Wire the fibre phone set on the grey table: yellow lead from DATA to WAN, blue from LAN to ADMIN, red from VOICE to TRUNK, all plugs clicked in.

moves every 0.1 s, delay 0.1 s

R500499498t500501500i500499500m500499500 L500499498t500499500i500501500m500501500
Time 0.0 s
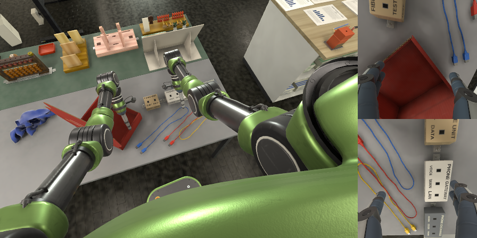C565 R501714390500600500463500593126t500425646i512574647m488574647e524627331 L430714358500600500537500407126t500575645i512426647m488426647e436628293 E478565

R501499500501501500500t500509500i500491500m500491500 L499497501501500500500t500491500i500509500m500509500
R502499502503502500500t500512500i500488500m500488500 L496493505502499500500t500488500i500512500m500512500
R505499506505505499500t500511500i500489500m500489500 L491486513505498501500t500489500i500511500m500511500
R509499510509508499500t500510499i500490499m500490499 L485478521507498501500t500489500i500511500m500511500
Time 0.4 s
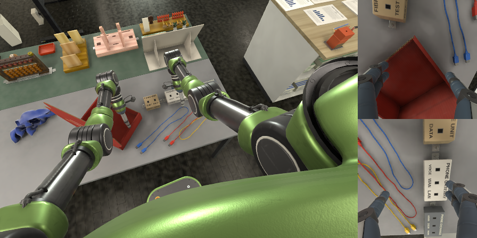C565 R501714391500600502465499594112t500435646i512564647m488564647e525628330 L429712359500600501537501407112t500566646i512436647m488436647e436628293 E478565

R512498515512511498500t500511500i500489500m500489500 L479469529510497502500t500489500i500511500m500511500
R515498518514514498500t500511500i500489500m500489500 L473462535512496502500t500489500i500511500m500511500
R517495520515515498500t500512500i500488500m500488500 L470458536514495503500t500489500i500511500m500511500
R518494518515516499500t500511500i500489500m500489500 L468455536514495503500t500489500i500511500m500511500
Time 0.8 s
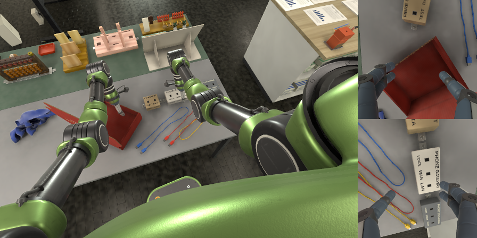C565 R506714397504599516478486596087t500447646i512551647m488551647e527631327 L421702370497599514541514410087t500553646i512449647m488449647e433626295 E478565

R519492517516516499500t500511500i500489500m500489500 L467453534514495504500t500489500i500511500m500511500
R520491515516517499500t500511500i500488500m500488500 L466452531514495504500t500489500i500511500m500511500
R520489514515517500500t500512500i500488500m500488500 L466452528515495504500t500489500i500512500m500512500
R520487512515517500500t500512500i500488500m500488500 L465451526515495504500t500488500i500512500m500512500
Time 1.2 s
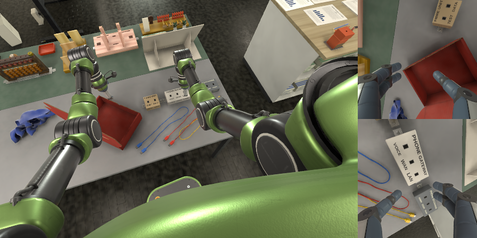C565 R513710405511593535500465594056t500463646i512536647m488536647e533638320 L407683385491594533546533417058t500538646i512463647m488463647e427622297 E478565

R521485510514517501500t500512500i500488500m500488500 L465450523515496505500t500488500i500512500m500512500
R521484508514518501500t500503500i500499500m500499500 L464449520515495505500t500491500
R521483506514518502500t500510497i500492498m500492498 L463448516516495505500t500491497i500507498m500507498
R522482505514518502500t500505500i500495500m500495500 L462447512516494505500t500496500i500504500m500504500
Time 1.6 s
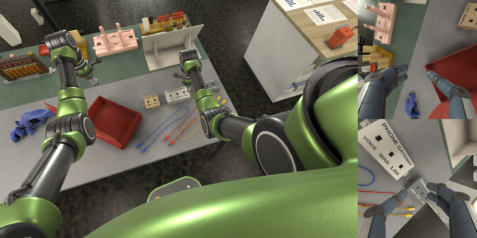C565 R520706409518587546518452586040t500472646i512528647m488528647e536641315 L396667393484587547548548426036t500527646i512474647m488474647e424620297 E478565

R522481503514518503500t500509497i500492498m500492498 L462447507516494506500t500492498i500506499m500506499
R522479501514518503500t500517494i500486496m500486496 L462446503517494507500t500483494i500513496m500513496
R522478499513518503500t500503500i500497500m500497500 L462447497517494507500t500497499i500503499m500503499
R523477497513518504500t500509498i500493499m500493499 L461448491517494508500t500505502i500498501m500498501
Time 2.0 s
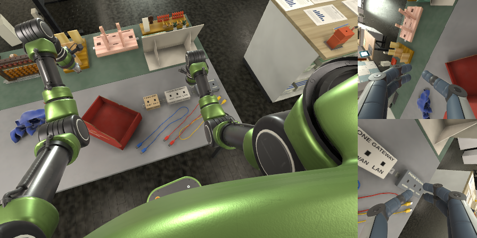C565 R528699410526579555538439570014t500486642i512517644m488517644e540646308 L382648396475575562549565441014t500514642i512483644m488483644e419621296 E478565

R522476495513517504500t500491504i500506503m500506503 L461451483518493508500
R522476494513517505500t500492503 L462454475518492508500
R522475492513518505500 L463459465517491508500
R522474490513518506500 L465465457516491509500
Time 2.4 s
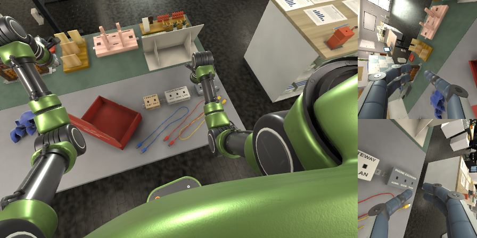C565 R536690409534572560554433550023t500480645i512520647m488520647e543649301 L367630390462557573546580461026t500522645i512479646m488479646e415625290 E478565

R521473488512518507500i500501500m500501500 L469475449515491509500
R521472487512517507500 L472483443513490508500
R521472485512517507500 L476491439511490507500
R521471484513517508500 L479497436509490506500
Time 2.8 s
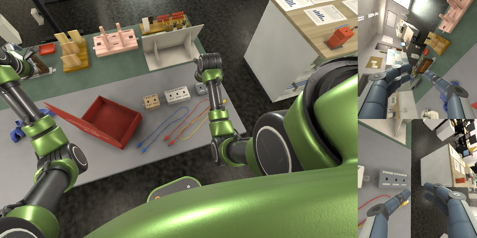C565 R545679405543565562570432523027t500478646i512521647m488521647e546652291 L355621370447537576540590484027t500522645i512479646m488479646e415637274 E478565

R520470482513517508500 L483502435508490505500
R519470481512517509500 L485506435506490504500
R517471480512515509500 L488509435505490503500
R516474481511514508500 L489512435503489503500
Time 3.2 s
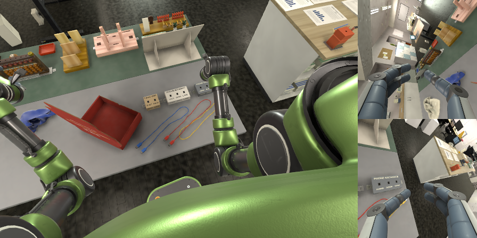C565 R552669399549561562579439497027t500478646i512521647m488521647e547654283 L348622347437528572537593496027t500522645i512479646m488479646e421646258 E478565

R513479485509511507500 L491513435502489502500
R509485489506508505500 L492515435501489501500
R505491493 L493516436501488501500
L494517436501488500500
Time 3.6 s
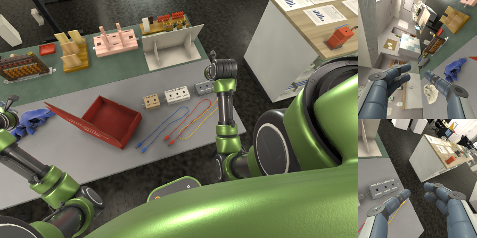C565 R555663395551559562582446484027t500478646i512521647m488521647e548654279 L345627326428526565535594502027t500522645i512479646m488479646e427651247 E478565

L495517436500488500500
L496517436499487499500
L498517436499487498500
L499518436499486498500
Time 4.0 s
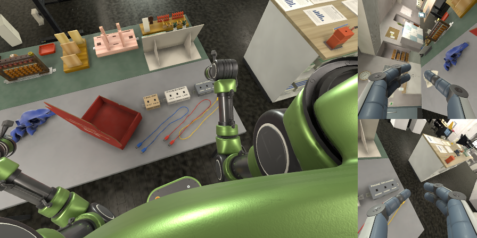C565 R555662394552559562582446483027t500478646i512521647m488521647e548654278 L343634301418527551535593508027t500522645i512479646m488479646e440654233 E478565

L500519436499486498500
L501519436499485497500
L503520437499485496500
L504520437498484496500
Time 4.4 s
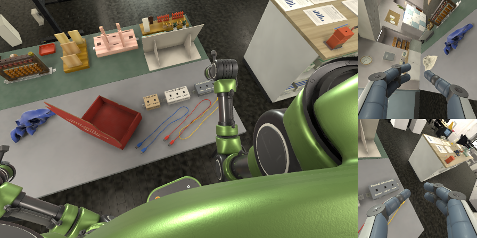C565 R555662395552559562582446483027t500478646i512521647m488521647e548654278 L342640280413529538536592512027t500522645i512479646m488479646e449654228 E478565

L506521437498484496500
L508521438498484496500
L510522438499483495500
L511523439499483495500
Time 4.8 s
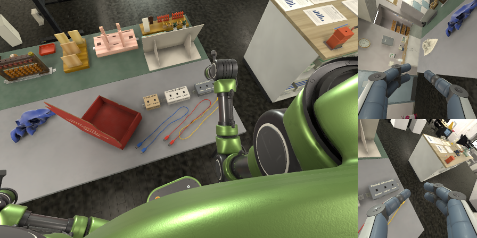C565 R555662395552559562582446483027t500478646i512521647m488521647e548654278 L344648258409535521538591517027t500522645i512479646m488479646e461653226 E478565

L512522443499483495500
L513521448500485495500
L511516459500488496500
L508512471500491497500
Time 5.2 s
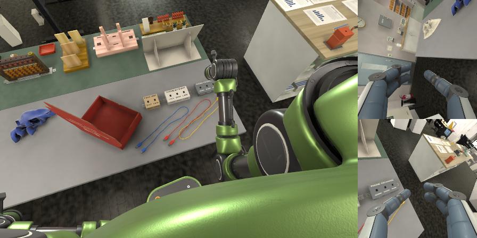C565 R555662395551559562582446483027t500478646i512521647m488521647e548654278 L349657236409541501540588526027t500522645i512479646m488479646e472651229 E478565

L505506483500494498500
hold
hold
hold
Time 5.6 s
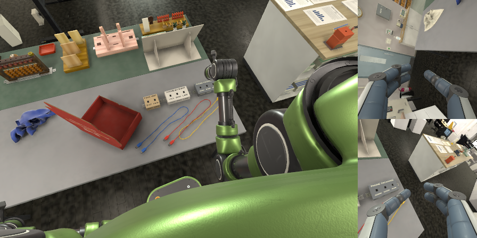C565 R555662395552559562582446483027t500478646i512521647m488521647e548654278 L350658232410543497540587528027t500522645i512479646m488479646e474650230 E478565

L500500499
hold
hold
R501498498 L500500498
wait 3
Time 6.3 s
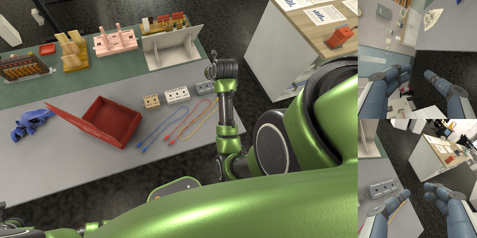C565 R555662395551559562582446483027t500478646i512521647m488521647e548654278 L350659232410543497540587528027t500522645i512479646m488479646e474650230 E478565

R500500498
R500503499e500503499 L500503498e500503500
R500508499e500508499 L500508498e500508500
R500514499e500515500 L501514499e500515500
R500520499e500521500 L501520499e500521500
R500525499e500525499 L501526499e501524500
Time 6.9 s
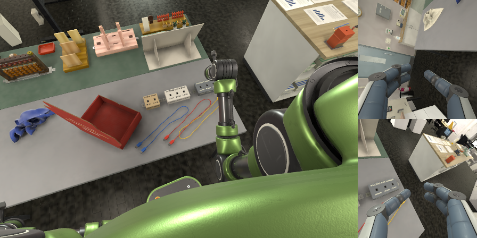C565 R555662395551559562582446483027t500478646i512521647m488521647e548655278 L350659232410543497540587528027t500522645i512479646m488479646e474651230 E478565

R501530499e500526497 L500531499e502525500
R501529499e500526498 L500530499e501525500
R501528499e500526498 L500528499e501525500
R500524498e500525500 L501524498e500525500
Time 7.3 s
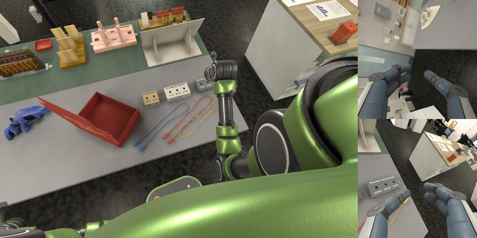C565 R555664395552559562582446483027t500478646i512521647m488521647e548655278 L350660232410543497540587528027t500522645i512479646m488479646e474651230 E478565

R500524498e500525500 L501524499e500525500
R500524499e500525500 L500524499e500525500
R500523499e500525500 L500524499e499525500
R500524499e500525500 L500524499e499525500
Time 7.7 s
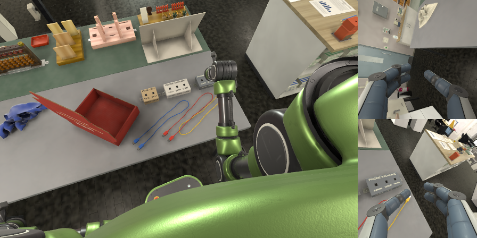C565 R555664394552559562582446483027t500478646i512521647m488521647e548654278 L350660232410543497540587528027t500522645i512479646m488479646e475650230 E478565

R500524499e500525500 L500525499e500525500
R501523499e500525500 L500524499e500525500
R501523499e500525500 L501524499e500525500
R501524499e500525499 L501525498e500525500
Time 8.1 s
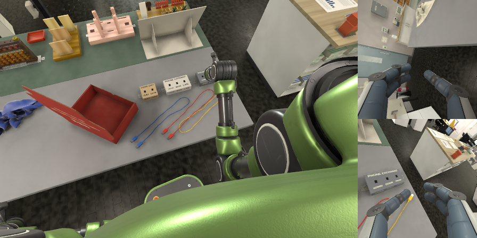C565 R555664394552559562582446483027t500478646i512521647m488521647e548654278 L350660232410543497540587528027t500522645i512479646m488479646e474650230 E478565

R500524499e500525500 L501525498e500525500
R500524499e500525500 L500524499e499525500
R500524499e500525499 L500524499e499525500
R500524499e500525500 L500524499e499525500
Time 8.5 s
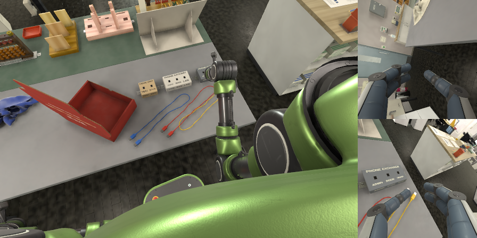C565 R555664395551559562582446483027t500478646i512521647m488521647e548654278 L350660231410543497540587528027t500522645i512479646m488479646e474650230 E478565

R500523499e500525500 L500524499e499525500
R500520499e500525501 L500521499e498526500
R500515499e500522502 L500515499e497523500
R500509499e500515502 L501509499e498515500
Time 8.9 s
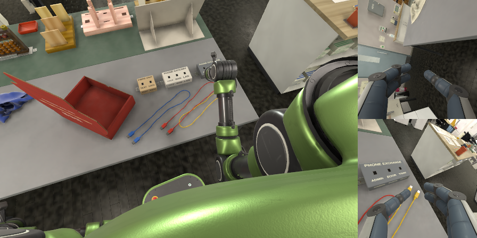C565 R555663395552559562582446483027t500478646i512521647m488521647e548654278 L350660232410543497540587528027t500522645i512479646m488479646e474650230 E478565

hold
hold
hold
R501503499502502502500
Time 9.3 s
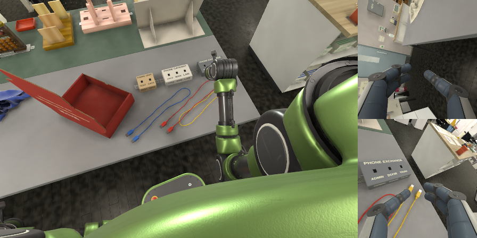C565 R555662395551559562582446483027t500478646i512521647m488521647e548654278 L350658232410543497540587528027t500522645i512479646m488479646e474650230 E478565

R502506500504505504500
R504512502507508507500
R506518503509510509500
R508524504510511510500 L500500499
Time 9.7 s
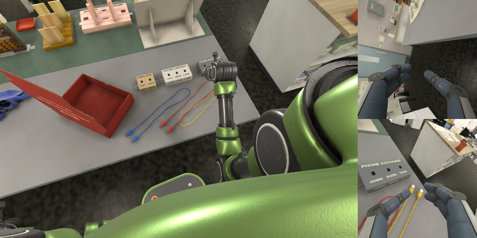C565 R556665395552559562584452475027t500478646i512521647m488521647e548654277 L350658232410543497540587528027t500522645i512479646m488479646e474650230 E478565

R508528504510511510500
R506528503509510509500
R504525502508508507500
R502518501505505505500
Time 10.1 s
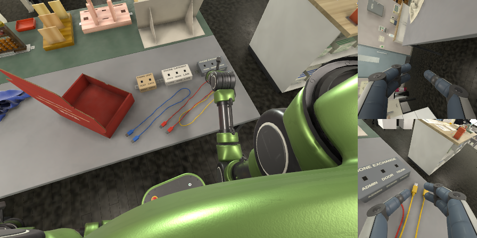C565 R559674397554558561584465459027t500478646i512521647m488521647e548654272 L350658232410543497540587528027t500522645i512479646m488479646e474650230 E478565

R501512499503503502500
R500506499501501501500
hold
R500501499
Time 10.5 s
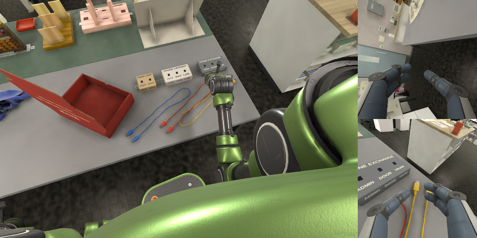C565 R559679397554557561584469455027t500478646i512521647m488521647e548655270 L350658232410543497540587528027t500522645i512479646m488479646e474650230 E478565

hold
hold
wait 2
R503504504
R507509509
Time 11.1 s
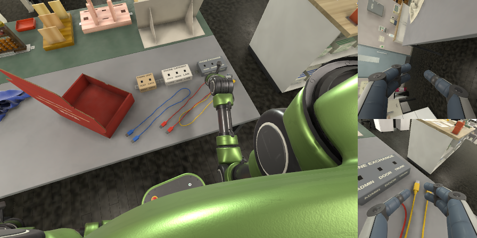C565 R559679397554558561584470455027t500478646i512521647m488521647e548655270 L350658232410543497540587528027t500522645i512479646m488479646e474650230 E478565

R511514513500499500500
R513516514
R511516512
R509515510
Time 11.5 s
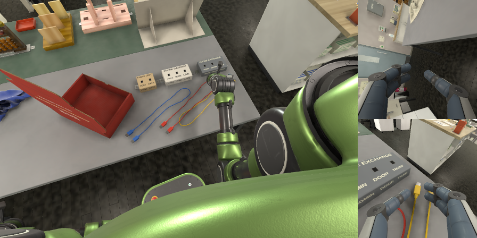C565 R562683401554558562584469456027t500478646i512521647m488521647e548654273 L350658232410543497540587528027t500522645i512479646m488479646e474650230 E478565

R505513505
R503510503t500501500i500499500m500499500
R502506500t500505499i500496499m500496499
R502502498t500501500i500499500m500499500
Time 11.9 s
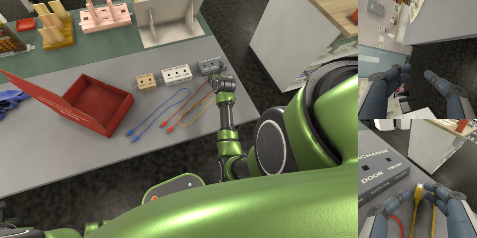C565 R564689404554558562584469456027t500478646i512521647m488521647e548654276 L350658232410543497540587528027t500522645i512479646m488479646e474650230 E478565

Rt500501500i500499500m500499500
Rt500499500
hold
R501501499t500501500i500499500m500499500
Rt500507498i500494498m500494498
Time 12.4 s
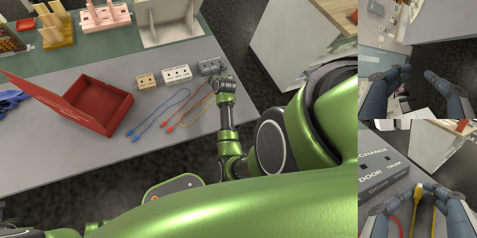C565 R565689404553557562584470456022t500480645i512520647m488520647e548654275 L350658232410543497540587528027t500522645i512479646m488479646e474650230 E478565

Rt500517493i500486495m500486495
Rt500525488i500479492m500479492
Rt500520490
Rt500510496i500494498m500484494
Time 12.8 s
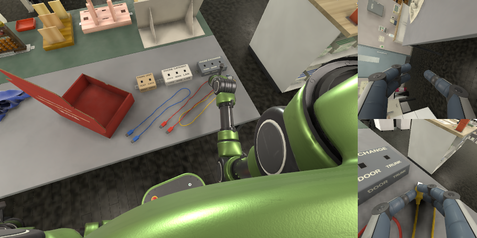C565 R565690404553558562584470456001t500492641i512504641m488516646e548654275 L350658232410543497540587528027t500522645i512479646m488479646e474650230 E478565

Rt500508497i500499500m500480492
Rt500509497i500499500m500479491
Rt500510496i500498500m500479491
Rt500512495i500497499m500478491
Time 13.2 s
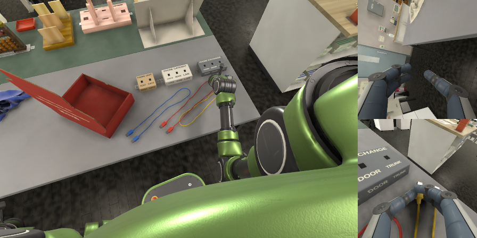C565 R565689404553558562584469456000t500492642i512502641m488516646e548654275 L350658232410543497540587528027t500522645i512479646m488479646e474650230 E478565

Rt500513495i500496499
Rt500513494i500496498m500477490
Rt500514493i500495498m500476489
Rt500515493m500475489
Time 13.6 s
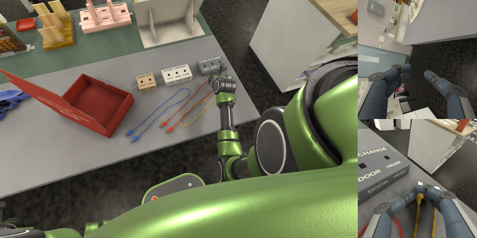C565 R565689404553558562584469456000t500492642i512501641m488516647e548654275 L350658232410543497540587528027t500522645i512479646m488479646e474650230 E478565

Ri500495498m500474488
hold
Rt500516492i500494497m500473487
hold
Rt500517492i500494497m500472487
Rt500517491i500493496m500471486
R500497499t500518491
R500495499
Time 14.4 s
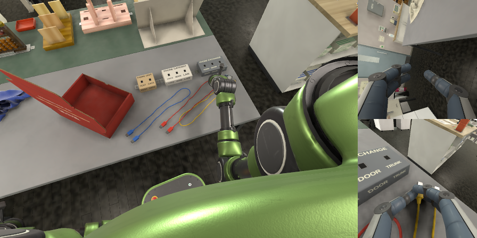C565 R565689404553558562584469456000t500492642i512499641m488516647e548654275 L350658232410543497540587528027t500522645i512479646m488479646e474650230 E478565

R499490499499500501500
R498484499497501504500
R494476500494502508500
R489471500490503512500
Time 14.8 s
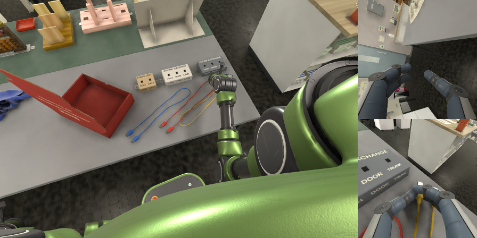C565 R564687404553559561585470456000t500493642i512499641m488516647e548654276 L350658232410543497540587528027t500522645i512479646m488479646e474650230 E478565

R481467500487504514500m500470485
R471465500486504516500
R462467499486504516500
R455470498486504516500
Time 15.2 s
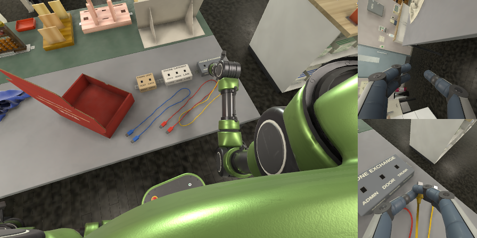C565 R558676404544575549587478456000t500493642i512499641m488516647e548653285 L350658232410543497540587528027t500522645i512479646m488479646e474650230 E478565

R451474497486504516500
R449478497486504516500
R448482497486504516500
R447485498486504517500
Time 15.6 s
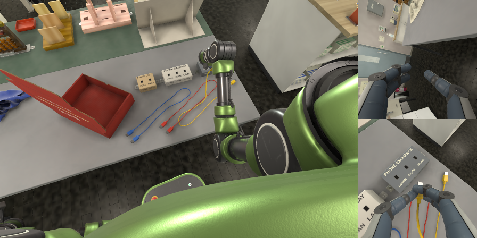C565 R541667403530589533588488454000t500493642i512499641m488516647e546650298 L350658231410543497540587528027t500522645i512479646m488479646e474650230 E478565

R446488498486504517500t500517492m500469484
R446490497486504517500
R446493497486504516500
R446495497486504516500
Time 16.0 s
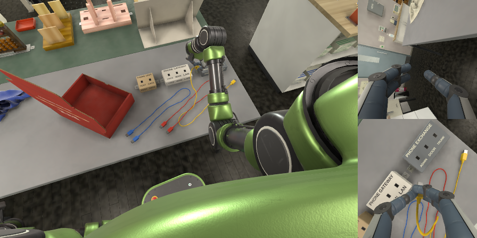C565 R519663402510599514587498450000t500492643i512499641m488516647e541645310 L350658231410543497540587528027t500522645i512479646m488479646e474650230 E478565

R446497497486505516500
R446498497486505517500
R445500497486504517500
R445503497487504517500
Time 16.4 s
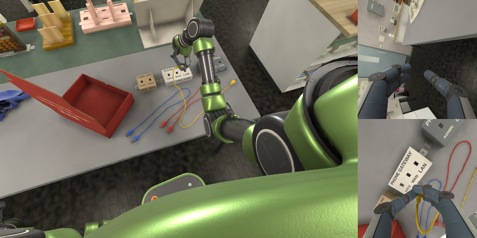C565 R498662400490599496583506445000t500492643i512499641m488516647e537641317 L350658231410543497540587528027t500522645i512479646m488479646e474650230 E478565

R446505497487504516500
R448508496487504516500
R453509496486504517500
R459512497486505517500
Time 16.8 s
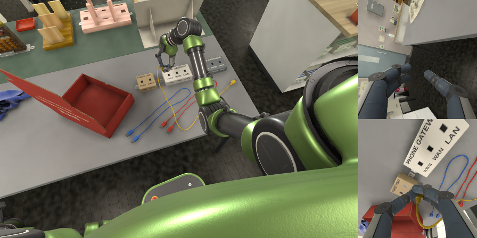C565 R481664399473595482579512440000t500492643i512499641m488516647e534639320 L350658231410543497540587528027t500522645i512479646m488479646e474650230 E478565

R468514498487505516500
R476515498489504514500
R484513499492503510500
R492510499496502506500
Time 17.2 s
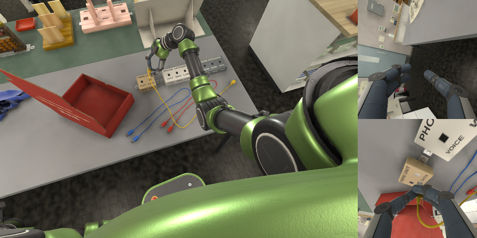C565 R468668398454583469573516434000t500492643i512499641m488516647e532637322 L350658231410543497540587528027t500522645i512479646m488479646e474650230 E478565

R497507499
hold
R500501499500500501500
Rm500469483
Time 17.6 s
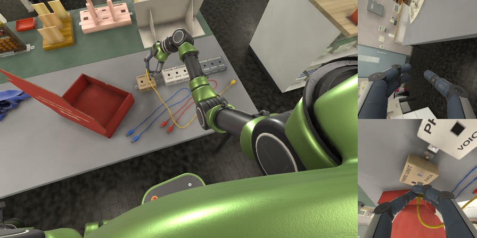C565 R465671398449580467571517432000t500492643i512499641m488516647e532637323 L350658231410543497540587528027t500522645i512479646m488479646e474650230 E478565

hold
hold
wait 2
R501501499500500499500
R501503500501500498500
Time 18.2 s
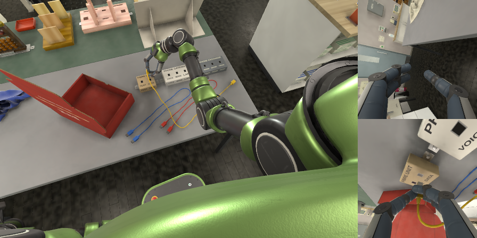C565 R465672398449579467571517432000t500492643i512499641m488516647e532637323 L350658231410543497540587528027t500522645i512479646m488479646e474650230 E478565

R500504501501500497500
R500504501501499496500
R500505501501499496500
R501505501
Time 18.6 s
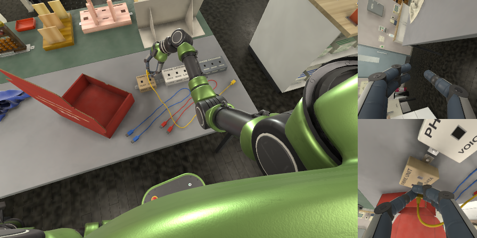C565 R465673399452581467572515433000t500492643i512499641m488516647e531636323 L350658231410543497540587528027t500522645i512479646m488479646e474650230 E478565

R501505500501500498500t500517492m500468482
R501505500
R500505499
R500505499
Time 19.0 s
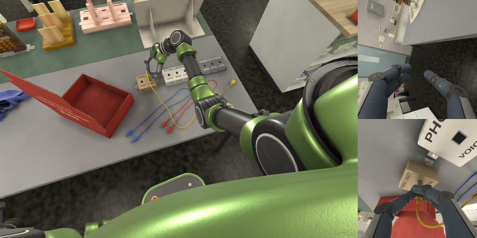C565 R465676399454583468573514433000t500491643i512498641m488515646e531636324 L350658231410543497540587528027t500522645i512479646m488479646e474650230 E478565

R500504499
R501503499
R501502499
hold
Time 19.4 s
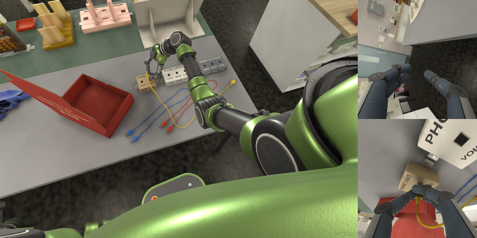C565 R465677400454583468573514433000t500491643i512498641m488515646e531636324 L350658231410543497540587528027t500522645i512479646m488479646e474650230 E478565

hold
R500504498
R500506498
R500508497
R500509497
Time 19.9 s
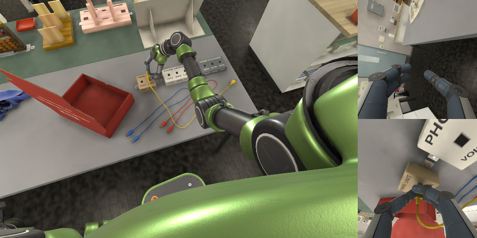C565 R465677400454583468573514433000t500491643i512498641m488515646e531636324 L350658231410543497540587528027t500522645i512479646m488479646e474650230 E478565

R500510497
R499512496
R499514496
R499515496
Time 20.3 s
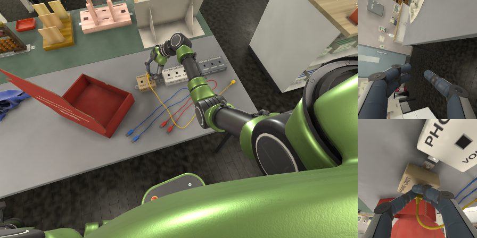C565 R465679400454583468573515433000t500491643i512498640m488515646e531636324 L350658232410543497540587528027t500522645i512479646m488479646e474650231 E478565

Rt500523487i500494497m500475490
R499510496
hold
hold
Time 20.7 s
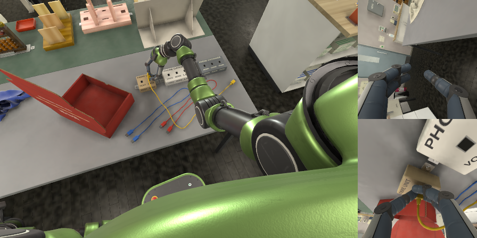C565 R465680400453583468573515433000t500493642i512499641m488516646e530636324 L350658232410543497540587528027t500522645i512479646m488479646e474650231 E478565

R500503496
R500497497
R500496497
hold
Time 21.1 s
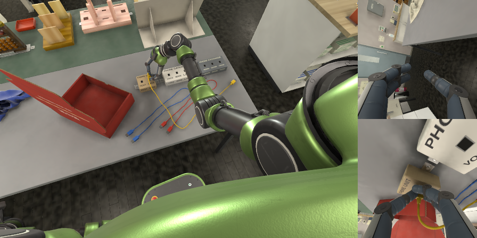C565 R465679400454583468573514433000t500493642i512499641m488517647e531636324 L350658231410543497540587527027t500522645i512479646m488479646e474650230 E478565

hold
hold
Rt500520488i500493496m500472487
R500499499
hold
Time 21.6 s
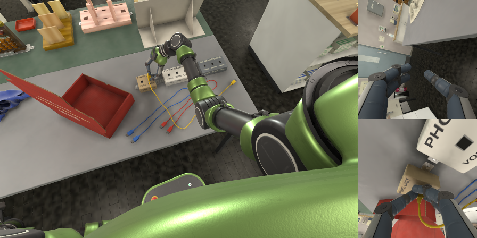C565 R465679399454583468573514433000t500493642i512499641m488517647e531636323 L350658231410543497540587528027t500522645i512479646m488479646e474650230 E478565

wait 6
Rt500519488i500494496m500473488
Rt500509495i500498498m500487495
Rt500499500i500501500m500500501
Rt500497500i500503500m500501500
Rt500496500i500504501m500503500
Rt500496500i500505501m500503499
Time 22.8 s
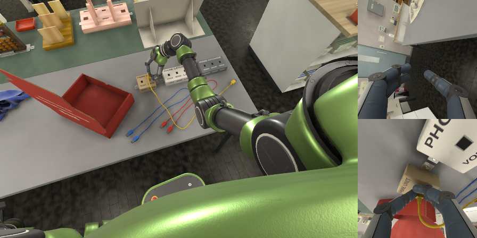C565 R465679399454583468573514433002t500490643i512500641m488519648e531636323 L350658231410543497540587528027t500522645i512479646m488479646e474650230 E478565

Rt500490501i500514503m500507499
Rt500490502i500516504m500505499
Rt500492502i500514504m500501499
Rt500495502i500509503m500498500
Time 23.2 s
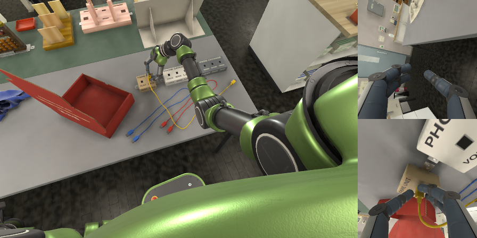C565 R465679399454583468573514433021t500481644i512514644m488524647e531636323 L350658231410543497540587528027t500522645i512479646m488479646e474650230 E478565

Rt500498501
R501498499i500504501
R502495499t500499500i500505501m500499500
R505490501
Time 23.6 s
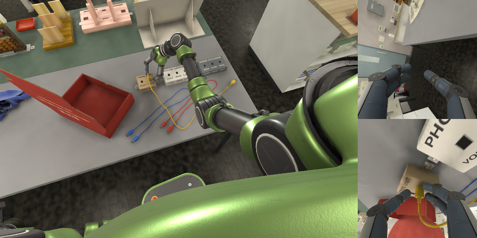C565 R465679399454583468573514433026t500478645i512520646m488522647e531636323 L350658231410543497540587528027t500522645i512479646m488479646e474650230 E478565

R509484504i500502501
R514477507502499498500i500500501
R518471509504499496500i500499500
R526465510507498491500
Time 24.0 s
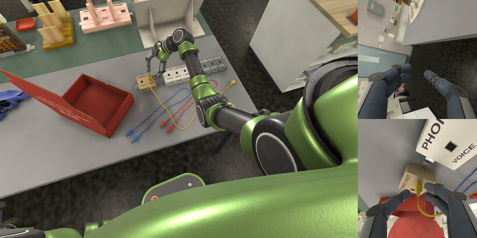C565 R469673401456584469573514434028t500477645i512522647m488522647e532635324 L350658231410543497540587528027t500522645i512479646m488479646e474650230 E478565

R534462510510497487500
R542462507513496484500
R549466503514496483500
R554472500514496483500
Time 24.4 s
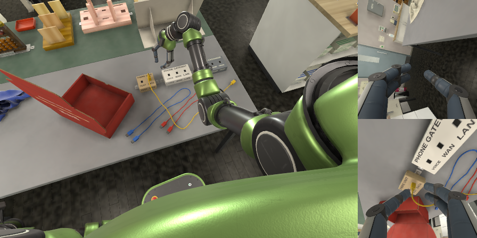C565 R482660405470593479578511438028t500477645i512521647m488522647e533635326 L350658231410543497540587528027t500522645i512479646m488479646e474650230 E478565

R557477497514496483500
R559482494513496482500
R560488491513496482500
R560492490513496482500
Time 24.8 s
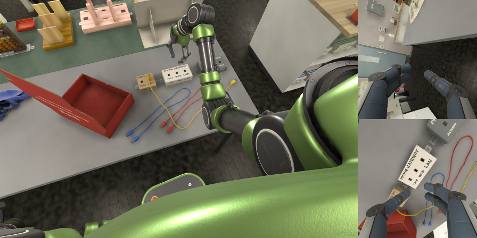C565 R502652404491600495582504443028t500477645i512521647m488522647e537637323 L350658231410543497540587528027t500522645i512479646m488479646e474650230 E478565

R561497488514496482500
R560500487514496482500
R560504486514496482500
R559508485513496482500
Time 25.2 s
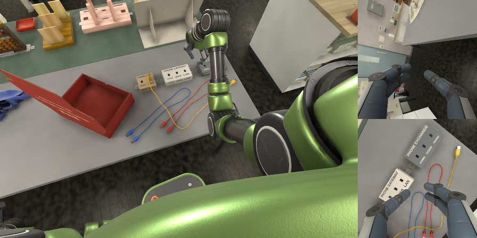C565 R525652401513598513585496447028t500477645i512521647m488522647e542643315 L350658231410543497540587528027t500522645i512479646m488479646e474650230 E478565

R558512485513496482500
R557516484513496482500
R555521484514496482500
R552527484514497483500
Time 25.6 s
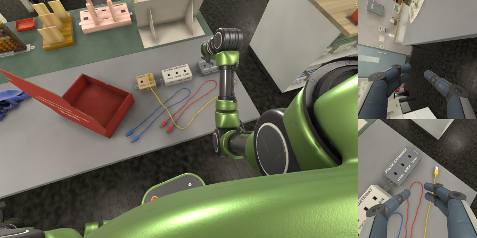C565 R546656396532590530585486450028t500477645i512521647m488522647e546649301 L350658231410543497540587528027t500522645i512479646m488479646e474650230 E478565

R548532485514497483500
R539535487514496483500
R530536489514496482500
R519534492513497483500
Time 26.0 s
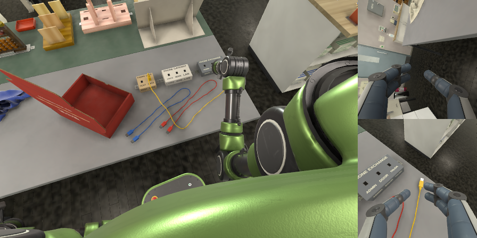C565 R562667392548575546584477450028t500477645i512521647m488522647e548654281 L350658232410543497540587528027t500522645i512479646m488479646e474650230 E478565

R511530494512497485500
R505523496509497489500
R502516497
R501509498
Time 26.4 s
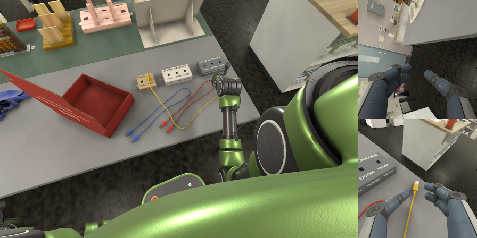C565 R567677391557559557581470450028t500477645i512521647m488522647e548654266 L350658232410543497540587528027t500522645i512479646m488479646e474650230 E478565

R500504499501500499500
hold
hold
hold
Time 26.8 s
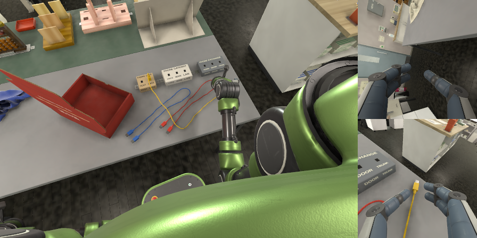C565 R567679391558557558581469450028t500477645i512521647m488522647e548654264 L350658232410543497540587528027t500522645i512479646m488479646e474650230 E478565

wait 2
R504504504
R508509508500501500500
R512514513
R514517514501501500500
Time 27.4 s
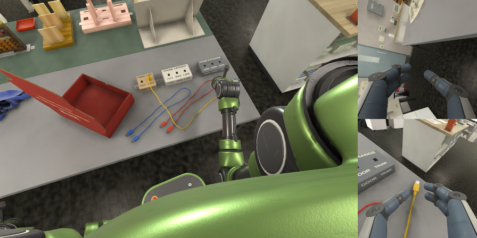C565 R568681393558558557580469449028t500477645i512521647m488522647e548654266 L350658232410543497540587528027t500522645i512479646m488479646e474650230 E478565

R513517513
R510516509t500502500i500498500m500498500
R506512505t500505499i500495499m500495499
R503509502t500502500i500498500m500498500
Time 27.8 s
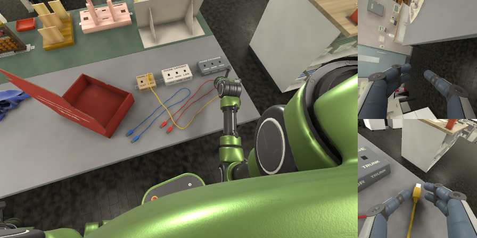C565 R573687397559557557580469448026t500478645i512521647m488521647e548654270 L350658232410543497540587528027t500522645i512479646m488479646e474650230 E478565

R501506500t500506498i500495498m500494498
Rt500499501i500501500m500501500
hold
Rt500501501i500498501m500498501
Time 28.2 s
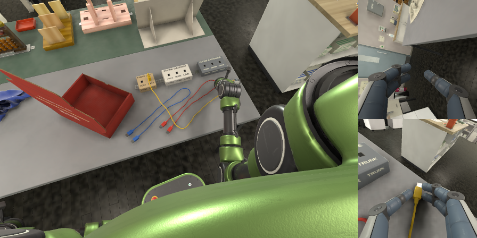C565 R573689398559557558580470448020t500482645i512519646m488519646e548655271 L350658232410543497540587528027t500522645i512479646m488479646e474650230 E478565

Rt500502501
hold
Rt500506498i500496498m500495498
Rt500514494i500490496m500489496
Rt500521490i500484494m500484493
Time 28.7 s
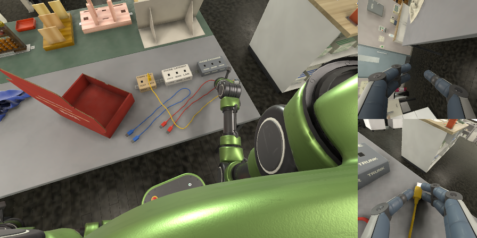C565 R573689398559557557580470449013t500485645i512515646m488515646e548655270 L350658232410543497540587528027t500522645i512479646m488479646e474650230 E478565

Rt500516493i500488496m500485494
Rt500509497i500496499m500486495
Rm500483493
Rt500508497i500499500m500481493
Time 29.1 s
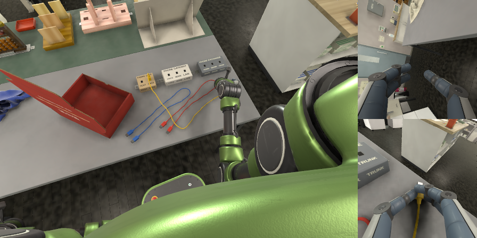C565 R573690397559557557580469449001t500491643i512503642m488516647e548654270 L350658232410543497540587528027t500522645i512479646m488479646e474650230 E478565

Rt500510496
Rt500511495i500497499m500480492
Rt500512495
Ri500497499m500479491
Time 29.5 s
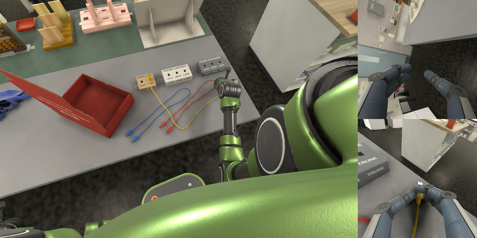C565 R573689398559557557580469449001t500491643i512502642m488516647e548655270 L350658232410543497540587528027t500522645i512479646m488479646e474650230 E478565

Rt500513494
Ri500497499m500478491
Rt500514494m500477490
Ri500496499
R500499500t500515493i500496498m500476489
R500496500i500495498m500475489
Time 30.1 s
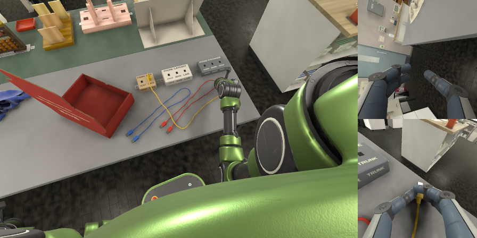C565 R573689398559557557580469449000t500491643i512500642m488516647e548655271 L350658232410543497540587528027t500522645i512479646m488479646e474650230 E478565

R500492500499501501500t500516492i500495497m500474488
R500485499498501503500t500517492
R500477500495501506500i500495497m500473487
R499468501492502511500t500517491
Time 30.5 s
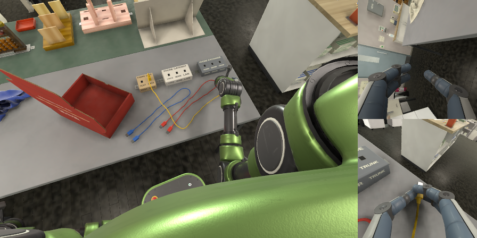C565 R573686398558559556580470448000t500492643i512499641m488516647e548655271 L350658232410543497540587528027t500522645i512479646m488479646e474650230 E478565

R498460503489503514500t500518491i500494497m500472487
R494452503487504516500t500519490m500471486
R490445503487504517500t500520489i500493496m500470485
R484441504487504517500i500493496
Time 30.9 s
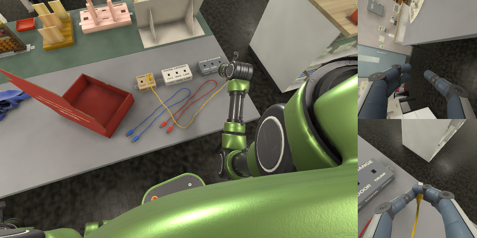C565 R571672399548575545583477449000t500492643i512499641m488516647e549654281 L350658232410543497540587528027t500522645i512479646m488479646e474650230 E478565

R478441505487503517500
R471444506486503517500
R465448507486503517500
R458454509486503517500
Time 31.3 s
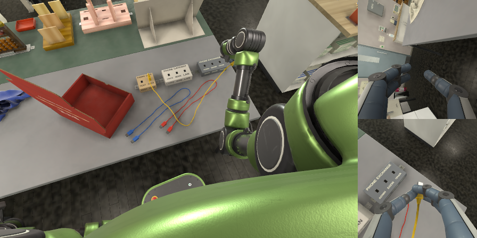C565 R562653400532590530585487449000t500492643i512499641m488516647e552649301 L350658232410543497540587528027t500522645i512479646m488479646e474650230 E478565

R453460510486503517500
R448468510487503517500
R444476510487504517500
R442487510487504517500
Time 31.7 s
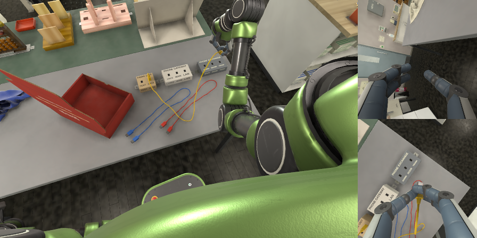C565 R542639404511599511584497446000t500492643i512499641m488516647e550639322 L350658231410543497540587528027t500522645i512479646m488479646e474650230 E478565

R440496511487503517500t500519490m500469484
R441507511487503517500
R443516510487503517500
R447527509487503517500
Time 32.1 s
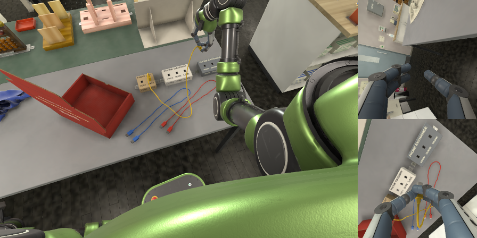C565 R523639407493600496582503443000t500492643i512498641m488516647e546634328 L350658231410543497540587528027t500522645i512479646m488479646e474650230 E478565

R452536508487503517500
R461545507487504517500
R469549505488504517500
R479550504488504517500
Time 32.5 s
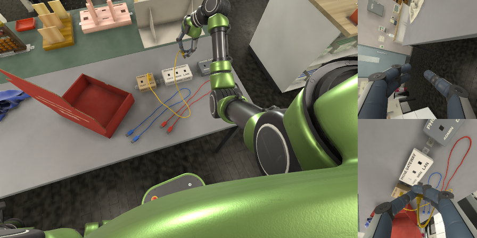C565 R506652410473594480578510439000t500492643i512498641m488516647e543632330 L350658231410543497540587528027t500522645i512479646m488479646e474650230 E478565

R487547502488504517500
R494540501489504516500
R498531500491503513500
R500521500495502508500
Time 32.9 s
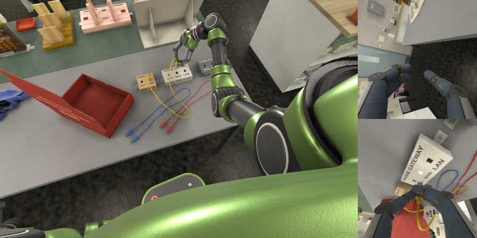C565 R501668411454583468573515433000t500492643i512498641m488516647e544632331 L350658231410543497540587528027t500522645i512479646m488479646e474650230 E478565

R500513500498501504500t500518491m500468483
hold
R500502499
hold
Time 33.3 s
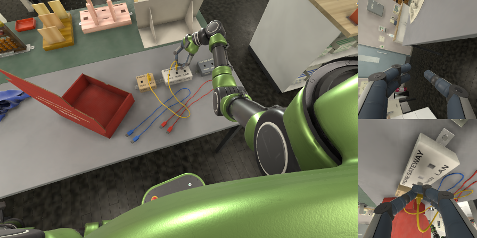C565 R501673411449579466571517432000t500492643i512498641m488515647e546631332 L350658231410543497540587528027t500522645i512479646m488479646e474650230 E478565

R501500499500500500500
hold
hold
hold
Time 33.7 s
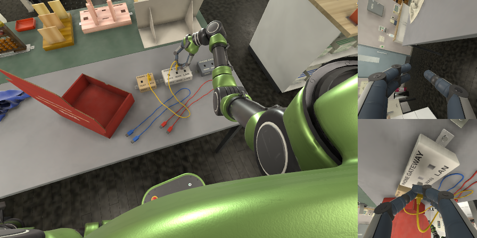C565 R501673411449579466571517432000t500492643i512498641m488515647e546631332 L350658231410543497540587528027t500522645i512479646m488479646e474650230 E478565

R499501498500500499500
R499503498501500498500
R499504497501501497500
R499504497501501496500
R499504498
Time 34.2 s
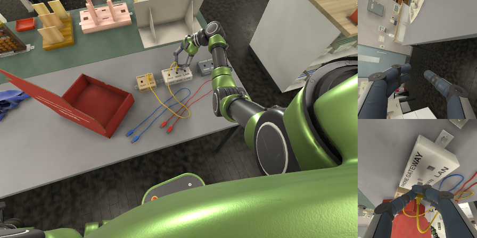C565 R501674411451580467571515432000t500492643i512498641m488515647e545632331 L350658231410543497540587528027t500522645i512479646m488479646e474650230 E478565

R499505498
R500506499
R500505499t500518492m500468482
R500504499
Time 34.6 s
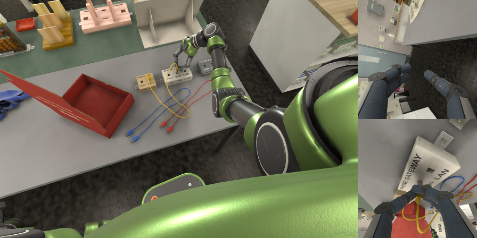C565 R501677411452581467572514432000t500492643i512498641m488515647e545632331 L350658231410543497540587528027t500522645i512479646m488479646e474650230 E478565

R500503499
hold
hold
hold
R499502498
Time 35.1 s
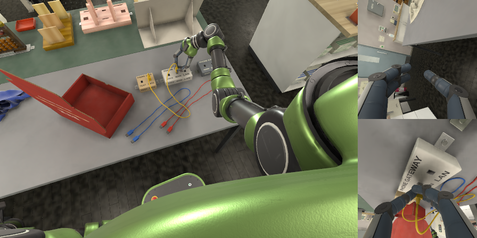C565 R501677411452581467571514431000t500491644i512498641m488515646e545632331 L350658231410543497540587528027t500522645i512479646m488479646e474650230 E478565

R498502498
hold
R499501497
hold
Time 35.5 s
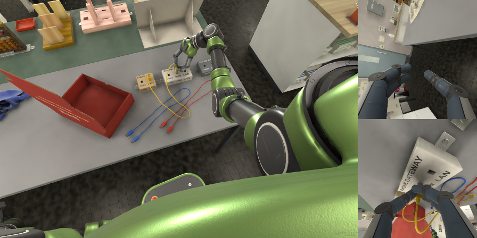C565 R500677411452581467571514431000t500491644i512498641m488515646e545632331 L350658231410543497540587528027t500522645i512479646m488479646e474650230 E478565

hold
hold
R499503498
R499505497
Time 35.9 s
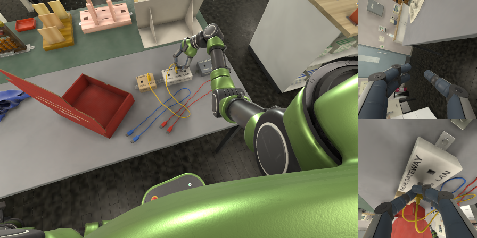C565 R500677411452581467571514431000t500491644i512498641m488515646e545632331 L350658231410543497540587528027t500522645i512479646m488479646e474650230 E478565

R499508497
R499510496
R499511496
R499513496
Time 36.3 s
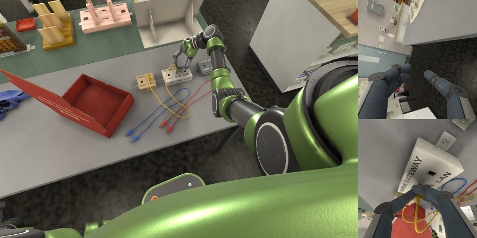C565 R500678411452581467571515431000t500491644i512498641m488515646e545632331 L350658231410543497540587528027t500522645i512479646m488479646e474650230 E478565

R499514495
R498515495t500524485m500475489
hold
hold
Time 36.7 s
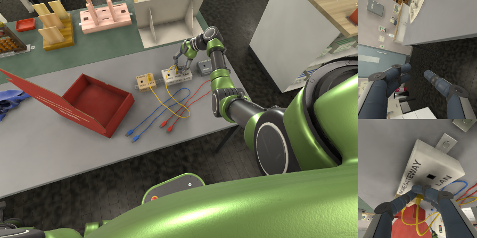C565 R500680411451581468571515431000t500493642i512498640m488516646e545632332 L350658232410543497540587528027t500522645i512479646m488479646e474650231 E478565

hold
hold
R499503496
R499497497
R499496497
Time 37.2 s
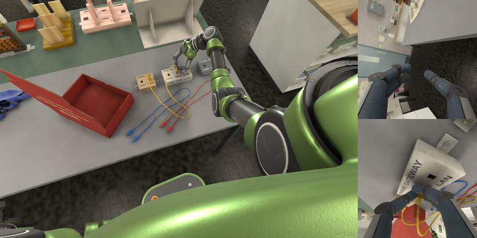C565 R500680411452581467571514431000t500493642i512498640m488516647e545632332 L350658232410543497540587528027t500522645i512479646m488479646e474650230 E478565

hold
hold
hold
R499497497
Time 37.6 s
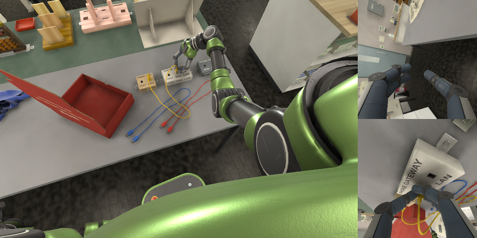C565 R500679410452581467571514431000t500493642i512498640m488517647e545632330 L350658231410543497540587527027t500522645i512479646m488479646e474650230 E478565

R500499498
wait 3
R500499499
Rt500521488m500472488
hold
hold
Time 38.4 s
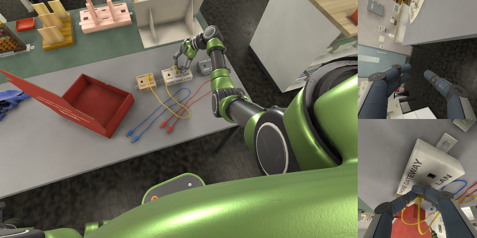C565 R500679411452581467572514432000t500493642i512498640m488517647e545632331 L350658231410543497540587528027t500522645i512479646m488479646e474650230 E478565

Rt500520489i500495497m500474489
Rt500509495i500498498m500487495
Rt500499500i500501500m500500501
Rt500497500i500503500m500501500
Rt500496500i500504501m500503500
Rt500496500i500505501m500503499
Rt500491501i500514503m500507499
Rt500490502i500516504m500505499
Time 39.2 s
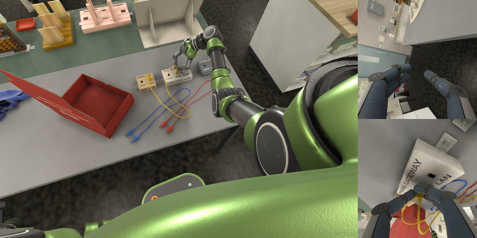C565 R500679411452581467571514432007t500488643i512503641m488520647e545632331 L350658231410543497540587528027t500522645i512479646m488479646e474650230 E478565

Ri500516504m500501499
Rt500495502m500498500
Rt500497501i500507503
R501497499i500506503 L499500498500499500500
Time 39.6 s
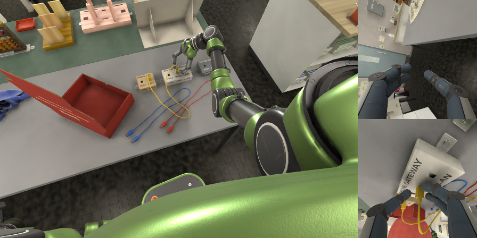C565 R500679411452581467571514432024t500478645i512517644m488523647e545632331 L350658231410543497540587528027t500522645i512479646m488479646e474650230 E478565

R502494499i500507503 L498501497500497500500
R506488501i500507503 L496501494502494500500
R510482504i500503501 L494501490503490500500
R517473507502501500500i500499500 L492502487504485501500
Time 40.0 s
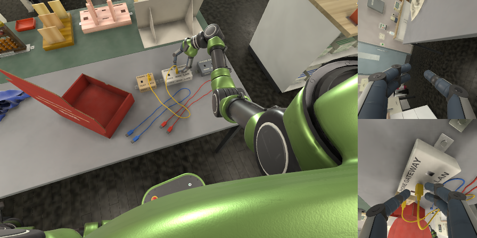C565 R501677411452581467572514432029t500477645i512524648m488522647e545632331 L349659230410543493539587530027t500522645i512479646m488479646e473650230 E478565

R523466508503504499500i500498499 L491503485505482501500
R532461504506508498500 L491503485506480502500
R540459496508511497500 L492502484507480502500
R548463484509513496500 L492502485507480502500
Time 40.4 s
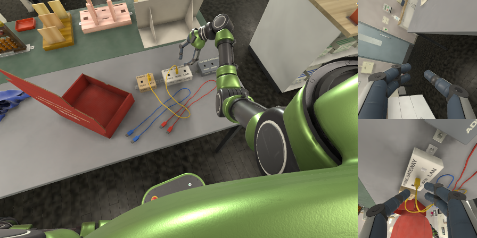C565 R510665414452584474567517428028t500477645i512522647m488522647e548632330 L346660225413542476529585543027t500522645i512479646m488479646e471651229 E478565

R551467474510514496500 L493502486507480503500
R551475466510515496500 L493503488507480503500
R550480461510515496500 L494503489508480503500
R549485457510514496500 L494502490508482503500
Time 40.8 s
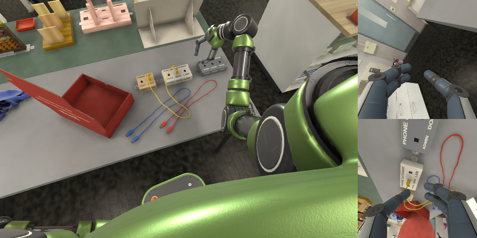C565 R528654405453588494554523419028t500477645i512522647m488522647e554641318 L344661220420543458514581556027t500522645i512479646m488479646e467652228 E478565

R548487455510514496500 L495502492507484504500
R548490453509514496500 L497502493505487503500
R548491453509514496500 L498501495504491502500
R547493452510514496500 L499500497503495501500
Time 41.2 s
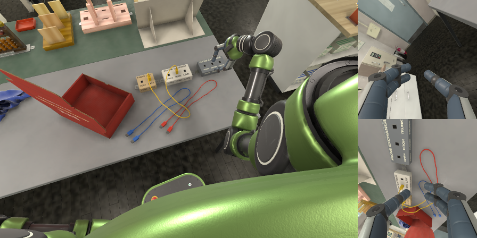C565 R546650390458590513541532414028t500477645i512522647m488522647e556650299 L342661217427543447499577564027t500522645i512479646m488479646e464653228 E478565

R547494453510515495500
R547494453510515495500 L500500499500499500500
R547494453510515496500
R545495456510514496500
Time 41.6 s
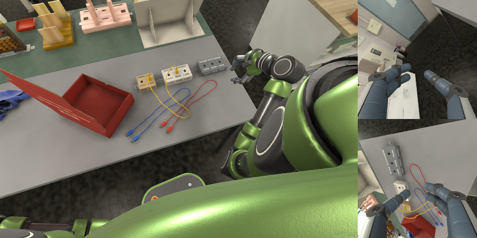C565 R563647374467589532526541413028t500477645i512522647m488522647e553654281 L342661217429544445497576565027t500522645i512479646m488479646e463653228 E478565

R542495460510514496500
R537496467509514495500
R531496474508512496500
R523497482505509497500
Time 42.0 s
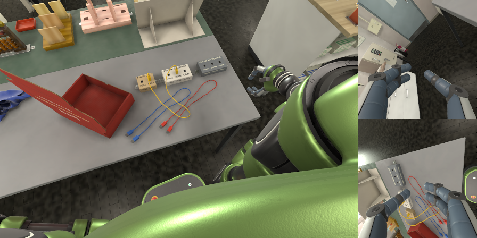C565 R578645361478585548513551415028t500477645i512522647m488522647e545654267 L342661217429544445497576565027t500522645i512479646m488479646e463653228 E478565

R516498488503505498500
R509499493
hold
R502500499
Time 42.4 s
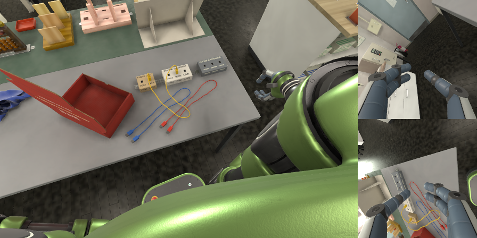C565 R583644357483584552509554416028t500477645i512522647m488522647e541654264 L342661217429544445497576565027t500522645i512479646m488479646e463653228 E478565

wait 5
R500500500
hold
hold
hold
B500498500
B501492499
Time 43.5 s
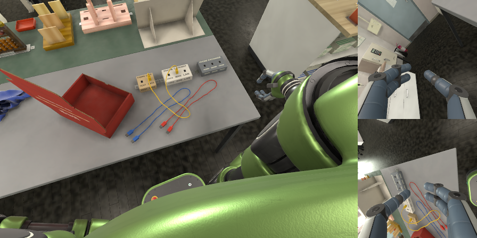C565 R583644357483584552509554416028t500477645i512522647m488522647e542654264 L342661217429544445497576565027t500522645i512479646m488479646e463653228 E478565

B501483499
R502501501 B501475498
B502467498
B503460497
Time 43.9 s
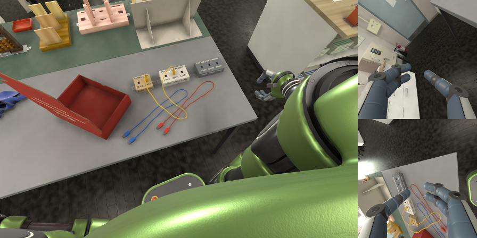C564 R584644357483584552510554416028t500477645i512522647m488522647e543654265 L343662217429544445497576565027t500522645i512479646m488479646e465653229 E478565

B503453497
B503447496
B503442496
B504438495
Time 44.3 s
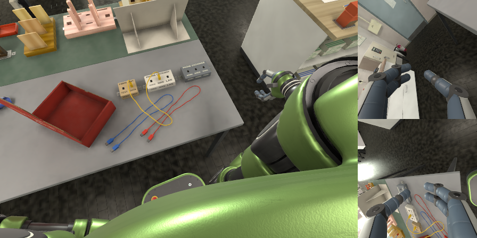C565 R584644357483584552510554416028t500477645i512522647m488522647e542654264 L342662217429544445497576565027t500522645i512479646m488479646e464653228 E478565

L502499500 B504435495
B504432495
B504431495
B504430495
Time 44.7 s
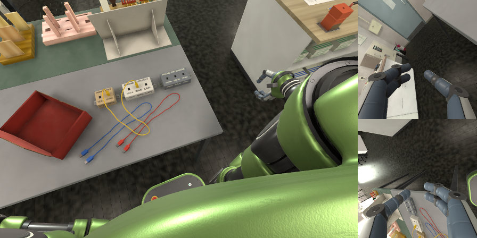C565 R583644357483584552510554416028t500477645i512522647m488522647e542654264 L342661217429544445497576565027t500522645i512479646m488479646e463653228 E478565

B504431495
B504432495
B504435495
B503438495
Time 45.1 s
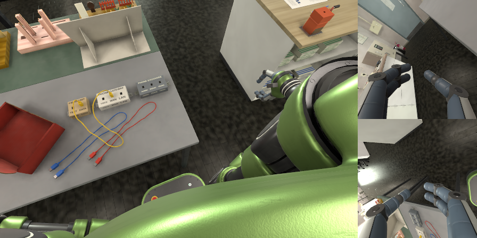C565 R583645357483584552509554416028t500477645i512522647m488522647e541654264 L342661217429544445497576565027t500522645i512479646m488479646e463653228 E478565

B503443495
B503448496
B503454497
B503460497
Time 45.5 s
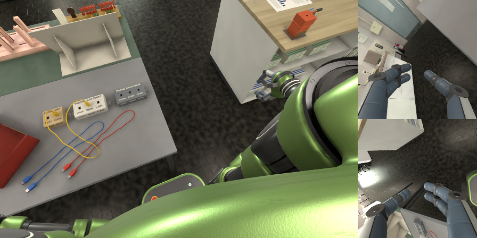C565 R583645357483584552509554416028t500477645i512522647m488522647e543654265 L342661217429544445496576565027t500522645i512479646m488479646e464653229 E478565

B502467498
B501475498
B501484499
B501492499
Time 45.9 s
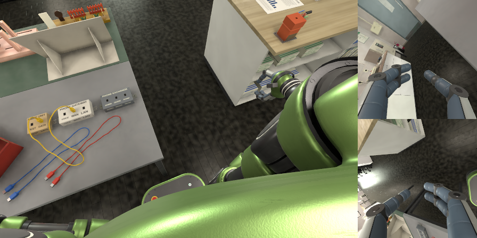C565 R583645357483584552509554416028t500477645i512522647m488522647e541654263 L342661217429544445496576565027t500522645i512479646m488479646e462653227 E478565

hold
hold
hold
hold
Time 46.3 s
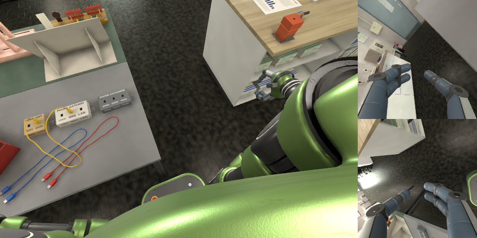C565 R583644357483584552510554416028t500477645i512522647m488522647e542654264 L342661217429544445497576565027t500522645i512479646m488479646e463653228 E478565

hold
E503500
E519498
E548496
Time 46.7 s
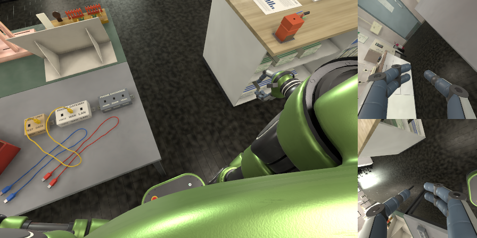C565 R583645357483584552509554416028t500477645i512522647m488522647e541654264 L342661217429544445497576565027t500522645i512479646m488479646e463653228 E478565

E582492
E611490
E630488
E635488
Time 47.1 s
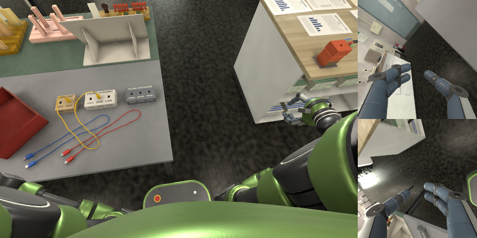C563 R614645328499584555485554417028t500477645i512522647m488522647e547654251 L343662263416544468516576563027t500522645i512479646m488479646e462653239 E495563

E626488
E603490
E569493
hold
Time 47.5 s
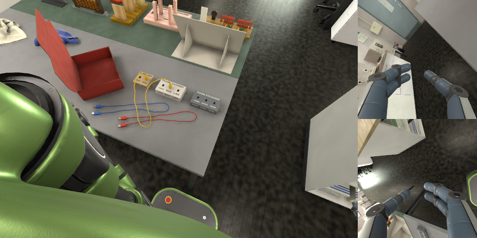C560 R644645255528584547444554437028t500477645i512522647m488522647e547655224 L379662342412544517546576546027t500522645i512479646m488479646e468654259 E527560

hold
hold
hold
hold
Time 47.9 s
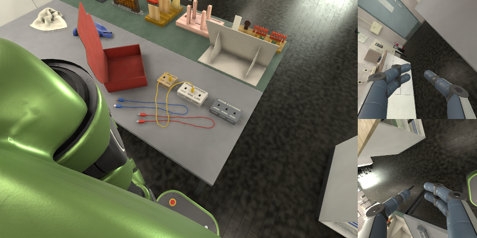C559 R645646237533584543436554445028t500477645i512522647m488522647e545655219 L393662356415544528552576540027t500522645i512479646m488479646e471654263 E534560

hold
L500500500
L503501503502498499500
L508502508505495497500
L516504516508492495500
L524505525511490494500
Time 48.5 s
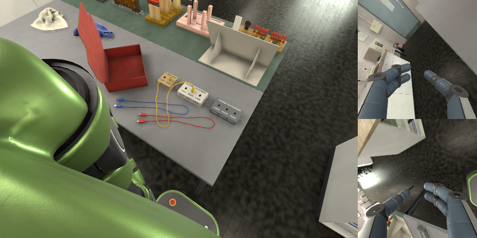C559 R645646237533584543436554445028t500477645i512522647m488522647e545655219 L395663358414544527552574542027t500522645i512479646m488479646e470654263 E534560

L531506533512488494500
L536505538513487494500
L540504540513488493500
L541504541513488493500
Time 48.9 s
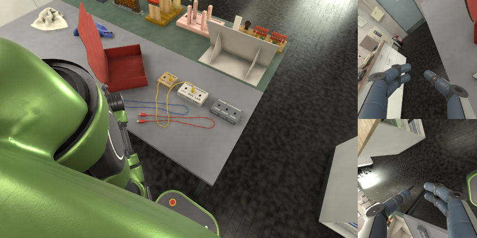C559 R645646237533584543436554445028t500477645i512522647m488522647e545655219 L405665368414547521549564559027t500522645i512479646m488479646e466655267 E534560

L541505541513488493500
L540507541513488493500
L539511539513488492500
L537517537513488492500
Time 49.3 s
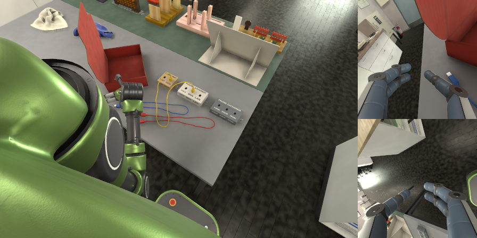C559 R645646237533584543436554445028t500477645i512522647m488522647e545655218 L420667383415551516544549575027t500522645i512479646m488479646e463656279 E534560

L530524530511489493500
L522529522510491495500
L512526512507494496500
L506519505
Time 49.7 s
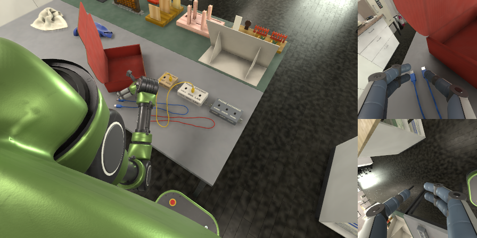C559 R645646237533584543436554445028t500477645i512522647m488522647e545655218 L432676395418556511534533588027t500522645i512479646m488479646e463655289 E534560

L502510501
L500504499
L499501499
L499500499
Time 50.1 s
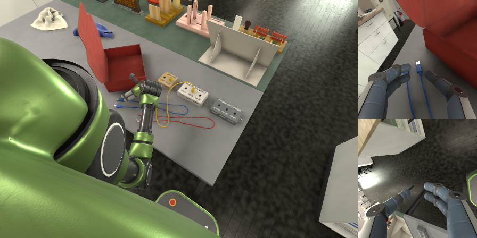C559 R645646237533584543436554445028t500477645i512522647m488522647e545655218 L433680396419557511534531589027t500522645i512479646m488479646e464655289 E534560

hold
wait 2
L493504500
L487508502500499500500
L482513503
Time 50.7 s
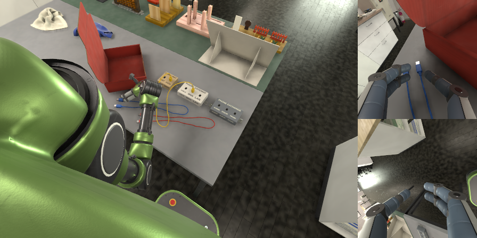C559 R645646237533584543436554445028t500477645i512522647m488522647e545655218 L431681396419557511534531589027t500522645i512479646m488479646e463655289 E534560

L481515503
L483516502
L487515501
L492513501t500494498i500504499m500504499
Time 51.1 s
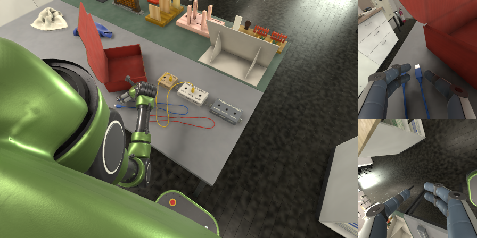C559 R645646237533584543436554445028t500477645i512522647m488522647e545655218 L426686397419557510533531589027t500522645i512479646m488479646e463655290 E534560

L495511500t500498500i500502500m500502500
Lt500492498i500506499m500506499
Lt500502501i500499501m500499501
L500500499t500502501i500499501m500499501
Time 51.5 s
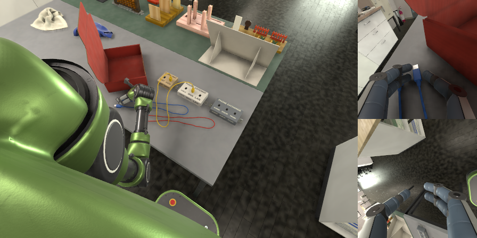C559 R645646237533584543436554445028t500477645i512522647m488522647e545655218 L423690398419557510533531589018t500517644i512482646m488482646e463655290 E534560

Lt500499502i500502501m500502501
Lt500498499i500502499m500502499
Lt500488496i500510497m500510497
Lt500479490i500518493m500518493
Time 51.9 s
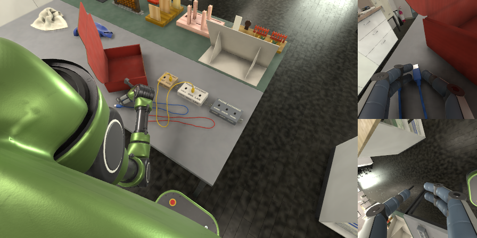C559 R645646237533584543436554445028t500477645i512522647m488522647e545655218 L424690398419557510533531589016t500516645i512483646m488483646e463655290 E534560

Lt500477488i500520492m500520492
Lt500486494i500510496m500517494
Lt500491496i500503499m500519492
Lt500492497m500520491
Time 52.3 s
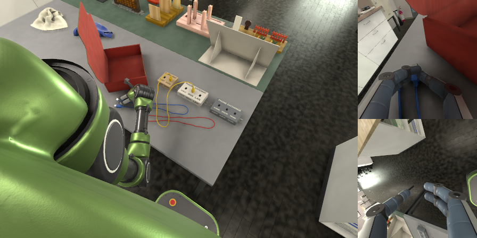C559 R645646237533584543436554445028t500477645i512522647m488522647e545655218 L424690398419557510533531589000t500508641i512499641m488483647e463655290 E534560

Lt500488495i500503499m500523490
Lt500485493i500506498m500525489
Lt500484492i500506497m500526488
Lt500483491i500507497m500527487
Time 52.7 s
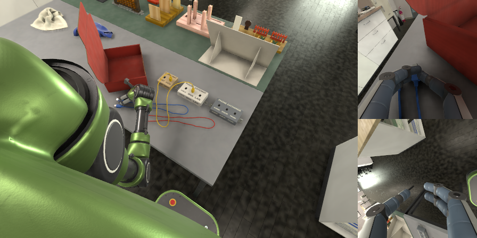C559 R645646237533584543436554445028t500477645i512522647m488522647e545655218 L424690398419557510533531589000t500508642i512500641m488484647e463655290 E534560

Lm500528487
Lt500482491
Lm500528486
hold
Li500507496m500529485
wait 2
L500497499
L500493499
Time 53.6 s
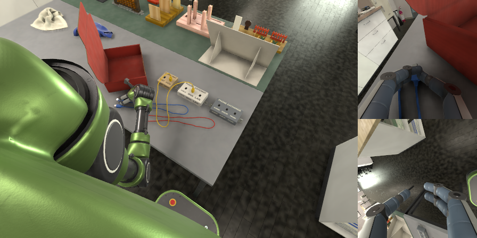C559 R645646237533584543436554445028t500477645i512522647m488522647e545655218 L424690398419557510533531589000t500507642i512501641m488484647e463655290 E534560

L500486499499501497500
L501479499497502494500
L504471500495503490500t500483492m500530485
L508465500493504486500
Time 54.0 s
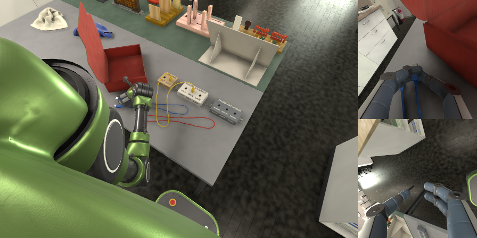C559 R645646237533584543436554445028t500477645i512522647m488522647e545655218 L424686398421560510535531588000t500507642i512501641m488484647e462655290 E534560

L515458501491505484500
L522454501491505483500
L532454501491506484500
L540456501491506484500
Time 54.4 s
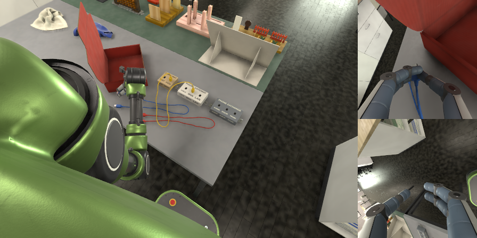C559 R645646237533584543436554445028t500477645i512522647m488522647e545655218 L430671398435576508547532582000t500508642i512501641m488484647e462653300 E534560

L547461501491505483500
L552466501491505483500
L555472501491505483500
L557476501490505483500
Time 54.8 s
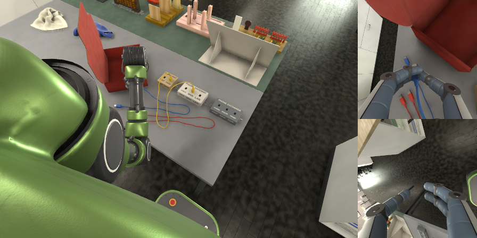C559 R645646237533584543436554445028t500477645i512522647m488522647e545655218 L445659399450586504558530576000t500508642i512501641m488484647e463650309 E534560

L559481501490505483500
L560485501491505483500m500531484
L561490501491505483500
L561493501491505483500
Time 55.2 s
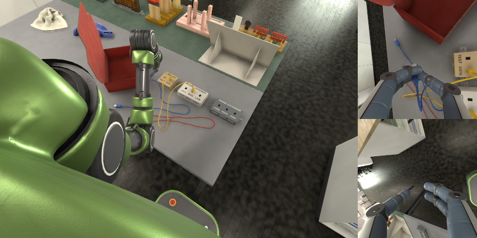C559 R645646236533584543436554445028t500477645i512522647m488522647e545655218 L466652399468595496568525568000t500508642i512501641m488484647e466646320 E534560

L561497502491505483500
L561500502491505483500
L561504502491505483500
L560508501491505483500
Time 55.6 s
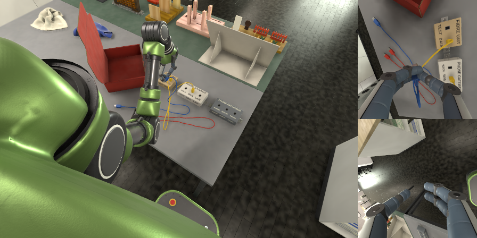C559 R645646236533584543436554445028t500477645i512522647m488522647e545655218 L489651400488598487577518561000t500508643i512501641m488484647e470642326 E534560

L560512501491506483500
L558517501492505483500
L554523502492505483500
L548528502492505483500
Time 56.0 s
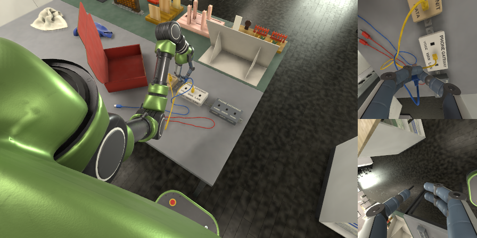C559 R645646236533584543436554445028t500477645i512522647m488522647e545655218 L514656400508596474584507553000t500508643i512501641m488484647e476639330 E534560

L538531501492505483500
L528532501492505483500t500483492m500531483
L517530501493504485500
L509526501494503487500
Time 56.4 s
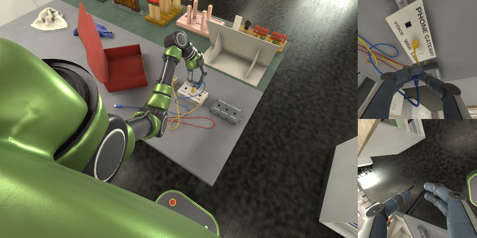C559 R645646236533584543436554445028t500477645i512522647m488522647e545655218 L527665401523591464588496548000t500508643i512501641m488484647e476638331 E534560

L503519500496502491500t500478487m500526489
L501512499
L500506499
L500503499
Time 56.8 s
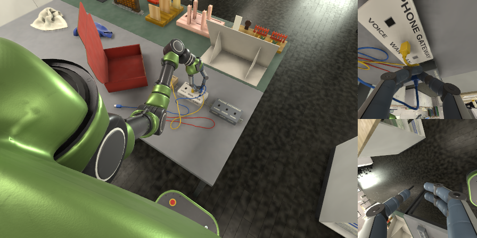C559 R645646236533584543436554445028t500477645i512522647m488522647e545655218 L529673401533585458588489546000t500507642i512502640m488483647e475637333 E534560

hold
hold
hold
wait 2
L500501499499502502500
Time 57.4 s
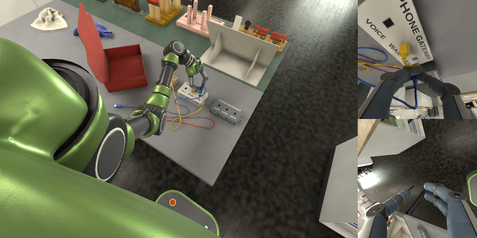C559 R645646236533584543436554445028t500477645i512522647m488522647e545655218 L529674401533585458588488546000t500506642i512501640m488483648e475637333 E534560

L501502499498504504500
L502502500497505506500
L502502500496505507500
L502502500496505507500
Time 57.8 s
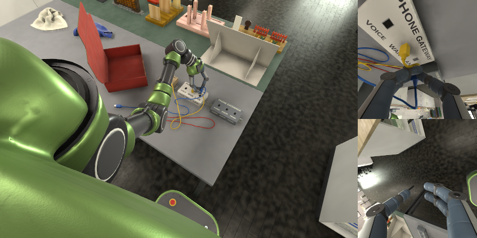C559 R645646236533584543436554445028t500477645i512522647m488522647e545655218 L530674401528585455590493543000t500506642i512501640m488483648e477635335 E534560

L502501500497505507500
L502502499497505507500
L502502499497504507500
L502502500497504507500
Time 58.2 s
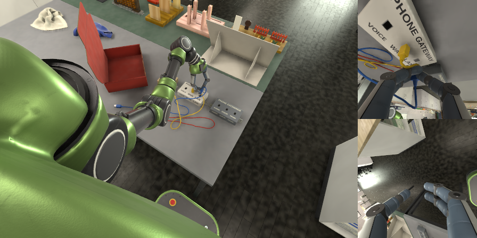C559 R645646236533584543436554445028t500477645i512522647m488522647e545655218 L530676401516585449593504536000t500506642i512501641m488482648e481629340 E534560

L502502500497504506500
L501503499
L500505499500502502500
L499505499
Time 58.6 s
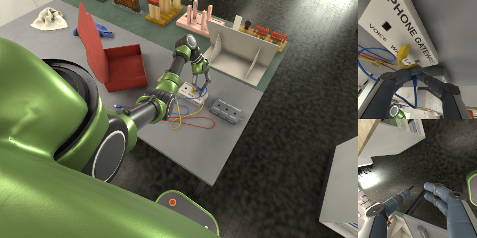C559 R645646236533584543436554445028t500477645i512522647m488522647e545655218 L531676401508584446594511532000t500506642i512501641m488482648e483626343 E534560

L499505499
L499504499
L499504499
hold
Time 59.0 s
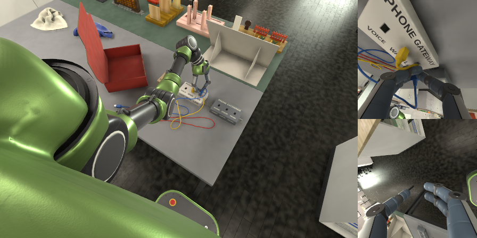C559 R645646236533584543436554445028t500477645i512522647m488522647e545655218 L531678401507584447594512532000t500506642i512501640m488482648e483626343 E534560

hold
L498502500501500502500
L497502501503500504500
L496502501505500507500
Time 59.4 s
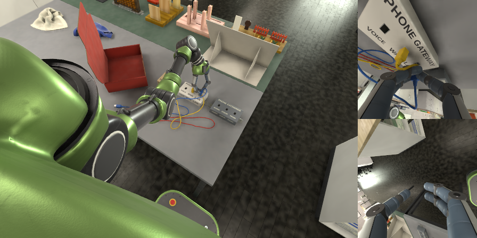C559 R645646236533584543436554445028t500477645i512522647m488522647e545655218 L531678401507585447594513532000t500506641i512501640m488482648e483626343 E534560

L496502500506500509500
L497502500508500512500
L498503500509500513500
L498504499509500514500
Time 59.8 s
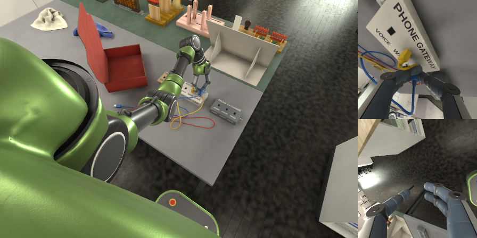C559 R645646236533584543436554445028t500477645i512522647m488522647e545655218 L530678402498588453592520533000t500506641i512501640m488482648e485627341 E534560

L499504498508500512500
L499505498506500508500
L499507498
L498509497
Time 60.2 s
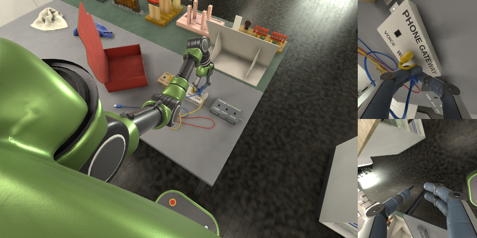C559 R645646236533584543436554445028t500477645i512522647m488522647e545655218 L529679402485591462589530535000t500505641i512501640m488482648e488629338 E534560

L498512497
L498513497
L498513497
L498511496t500484491
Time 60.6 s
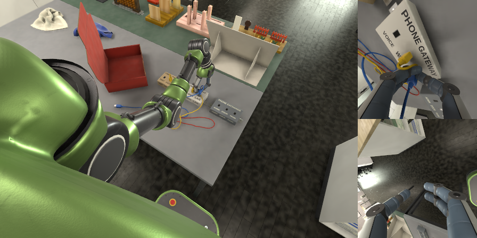C559 R645646237533584543436554445028t500477645i512522647m488522647e545655219 L530681402484591463588530536000t500504640i512500640m488481648e488629338 E534560

hold
L498507497
hold
hold
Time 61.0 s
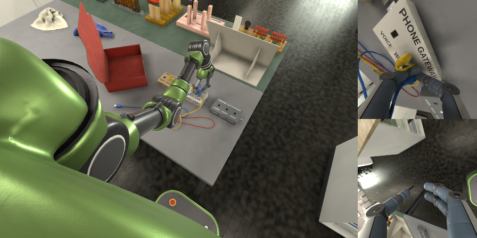C559 R645646237533584543436554445028t500477645i512522647m488522647e545655219 L530682402483591463588530536000t500503640i512500640m488481648e488630337 E534560

hold
hold
hold
hold
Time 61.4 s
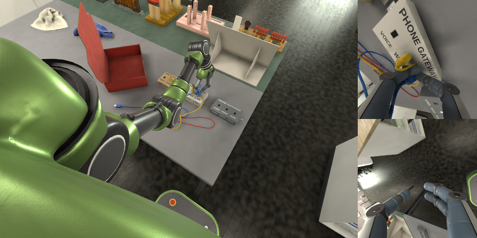C559 R645646237533584543436554445028t500477645i512522647m488522647e545655219 L530682402484591463588530536000t500503640i512500640m488481648e488630338 E534560

hold
hold
hold
hold
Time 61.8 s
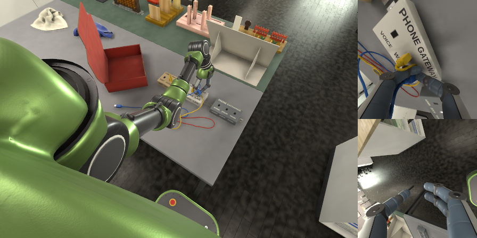C559 R645646237533584543436554445028t500477645i512522647m488522647e545655219 L530682402484591463588530536000t500503640i512500640m488481649e488630338 E534560

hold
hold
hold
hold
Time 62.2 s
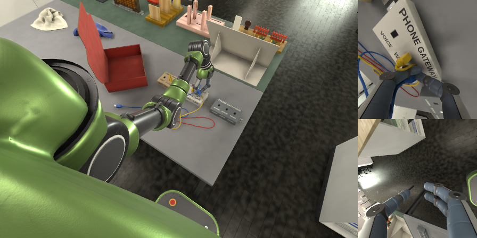C559 R645646237533584543436554445028t500477645i512522647m488522647e545655219 L530682402484591463588530536000t500503639i512500640m488481649e488630338 E534560

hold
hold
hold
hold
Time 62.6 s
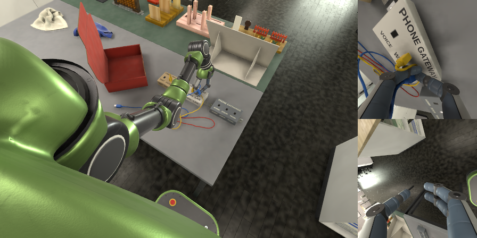C559 R645646237533584543436554445028t500477645i512522647m488522647e545655219 L530682402484591463588530536000t500503639i512500640m488481649e488630338 E534560

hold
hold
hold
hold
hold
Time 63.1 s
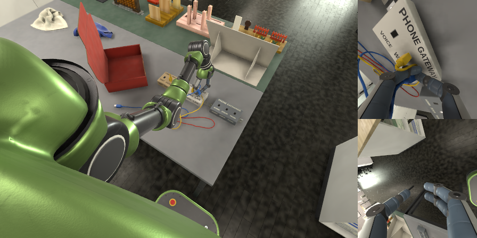C559 R645646237533584543436554445028t500477645i512522647m488522647e545655219 L530682402484591463588530536000t500502639i512500640m488481649e488630338 E534560

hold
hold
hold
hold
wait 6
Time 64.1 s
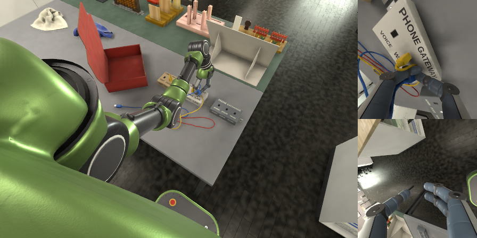C559 R645646237533584543436554445028t500477645i512522647m488522647e545655219 L530682402484591463588530536000t500502639i512500640m488480649e488630338 E534560

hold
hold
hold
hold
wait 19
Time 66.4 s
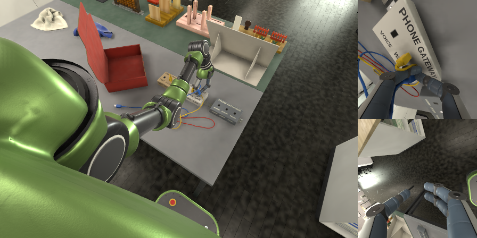C559 R645646237533584543436554445028t500477645i512522647m488522647e545655219 L530682402484591463588530536000t500502639i512500640m488480649e488630338 E534560

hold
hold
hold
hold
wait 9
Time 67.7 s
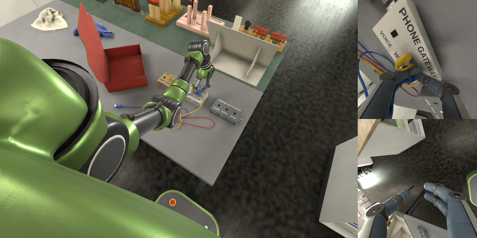C559 R645646237533584543436554445028t500477645i512522647m488522647e545655219 L530682402484591463588530536000t500502639i512500640m488480649e488630338 E534560

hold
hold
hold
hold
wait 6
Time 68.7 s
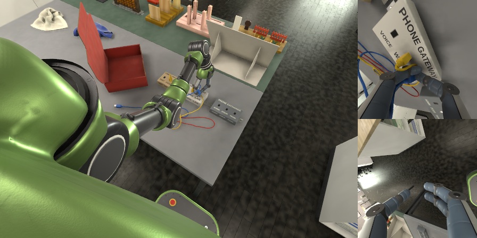C559 R645646237533584543436554445028t500477645i512522647m488522647e545655219 L530682402484591463588530536000t500502639i512500640m488480649e488630338 E534560

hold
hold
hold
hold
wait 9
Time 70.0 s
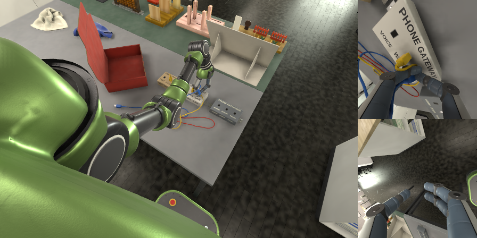C559 R645646237533584543436554445028t500477645i512522647m488522647e545655219 L530682402484591463588530536000t500502639i512500640m488480649e488630338 E534560

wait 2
L498503498
L498500498
L498497498
L498494498
L499490499500500500500
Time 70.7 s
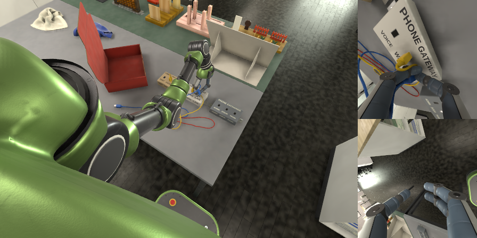C559 R645646236533584543436554445028t500477645i512522647m488522647e545655218 L529682401484591463588531536000t500503639i512501640m488481649e488630337 E534560

L499485499
L499479499
L499476499
L500475499
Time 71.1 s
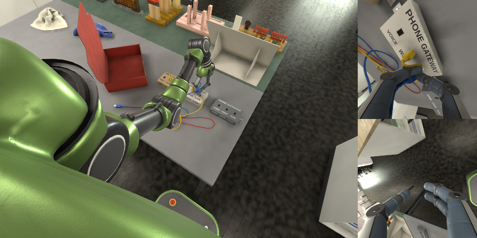C559 R645645236533584543436554445028t500477645i512522647m488522647e545655218 L529677401483591463588531536000t500503639i512501640m488481649e488630337 E534560

L500475499
L500477499
L499481499
L499486499
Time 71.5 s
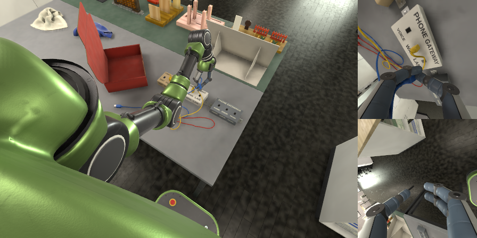C559 R645646236533584543436554445028t500477645i512522647m488522647e545655218 L529669401484591463588530536000t500503639i512501640m488481649e489629338 E534560

L499491499
hold
hold
hold
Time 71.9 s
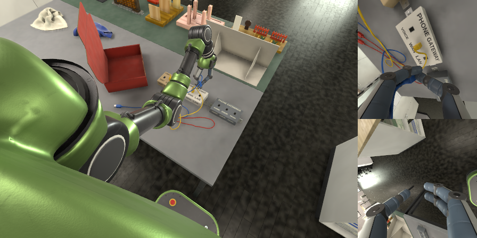C559 R645646236533584543436554445028t500477645i512522647m488522647e545655218 L529665401483591463588531536000t500503639i512501640m488481649e489628338 E534560

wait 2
L505499503
L511500506
L519507510
L524516512
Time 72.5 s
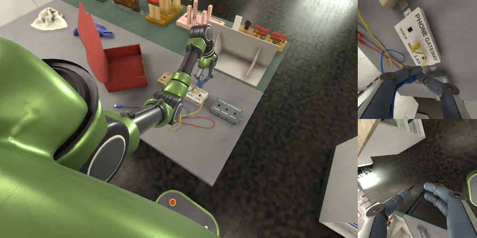C559 R645645236533584543436554445028t500477645i512522647m488522647e545655218 L531665402484591463588531536000t500503639i512501640m488481649e490627340 E534560

L526524513
L523528511
L514529506
L505526500
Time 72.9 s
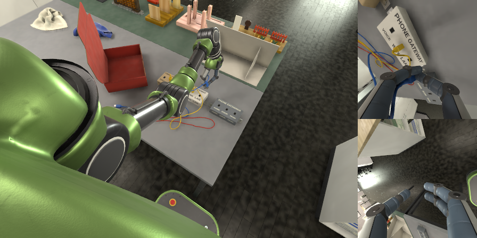C559 R645646236533584543436554445028t500477645i512522647m488522647e545655218 L539673407483591462588531535000t500503639i512501640m488481649e495620344 E534560

L495519492
L488511486
L481505480
L476502476
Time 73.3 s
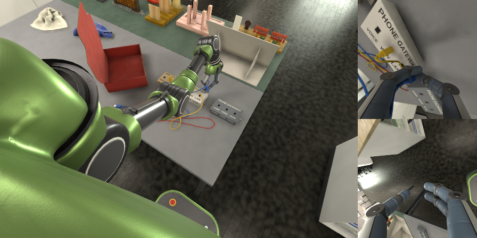C559 R645646236533584543436554445028t500477645i512522647m488522647e545655218 L539680405483591462588531536000t500503639i512501640m488481649e494622342 E534560

L472501472
L470500471
L468499471
L467500471
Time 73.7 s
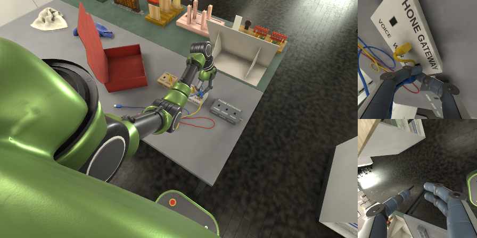C559 R645646236533584543436554445028t500477645i512522647m488522647e545655218 L531681397484592463588530536000t500503639i512501640m488481649e488634333 E534560

L466501472
L467502474
L471502477
L476501481
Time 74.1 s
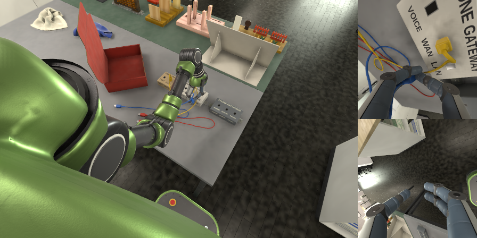C559 R645646236533584543436554445028t500477645i512522647m488522647e545655218 L519682387484592463588530536000t500503639i512501640m488481649e480642323 E534560

L485498488
L492492494500500501500
L495483499502499503500
L494475501505498506500
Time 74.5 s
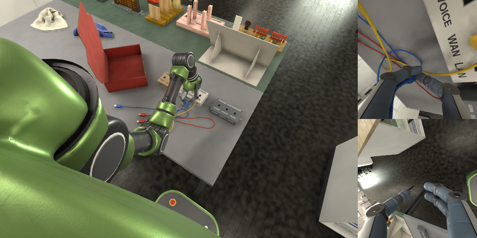C559 R645646236533584543436554445028t500477645i512522647m488522647e545655218 L513681382484591463588530536000t500503639i512501640m488481649e477645318 E534560

L487467502509497510500
L478463503512496514500
L466463506514496516500
L456467509514495516500
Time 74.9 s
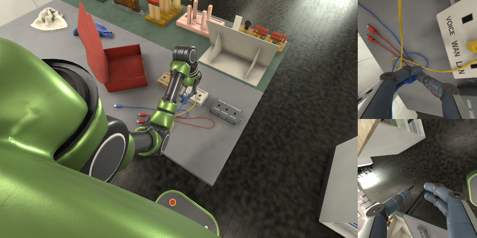C559 R645646236533584543436554445028t500477645i512522647m488522647e545655218 L508671383475592471583536542000t500503639i512501640m488481649e478645317 E534560

L449474511514495516500
L445481512514495516500
L444490513514496517500
L443496513515495517500
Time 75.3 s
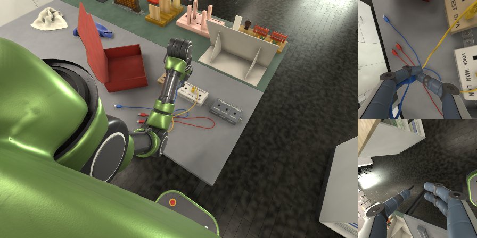C559 R645646236533584543436554445028t500477645i512522647m488522647e545655218 L491661387459590485573542554000t500503639i512501640m488481649e476647316 E534560

L443503513515495517500
L443510512515495516500
L445517512515496516500
L448524512515496517500
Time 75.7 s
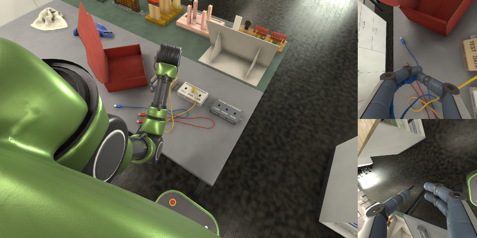C559 R645646236533584543436554445028t500477645i512522647m488522647e545655218 L468662393440580499559545568000t500503639i512501640m488481649e470651307 E534560

L452532511515496517500
L457539510515496517500
L466544507515496516500
L475546505515496516500
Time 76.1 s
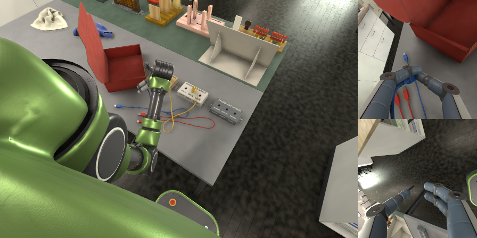C559 R645646236533584543436554445028t500477645i512522647m488522647e545655218 L452671397427568507547543577000t500503639i512501640m488481649e467653300 E534560

L485543502514496514500
L493537501512497512500
L498527500508499508500
L500518499
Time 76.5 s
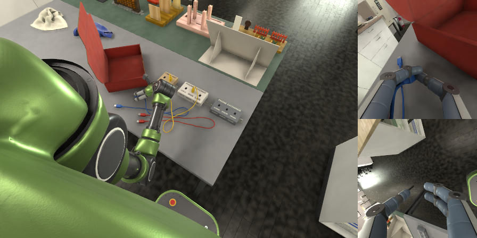C559 R645646237533584543436554445028t500477645i512522647m488522647e545655218 L445685399415552512535537586000t500503639i512501640m488481649e466654293 E534560

L500509499
L500504499501500500500
hold
hold
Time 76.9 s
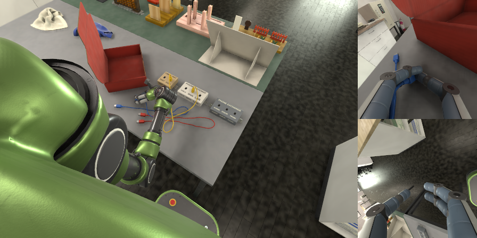C559 R645646237533584543436554445028t500477645i512522647m488522647e545655218 L445690399413548514533535588000t500503639i512501640m488481649e466654292 E534560

hold
Lt500487493i500505498m500527488
Lt500499500i500494502m500516493
Lt500514505i500482505m500503497
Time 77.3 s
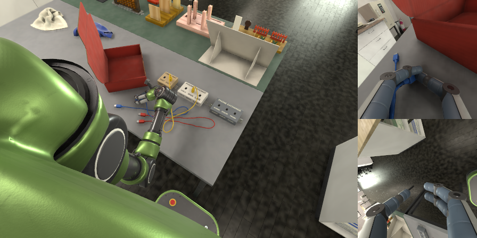C559 R645646237533584543436554445028t500477645i512522647m488522647e545655218 L445690399413548514533535588000t500503640i512501641m488481649e466654292 E534560

Lt500519506i500478506m500498498
Lt500519505
Lm500496500
Lt500504500
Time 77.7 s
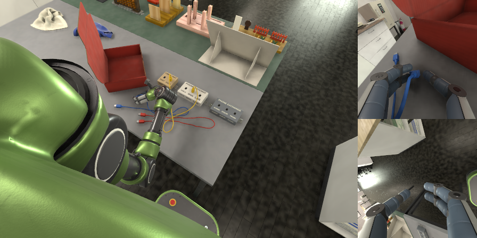C559 R645646237533584543436554445028t500477645i512522647m488522647e545655218 L445690399413548514533535588025t500522646i512480646m488480647e466654292 E534560

Lt500501500i500499500
L500498499
L500494499
L503490498
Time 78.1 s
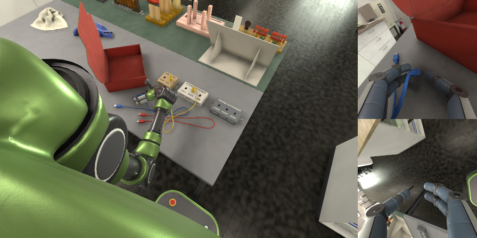C559 R645646237533584543436554445028t500477645i512522647m488522647e545655218 L445690399413548514533535588028t500523646i512479647m488478647e466654292 E534560

L507487497500501498500t500499500
L512485494500501497500
L518483491500502495500
L520484490500502494500
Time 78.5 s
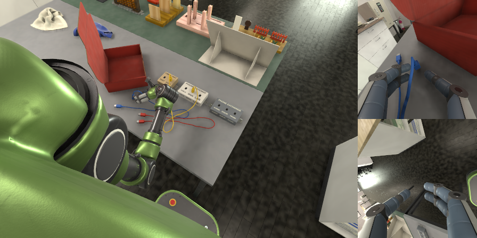C559 R645646237533584543436554445028t500477645i512522647m488522647e545655218 L448685398415550515535534587027t500523646i512479647m488478647e466655291 E534560

L519486490500502494500
L515490491499501495500
L510493494499501496500
L505496496
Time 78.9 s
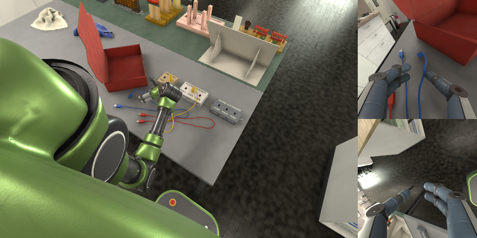C559 R645646237533584543436554445028t500477645i512522647m488522647e545655218 L455681395419556517539532586027t500523646i512479647m488478647e466655289 E534560

L502498498
hold
hold
hold
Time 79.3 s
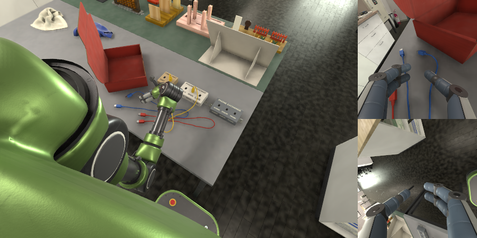C559 R645646237533584543436554445028t500477645i512522647m488522647e545655218 L456680394420557517540531586027t500523646i512479647m488478647e466655288 E534560

hold
hold
hold
Lt500499500i500501500m500501500
L499499501500500497500t500495500i500505500m500505500
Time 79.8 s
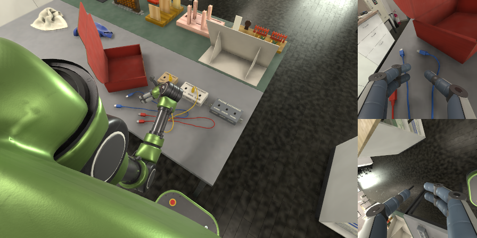C559 R645646237533584543436554445028t500477645i512522647m488522647e545655218 L456680394420557517540531586027t500522646i512479647m488478647e466655289 E534560

L500499502499501494500t500495500
L500499505497501488500t500497499i500502499m500502499
L500499507496502484500t500489496i500509497m500509497
L500499509495502480500t500495499i500504499m500504499
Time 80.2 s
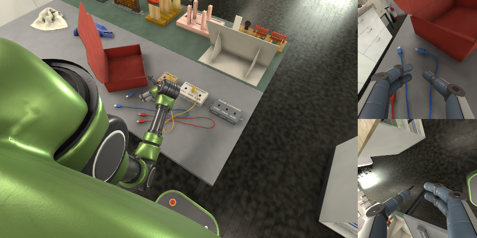C559 R645646237533584543436554445028t500477645i512522647m488522647e545655218 L456680395425565516544529585018t500518645i512483646m488482646e466655289 E534560

L500501509495502479500t500490497i500508498m500508498
L500501508495502479500t500505502i500497501m500497501
L500502508495502479500i500496502m500497502
L499503507494502479500i500495502
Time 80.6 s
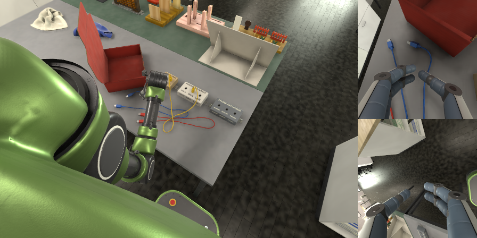C559 R645646237533584543436554445028t500477645i512522647m488522647e545655218 L457681398445582513552522582008t500512644i512488645m488487645e465654294 E534560

L499504507494502479500m500498501
L499506506495502479500
L499508506495502479500
L499510505495502479500
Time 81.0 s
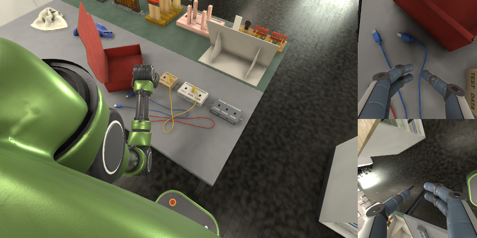C559 R645646237533584543436554445028t500477645i512522647m488522647e545655218 L457683401468594508559513579016t500517645i512484647m488484647e463653299 E534560

L498511504495502479500
L498512502495502480500
L498512501496502483500
L499509501497501489500
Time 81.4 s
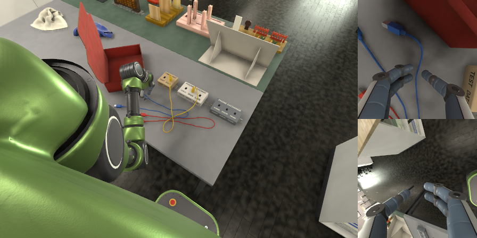C559 R645646237533584543436554445028t500477645i512522647m488522647e545655218 L458688402493600502563503577016t500517645i512484647m488484647e460652304 E534560

L499506500499501494500
L500503499
hold
hold
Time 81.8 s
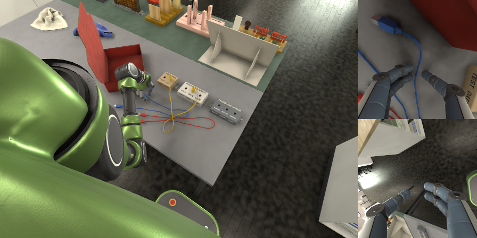C559 R645646236533584543436554445028t500477645i512522647m488522647e545655218 L458690403500600500564499577016t500517645i512484647m488484647e458651305 E534560

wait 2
L500501499499500501500
L500502498
L500502498
L500502499
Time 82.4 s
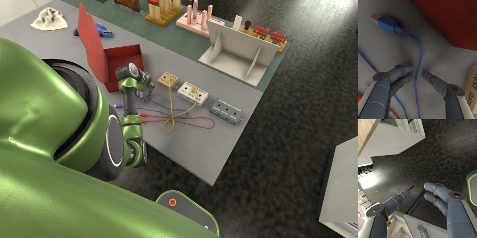C559 R645646237533584543436554445028t500477645i512522647m488522647e545655218 L458691402500600500564501577016t500517645i512484647m488484647e459651305 E534560

hold
L500499499
hold
hold
Lt500500501
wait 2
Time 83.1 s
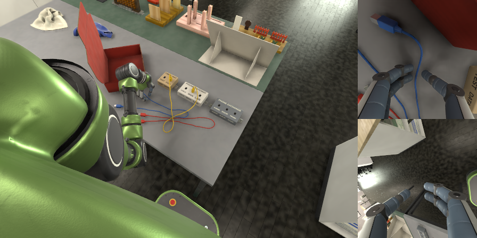C559 R645646237533584543436554445028t500477645i512522647m488522647e545655218 L458691402500600500564501577016t500517646i512484647m488484647e459651305 E534560

Lt500495500i500505500m500505500
Lt500494500
Lt500494500i500505500m500505500
Lt500494500i500505500m500505500
L499500499t500494500i500505500m500505500
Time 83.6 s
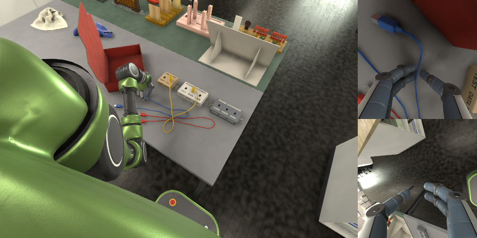C559 R645646237533584543436554445028t500477645i512522647m488522647e545655218 L458691402500600500564501577007t500512646i512488647m488488647e459651305 E534560

Lt500495500i500505500m500505500
L500500498t500494500i500506500m500505500
L502500497t500494500i500506500m500506500
L506500493500501500500i500506499m500506499
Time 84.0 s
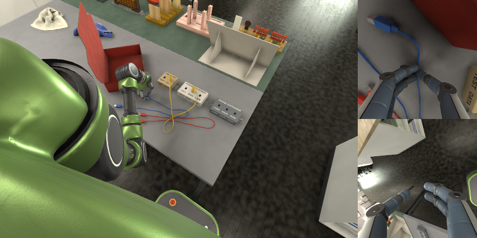C559 R645646237533584543436554445028t500477645i512522647m488522647e545655218 L458691403500600500564500577000t500506646i512493647m488493647e459651305 E534560

L510501489500503500500t500496498i500503498m500504498
L515501484500504500500t500492496i500507497m500507497
L519501481500505500500t500488494i500509496m500510496
L521500480500505500500t500487494i500510496m500511495
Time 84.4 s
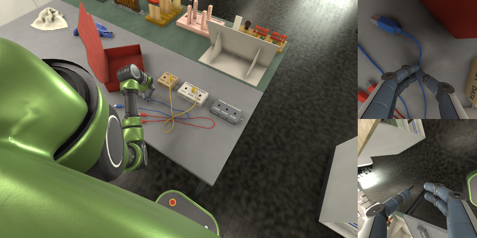C559 R645646237533584543436554445028t500477645i512522647m488522647e545655218 L461691400499600500566500575000t500504646i512495647m488494648e460652302 E534560

L521500479500506499500i500510496
L520500480500506499500
L518500481500505500500
L516500484500504500500
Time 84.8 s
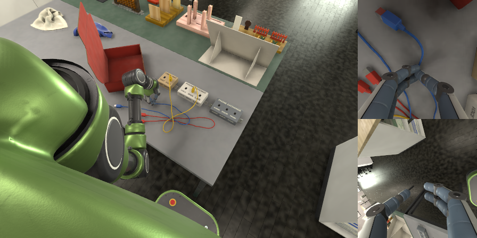C559 R645646237533584543436554445028t500477645i512522647m488522647e545655218 L468691393500600500571500570000t500503646i512496647m488495647e461654296 E534560

L511500488
L507500493499502499500
L503500496
hold
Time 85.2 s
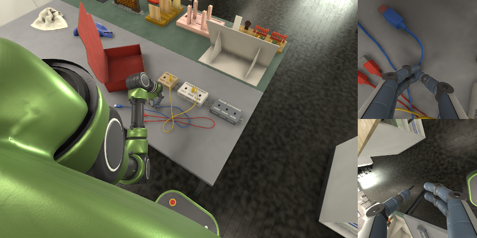C559 R645646237533584543436554445028t500477645i512522647m488522647e545655218 L473691388500600500574500567000t500502646i512496647m488496647e462655292 E534560

L500500499500500500500
hold
hold
Lt500491495i500508496m500508496
Lt500499498i500501498m500501498
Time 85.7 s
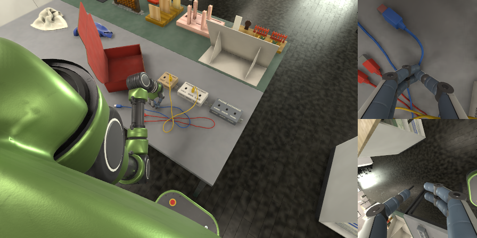C559 R645646237533584543436554445028t500477645i512522647m488522647e545655218 L473691388500600500574500567000t500502646i512496647m488496647e462654292 E534560

Lt500509499i500492499m500493499
Lt500513500i500489500m500489500
Lt500513501i500488501
Lt500508501i500493501
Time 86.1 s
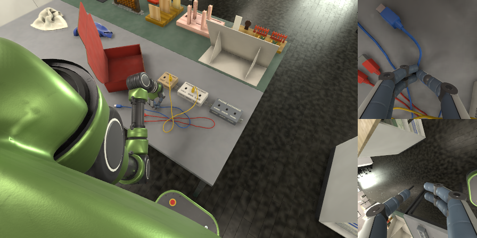C559 R645646237533584543436554445028t500477645i512522647m488522647e545655218 L473691388500600499574501567005t500511645i512489646m488489646e462654292 E534560

Li500498500
Lt500503500
L499498500t500509500i500494500m500493500
L499495500t500510500
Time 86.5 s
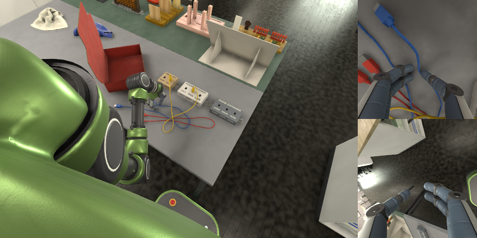C559 R645646237533584543436554445028t500477645i512522647m488522647e545655218 L473691388500600499574500567015t500517645i512485647m488485647e462654292 E534560

L498490500501500501500t500506500
L498484500501499503500t500501500
L497481502501497507500t500498500
L495481503502494511500
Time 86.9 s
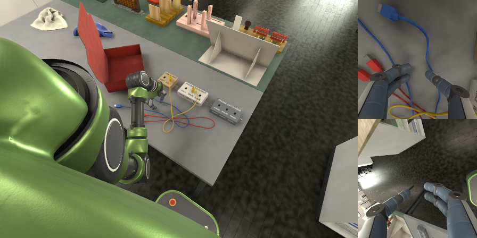C559 R645646237533584543436554445028t500477645i512522647m488522647e545655218 L472688388498600500574501567029t500525646i512479647m488479647e462654293 E534560

L494482505503493515500
L493484506504492517500
L492486507504492518500
L490489507504492518500
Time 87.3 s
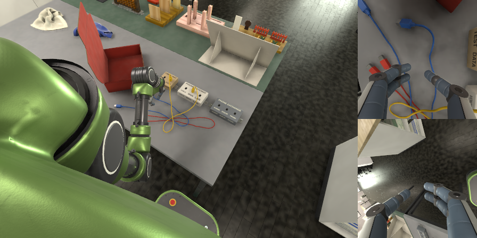C559 R645646237533584543436554445028t500477645i512522647m488522647e545655218 L470682390482598502568510573027t500523645i512479647m488478647e463654295 E534560

L489491508504492517500
L489494508504492517500
L489496509504491518500
L490498508504492518500
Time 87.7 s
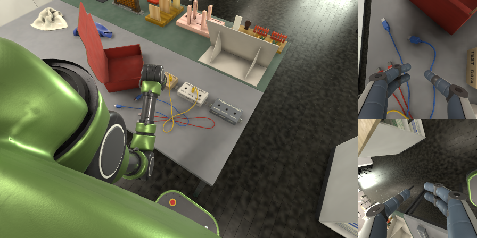C559 R645646237533584543436554445028t500477645i512522647m488522647e545655218 L466678393461592504556520580027t500523645i512479647m488478647e465654297 E534560

L490499508504492518500
L490500507504492518500
L491502507504492518500
L493504506505492517500
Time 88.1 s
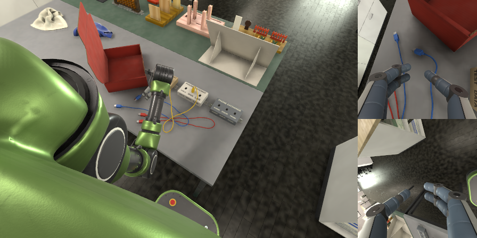C559 R645646237533584543436554445028t500477645i512522647m488522647e545655218 L462678396441581503542528586027t500523645i512479647m488478647e468653299 E534560

L495505505504492517500
L497506503504492518500
L498506502504493516500
L499504500503495512500
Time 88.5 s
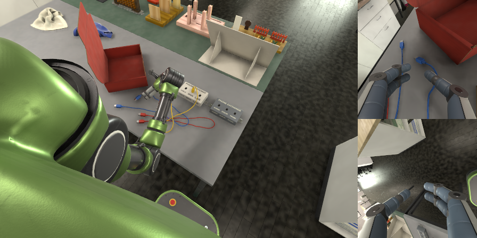C559 R645646237533584543436554445028t500477645i512522647m488522647e545655218 L459679398425566499527531591027t500523645i512479647m488478647e470652302 E534560

L500502500502497507500
hold
hold
L499500499
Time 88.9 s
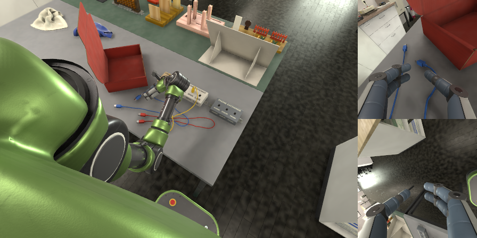C559 R645646236533584543436554445028t500477645i512522647m488522647e545655218 L459680399418557497519531593027t500523645i512479647m488478647e472652303 E534560

hold
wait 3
L495499497
L489499494500502500500
L478499490500504500500
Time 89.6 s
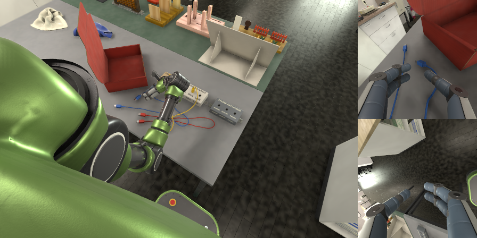C559 R645646236533584543436554445028t500477645i512522647m488522647e545655218 L458680398418557497519531593027t500523645i512479647m488478647e471652303 E534560

L467499485500505500500
L458499480500506500500
L452499478500506500500
L453499479500505500500
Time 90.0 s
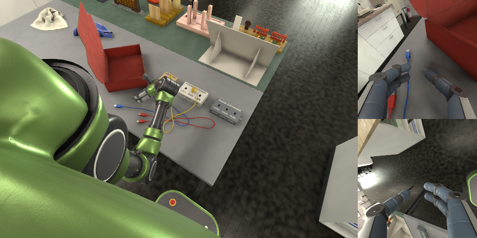C559 R645646236533584543436554445028t500477645i512522647m488522647e545655218 L447680393418558503525531592027t500523645i512479647m488478647e467654294 E534560

L458499481501504501500
L469499486
L480500490
L489500495500501500500
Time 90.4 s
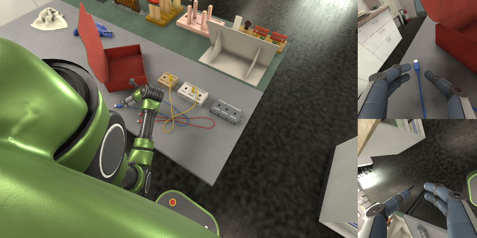C559 R645646237533584543436554445028t500477645i512522647m488522647e545655218 L433680387418557507529530591027t500523645i512479647m488478647e463655283 E534560

L495500497
hold
hold
hold
hold
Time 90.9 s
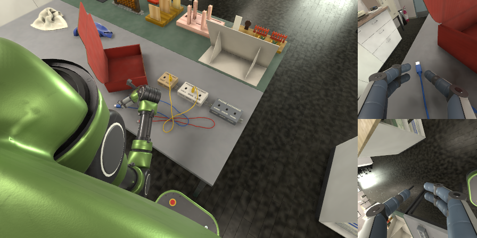C559 R645646237533584543436554445028t500477645i512522647m488522647e545655218 L431680386418557507529531591027t500523645i512479647m488478647e463656281 E534560

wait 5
L494503500
L488508501
L483513501
L482516501
L483516501
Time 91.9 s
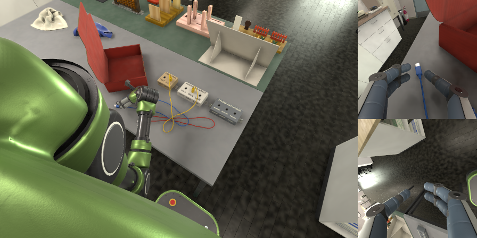C559 R645646237533584543436554445028t500477645i512522647m488522647e545655218 L427684387418557507529531591027t500523645i512479647m488478647e463656281 E534560

L487515501i500501500
L491513500t500495499i500505499m500504499
L495511499t500498500i500502500m500502500
Lt500493498i500506498m500505499
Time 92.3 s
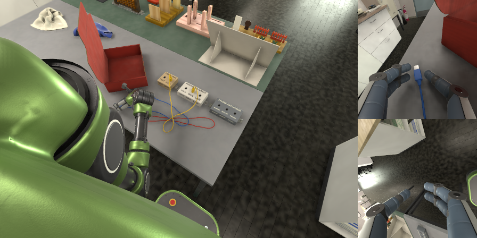C559 R645646237533584543436554445028t500477645i512522647m488522647e545655218 L423688387418557507529531591026t500522645i512480647m488479646e463656281 E534560

L499502499t500501500i500499500m500500501
hold
Lt500498501i500502501m500503500
Lt500497500i500502500m500503499
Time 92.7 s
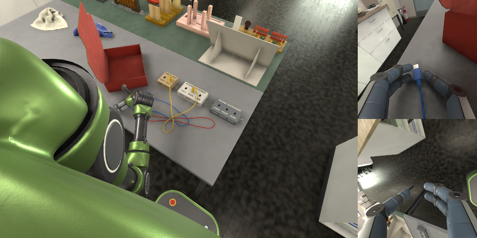C559 R645646237533584543436554445028t500477645i512522647m488522647e545655218 L422690387418557507529531591021t500519645i512482646m488481647e463656281 E534560

Lt500488496i500510497m500510497
Lt500479490i500518493m500517493
Lt500500501i500500501m500501501
Lt500501501i500498501m500504499
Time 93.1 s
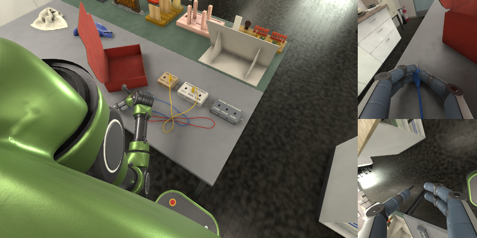C559 R645646237533584543436554445028t500477645i512522647m488522647e545655218 L422690387418557507529531591004t500510642i512494643m488484646e463656281 E534560

Lt500495498i500501500m500512495
Lt500483491i500511494m500517492
Lt500480489i500514493m500518492
Lt500480489i500511494m500520491
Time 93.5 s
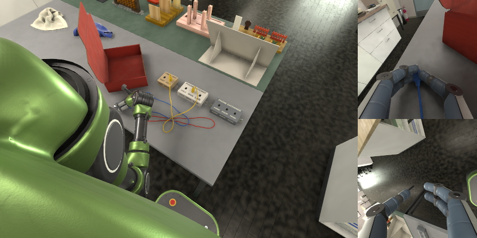C559 R645646237533584543436554445028t500477645i512522647m488522647e545655218 L422690387418557507529531591002t500510642i512496642m488485646e463656281 E534560

Lt500482491i500507497m500524489
Lt500484492m500526488
hold
Lm500527487
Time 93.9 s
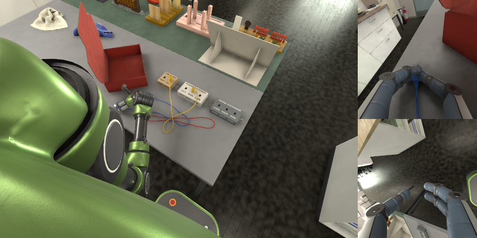C559 R645646237533584543436554445028t500477645i512522647m488522647e545655218 L422690387418557507529531591000t500508641i512500640m488484646e463656281 E534560

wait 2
L500497499
L500493500500500499500
L500485500498501497500
L501478500497502494500
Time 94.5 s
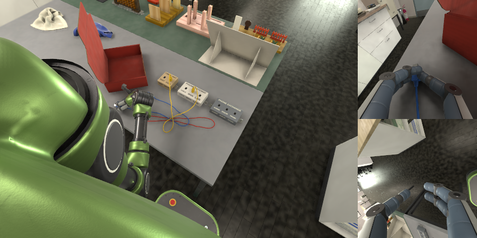C559 R645646237533584543436554445028t500477645i512522647m488522647e545655218 L422689387419558507530531590000t500508641i512501640m488484646e463656281 E534560

L505470500494504490500
L509464501493505486500
L517457503492505484500
L525454505492505483500t500485493i500506497m500528486
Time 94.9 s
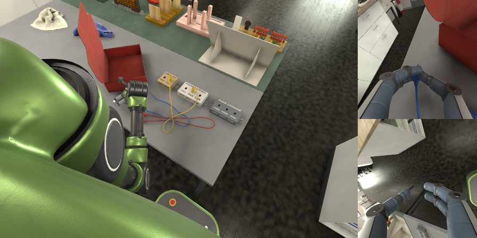C559 R645646237533584543436554445028t500477645i512522647m488522647e545655218 L425678388427568507538532587000t500508641i512501640m488484646e462655284 E534560

L536454506491506483500
L545457507491506483500
L552462508491506483500
L555467509491505483500
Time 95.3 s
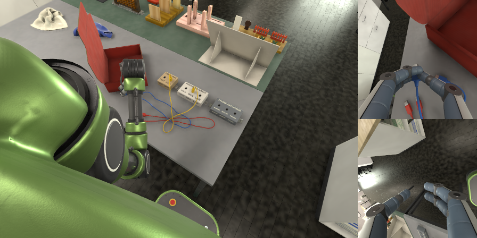C559 R645646237533584543436554445028t500477645i512522647m488522647e545655218 L439663390443582504551532580000t500508642i512501640m488484646e462654297 E534560

L558473509491506483500
L560478509491506483500
L561482510491506483500
L562486510491505483500
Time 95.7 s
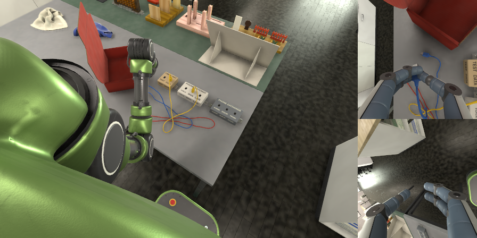C559 R645646237533584543436554445028t500477645i512522647m488522647e545655218 L460654394461592498563528572000t500508642i512501640m488484646e465649311 E534560

L563490510491505483500
L563493510491505483500
L564497510491506483500
L564500510491506483500t500484493m500528485
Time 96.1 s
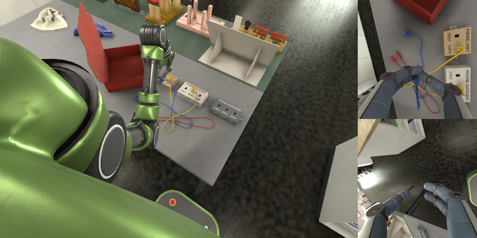C559 R645646236533584543436554445028t500477645i512522647m488522647e545655218 L483651397480597489573522565000t500508642i512501640m488485646e469644322 E534560

L563504510492506482500
L563507510492505482500
L562512510492505482500
L561517510492505483500
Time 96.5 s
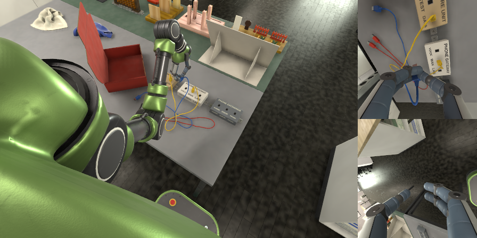C559 R645646236533584543436554445028t500477645i512522647m488522647e545655218 L506653401499598479581513557000t500509642i512501640m488485646e474639329 E534560

L557522510492506483500t500483492m500529484
L552526509492506483500
L542530507492505482500
L531532505492505483500
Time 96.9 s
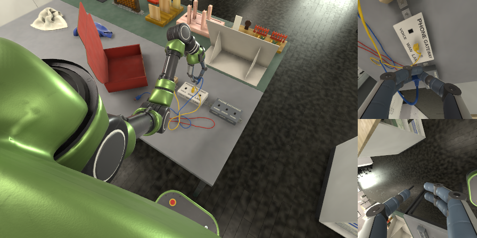C559 R645646236533584543436554445028t500477645i512522647m488522647e545655218 L527660404516593468587502550000t500509643i512501640m488485646e478635334 E534560

L519530504493504484500
L511527503494503487500
L504520501497502491500
L499513498499501495500
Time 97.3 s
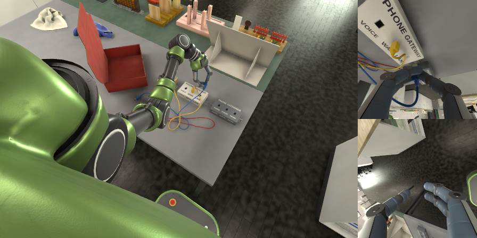C559 R645646236533584543436554445028t500477645i512522647m488522647e545655218 L534671405531585458589490545000t500509643i512501640m488485646e479632337 E534560

L493508495500501498500
L489506491
L487502490
L487500490
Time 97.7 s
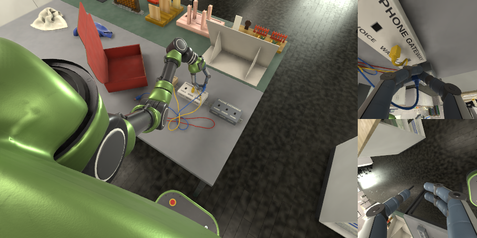C559 R645646236533584543436554445028t500477645i512522647m488522647e545655218 L532674404533584457589488544000t500509643i512501640m488485646e477633336 E534560

L490498493
hold
L498499498
hold
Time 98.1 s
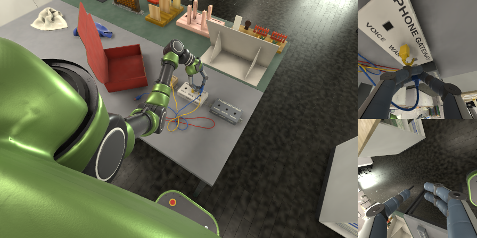C559 R645646236533584543436554445028t500477645i512522647m488522647e545655218 L529674402533584457589488544000t500509643i512501640m488485646e475636334 E534560

hold
L499499499
Lt500484493i500506498m500530484
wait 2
Lt500482492i500506497
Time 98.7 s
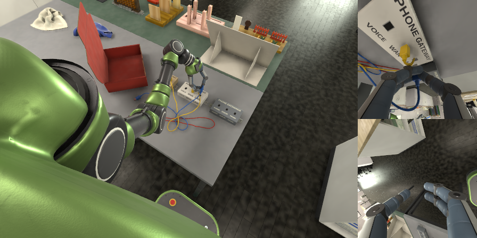C559 R645646236533584543436554445028t500477645i512522647m488522647e545655218 L529674402533584457589488544000t500510643i512502641m488486646e475636334 E534560

hold
hold
L503501501502499500500t500481490i500506496m500530483
L505503503503497500500
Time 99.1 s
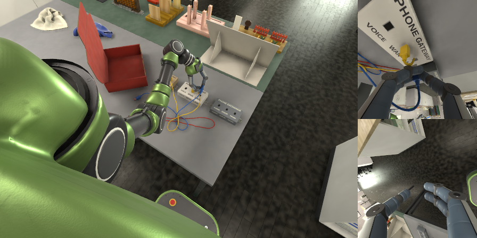C559 R645646236533584543436554445028t500477645i512522647m488522647e545655218 L529674402533584458589488545000t500510644i512503641m488486646e475636334 E534560

L505505504504497501500
L503506504505497501500t500476486m500524490
L500506502504497501500
L497504498503498501500
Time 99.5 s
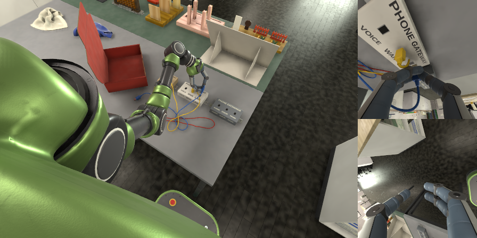C559 R645646236533584543436554445028t500477645i512522647m488522647e545655218 L531676404533587464587487547000t500507643i512502640m488484647e476637332 E534560

L493503493
L490502488501500500500
L488501485
L488501483i500506497m500528488
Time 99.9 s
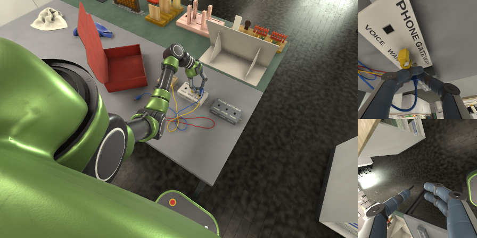C559 R645646236533584543436554445028t500477645i512522647m488522647e545655218 L528677401533588465587486548000t500507642i512502640m488483648e475639330 E534560

L490499485
L492499488
L498500495
L504500502
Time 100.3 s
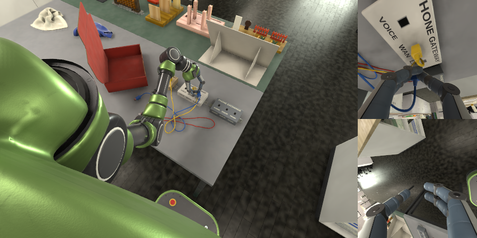C559 R645646236533584543436554445028t500477645i512522647m488522647e545655218 L525677397533588466587486548000t500506642i512502641m488483648e473643324 E534560

L509500508
L510499510
L508499509
L506498507
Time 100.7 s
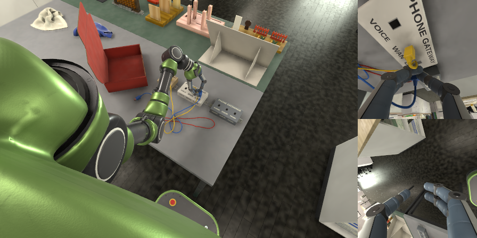C559 R645646236533584543436554445028t500477645i512522647m488522647e545655218 L528677399533588465587486548000t500506642i512502641m488483648e474641326 E534560

hold
L501499501
hold
hold
L501499501496503504500
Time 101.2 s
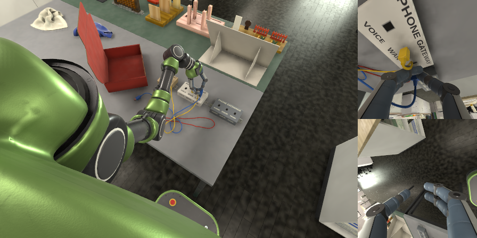C559 R645646236533584543436554445028t500477645i512522647m488522647e545655218 L529677401533588465587486548000t500506642i512502641m488483648e475640329 E534560

L502499501493506508500
L502500501494505507500
L501503500497503504500
L500504499
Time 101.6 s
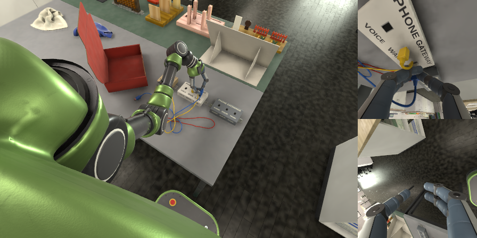C559 R645646236533584543436554445028t500477645i512522647m488522647e545655218 L530677401526587459590495544000t500506642i512502641m488483648e477636333 E534560

L499503499
hold
hold
L500502499
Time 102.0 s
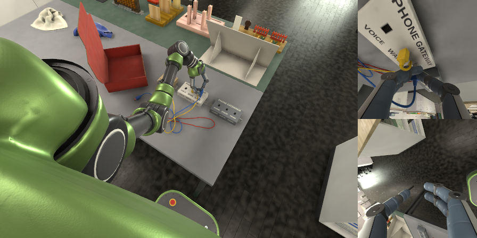C559 R645646236533584543436554445028t500477645i512522647m488522647e545655218 L530678402524587458590496543000t500506642i512502641m488482648e478635335 E534560

hold
hold
L499502498
hold
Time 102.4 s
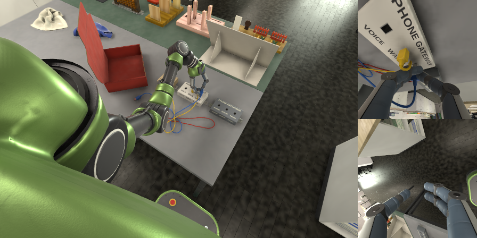C559 R645646237533584543436554445028t500477645i512522647m488522647e545655218 L530678402524587458590496543000t500506642i512502641m488482648e478635335 E534560

L498502498
hold
hold
L498501498
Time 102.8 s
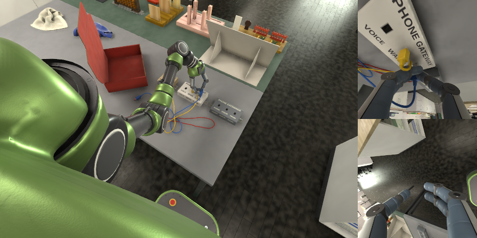C559 R645646236533584543436554445028t500477645i512522647m488522647e545655218 L530678402524587458590496543000t500506642i512502641m488482648e477635334 E534560

L498500497
hold
L498500498
hold
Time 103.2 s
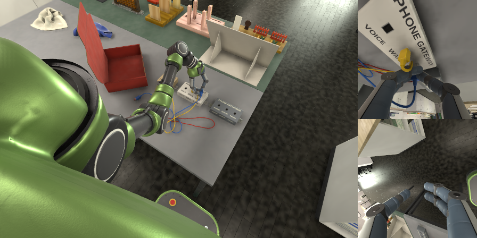C559 R645646236533584543436554445028t500477645i512522647m488522647e545655218 L529678401524587458590496543000t500506642i512502641m488482648e477636333 E534560

L499501499
hold
hold
hold
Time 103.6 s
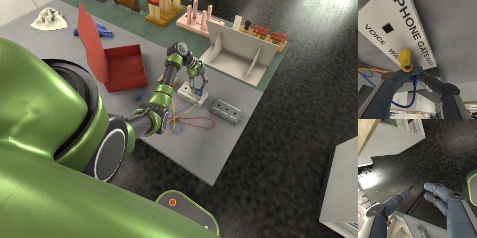C559 R645646236533584543436554445028t500477645i512522647m488522647e545655218 L529678401524587458590496543000t500506642i512502641m488482648e477636334 E534560

L498501500501500502500
L497500500502500504500
L497500500503500506500
L498500500504500507500
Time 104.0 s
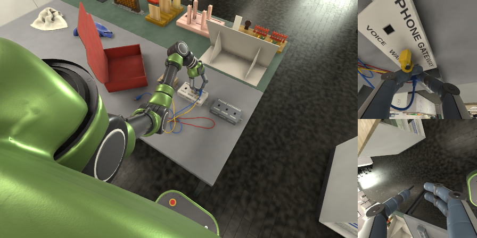C559 R645646236533584543436554445028t500477645i512522647m488522647e545655218 L529678401523588459590497543000t500506642i512502641m488482648e477636333 E534560

L499500499506500508500
L500500499507500510500
L500501499508500512500
L500501499508500512500
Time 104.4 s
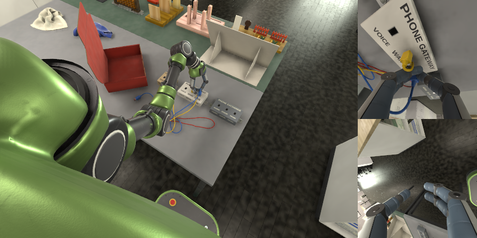C559 R645646236533584543436554445028t500477645i512522647m488522647e545655218 L528679402514592465590503544000t500506642i512502641m488482648e479637332 E534560

L499501499506500509500
hold
hold
hold
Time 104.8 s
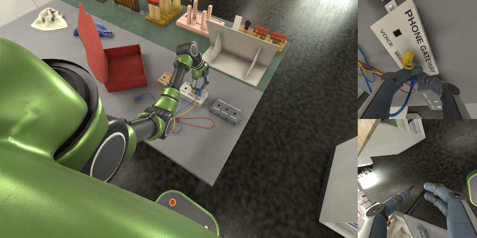C559 R645646236533584543436554445028t500477645i512522647m488522647e545655218 L528679402503596472589510544000t500506642i512502641m488482648e481638330 E534560

hold
L499503498
L499505497
L499508497
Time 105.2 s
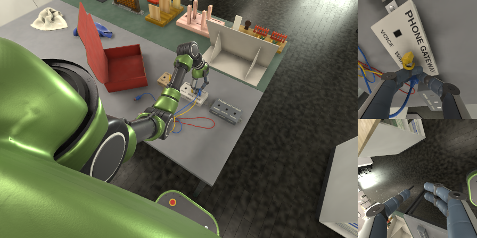C559 R645646236533584543436554445028t500477645i512522647m488522647e545655218 L528679402503596472589510544000t500506642i512502641m488482648e481638329 E534560

L499510497
L499511496
L498512496
L498512496
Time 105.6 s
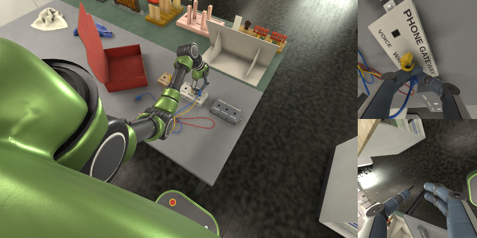C559 R645646236533584543436554445028t500477645i512522647m488522647e545655219 L529680402503596473589510545000t500505641i512502641m488482648e481638330 E534560

hold
hold
L499512496
L499513497
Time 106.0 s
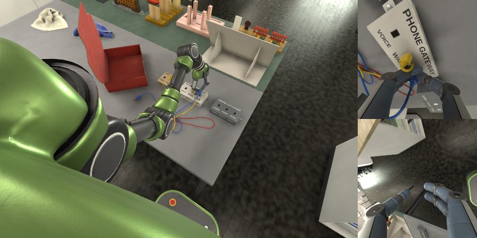C559 R645646237533584543436554445028t500477645i512522647m488522647e545655219 L529681403503596473589510545000t500505641i512502641m488482648e481638330 E534560

L500515497
L500516497
hold
L499514497
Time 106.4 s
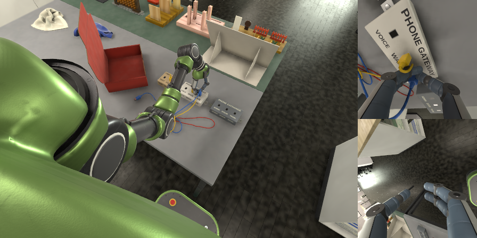C559 R645646237533584544436554445028t500477645i512522647m488522647e545655219 L530682403503596472589510544000t500504640i512502641m488482648e482637331 E534560

hold
hold
L498507498
L498502498
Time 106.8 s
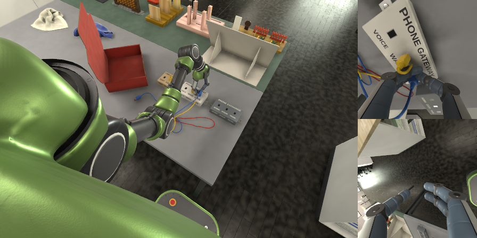C559 R645646237533584544436554445028t500477645i512522647m488522647e545655219 L530682403503596472589510544000t500504640i512502641m488482648e482637331 E534560

L498498499
L498495499
L498495499
hold
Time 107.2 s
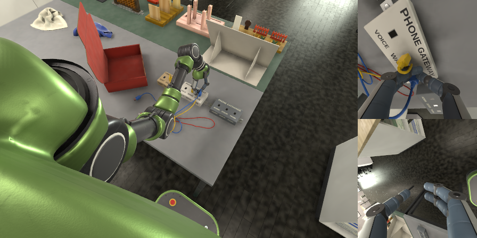C559 R645646236533584543436554445028t500477645i512522647m488522647e545655218 L529682402503596471589511544000t500505641i512502640m488482649e482637330 E534560

hold
L499496500
hold
L499499499
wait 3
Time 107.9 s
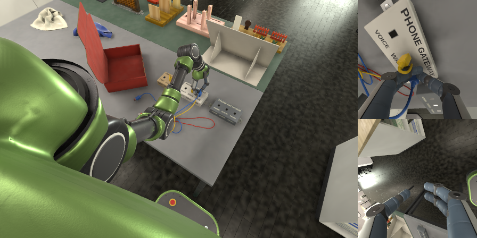C559 R645645236533584543436554445028t500477645i512522647m488522647e545655218 L529682402503596472589510544000t500505641i512502640m488482649e481638329 E534560

L499499499
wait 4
Lt500484491i500504498m500525488
Lt500498499i500492503m500513494
Lt500513503i500480505m500500497
Lt500517504i500479506m500496498
Lt500518504i500476506
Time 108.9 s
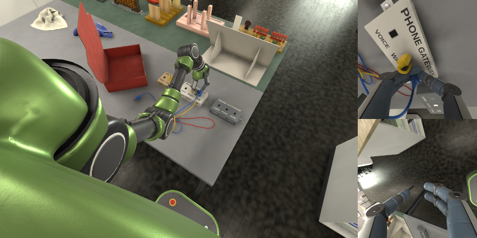C559 R645646236533584543436554445028t500477645i512522647m488522647e545655218 L529682402503596472589510544006t500511643i512496642m488482647e481638330 E534560

Lt500509502i500477504m500496499
Lt500506501i500481502m500498500
Li500488501
L499498501t500504501
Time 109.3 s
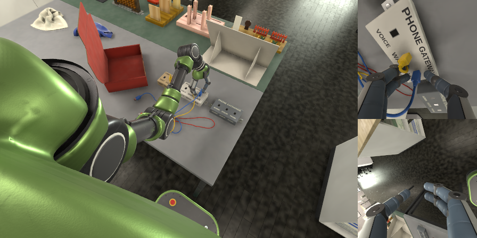C559 R645646236533584543436554445028t500477645i512522647m488522647e545655218 L529681402503596472589510544029t500522645i512474647m488478646e482638330 E534560

L499493503i500496500m500501500
L499486504i500498500m500501500
L498478506t500500501i500500501
L496468509501499502500t500498500i500503500
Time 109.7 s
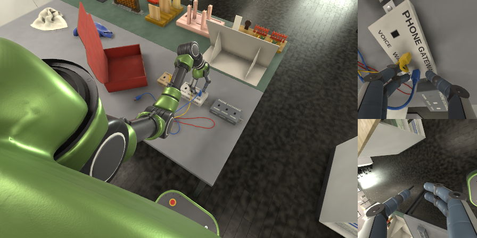C559 R645646236533584543436554445028t500477645i512522647m488522647e545655218 L529679403503596472589510544034t500525646i512470647m488478646e482637330 E534560

L493460511503497505500i500505499
L486454511504493509500i500507499
L476453509506490512500i500506499
L464456507507488515500
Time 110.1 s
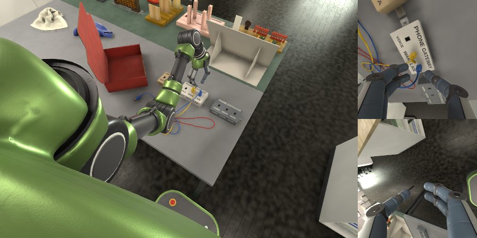C559 R645646236533584543436554445028t500477645i512522647m488522647e545655218 L526665407498597475586515549030t500523646i512475647m488479646e483634334 E534560

L453464504508488517500
L446474500508487517500
L442484498508487517500
L441491496508487517500
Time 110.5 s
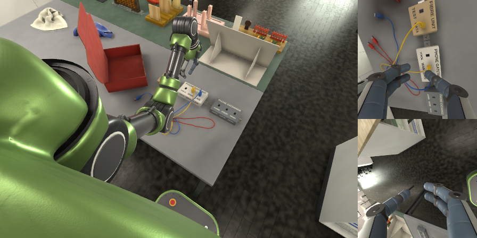C559 R645646236533584543436554445028t500477645i512522647m488522647e545655218 L509653408482597483573525564028t500523646i512478646m488479646e482634334 E534560

L440497494507488518500
L440503493507488518500
L441508492507488518500
L441513492508487517500
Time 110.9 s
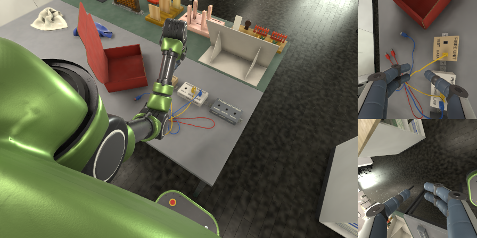C559 R645646236533584543436554445028t500477645i512522647m488522647e545655218 L487652407464593488556532577028t500523646i512478646m488479646e477639330 E534560

L443518492508487517500
L446524492508488518500
L449530493508488518500
L457535493508488518500
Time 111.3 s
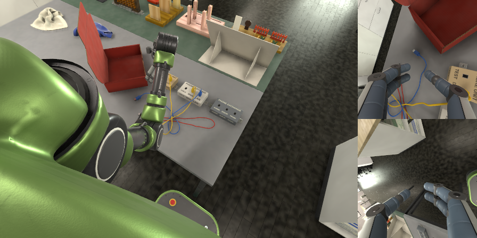C559 R645645236533584543436554445028t500477645i512522647m488522647e545655218 L467659404447584489536533587028t500523646i512478646m488479646e473644321 E534560

L465538494508488517500
L477537495508489516500
L487533497507490514500
L494525498505493511500
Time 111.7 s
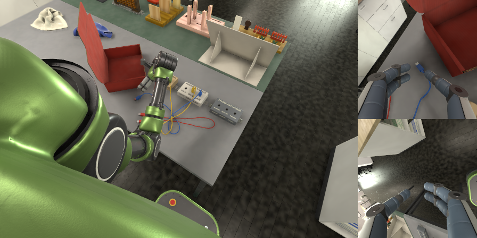C559 R645646236533584543436554445028t500477645i512522647m488522647e545655218 L454672403433573488515530594028t500523646i512478646m488479646e470649313 E534560

L497517499503496506500
L499510499
hold
hold
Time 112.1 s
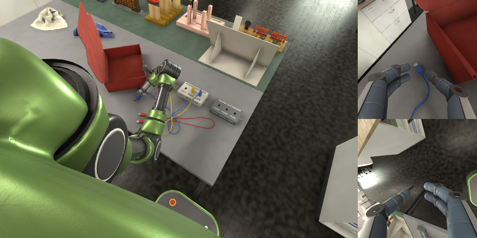C559 R645646236533584543436554445028t500477645i512522647m488522647e545655218 L453678402428568486508528596028t500523646i512478646m488479646e471649311 E534560

hold
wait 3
L496504499500498498500
L492509499499495496500
L487515499499494494500
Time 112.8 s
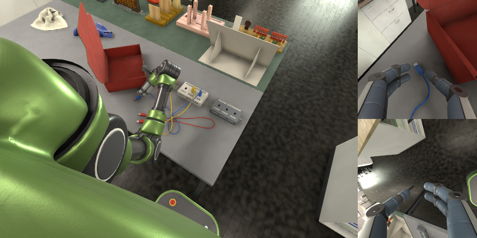C559 R645646236533584543436554445028t500477645i512522647m488522647e545655218 L453679402429569485507528596028t500523646i512478646m488479646e471649311 E534560

L485518499499493493500
L484519498499494494500
L486516498499496495500t500497499i500503500m500502500
L490513498t500494498i500504499m500504499
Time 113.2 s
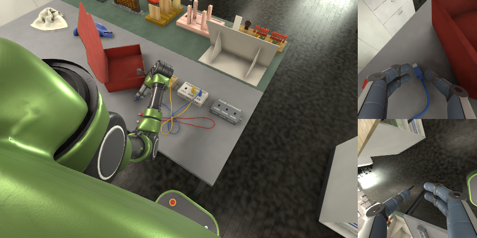C559 R645646236533584543436554445028t500477645i512522647m488522647e545655218 L448686402436574479502529596028t500523646i512478646m488479646e469649312 E534560

L494510498t500498500i500502500m500502500
L497506498t500494498i500504499m500504499
L499503499t500501501i500500501m500499501
hold
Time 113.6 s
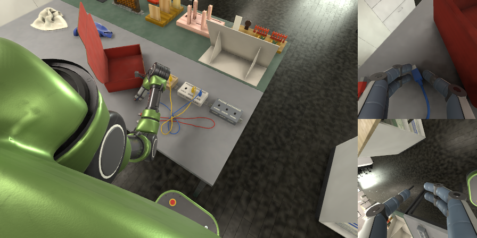C559 R645646236533584543436554445028t500477645i512522647m488522647e545655218 L446689402438575478502530596019t500518644i512482646m488482646e468649312 E534560

Lt500499501i500502501m500503501
Lt500497499i500503499m500503499
Lt500487495i500510496m500510496
Lt500496499i500504499m500504499
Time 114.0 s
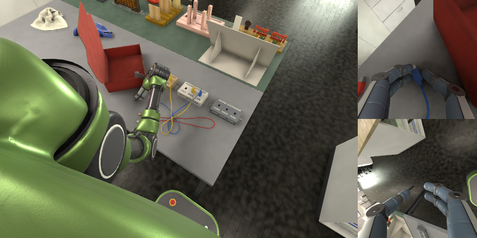C559 R645646236533584543436554445028t500477645i512522647m488522647e545655218 L446690402437575478502529596016t500517645i512483646m488484646e468649312 E534560

L500499499t500489496i500509497m500510497
Lt500483492i500513495m500517493
Lt500479489i500516493m500521491
Lt500482490m500522490
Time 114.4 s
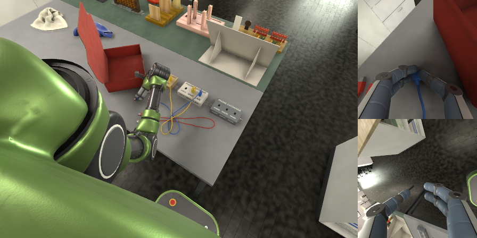C559 R645646236533584543436554445028t500477645i512522647m488522647e545655218 L446689402437575478502529596000t500508641i512498641m488484646e468649312 E534560

Lt500484492i500508497m500526488
Lm500528487
hold
Lt500484492i500506497m500529486
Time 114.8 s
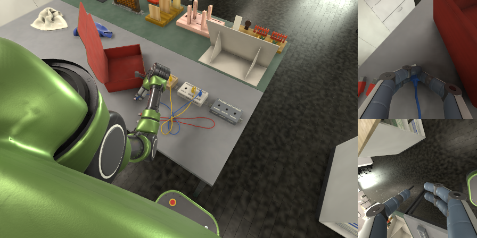C559 R645646236533584543436554445028t500477645i512522647m488522647e545655218 L446689402437575478502529596000t500508641i512501640m488484647e468649312 E534560

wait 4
L499496498
L498493497500500499500
L497487494499501497500
L496481491499503494500
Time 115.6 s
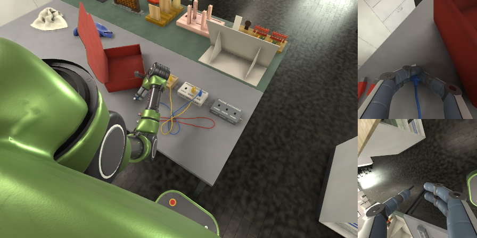C559 R645646236533584543436554445028t500477645i512522647m488522647e545655218 L446689401438575478502529596000t500508641i512501640m488484647e467649311 E534560

L496472487497506489500t500485493i500506497m500530485
L498465483496508486500
L504458479496509484500
L512454476496510484500
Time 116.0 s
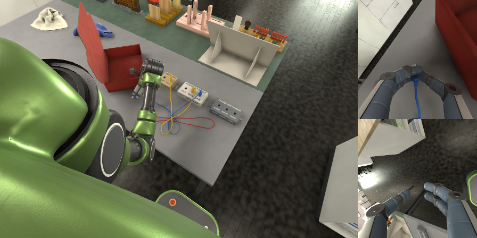C559 R645646236533584543436554445028t500477645i512522647m488522647e545655218 L445680398445581480511531594000t500508642i512501640m488484647e465650309 E534560

L524453474495510483500
L534455474495510483500
L544460475495509483500
L551466477495509483500
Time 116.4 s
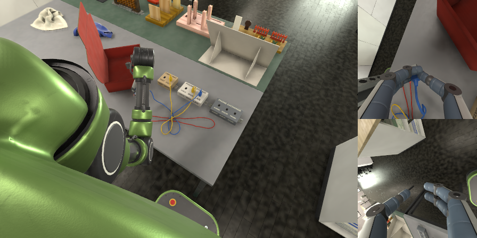C559 R645646237533584543436554445028t500477645i512522647m488522647e545655218 L452664389461590481529531590000t500508642i512501640m488484647e464650308 E534560

L556473479495509483500
L559478481497510483500
L562484484497510482500t500484493i500506497m500530484
L563488486496509482500
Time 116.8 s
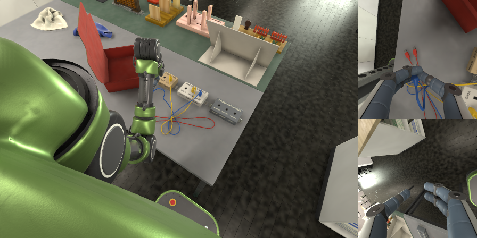C559 R645646237533584543436554445028t500477645i512522647m488522647e545655218 L472654382477596481546528584000t500508642i512501640m488484647e467650311 E534560

L565493489494509483500
L566497491493510484500
L567501493494513484500
L567505495496515484500
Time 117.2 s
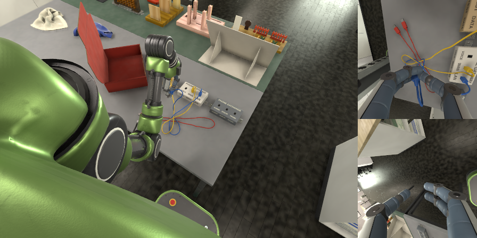C559 R645646237533584543436554445028t500477645i512522647m488522647e545655218 L495651378494597478561521576000t500508642i512501641m488484647e471648313 E534560

L567508497497515484500m500531483
L566512499497513483500
L565517503496510482500
L563521506494507482500
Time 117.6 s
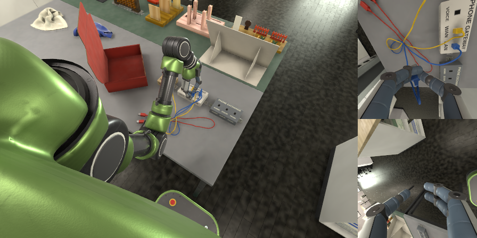C559 R645646236533584543436554445028t500477645i512522647m488522647e545655218 L519653376508596473577511562000t500508642i512501641m488485647e476647314 E534560

L558526510492505482500
L552529512491505482500
L543530514492506482500
L534529515494507482500
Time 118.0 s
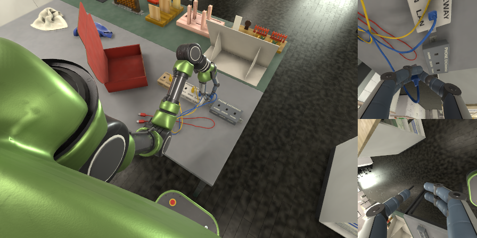C559 R645646236533584543436554445028t500477645i512522647m488522647e545655218 L540662379525590463584500555000t500508642i512501641m488485647e480645317 E534560

L524526515496507484500
L516523513497506487500
L510516510498504491500
L506511506
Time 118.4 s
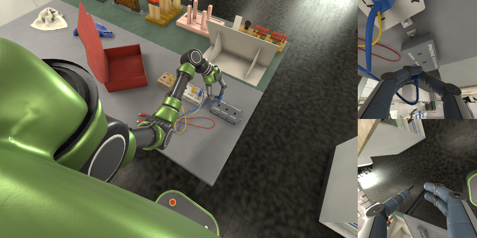C559 R645646236533584543436554445028t500477645i512522647m488522647e545655218 L551671384537581454587487547000t500508642i512501641m488485647e481642323 E534560

hold
L501502501t500484494i500506497m500532482
hold
hold
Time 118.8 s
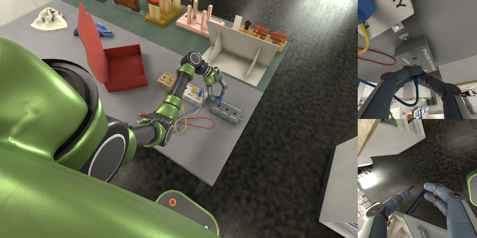C559 R645646236533584543436554445028t500477645i512522647m488522647e545655218 L552674386540579453587483546000t500509643i512502641m488485647e482641324 E534560

Lt500482492i500507497m500532482
hold
hold
L499501499502499500500t500481491i500507496m500533482
L499502498505497500500
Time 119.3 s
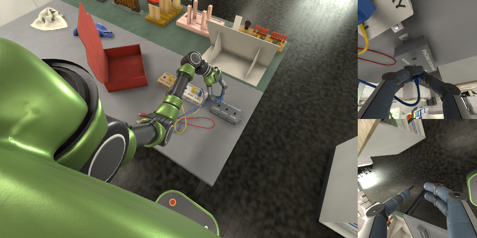C559 R645646236533584543436554445028t500477645i512522647m488522647e545655218 L552674386540579453587483546000t500509644i512503641m488485646e482641325 E534560

L499503498507496500500
L499503498508496500500
L499504498508496501500
L500504498507496501500
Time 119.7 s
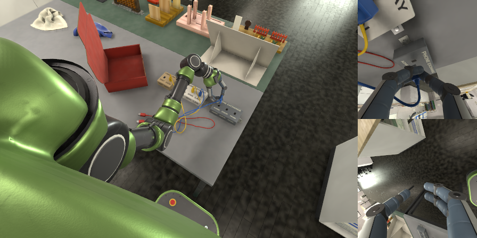C559 R645646236533584543436554445028t500477645i512522647m488522647e545655218 L552675386541582460585480548000t500509644i512503641m488485646e480643321 E534560

L500504498
L499504499
L499505500
L499505500
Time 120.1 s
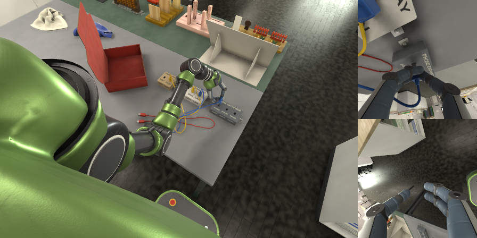C559 R645646236533584543436554445028t500477645i512522647m488522647e545655218 L552677386542585467584478550000t500509644i512503641m488485646e479645317 E534560

L499504500
L499503499
hold
hold
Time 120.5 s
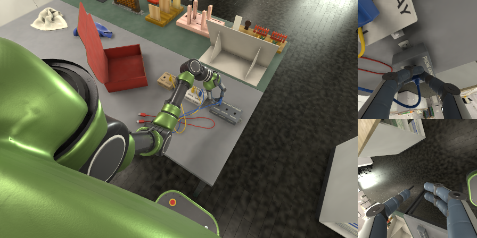C559 R645646236533584543436554445028t500477645i512522647m488522647e545655218 L552678386542585467584478550000t500510644i512503641m488486646e479645317 E534560

L500502499
hold
hold
L500501498
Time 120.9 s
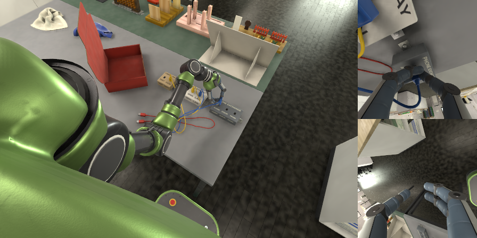C559 R645646236533584543436554445028t500477645i512522647m488522647e545655218 L552679386542585467584478550000t500510644i512503641m488486646e480645317 E534560

L501501498
hold
hold
hold
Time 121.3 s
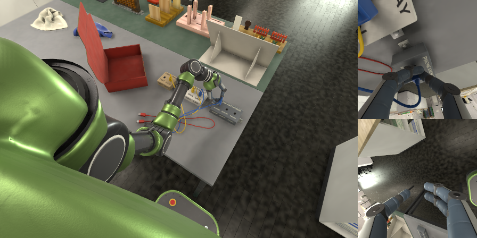C559 R645646236533584543436554445028t500477645i512522647m488522647e545655218 L553679386542585467584478550000t500510644i512503641m488486646e480645317 E534560

L500503498
L500505498
L500507497
L500509497
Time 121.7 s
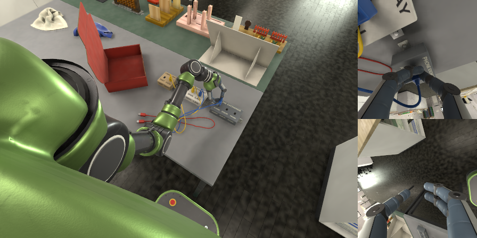C559 R645646237533584543436554445028t500477645i512522647m488522647e545655218 L553679386542585467584478550000t500510644i512503641m488486646e480645317 E534560

L500510497
L500512497
L500513497
L500514497
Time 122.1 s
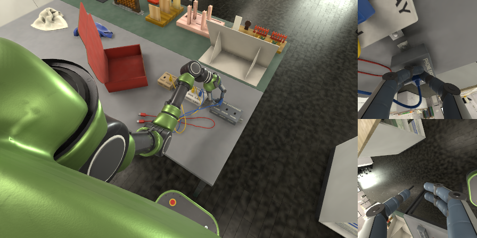C559 R645646237533584543436554445028t500477645i512522647m488522647e545655219 L553681386542584467584477550000t500510644i512503641m488486646e480645317 E534560

L500511497t500475485m500526489
hold
hold
L500510497500500501500
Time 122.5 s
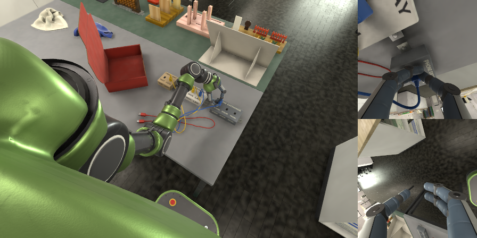C559 R645646237533584543436554445028t500477645i512522647m488522647e545655219 L553682386543584467584477550000t500508643i512503641m488485647e480645318 E534560

L499510497
hold
L499506498
L499502498
L499499499
L499496499
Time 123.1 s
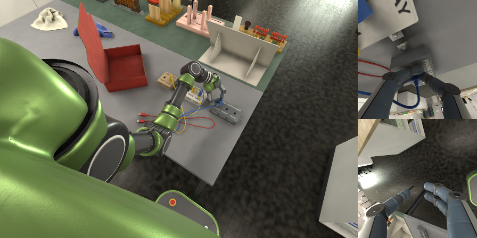C559 R645646237533584543436554445028t500477645i512522647m488522647e545655219 L553681386542584467584478550000t500508643i512503641m488484647e480645317 E534560

L499495499
hold
hold
Lt500478487m500529487
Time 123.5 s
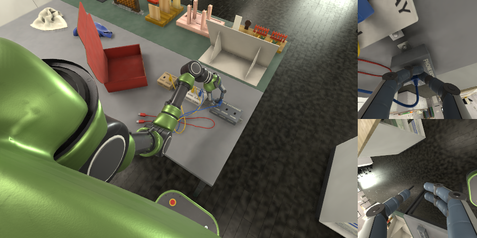C559 R645645236533584543436554445028t500477645i512522647m488522647e545655218 L553681385542585467584478550000t500508643i512503641m488484648e479645316 E534560

hold
L499499499500500500500
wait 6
Li500506496
Lt500480488i500505497m500527488
Lt500491495i500502498m500514495
Lt500501500i500499500m500500501
Lt500503500i500497500m500498500
Lt500504500i500496501m500497500
L500500499t500504500i500495501m500496499
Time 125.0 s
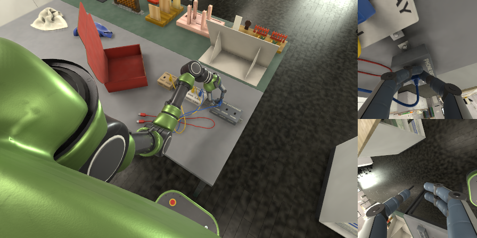C559 R645646236533584543436554445028t500477645i512522647m488522647e545655218 L553681385541585467584478550002t500511643i512502640m488482648e480645317 E534560

Lt500510501i500484503m500493499
Li500482504m500495499
Lt500508501i500484504m500499499
Lt500504501i500490503
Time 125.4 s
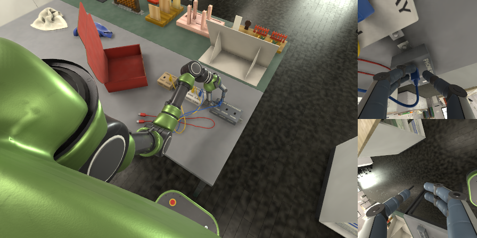C559 R645646236533584543436554445028t500477645i512522647m488522647e545655218 L553681385542585467584478550021t500520644i512487643m488476647e480645317 E534560

Li500491503
L498498500i500490504
L497495501i500489504m500501500
L495490503i500489503
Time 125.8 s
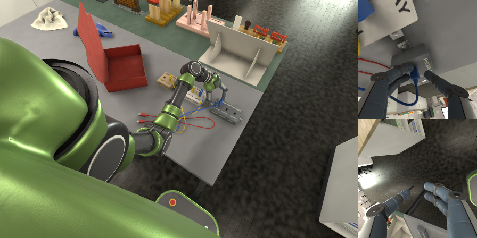C559 R645646236533584543436554445028t500477645i512522647m488522647e545655218 L553680386542585467584478550026t500523645i512483645m488478647e480645317 E534560

L492485505i500491502
L488478507502499501500i500498500
L484473508503498505500i500503499
L479467509505497510500i500504499
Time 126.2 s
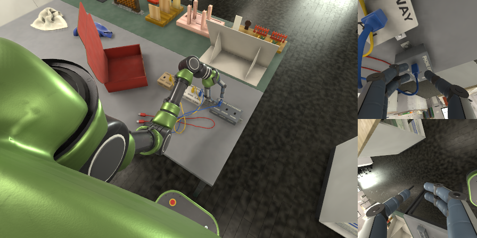C559 R645646236533584543436554445028t500477645i512522647m488522647e545655218 L549673388540586469584479550029t500523645i512475647m488478647e479645318 E534560

L472463508507495515500i500504499
L465462506508494518500
L458464503509493520500
L453469499509494521500
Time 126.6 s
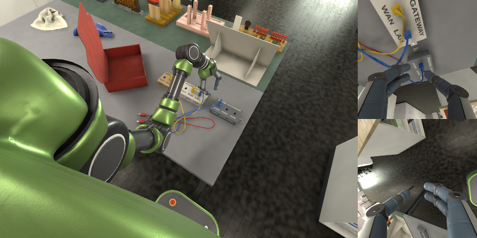C559 R645646236533584543436554445028t500477645i512522647m488522647e545655218 L537661391524595480583491554027t500523645i512478647m488478647e479644320 E534560

L449474495509494521500
L447481492508494520500
L446486489508493520500
L445492486508493521500
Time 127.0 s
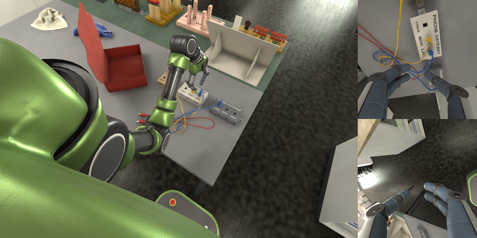C559 R645646236533584543436554445028t500477645i512522647m488522647e545655218 L521654390504599490580503560027t500523645i512478647m488478647e478645318 E534560

L445496484509494521500
L446500483509494521500
L447504483509494521500
L447509482508494521500
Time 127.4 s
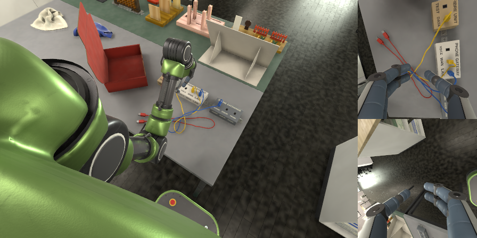C559 R645646236533584543436554445028t500477645i512522647m488522647e545655218 L501652385479598501572515568027t500523645i512478646m488478647e475648311 E534560

L448514481508494521500
L450518481509494521500
L452523481509494521500
L456528482509494521500
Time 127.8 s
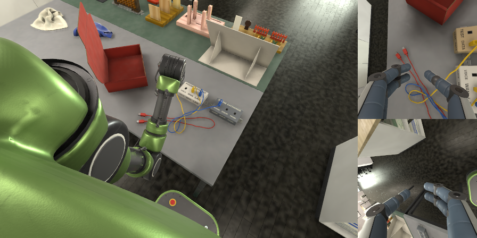C559 R645646236533584543436554445028t500477645i512522647m488522647e545655218 L482657379455589508562524575027t500523645i512478646m488478647e471653298 E534560

L460533483509494521500
L468536486509494521500
L477536489509494521500
L486533493509494519500
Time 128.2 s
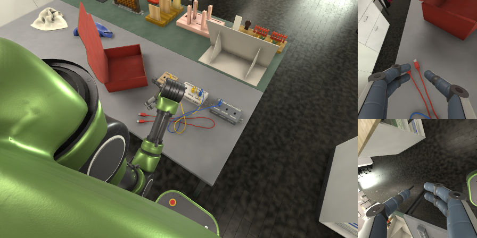C559 R645646237533584543436554445028t500477645i512522647m488522647e545655219 L468669374434574512548530582027t500523645i512478646m488478647e464656282 E534560

L493529495508495516500
L497522497506497512500
L498515498503498507500
L498508499
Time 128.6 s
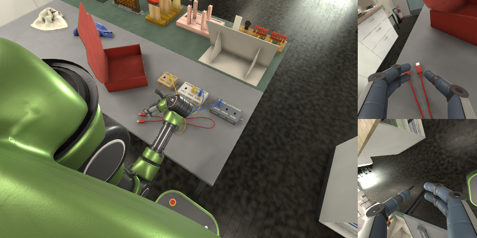C559 R645646237533584543436554445028t500477645i512522647m488522647e545655218 L465678372420559514538531587027t500523645i512478646m488478647e461656275 E534560

hold
hold
L500500499
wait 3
L495504501500499500500
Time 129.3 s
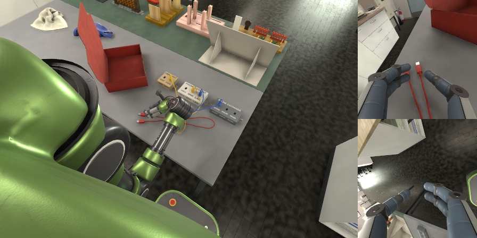C559 R645646237533584543436554445028t500477645i512522647m488522647e545655218 L465680372419557514537531588027t500523645i512478646m488478647e461656275 E534560

L489510503
L484515505500498500500
L481518505501498500500
L483517504
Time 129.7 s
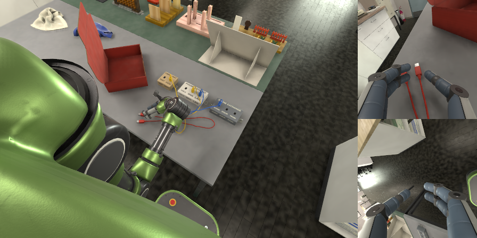C559 R645646237533584543436554445028t500477645i512522647m488522647e545655218 L461683373419557512535531588027t500523645i512478646m488478647e461656275 E534560

L486516502
L491513501500500500500
L495511499t500498500i500502500m500502500
L497506498t500494499i500505499m500505499
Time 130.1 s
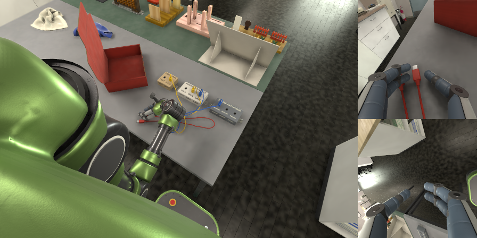C559 R645646237533584543436554445028t500477645i512522647m488522647e545655218 L457689374419557512534530589027t500523645i512478646m488478647e461655274 E534560

L499503497t500498500i500502500m500502500
Lt500493498i500506498m500506498
Lt500502501i500499500m500499500
L499500499
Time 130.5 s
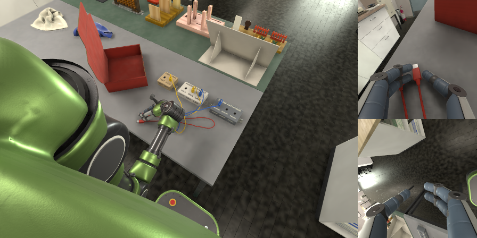C559 R645646237533584543436554445028t500477645i512522647m488522647e545655218 L457690374419557512534531589017t500517644i512483646m488483646e460655273 E534560

Lt500502501i500498501m500498501
Lt500494498i500505499m500505499
Lt500484494i500513496m500513496
Lt500475488i500520492m500520492
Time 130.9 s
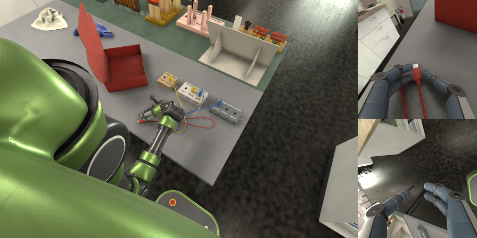C559 R645646237533584543436554445028t500477645i512522647m488522647e545655219 L457690374419557512534531589015t500516644i512484646m488484646e460655273 E534560

Lt500480490m500518493
Lt500486494i500509497
Li500504499m500524490
Lt500488495i500504499m500525489
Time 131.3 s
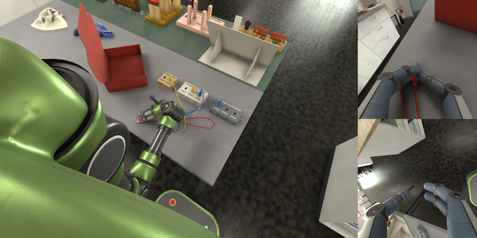C559 R645646237533584543436554445028t500477645i512522647m488522647e545655218 L457690374419557512534531589000t500507641i512498640m488483646e460655273 E534560

Lt500486493i500506498m500526488
Lt500484492m500526488
Li500506498m500527488
Li500506497
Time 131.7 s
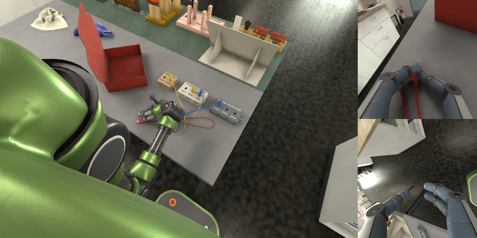C559 R645646237533584543436554445028t500477645i512522647m488522647e545655218 L457690374419557512534531589000t500507641i512500641m488483646e460655273 E534560

Lt500483492i500507497m500528487
hold
hold
Lt500482491m500529486
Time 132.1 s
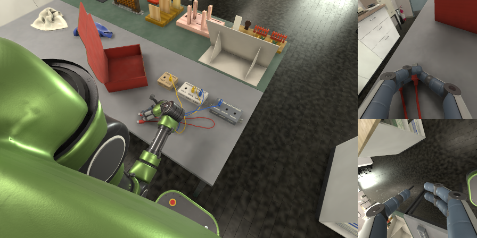C559 R645646237533584543436554445028t500477645i512522647m488522647e545655218 L457690374419557512534531589000t500508642i512501641m488484647e460655273 E534560

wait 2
L499497499
L499494499500500499500
L499488500498501497500
L500482500496502493500
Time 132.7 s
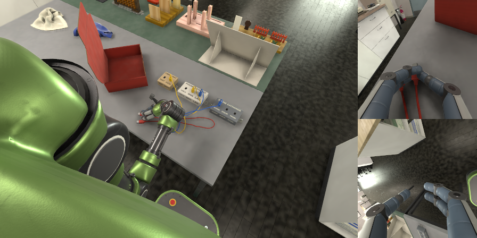C559 R645646237533584543436554445028t500477645i512522647m488522647e545655218 L457689374419558512535531589000t500507642i512501641m488484647e460655273 E534560

L500474501494503488500i500507496m500530485
L501468503492504484500
L504462506490506482500
L508457509490506481500
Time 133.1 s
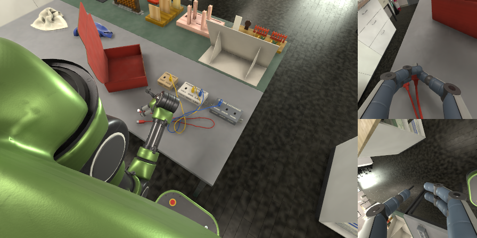C559 R645646237533584543436554445028t500477645i512522647m488522647e545655218 L457680375429570509543532585000t500507642i512501641m488484647e461656274 E534560

L512455512490506481500
L516456515490506481500
L521459518490506481500
L525463521490506481500t500483491m500531484
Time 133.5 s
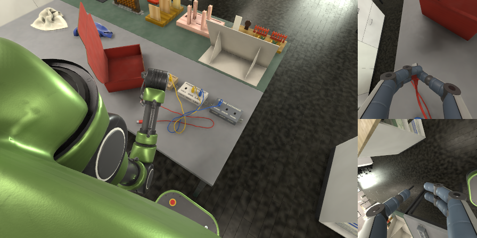C559 R645646237533584543436554445028t500477645i512522647m488522647e545655218 L464664380451587504558529576000t500507642i512501641m488484647e465654292 E534560

L528467523489505481500
L531472525489505481500
L533478527490506481500
L535483529490506481500
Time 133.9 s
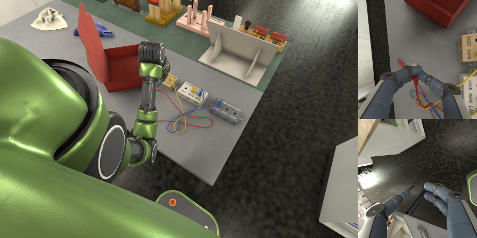C559 R645646237533584543436554445028t500477645i512522647m488522647e545655218 L474654387470595496568525569000t500507642i512501641m488484647e467651308 E534560

L536488530490506481500
L538493530490506481500
L538500530490505481500t500484492
L538506529490505480500
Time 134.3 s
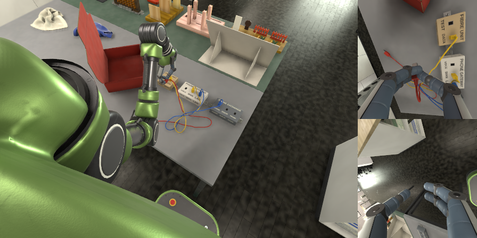C559 R645646236533584543436554445028t500477645i512522647m488522647e545655218 L488651398491598484578516561000t500508642i512501641m488484647e469643324 E534560

L537513529490505480500
L535519528491506480500
L531527525491505481500
L527532521491505481500
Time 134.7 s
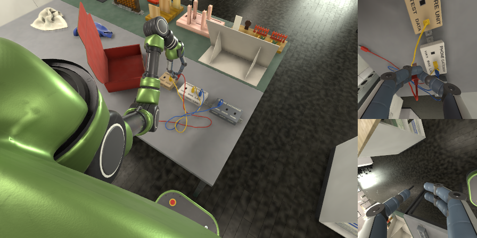C559 R645646236533584543436554445028t500477645i512522647m488522647e545655218 L501656408513595471585505553000t500508642i512501641m488484647e469636335 E534560

L520535516491505481500
L513534511491505481500
L507530507492505482500
L503525504493504485500
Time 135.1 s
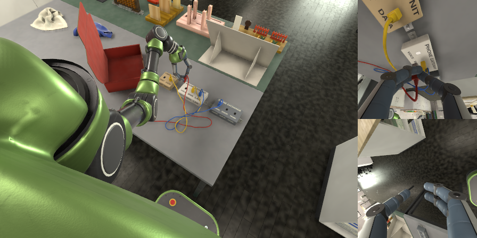C559 R645646236533584543436554445028t500477645i512522647m488522647e545655218 L509668414531585458587491548000t500508642i512501641m488484647e468630342 E534560

L502517501496502490500
L501511499498501495500t500484492m500531483
L500505499
hold
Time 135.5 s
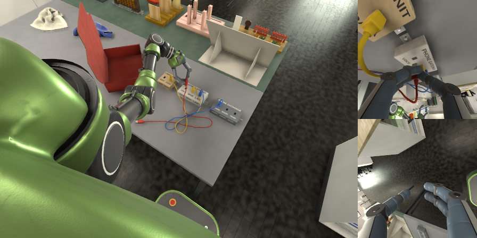C559 R645645236533584543436554445028t500477645i512522647m488522647e545655218 L510674414540579453587483546000t500508642i512501641m488484647e467625346 E534560

hold
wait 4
L501501498500500501500
L501503498
L502505498500501502500
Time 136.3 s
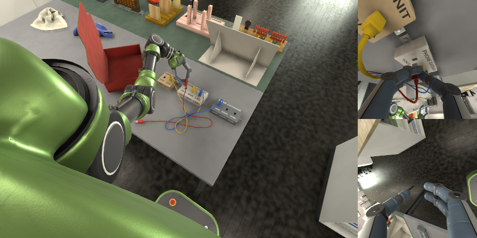C559 R645645236533584543436554445028t500477645i512522647m488522647e545655218 L510674415539579453587484546000t500508642i512501641m488484647e467625347 E534560

L502505498501501502500
L501504499501501502500t500484493m500532482
L500505499
L500505499
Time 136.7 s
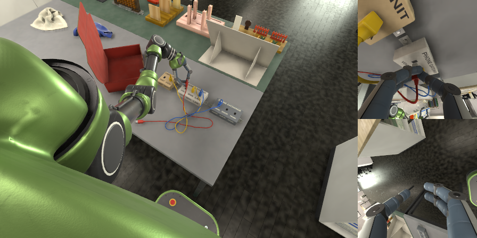C559 R645646236533584543436554445028t500477645i512522647m488522647e545655218 L510676414537580453588485545000t500508643i512501641m488484646e467625347 E534560

L500505499
L500504499t500482491m500531483
L500503499
L500502498
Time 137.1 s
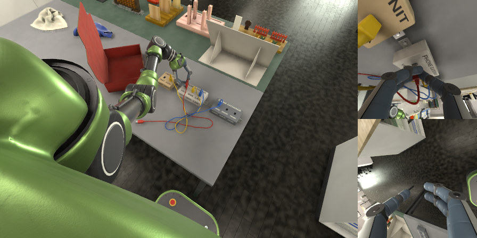C559 R645645236533584543436554445028t500477645i512522647m488522647e545655218 L510678415537580453588486545000t500509644i512502640m488485646e468625347 E534560

hold
L500502498
hold
hold
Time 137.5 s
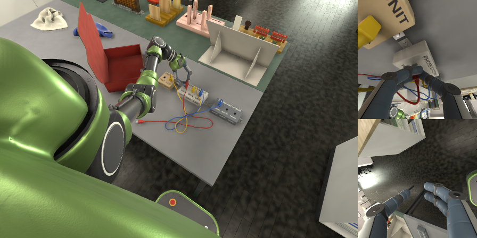C559 R645646236533584543436554445028t500477645i512522647m488522647e545655218 L510678415537580453588485545000t500509644i512502640m488485646e468624348 E534560

hold
L500504497
L500506497
L500508497
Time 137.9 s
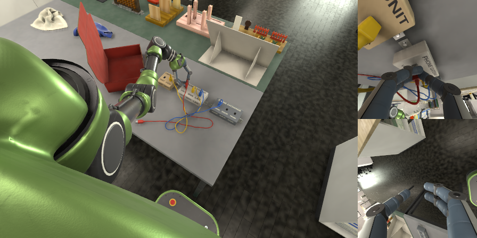C559 R645646236533584543436554445028t500477645i512522647m488522647e545655218 L510679415537580453588485545000t500509643i512502640m488485646e468624348 E534560

L500509497
L500510497
L500512496
L501513496
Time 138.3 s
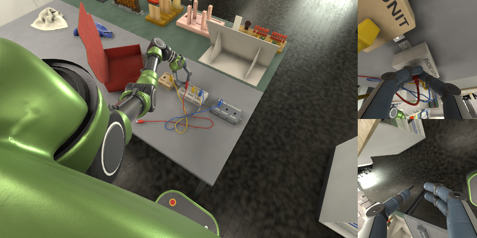C559 R645646237533584543436554445028t500477645i512522647m488522647e545655219 L510680415537580453588485545000t500509643i512502640m488485646e468624348 E534560

L501514495t500477487m500525490
L501514495
hold
hold
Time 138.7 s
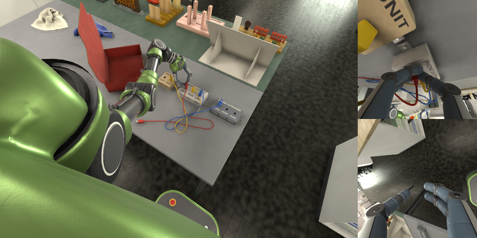C559 R645646237533584543436554445028t500477645i512522647m488522647e545655219 L511681415537580453588485545000t500508642i512502640m488484646e468623349 E534560

L500506497
L500502498
L500499498
L500496498
L500496498
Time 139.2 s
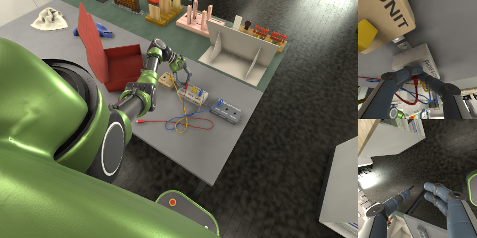C559 R645646237533584543436554445028t500477645i512522647m488522647e545655218 L511681415537580453588486545000t500507642i512502640m488484647e468624348 E534560

L500496498
hold
hold
Lt500480488m500529487
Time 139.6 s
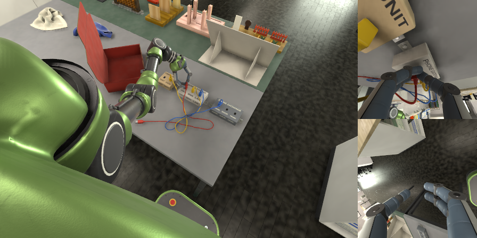C559 R645645236533584543436554445028t500477645i512522647m488522647e545655218 L510680414537580453588486545000t500507642i512502640m488483648e468625347 E534560

L500498498
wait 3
Lt500483490i500506497m500525489
Lt500492497i500502499m500511497
Lt500501500i500499500m500499500
Lt500502500i500498500m500498500
L500499498t500503499i500496500m500497499
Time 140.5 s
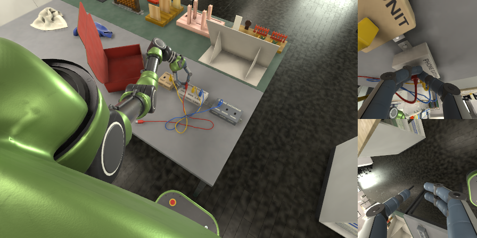C559 R645645236533584543436554445028t500477645i512522647m488522647e545655218 L510680414537580453588486545000t500508643i512501641m488481648e468625347 E534560

Lt500504499i500495500m500497499
Lt500510501i500486503m500494499
Lt500512503i500484505m500497500
Lt500509503i500485505m500500499
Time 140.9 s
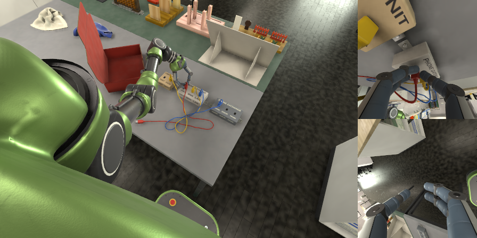C559 R645646236533584543436554445028t500477645i512522647m488522647e545655218 L511680414537580453588486545014t500515643i512492642m488477647e468625347 E534560

Lm500502500
Li500494502
L499498500i500493502m500501500
L498495502i500493502
L496491504i500493502
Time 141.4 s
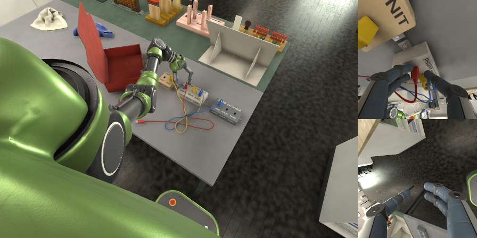C559 R645646236533584543436554445028t500477645i512522647m488522647e545655218 L510680414537580453588486545025t500522645i512483645m488478647e468625347 E534560

L494487506t500501500
L492482508501499502500i500500501
L489477510503498506500i500502500
L486470510506496511500i500502499
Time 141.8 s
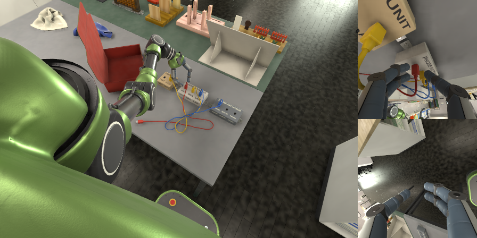C559 R645645236533584543436554445028t500477645i512522647m488522647e545655218 L509676417536581453588486545028t500523645i512476647m488478647e467623349 E534560

L482465509508495515500
L477463503509494518500
L473462496509494519500
L470466486509493519500
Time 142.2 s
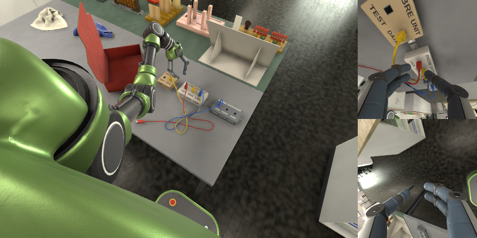C559 R645645236533584543436554445028t500477645i512522647m488522647e545655218 L502665420525589462587496549027t500523645i512478646m488478647e467625347 E534560

L469471477510493519500
L469478468510494519500
L470484462509494519500
L472490458509494519500
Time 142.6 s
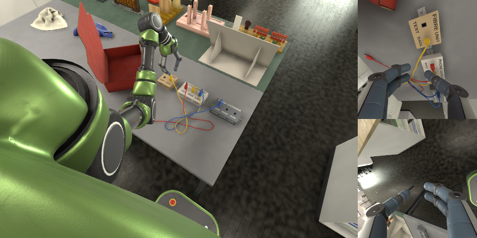C559 R645645236533584543436554445028t500477645i512522647m488522647e545655218 L491655414506597476582510557027t500523645i512478646m488478647e467633338 E534560

L474495457509494519500
L475500456509494519500
L476503455509494519500
L478507455509494519500
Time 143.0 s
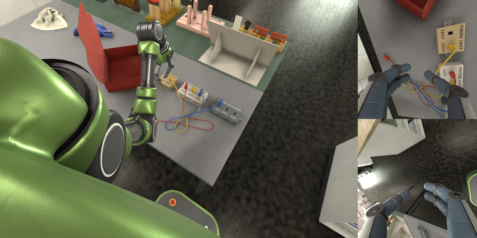C559 R645646236533584543436554445028t500477645i512522647m488522647e545655218 L480653400485598487573520565027t500523645i512478646m488478647e468643325 E534560

L479510455509494520500
L480514456509494520500
L481517456509494519500
L482521458509494519500
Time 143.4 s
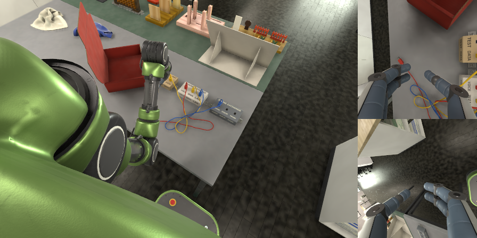C559 R645646236533584543436554445028t500477645i512522647m488522647e545655218 L472656384462593496562528573027t500523645i512478646m488478647e468651306 E534560

L483525460509493519500
L485529464509493519500
L488532469509494519500
L491532476509494519500
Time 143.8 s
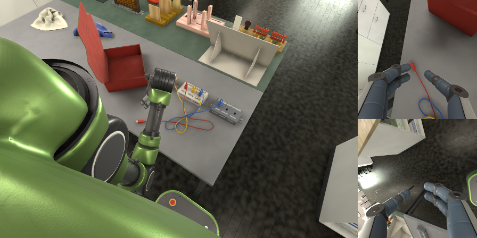C559 R645646237533584543436554445028t500477645i512522647m488522647e545655218 L466664370442582502548532581027t500523645i512478646m488478647e465655284 E534560

L494531483510494519500
L497527489509495517500
L499523494508496515500
L500516497506497510500
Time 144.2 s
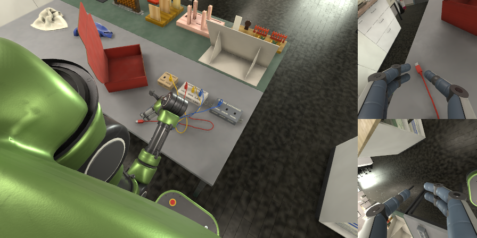C559 R645646237533584543436554445028t500477645i512522647m488522647e545655219 L463675364425566506535532588027t500523645i512478646m488478647e459655272 E534560

L500511498503498506500
hold
L499502499
hold
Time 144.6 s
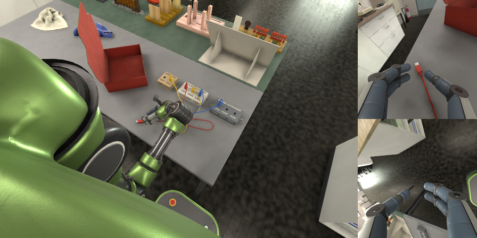C559 R645646237533584543436554445028t500477645i512522647m488522647e545655218 L463680363418557506529531591027t500523645i512478646m488478647e458655271 E534560

hold
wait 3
L495505500501499500500
L490510501
L484516502500499500500
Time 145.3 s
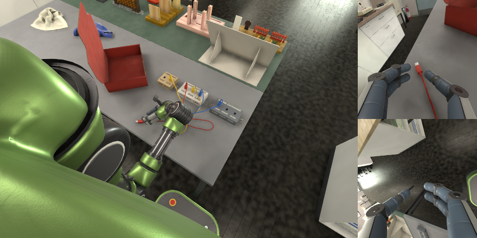C559 R645646237533584543436554445028t500477645i512522647m488522647e545655218 L463680363418558506529531591027t500523645i512478646m488478647e458655271 E534560

L480518502500499500500
L482518501
L486516501m500501500
L491513500t500494498i500504499m500505498
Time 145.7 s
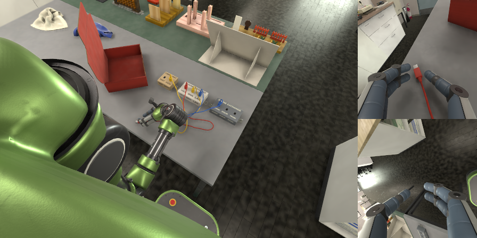C559 R645646237533584543436554445028t500477645i512522647m488522647e545655218 L457686364418557505527531591027t500523645i512478646m488478647e457655269 E534560

L495511499t500498500i500502500m500502500
Lt500492497i500506498m500506498
L499503499t500501501i500500501m500499501
Lt500495499i500504499m500504499
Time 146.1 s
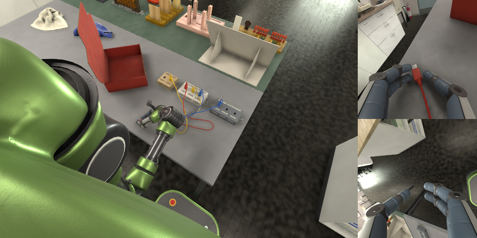C559 R645646237533584543436554445028t500477645i512522647m488522647e545655218 L454690364418557505527530591021t500519644i512481646m488482646e457655267 E534560

Lt500500502i500501501m500502501
Lt500498502i500503501m500503501
Lt500496499i500504499m500504499
Lt500486494i500513496m500512496
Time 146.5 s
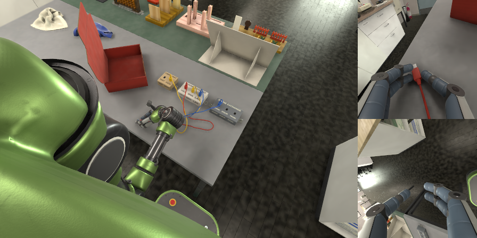C559 R645646237533584543436554445028t500477645i512522647m488522647e545655219 L454691364418557505527530591015t500516645i512483646m488484646e457655267 E534560

L499500500t500488494i500511496m500511496
Lt500493497i500506498m500509497
Li500502500m500512496
Lt500494498i500501500m500513495
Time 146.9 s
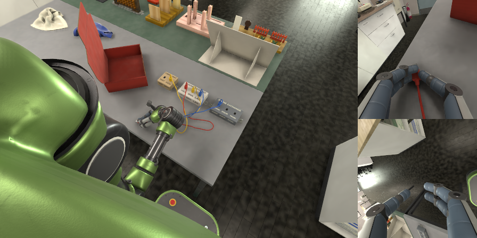C559 R645646237533584543436554445028t500477645i512522647m488522647e545655218 L454691364418557505527530591004t500510642i512494643m488485647e457655267 E534560

Lt500493498i500502500m500514495
Lt500491497i500503499m500515494
Li500503499
Lt500490496i500503499m500516494
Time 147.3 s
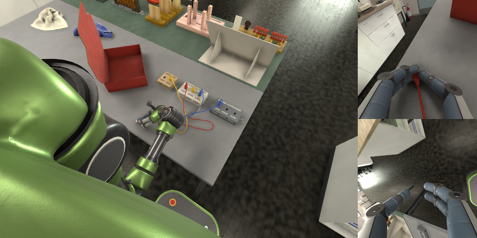C559 R645646237533584543436554445028t500477645i512522647m488522647e545655218 L454691364418557505527530591003t500511643i512496643m488485646e457655267 E534560

Lt500489496m500517493
Li500502499m500518493
Lt500489495i500502499m500519492
Lt500488495i500503499m500520492
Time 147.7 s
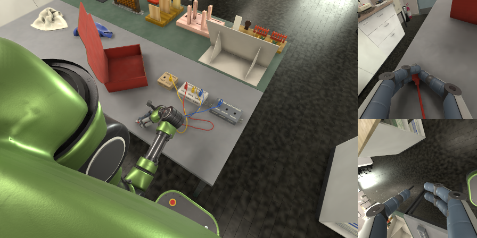C559 R645646237533584543436554445028t500477645i512522647m488522647e545655218 L454691364418557505527530591001t500510643i512498642m488485647e457655267 E534560

hold
Lt500487494i500503499m500521491
Lt500486494i500503498m500523490
L500497499500501500500i500504498
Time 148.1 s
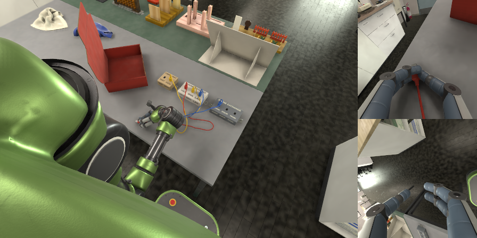C559 R645646237533584543436554445028t500477645i512522647m488522647e545655218 L454691364418557505527530591000t500509643i512500642m488485647e457655267 E534560

L500494499500502500500t500486493m500524489
L500488498499505498500t500485493i500504498
L501482497497507495500i500504498m500525489
L504476494495510491500t500484492
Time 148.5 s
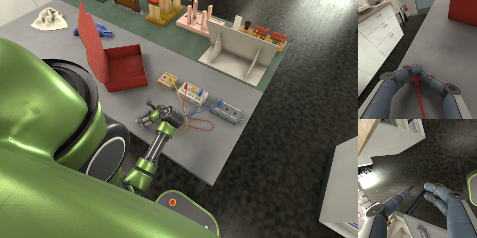C559 R645646237533584543436554445028t500477645i512522647m488522647e545655218 L455688364419558508531531590000t500509643i512500641m488485647e457655266 E534560

L507473490493512487500i500505498m500526488
L512472486491513485500t500483492
L517472483490513484500t500482491i500506497m500528487
L524474479489513485500t500480489i500508496m500530485
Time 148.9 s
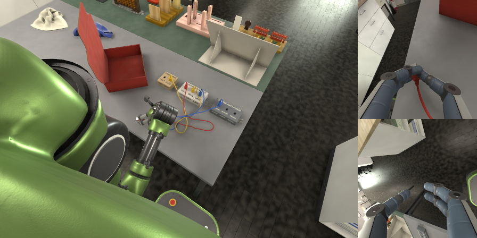C559 R645646237533584543436554445028t500477645i512522647m488522647e545655219 L459678360433573513551532580000t500509643i512501641m488485647e455654261 E534560

L529475476489513485500
L535478473488513485500t500480489
L539480472487513484500
L543482473487512484500
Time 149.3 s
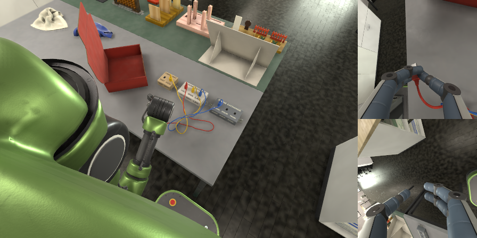C559 R645646237533584543436554445028t500477645i512522647m488522647e545655219 L470671352448584513567531567000t500509643i512502641m488485647e455654261 E534560

L546484475486511484500
L550485477486510485500
L552486479485509484500
L555487482484508484500
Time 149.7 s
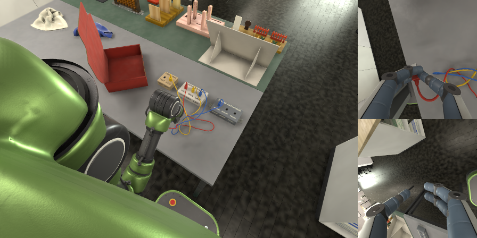C559 R645646237533584543436554445028t500477645i512522647m488522647e545655219 L487665343466594504581527552000t500509643i512502641m488485647e456655267 E534560

L557488485484508483500
L560489491484507483500t500480490m500531484
L561489496484505483500
L561490502484504483500
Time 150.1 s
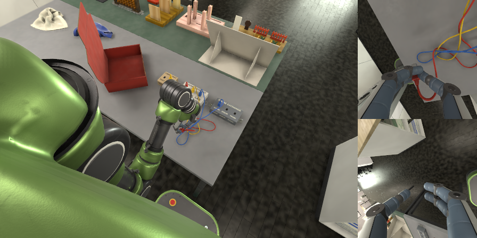C559 R645646237533584543436554445028t500477645i512522647m488522647e545655219 L508661338485598489591518538000t500509643i512502641m488485647e462656278 E534560

L561490507484503483500
L561492514484502483500
L560493520484501482500
L558495526485500482500
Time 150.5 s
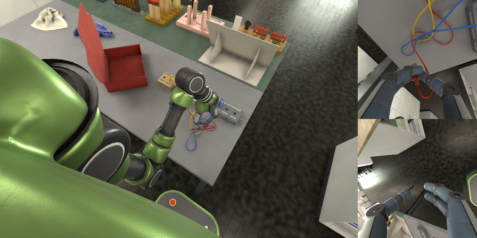C559 R645646237533584543436554445028t500477645i512522647m488522647e545655218 L530658340504595470595506532000t500509643i512502641m488485647e471654291 E534560

L555496530485500482500
L553499535487499482500
L550503539488498483500
L547507543491496486500
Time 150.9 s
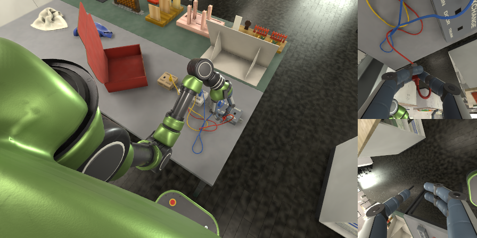C559 R645646237533584543436554445028t500477645i512522647m488522647e545655218 L553657352525584453594489531000t500509643i512502641m488485647e481649307 E534560

L543511544494494491500t500481490i500507496m500532483
L536517541497492495500
L530522536499492498500
L521526528500493499500
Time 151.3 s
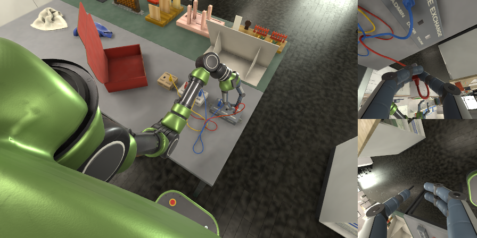C559 R645646236533584543436554445028t500477645i512522647m488522647e545655218 L565661365535579449591484538000t500509643i512503641m488485647e485644315 E534560

L515527521501494500500
L508527514501494500500
L504523508
L501517503500497500500
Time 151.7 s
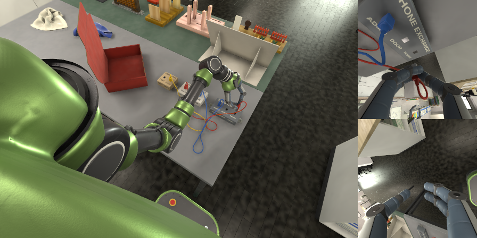C559 R645646236533584543436554445028t500477645i512522647m488522647e545655218 L571671373538579452588484544000t500509643i512503641m488485647e488642319 E534560

L500510501500498500500
L500506500
L500502499501499500500
hold
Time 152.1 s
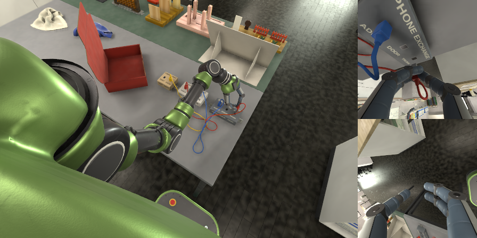C559 R645646236533584543436554445028t500477645i512522647m488522647e545655218 L571674373539579453588484545000t500509643i512503641m488485647e488642319 E534560

L499499499
Lt500481491m500532482
hold
hold
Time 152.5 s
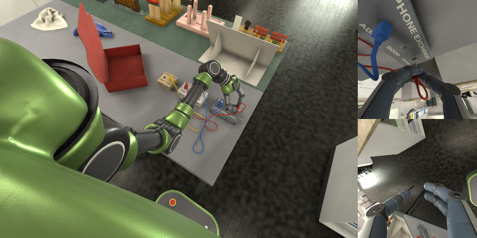C559 R645646236533584543436554445028t500477645i512522647m488522647e545655218 L571674373539579453587483546000t500509644i512503641m488485647e488642319 E534560

L499501499502500499500
L499503499504499498500
L499505498505498498500
L499505498505498498500
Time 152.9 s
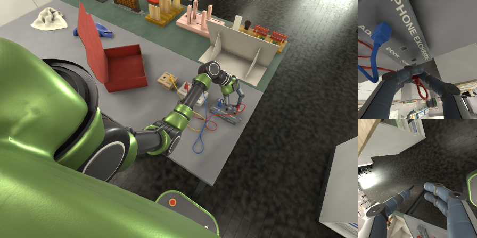C559 R645646236533584543436554445028t500477645i512522647m488522647e545655218 L571675373541580457587480546000t500509644i512503641m488485647e487644317 E534560

L499506498
L499506499t500476485m500526488
L500505499
L500505499
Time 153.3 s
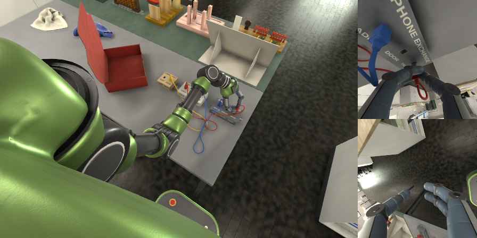C559 R645646236533584543436554445028t500477645i512522647m488522647e545655218 L571677373542581459586478546000t500508643i512503641m488484647e486645315 E534560

L499504499
L499504500
L499504500
hold
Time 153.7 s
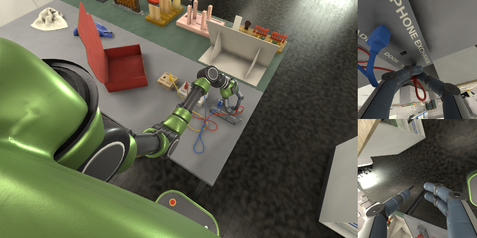C559 R645646237533584543436554445028t500477645i512522647m488522647e545655219 L571678373542581459586478546000t500507642i512502641m488483648e486645315 E534560

hold
L499501499
L498499498
L497500498
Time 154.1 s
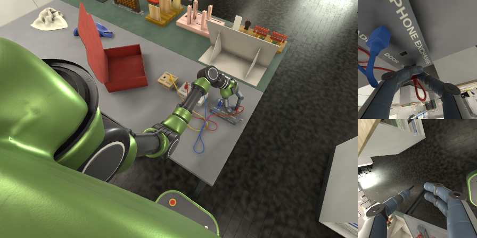C559 R645646237533584543436554445028t500477645i512522647m488522647e545655218 L571678373542581459586478546000t500507642i512502641m488483648e486645315 E534560

hold
L498502498
hold
hold
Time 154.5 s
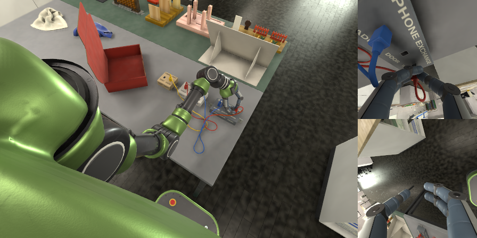C559 R645646236533584543436554445028t500477645i512522647m488522647e545655218 L571678373543581460586478546000t500507642i512502641m488483648e486645315 E534560

L499504498
L499506498
L499509498
L499511498t500479488m500529487
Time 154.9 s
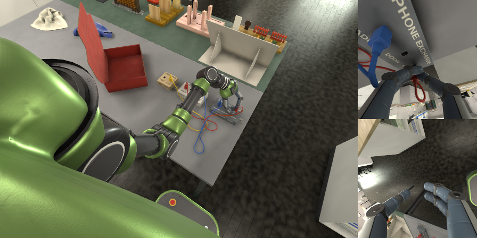C559 R645646237533584543436554445028t500477645i512522647m488522647e545655218 L571678373543581460586478546000t500507642i512502641m488483648e486645315 E534560

L499514497
L499514497
L499515496
L499515496
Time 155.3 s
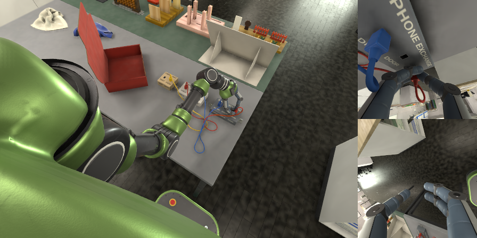C559 R645646237533584543436554445028t500477645i512522647m488522647e545655219 L571680373543581460586477546000t500507642i512503641m488484647e486645315 E534560

L498514495
hold
L498511495
hold
hold
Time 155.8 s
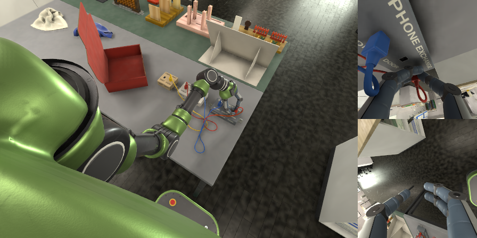C559 R645646237533584543436554445028t500477645i512522647m488522647e545655219 L571681373543581460586477546000t500508642i512503640m488485647e486645315 E534560

L498507496
L498503496
L498499497
L498497497
L498496497
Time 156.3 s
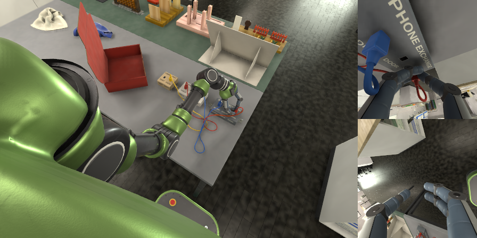C559 R645646237533584543436554445028t500477645i512522647m488522647e545655218 L571681373543581459586478546000t500508642i512503640m488485647e486645315 E534560

hold
hold
L499498499
hold
hold
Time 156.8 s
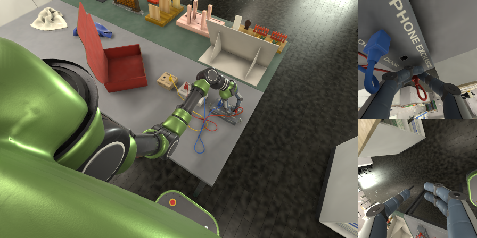C559 R645645236533584543436554445028t500477645i512522647m488522647e544655218 L571681372542581460586478546000t500508643i512503640m488485648e485645314 E534560

hold
Lm500527487
Lt500483491i500501499m500522490
Lt500498499i500488504m500508496
Lt500512502i500480505m500497498
Lt500515503i500478506m500494499
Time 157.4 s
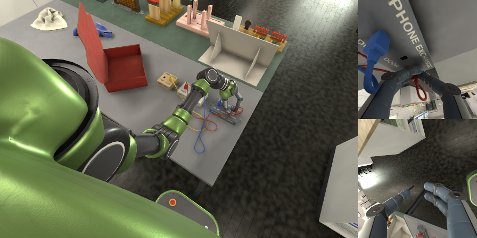C559 R645646236533584543436554445028t500477645i512522647m488522647e545655218 L571681373542581459586478546000t500509643i512501641m488484648e485645314 E534560

L499499499t500515503i500479504m500494499
L499500499t500508501i500484502
Lt500502500i500486502m500498500
Lt500499500i500487502
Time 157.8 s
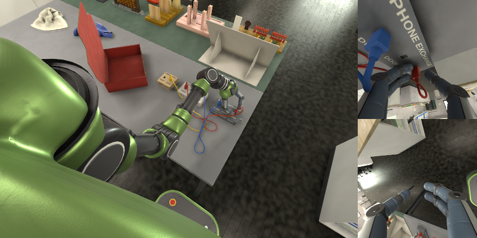C559 R645646236533584543436554445028t500477645i512522647m488522647e545655218 L571680373542581460586478546027t500524646i512482645m488478646e486645315 E534560

L497499499
L495495500i500489502m500501500
L493487503i500490502
L491478506i500494502
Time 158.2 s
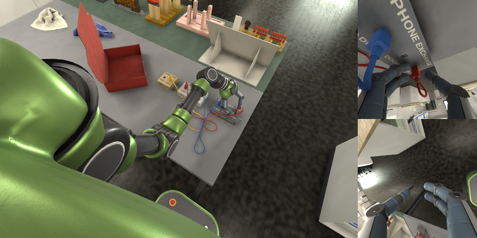C559 R645646236533584543436554445028t500477645i512522647m488522647e545655218 L571679373542581459586478546030t500523646i512474646m488478646e485645315 E534560

L489468509i500499501
L487461510i500503501
L486455512i500506500
L486452512i500508499
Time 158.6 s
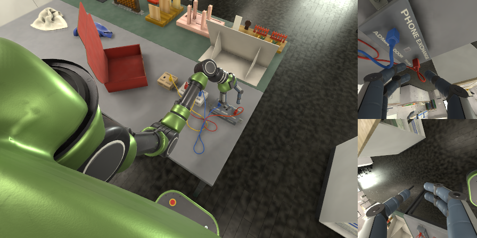C559 R645646236533584543436554445028t500477645i512522647m488522647e545655218 L567668376543581460586478546032t500523646i512470648m488479646e485643318 E534560

L487453511i500507498
L489456510
L491466507
L494476505
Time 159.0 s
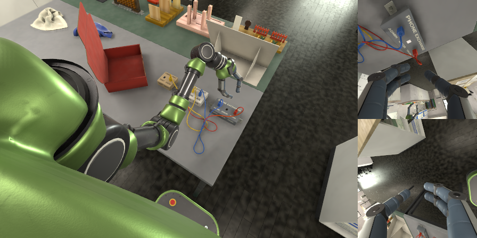C559 R645646236533584543436554445028t500477645i512522647m488522647e545655218 L562651380543581460586478546028t500523646i512478647m488479646e486640324 E534560

L496487502
L498493501
hold
hold
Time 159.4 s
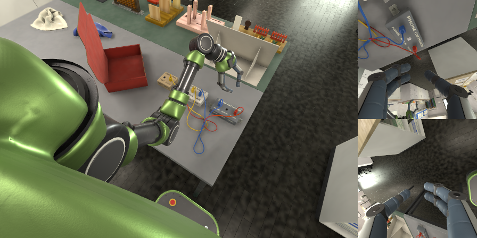C559 R645646236533584543436554445028t500477645i512522647m488522647e545655218 L561647382542581459586478546028t500523646i512478646m488479646e486639325 E534560

hold
hold
hold
hold
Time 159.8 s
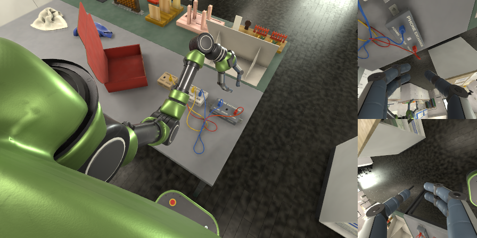C559 R645646236533584543436554445028t500477645i512522647m488522647e545655218 L561647382542581459586478546028t500523646i512478646m488479646e486639325 E534560

hold
hold
hold
hold
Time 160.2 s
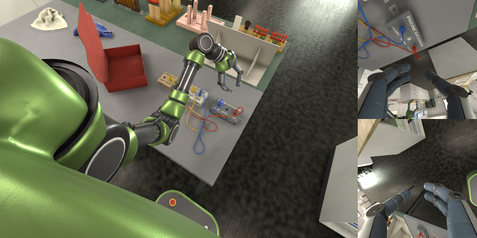C559 R645646236533584543436554445028t500477645i512522647m488522647e545655218 L561647382542581459586478546028t500523646i512478646m488479646e486639325 E534560

done
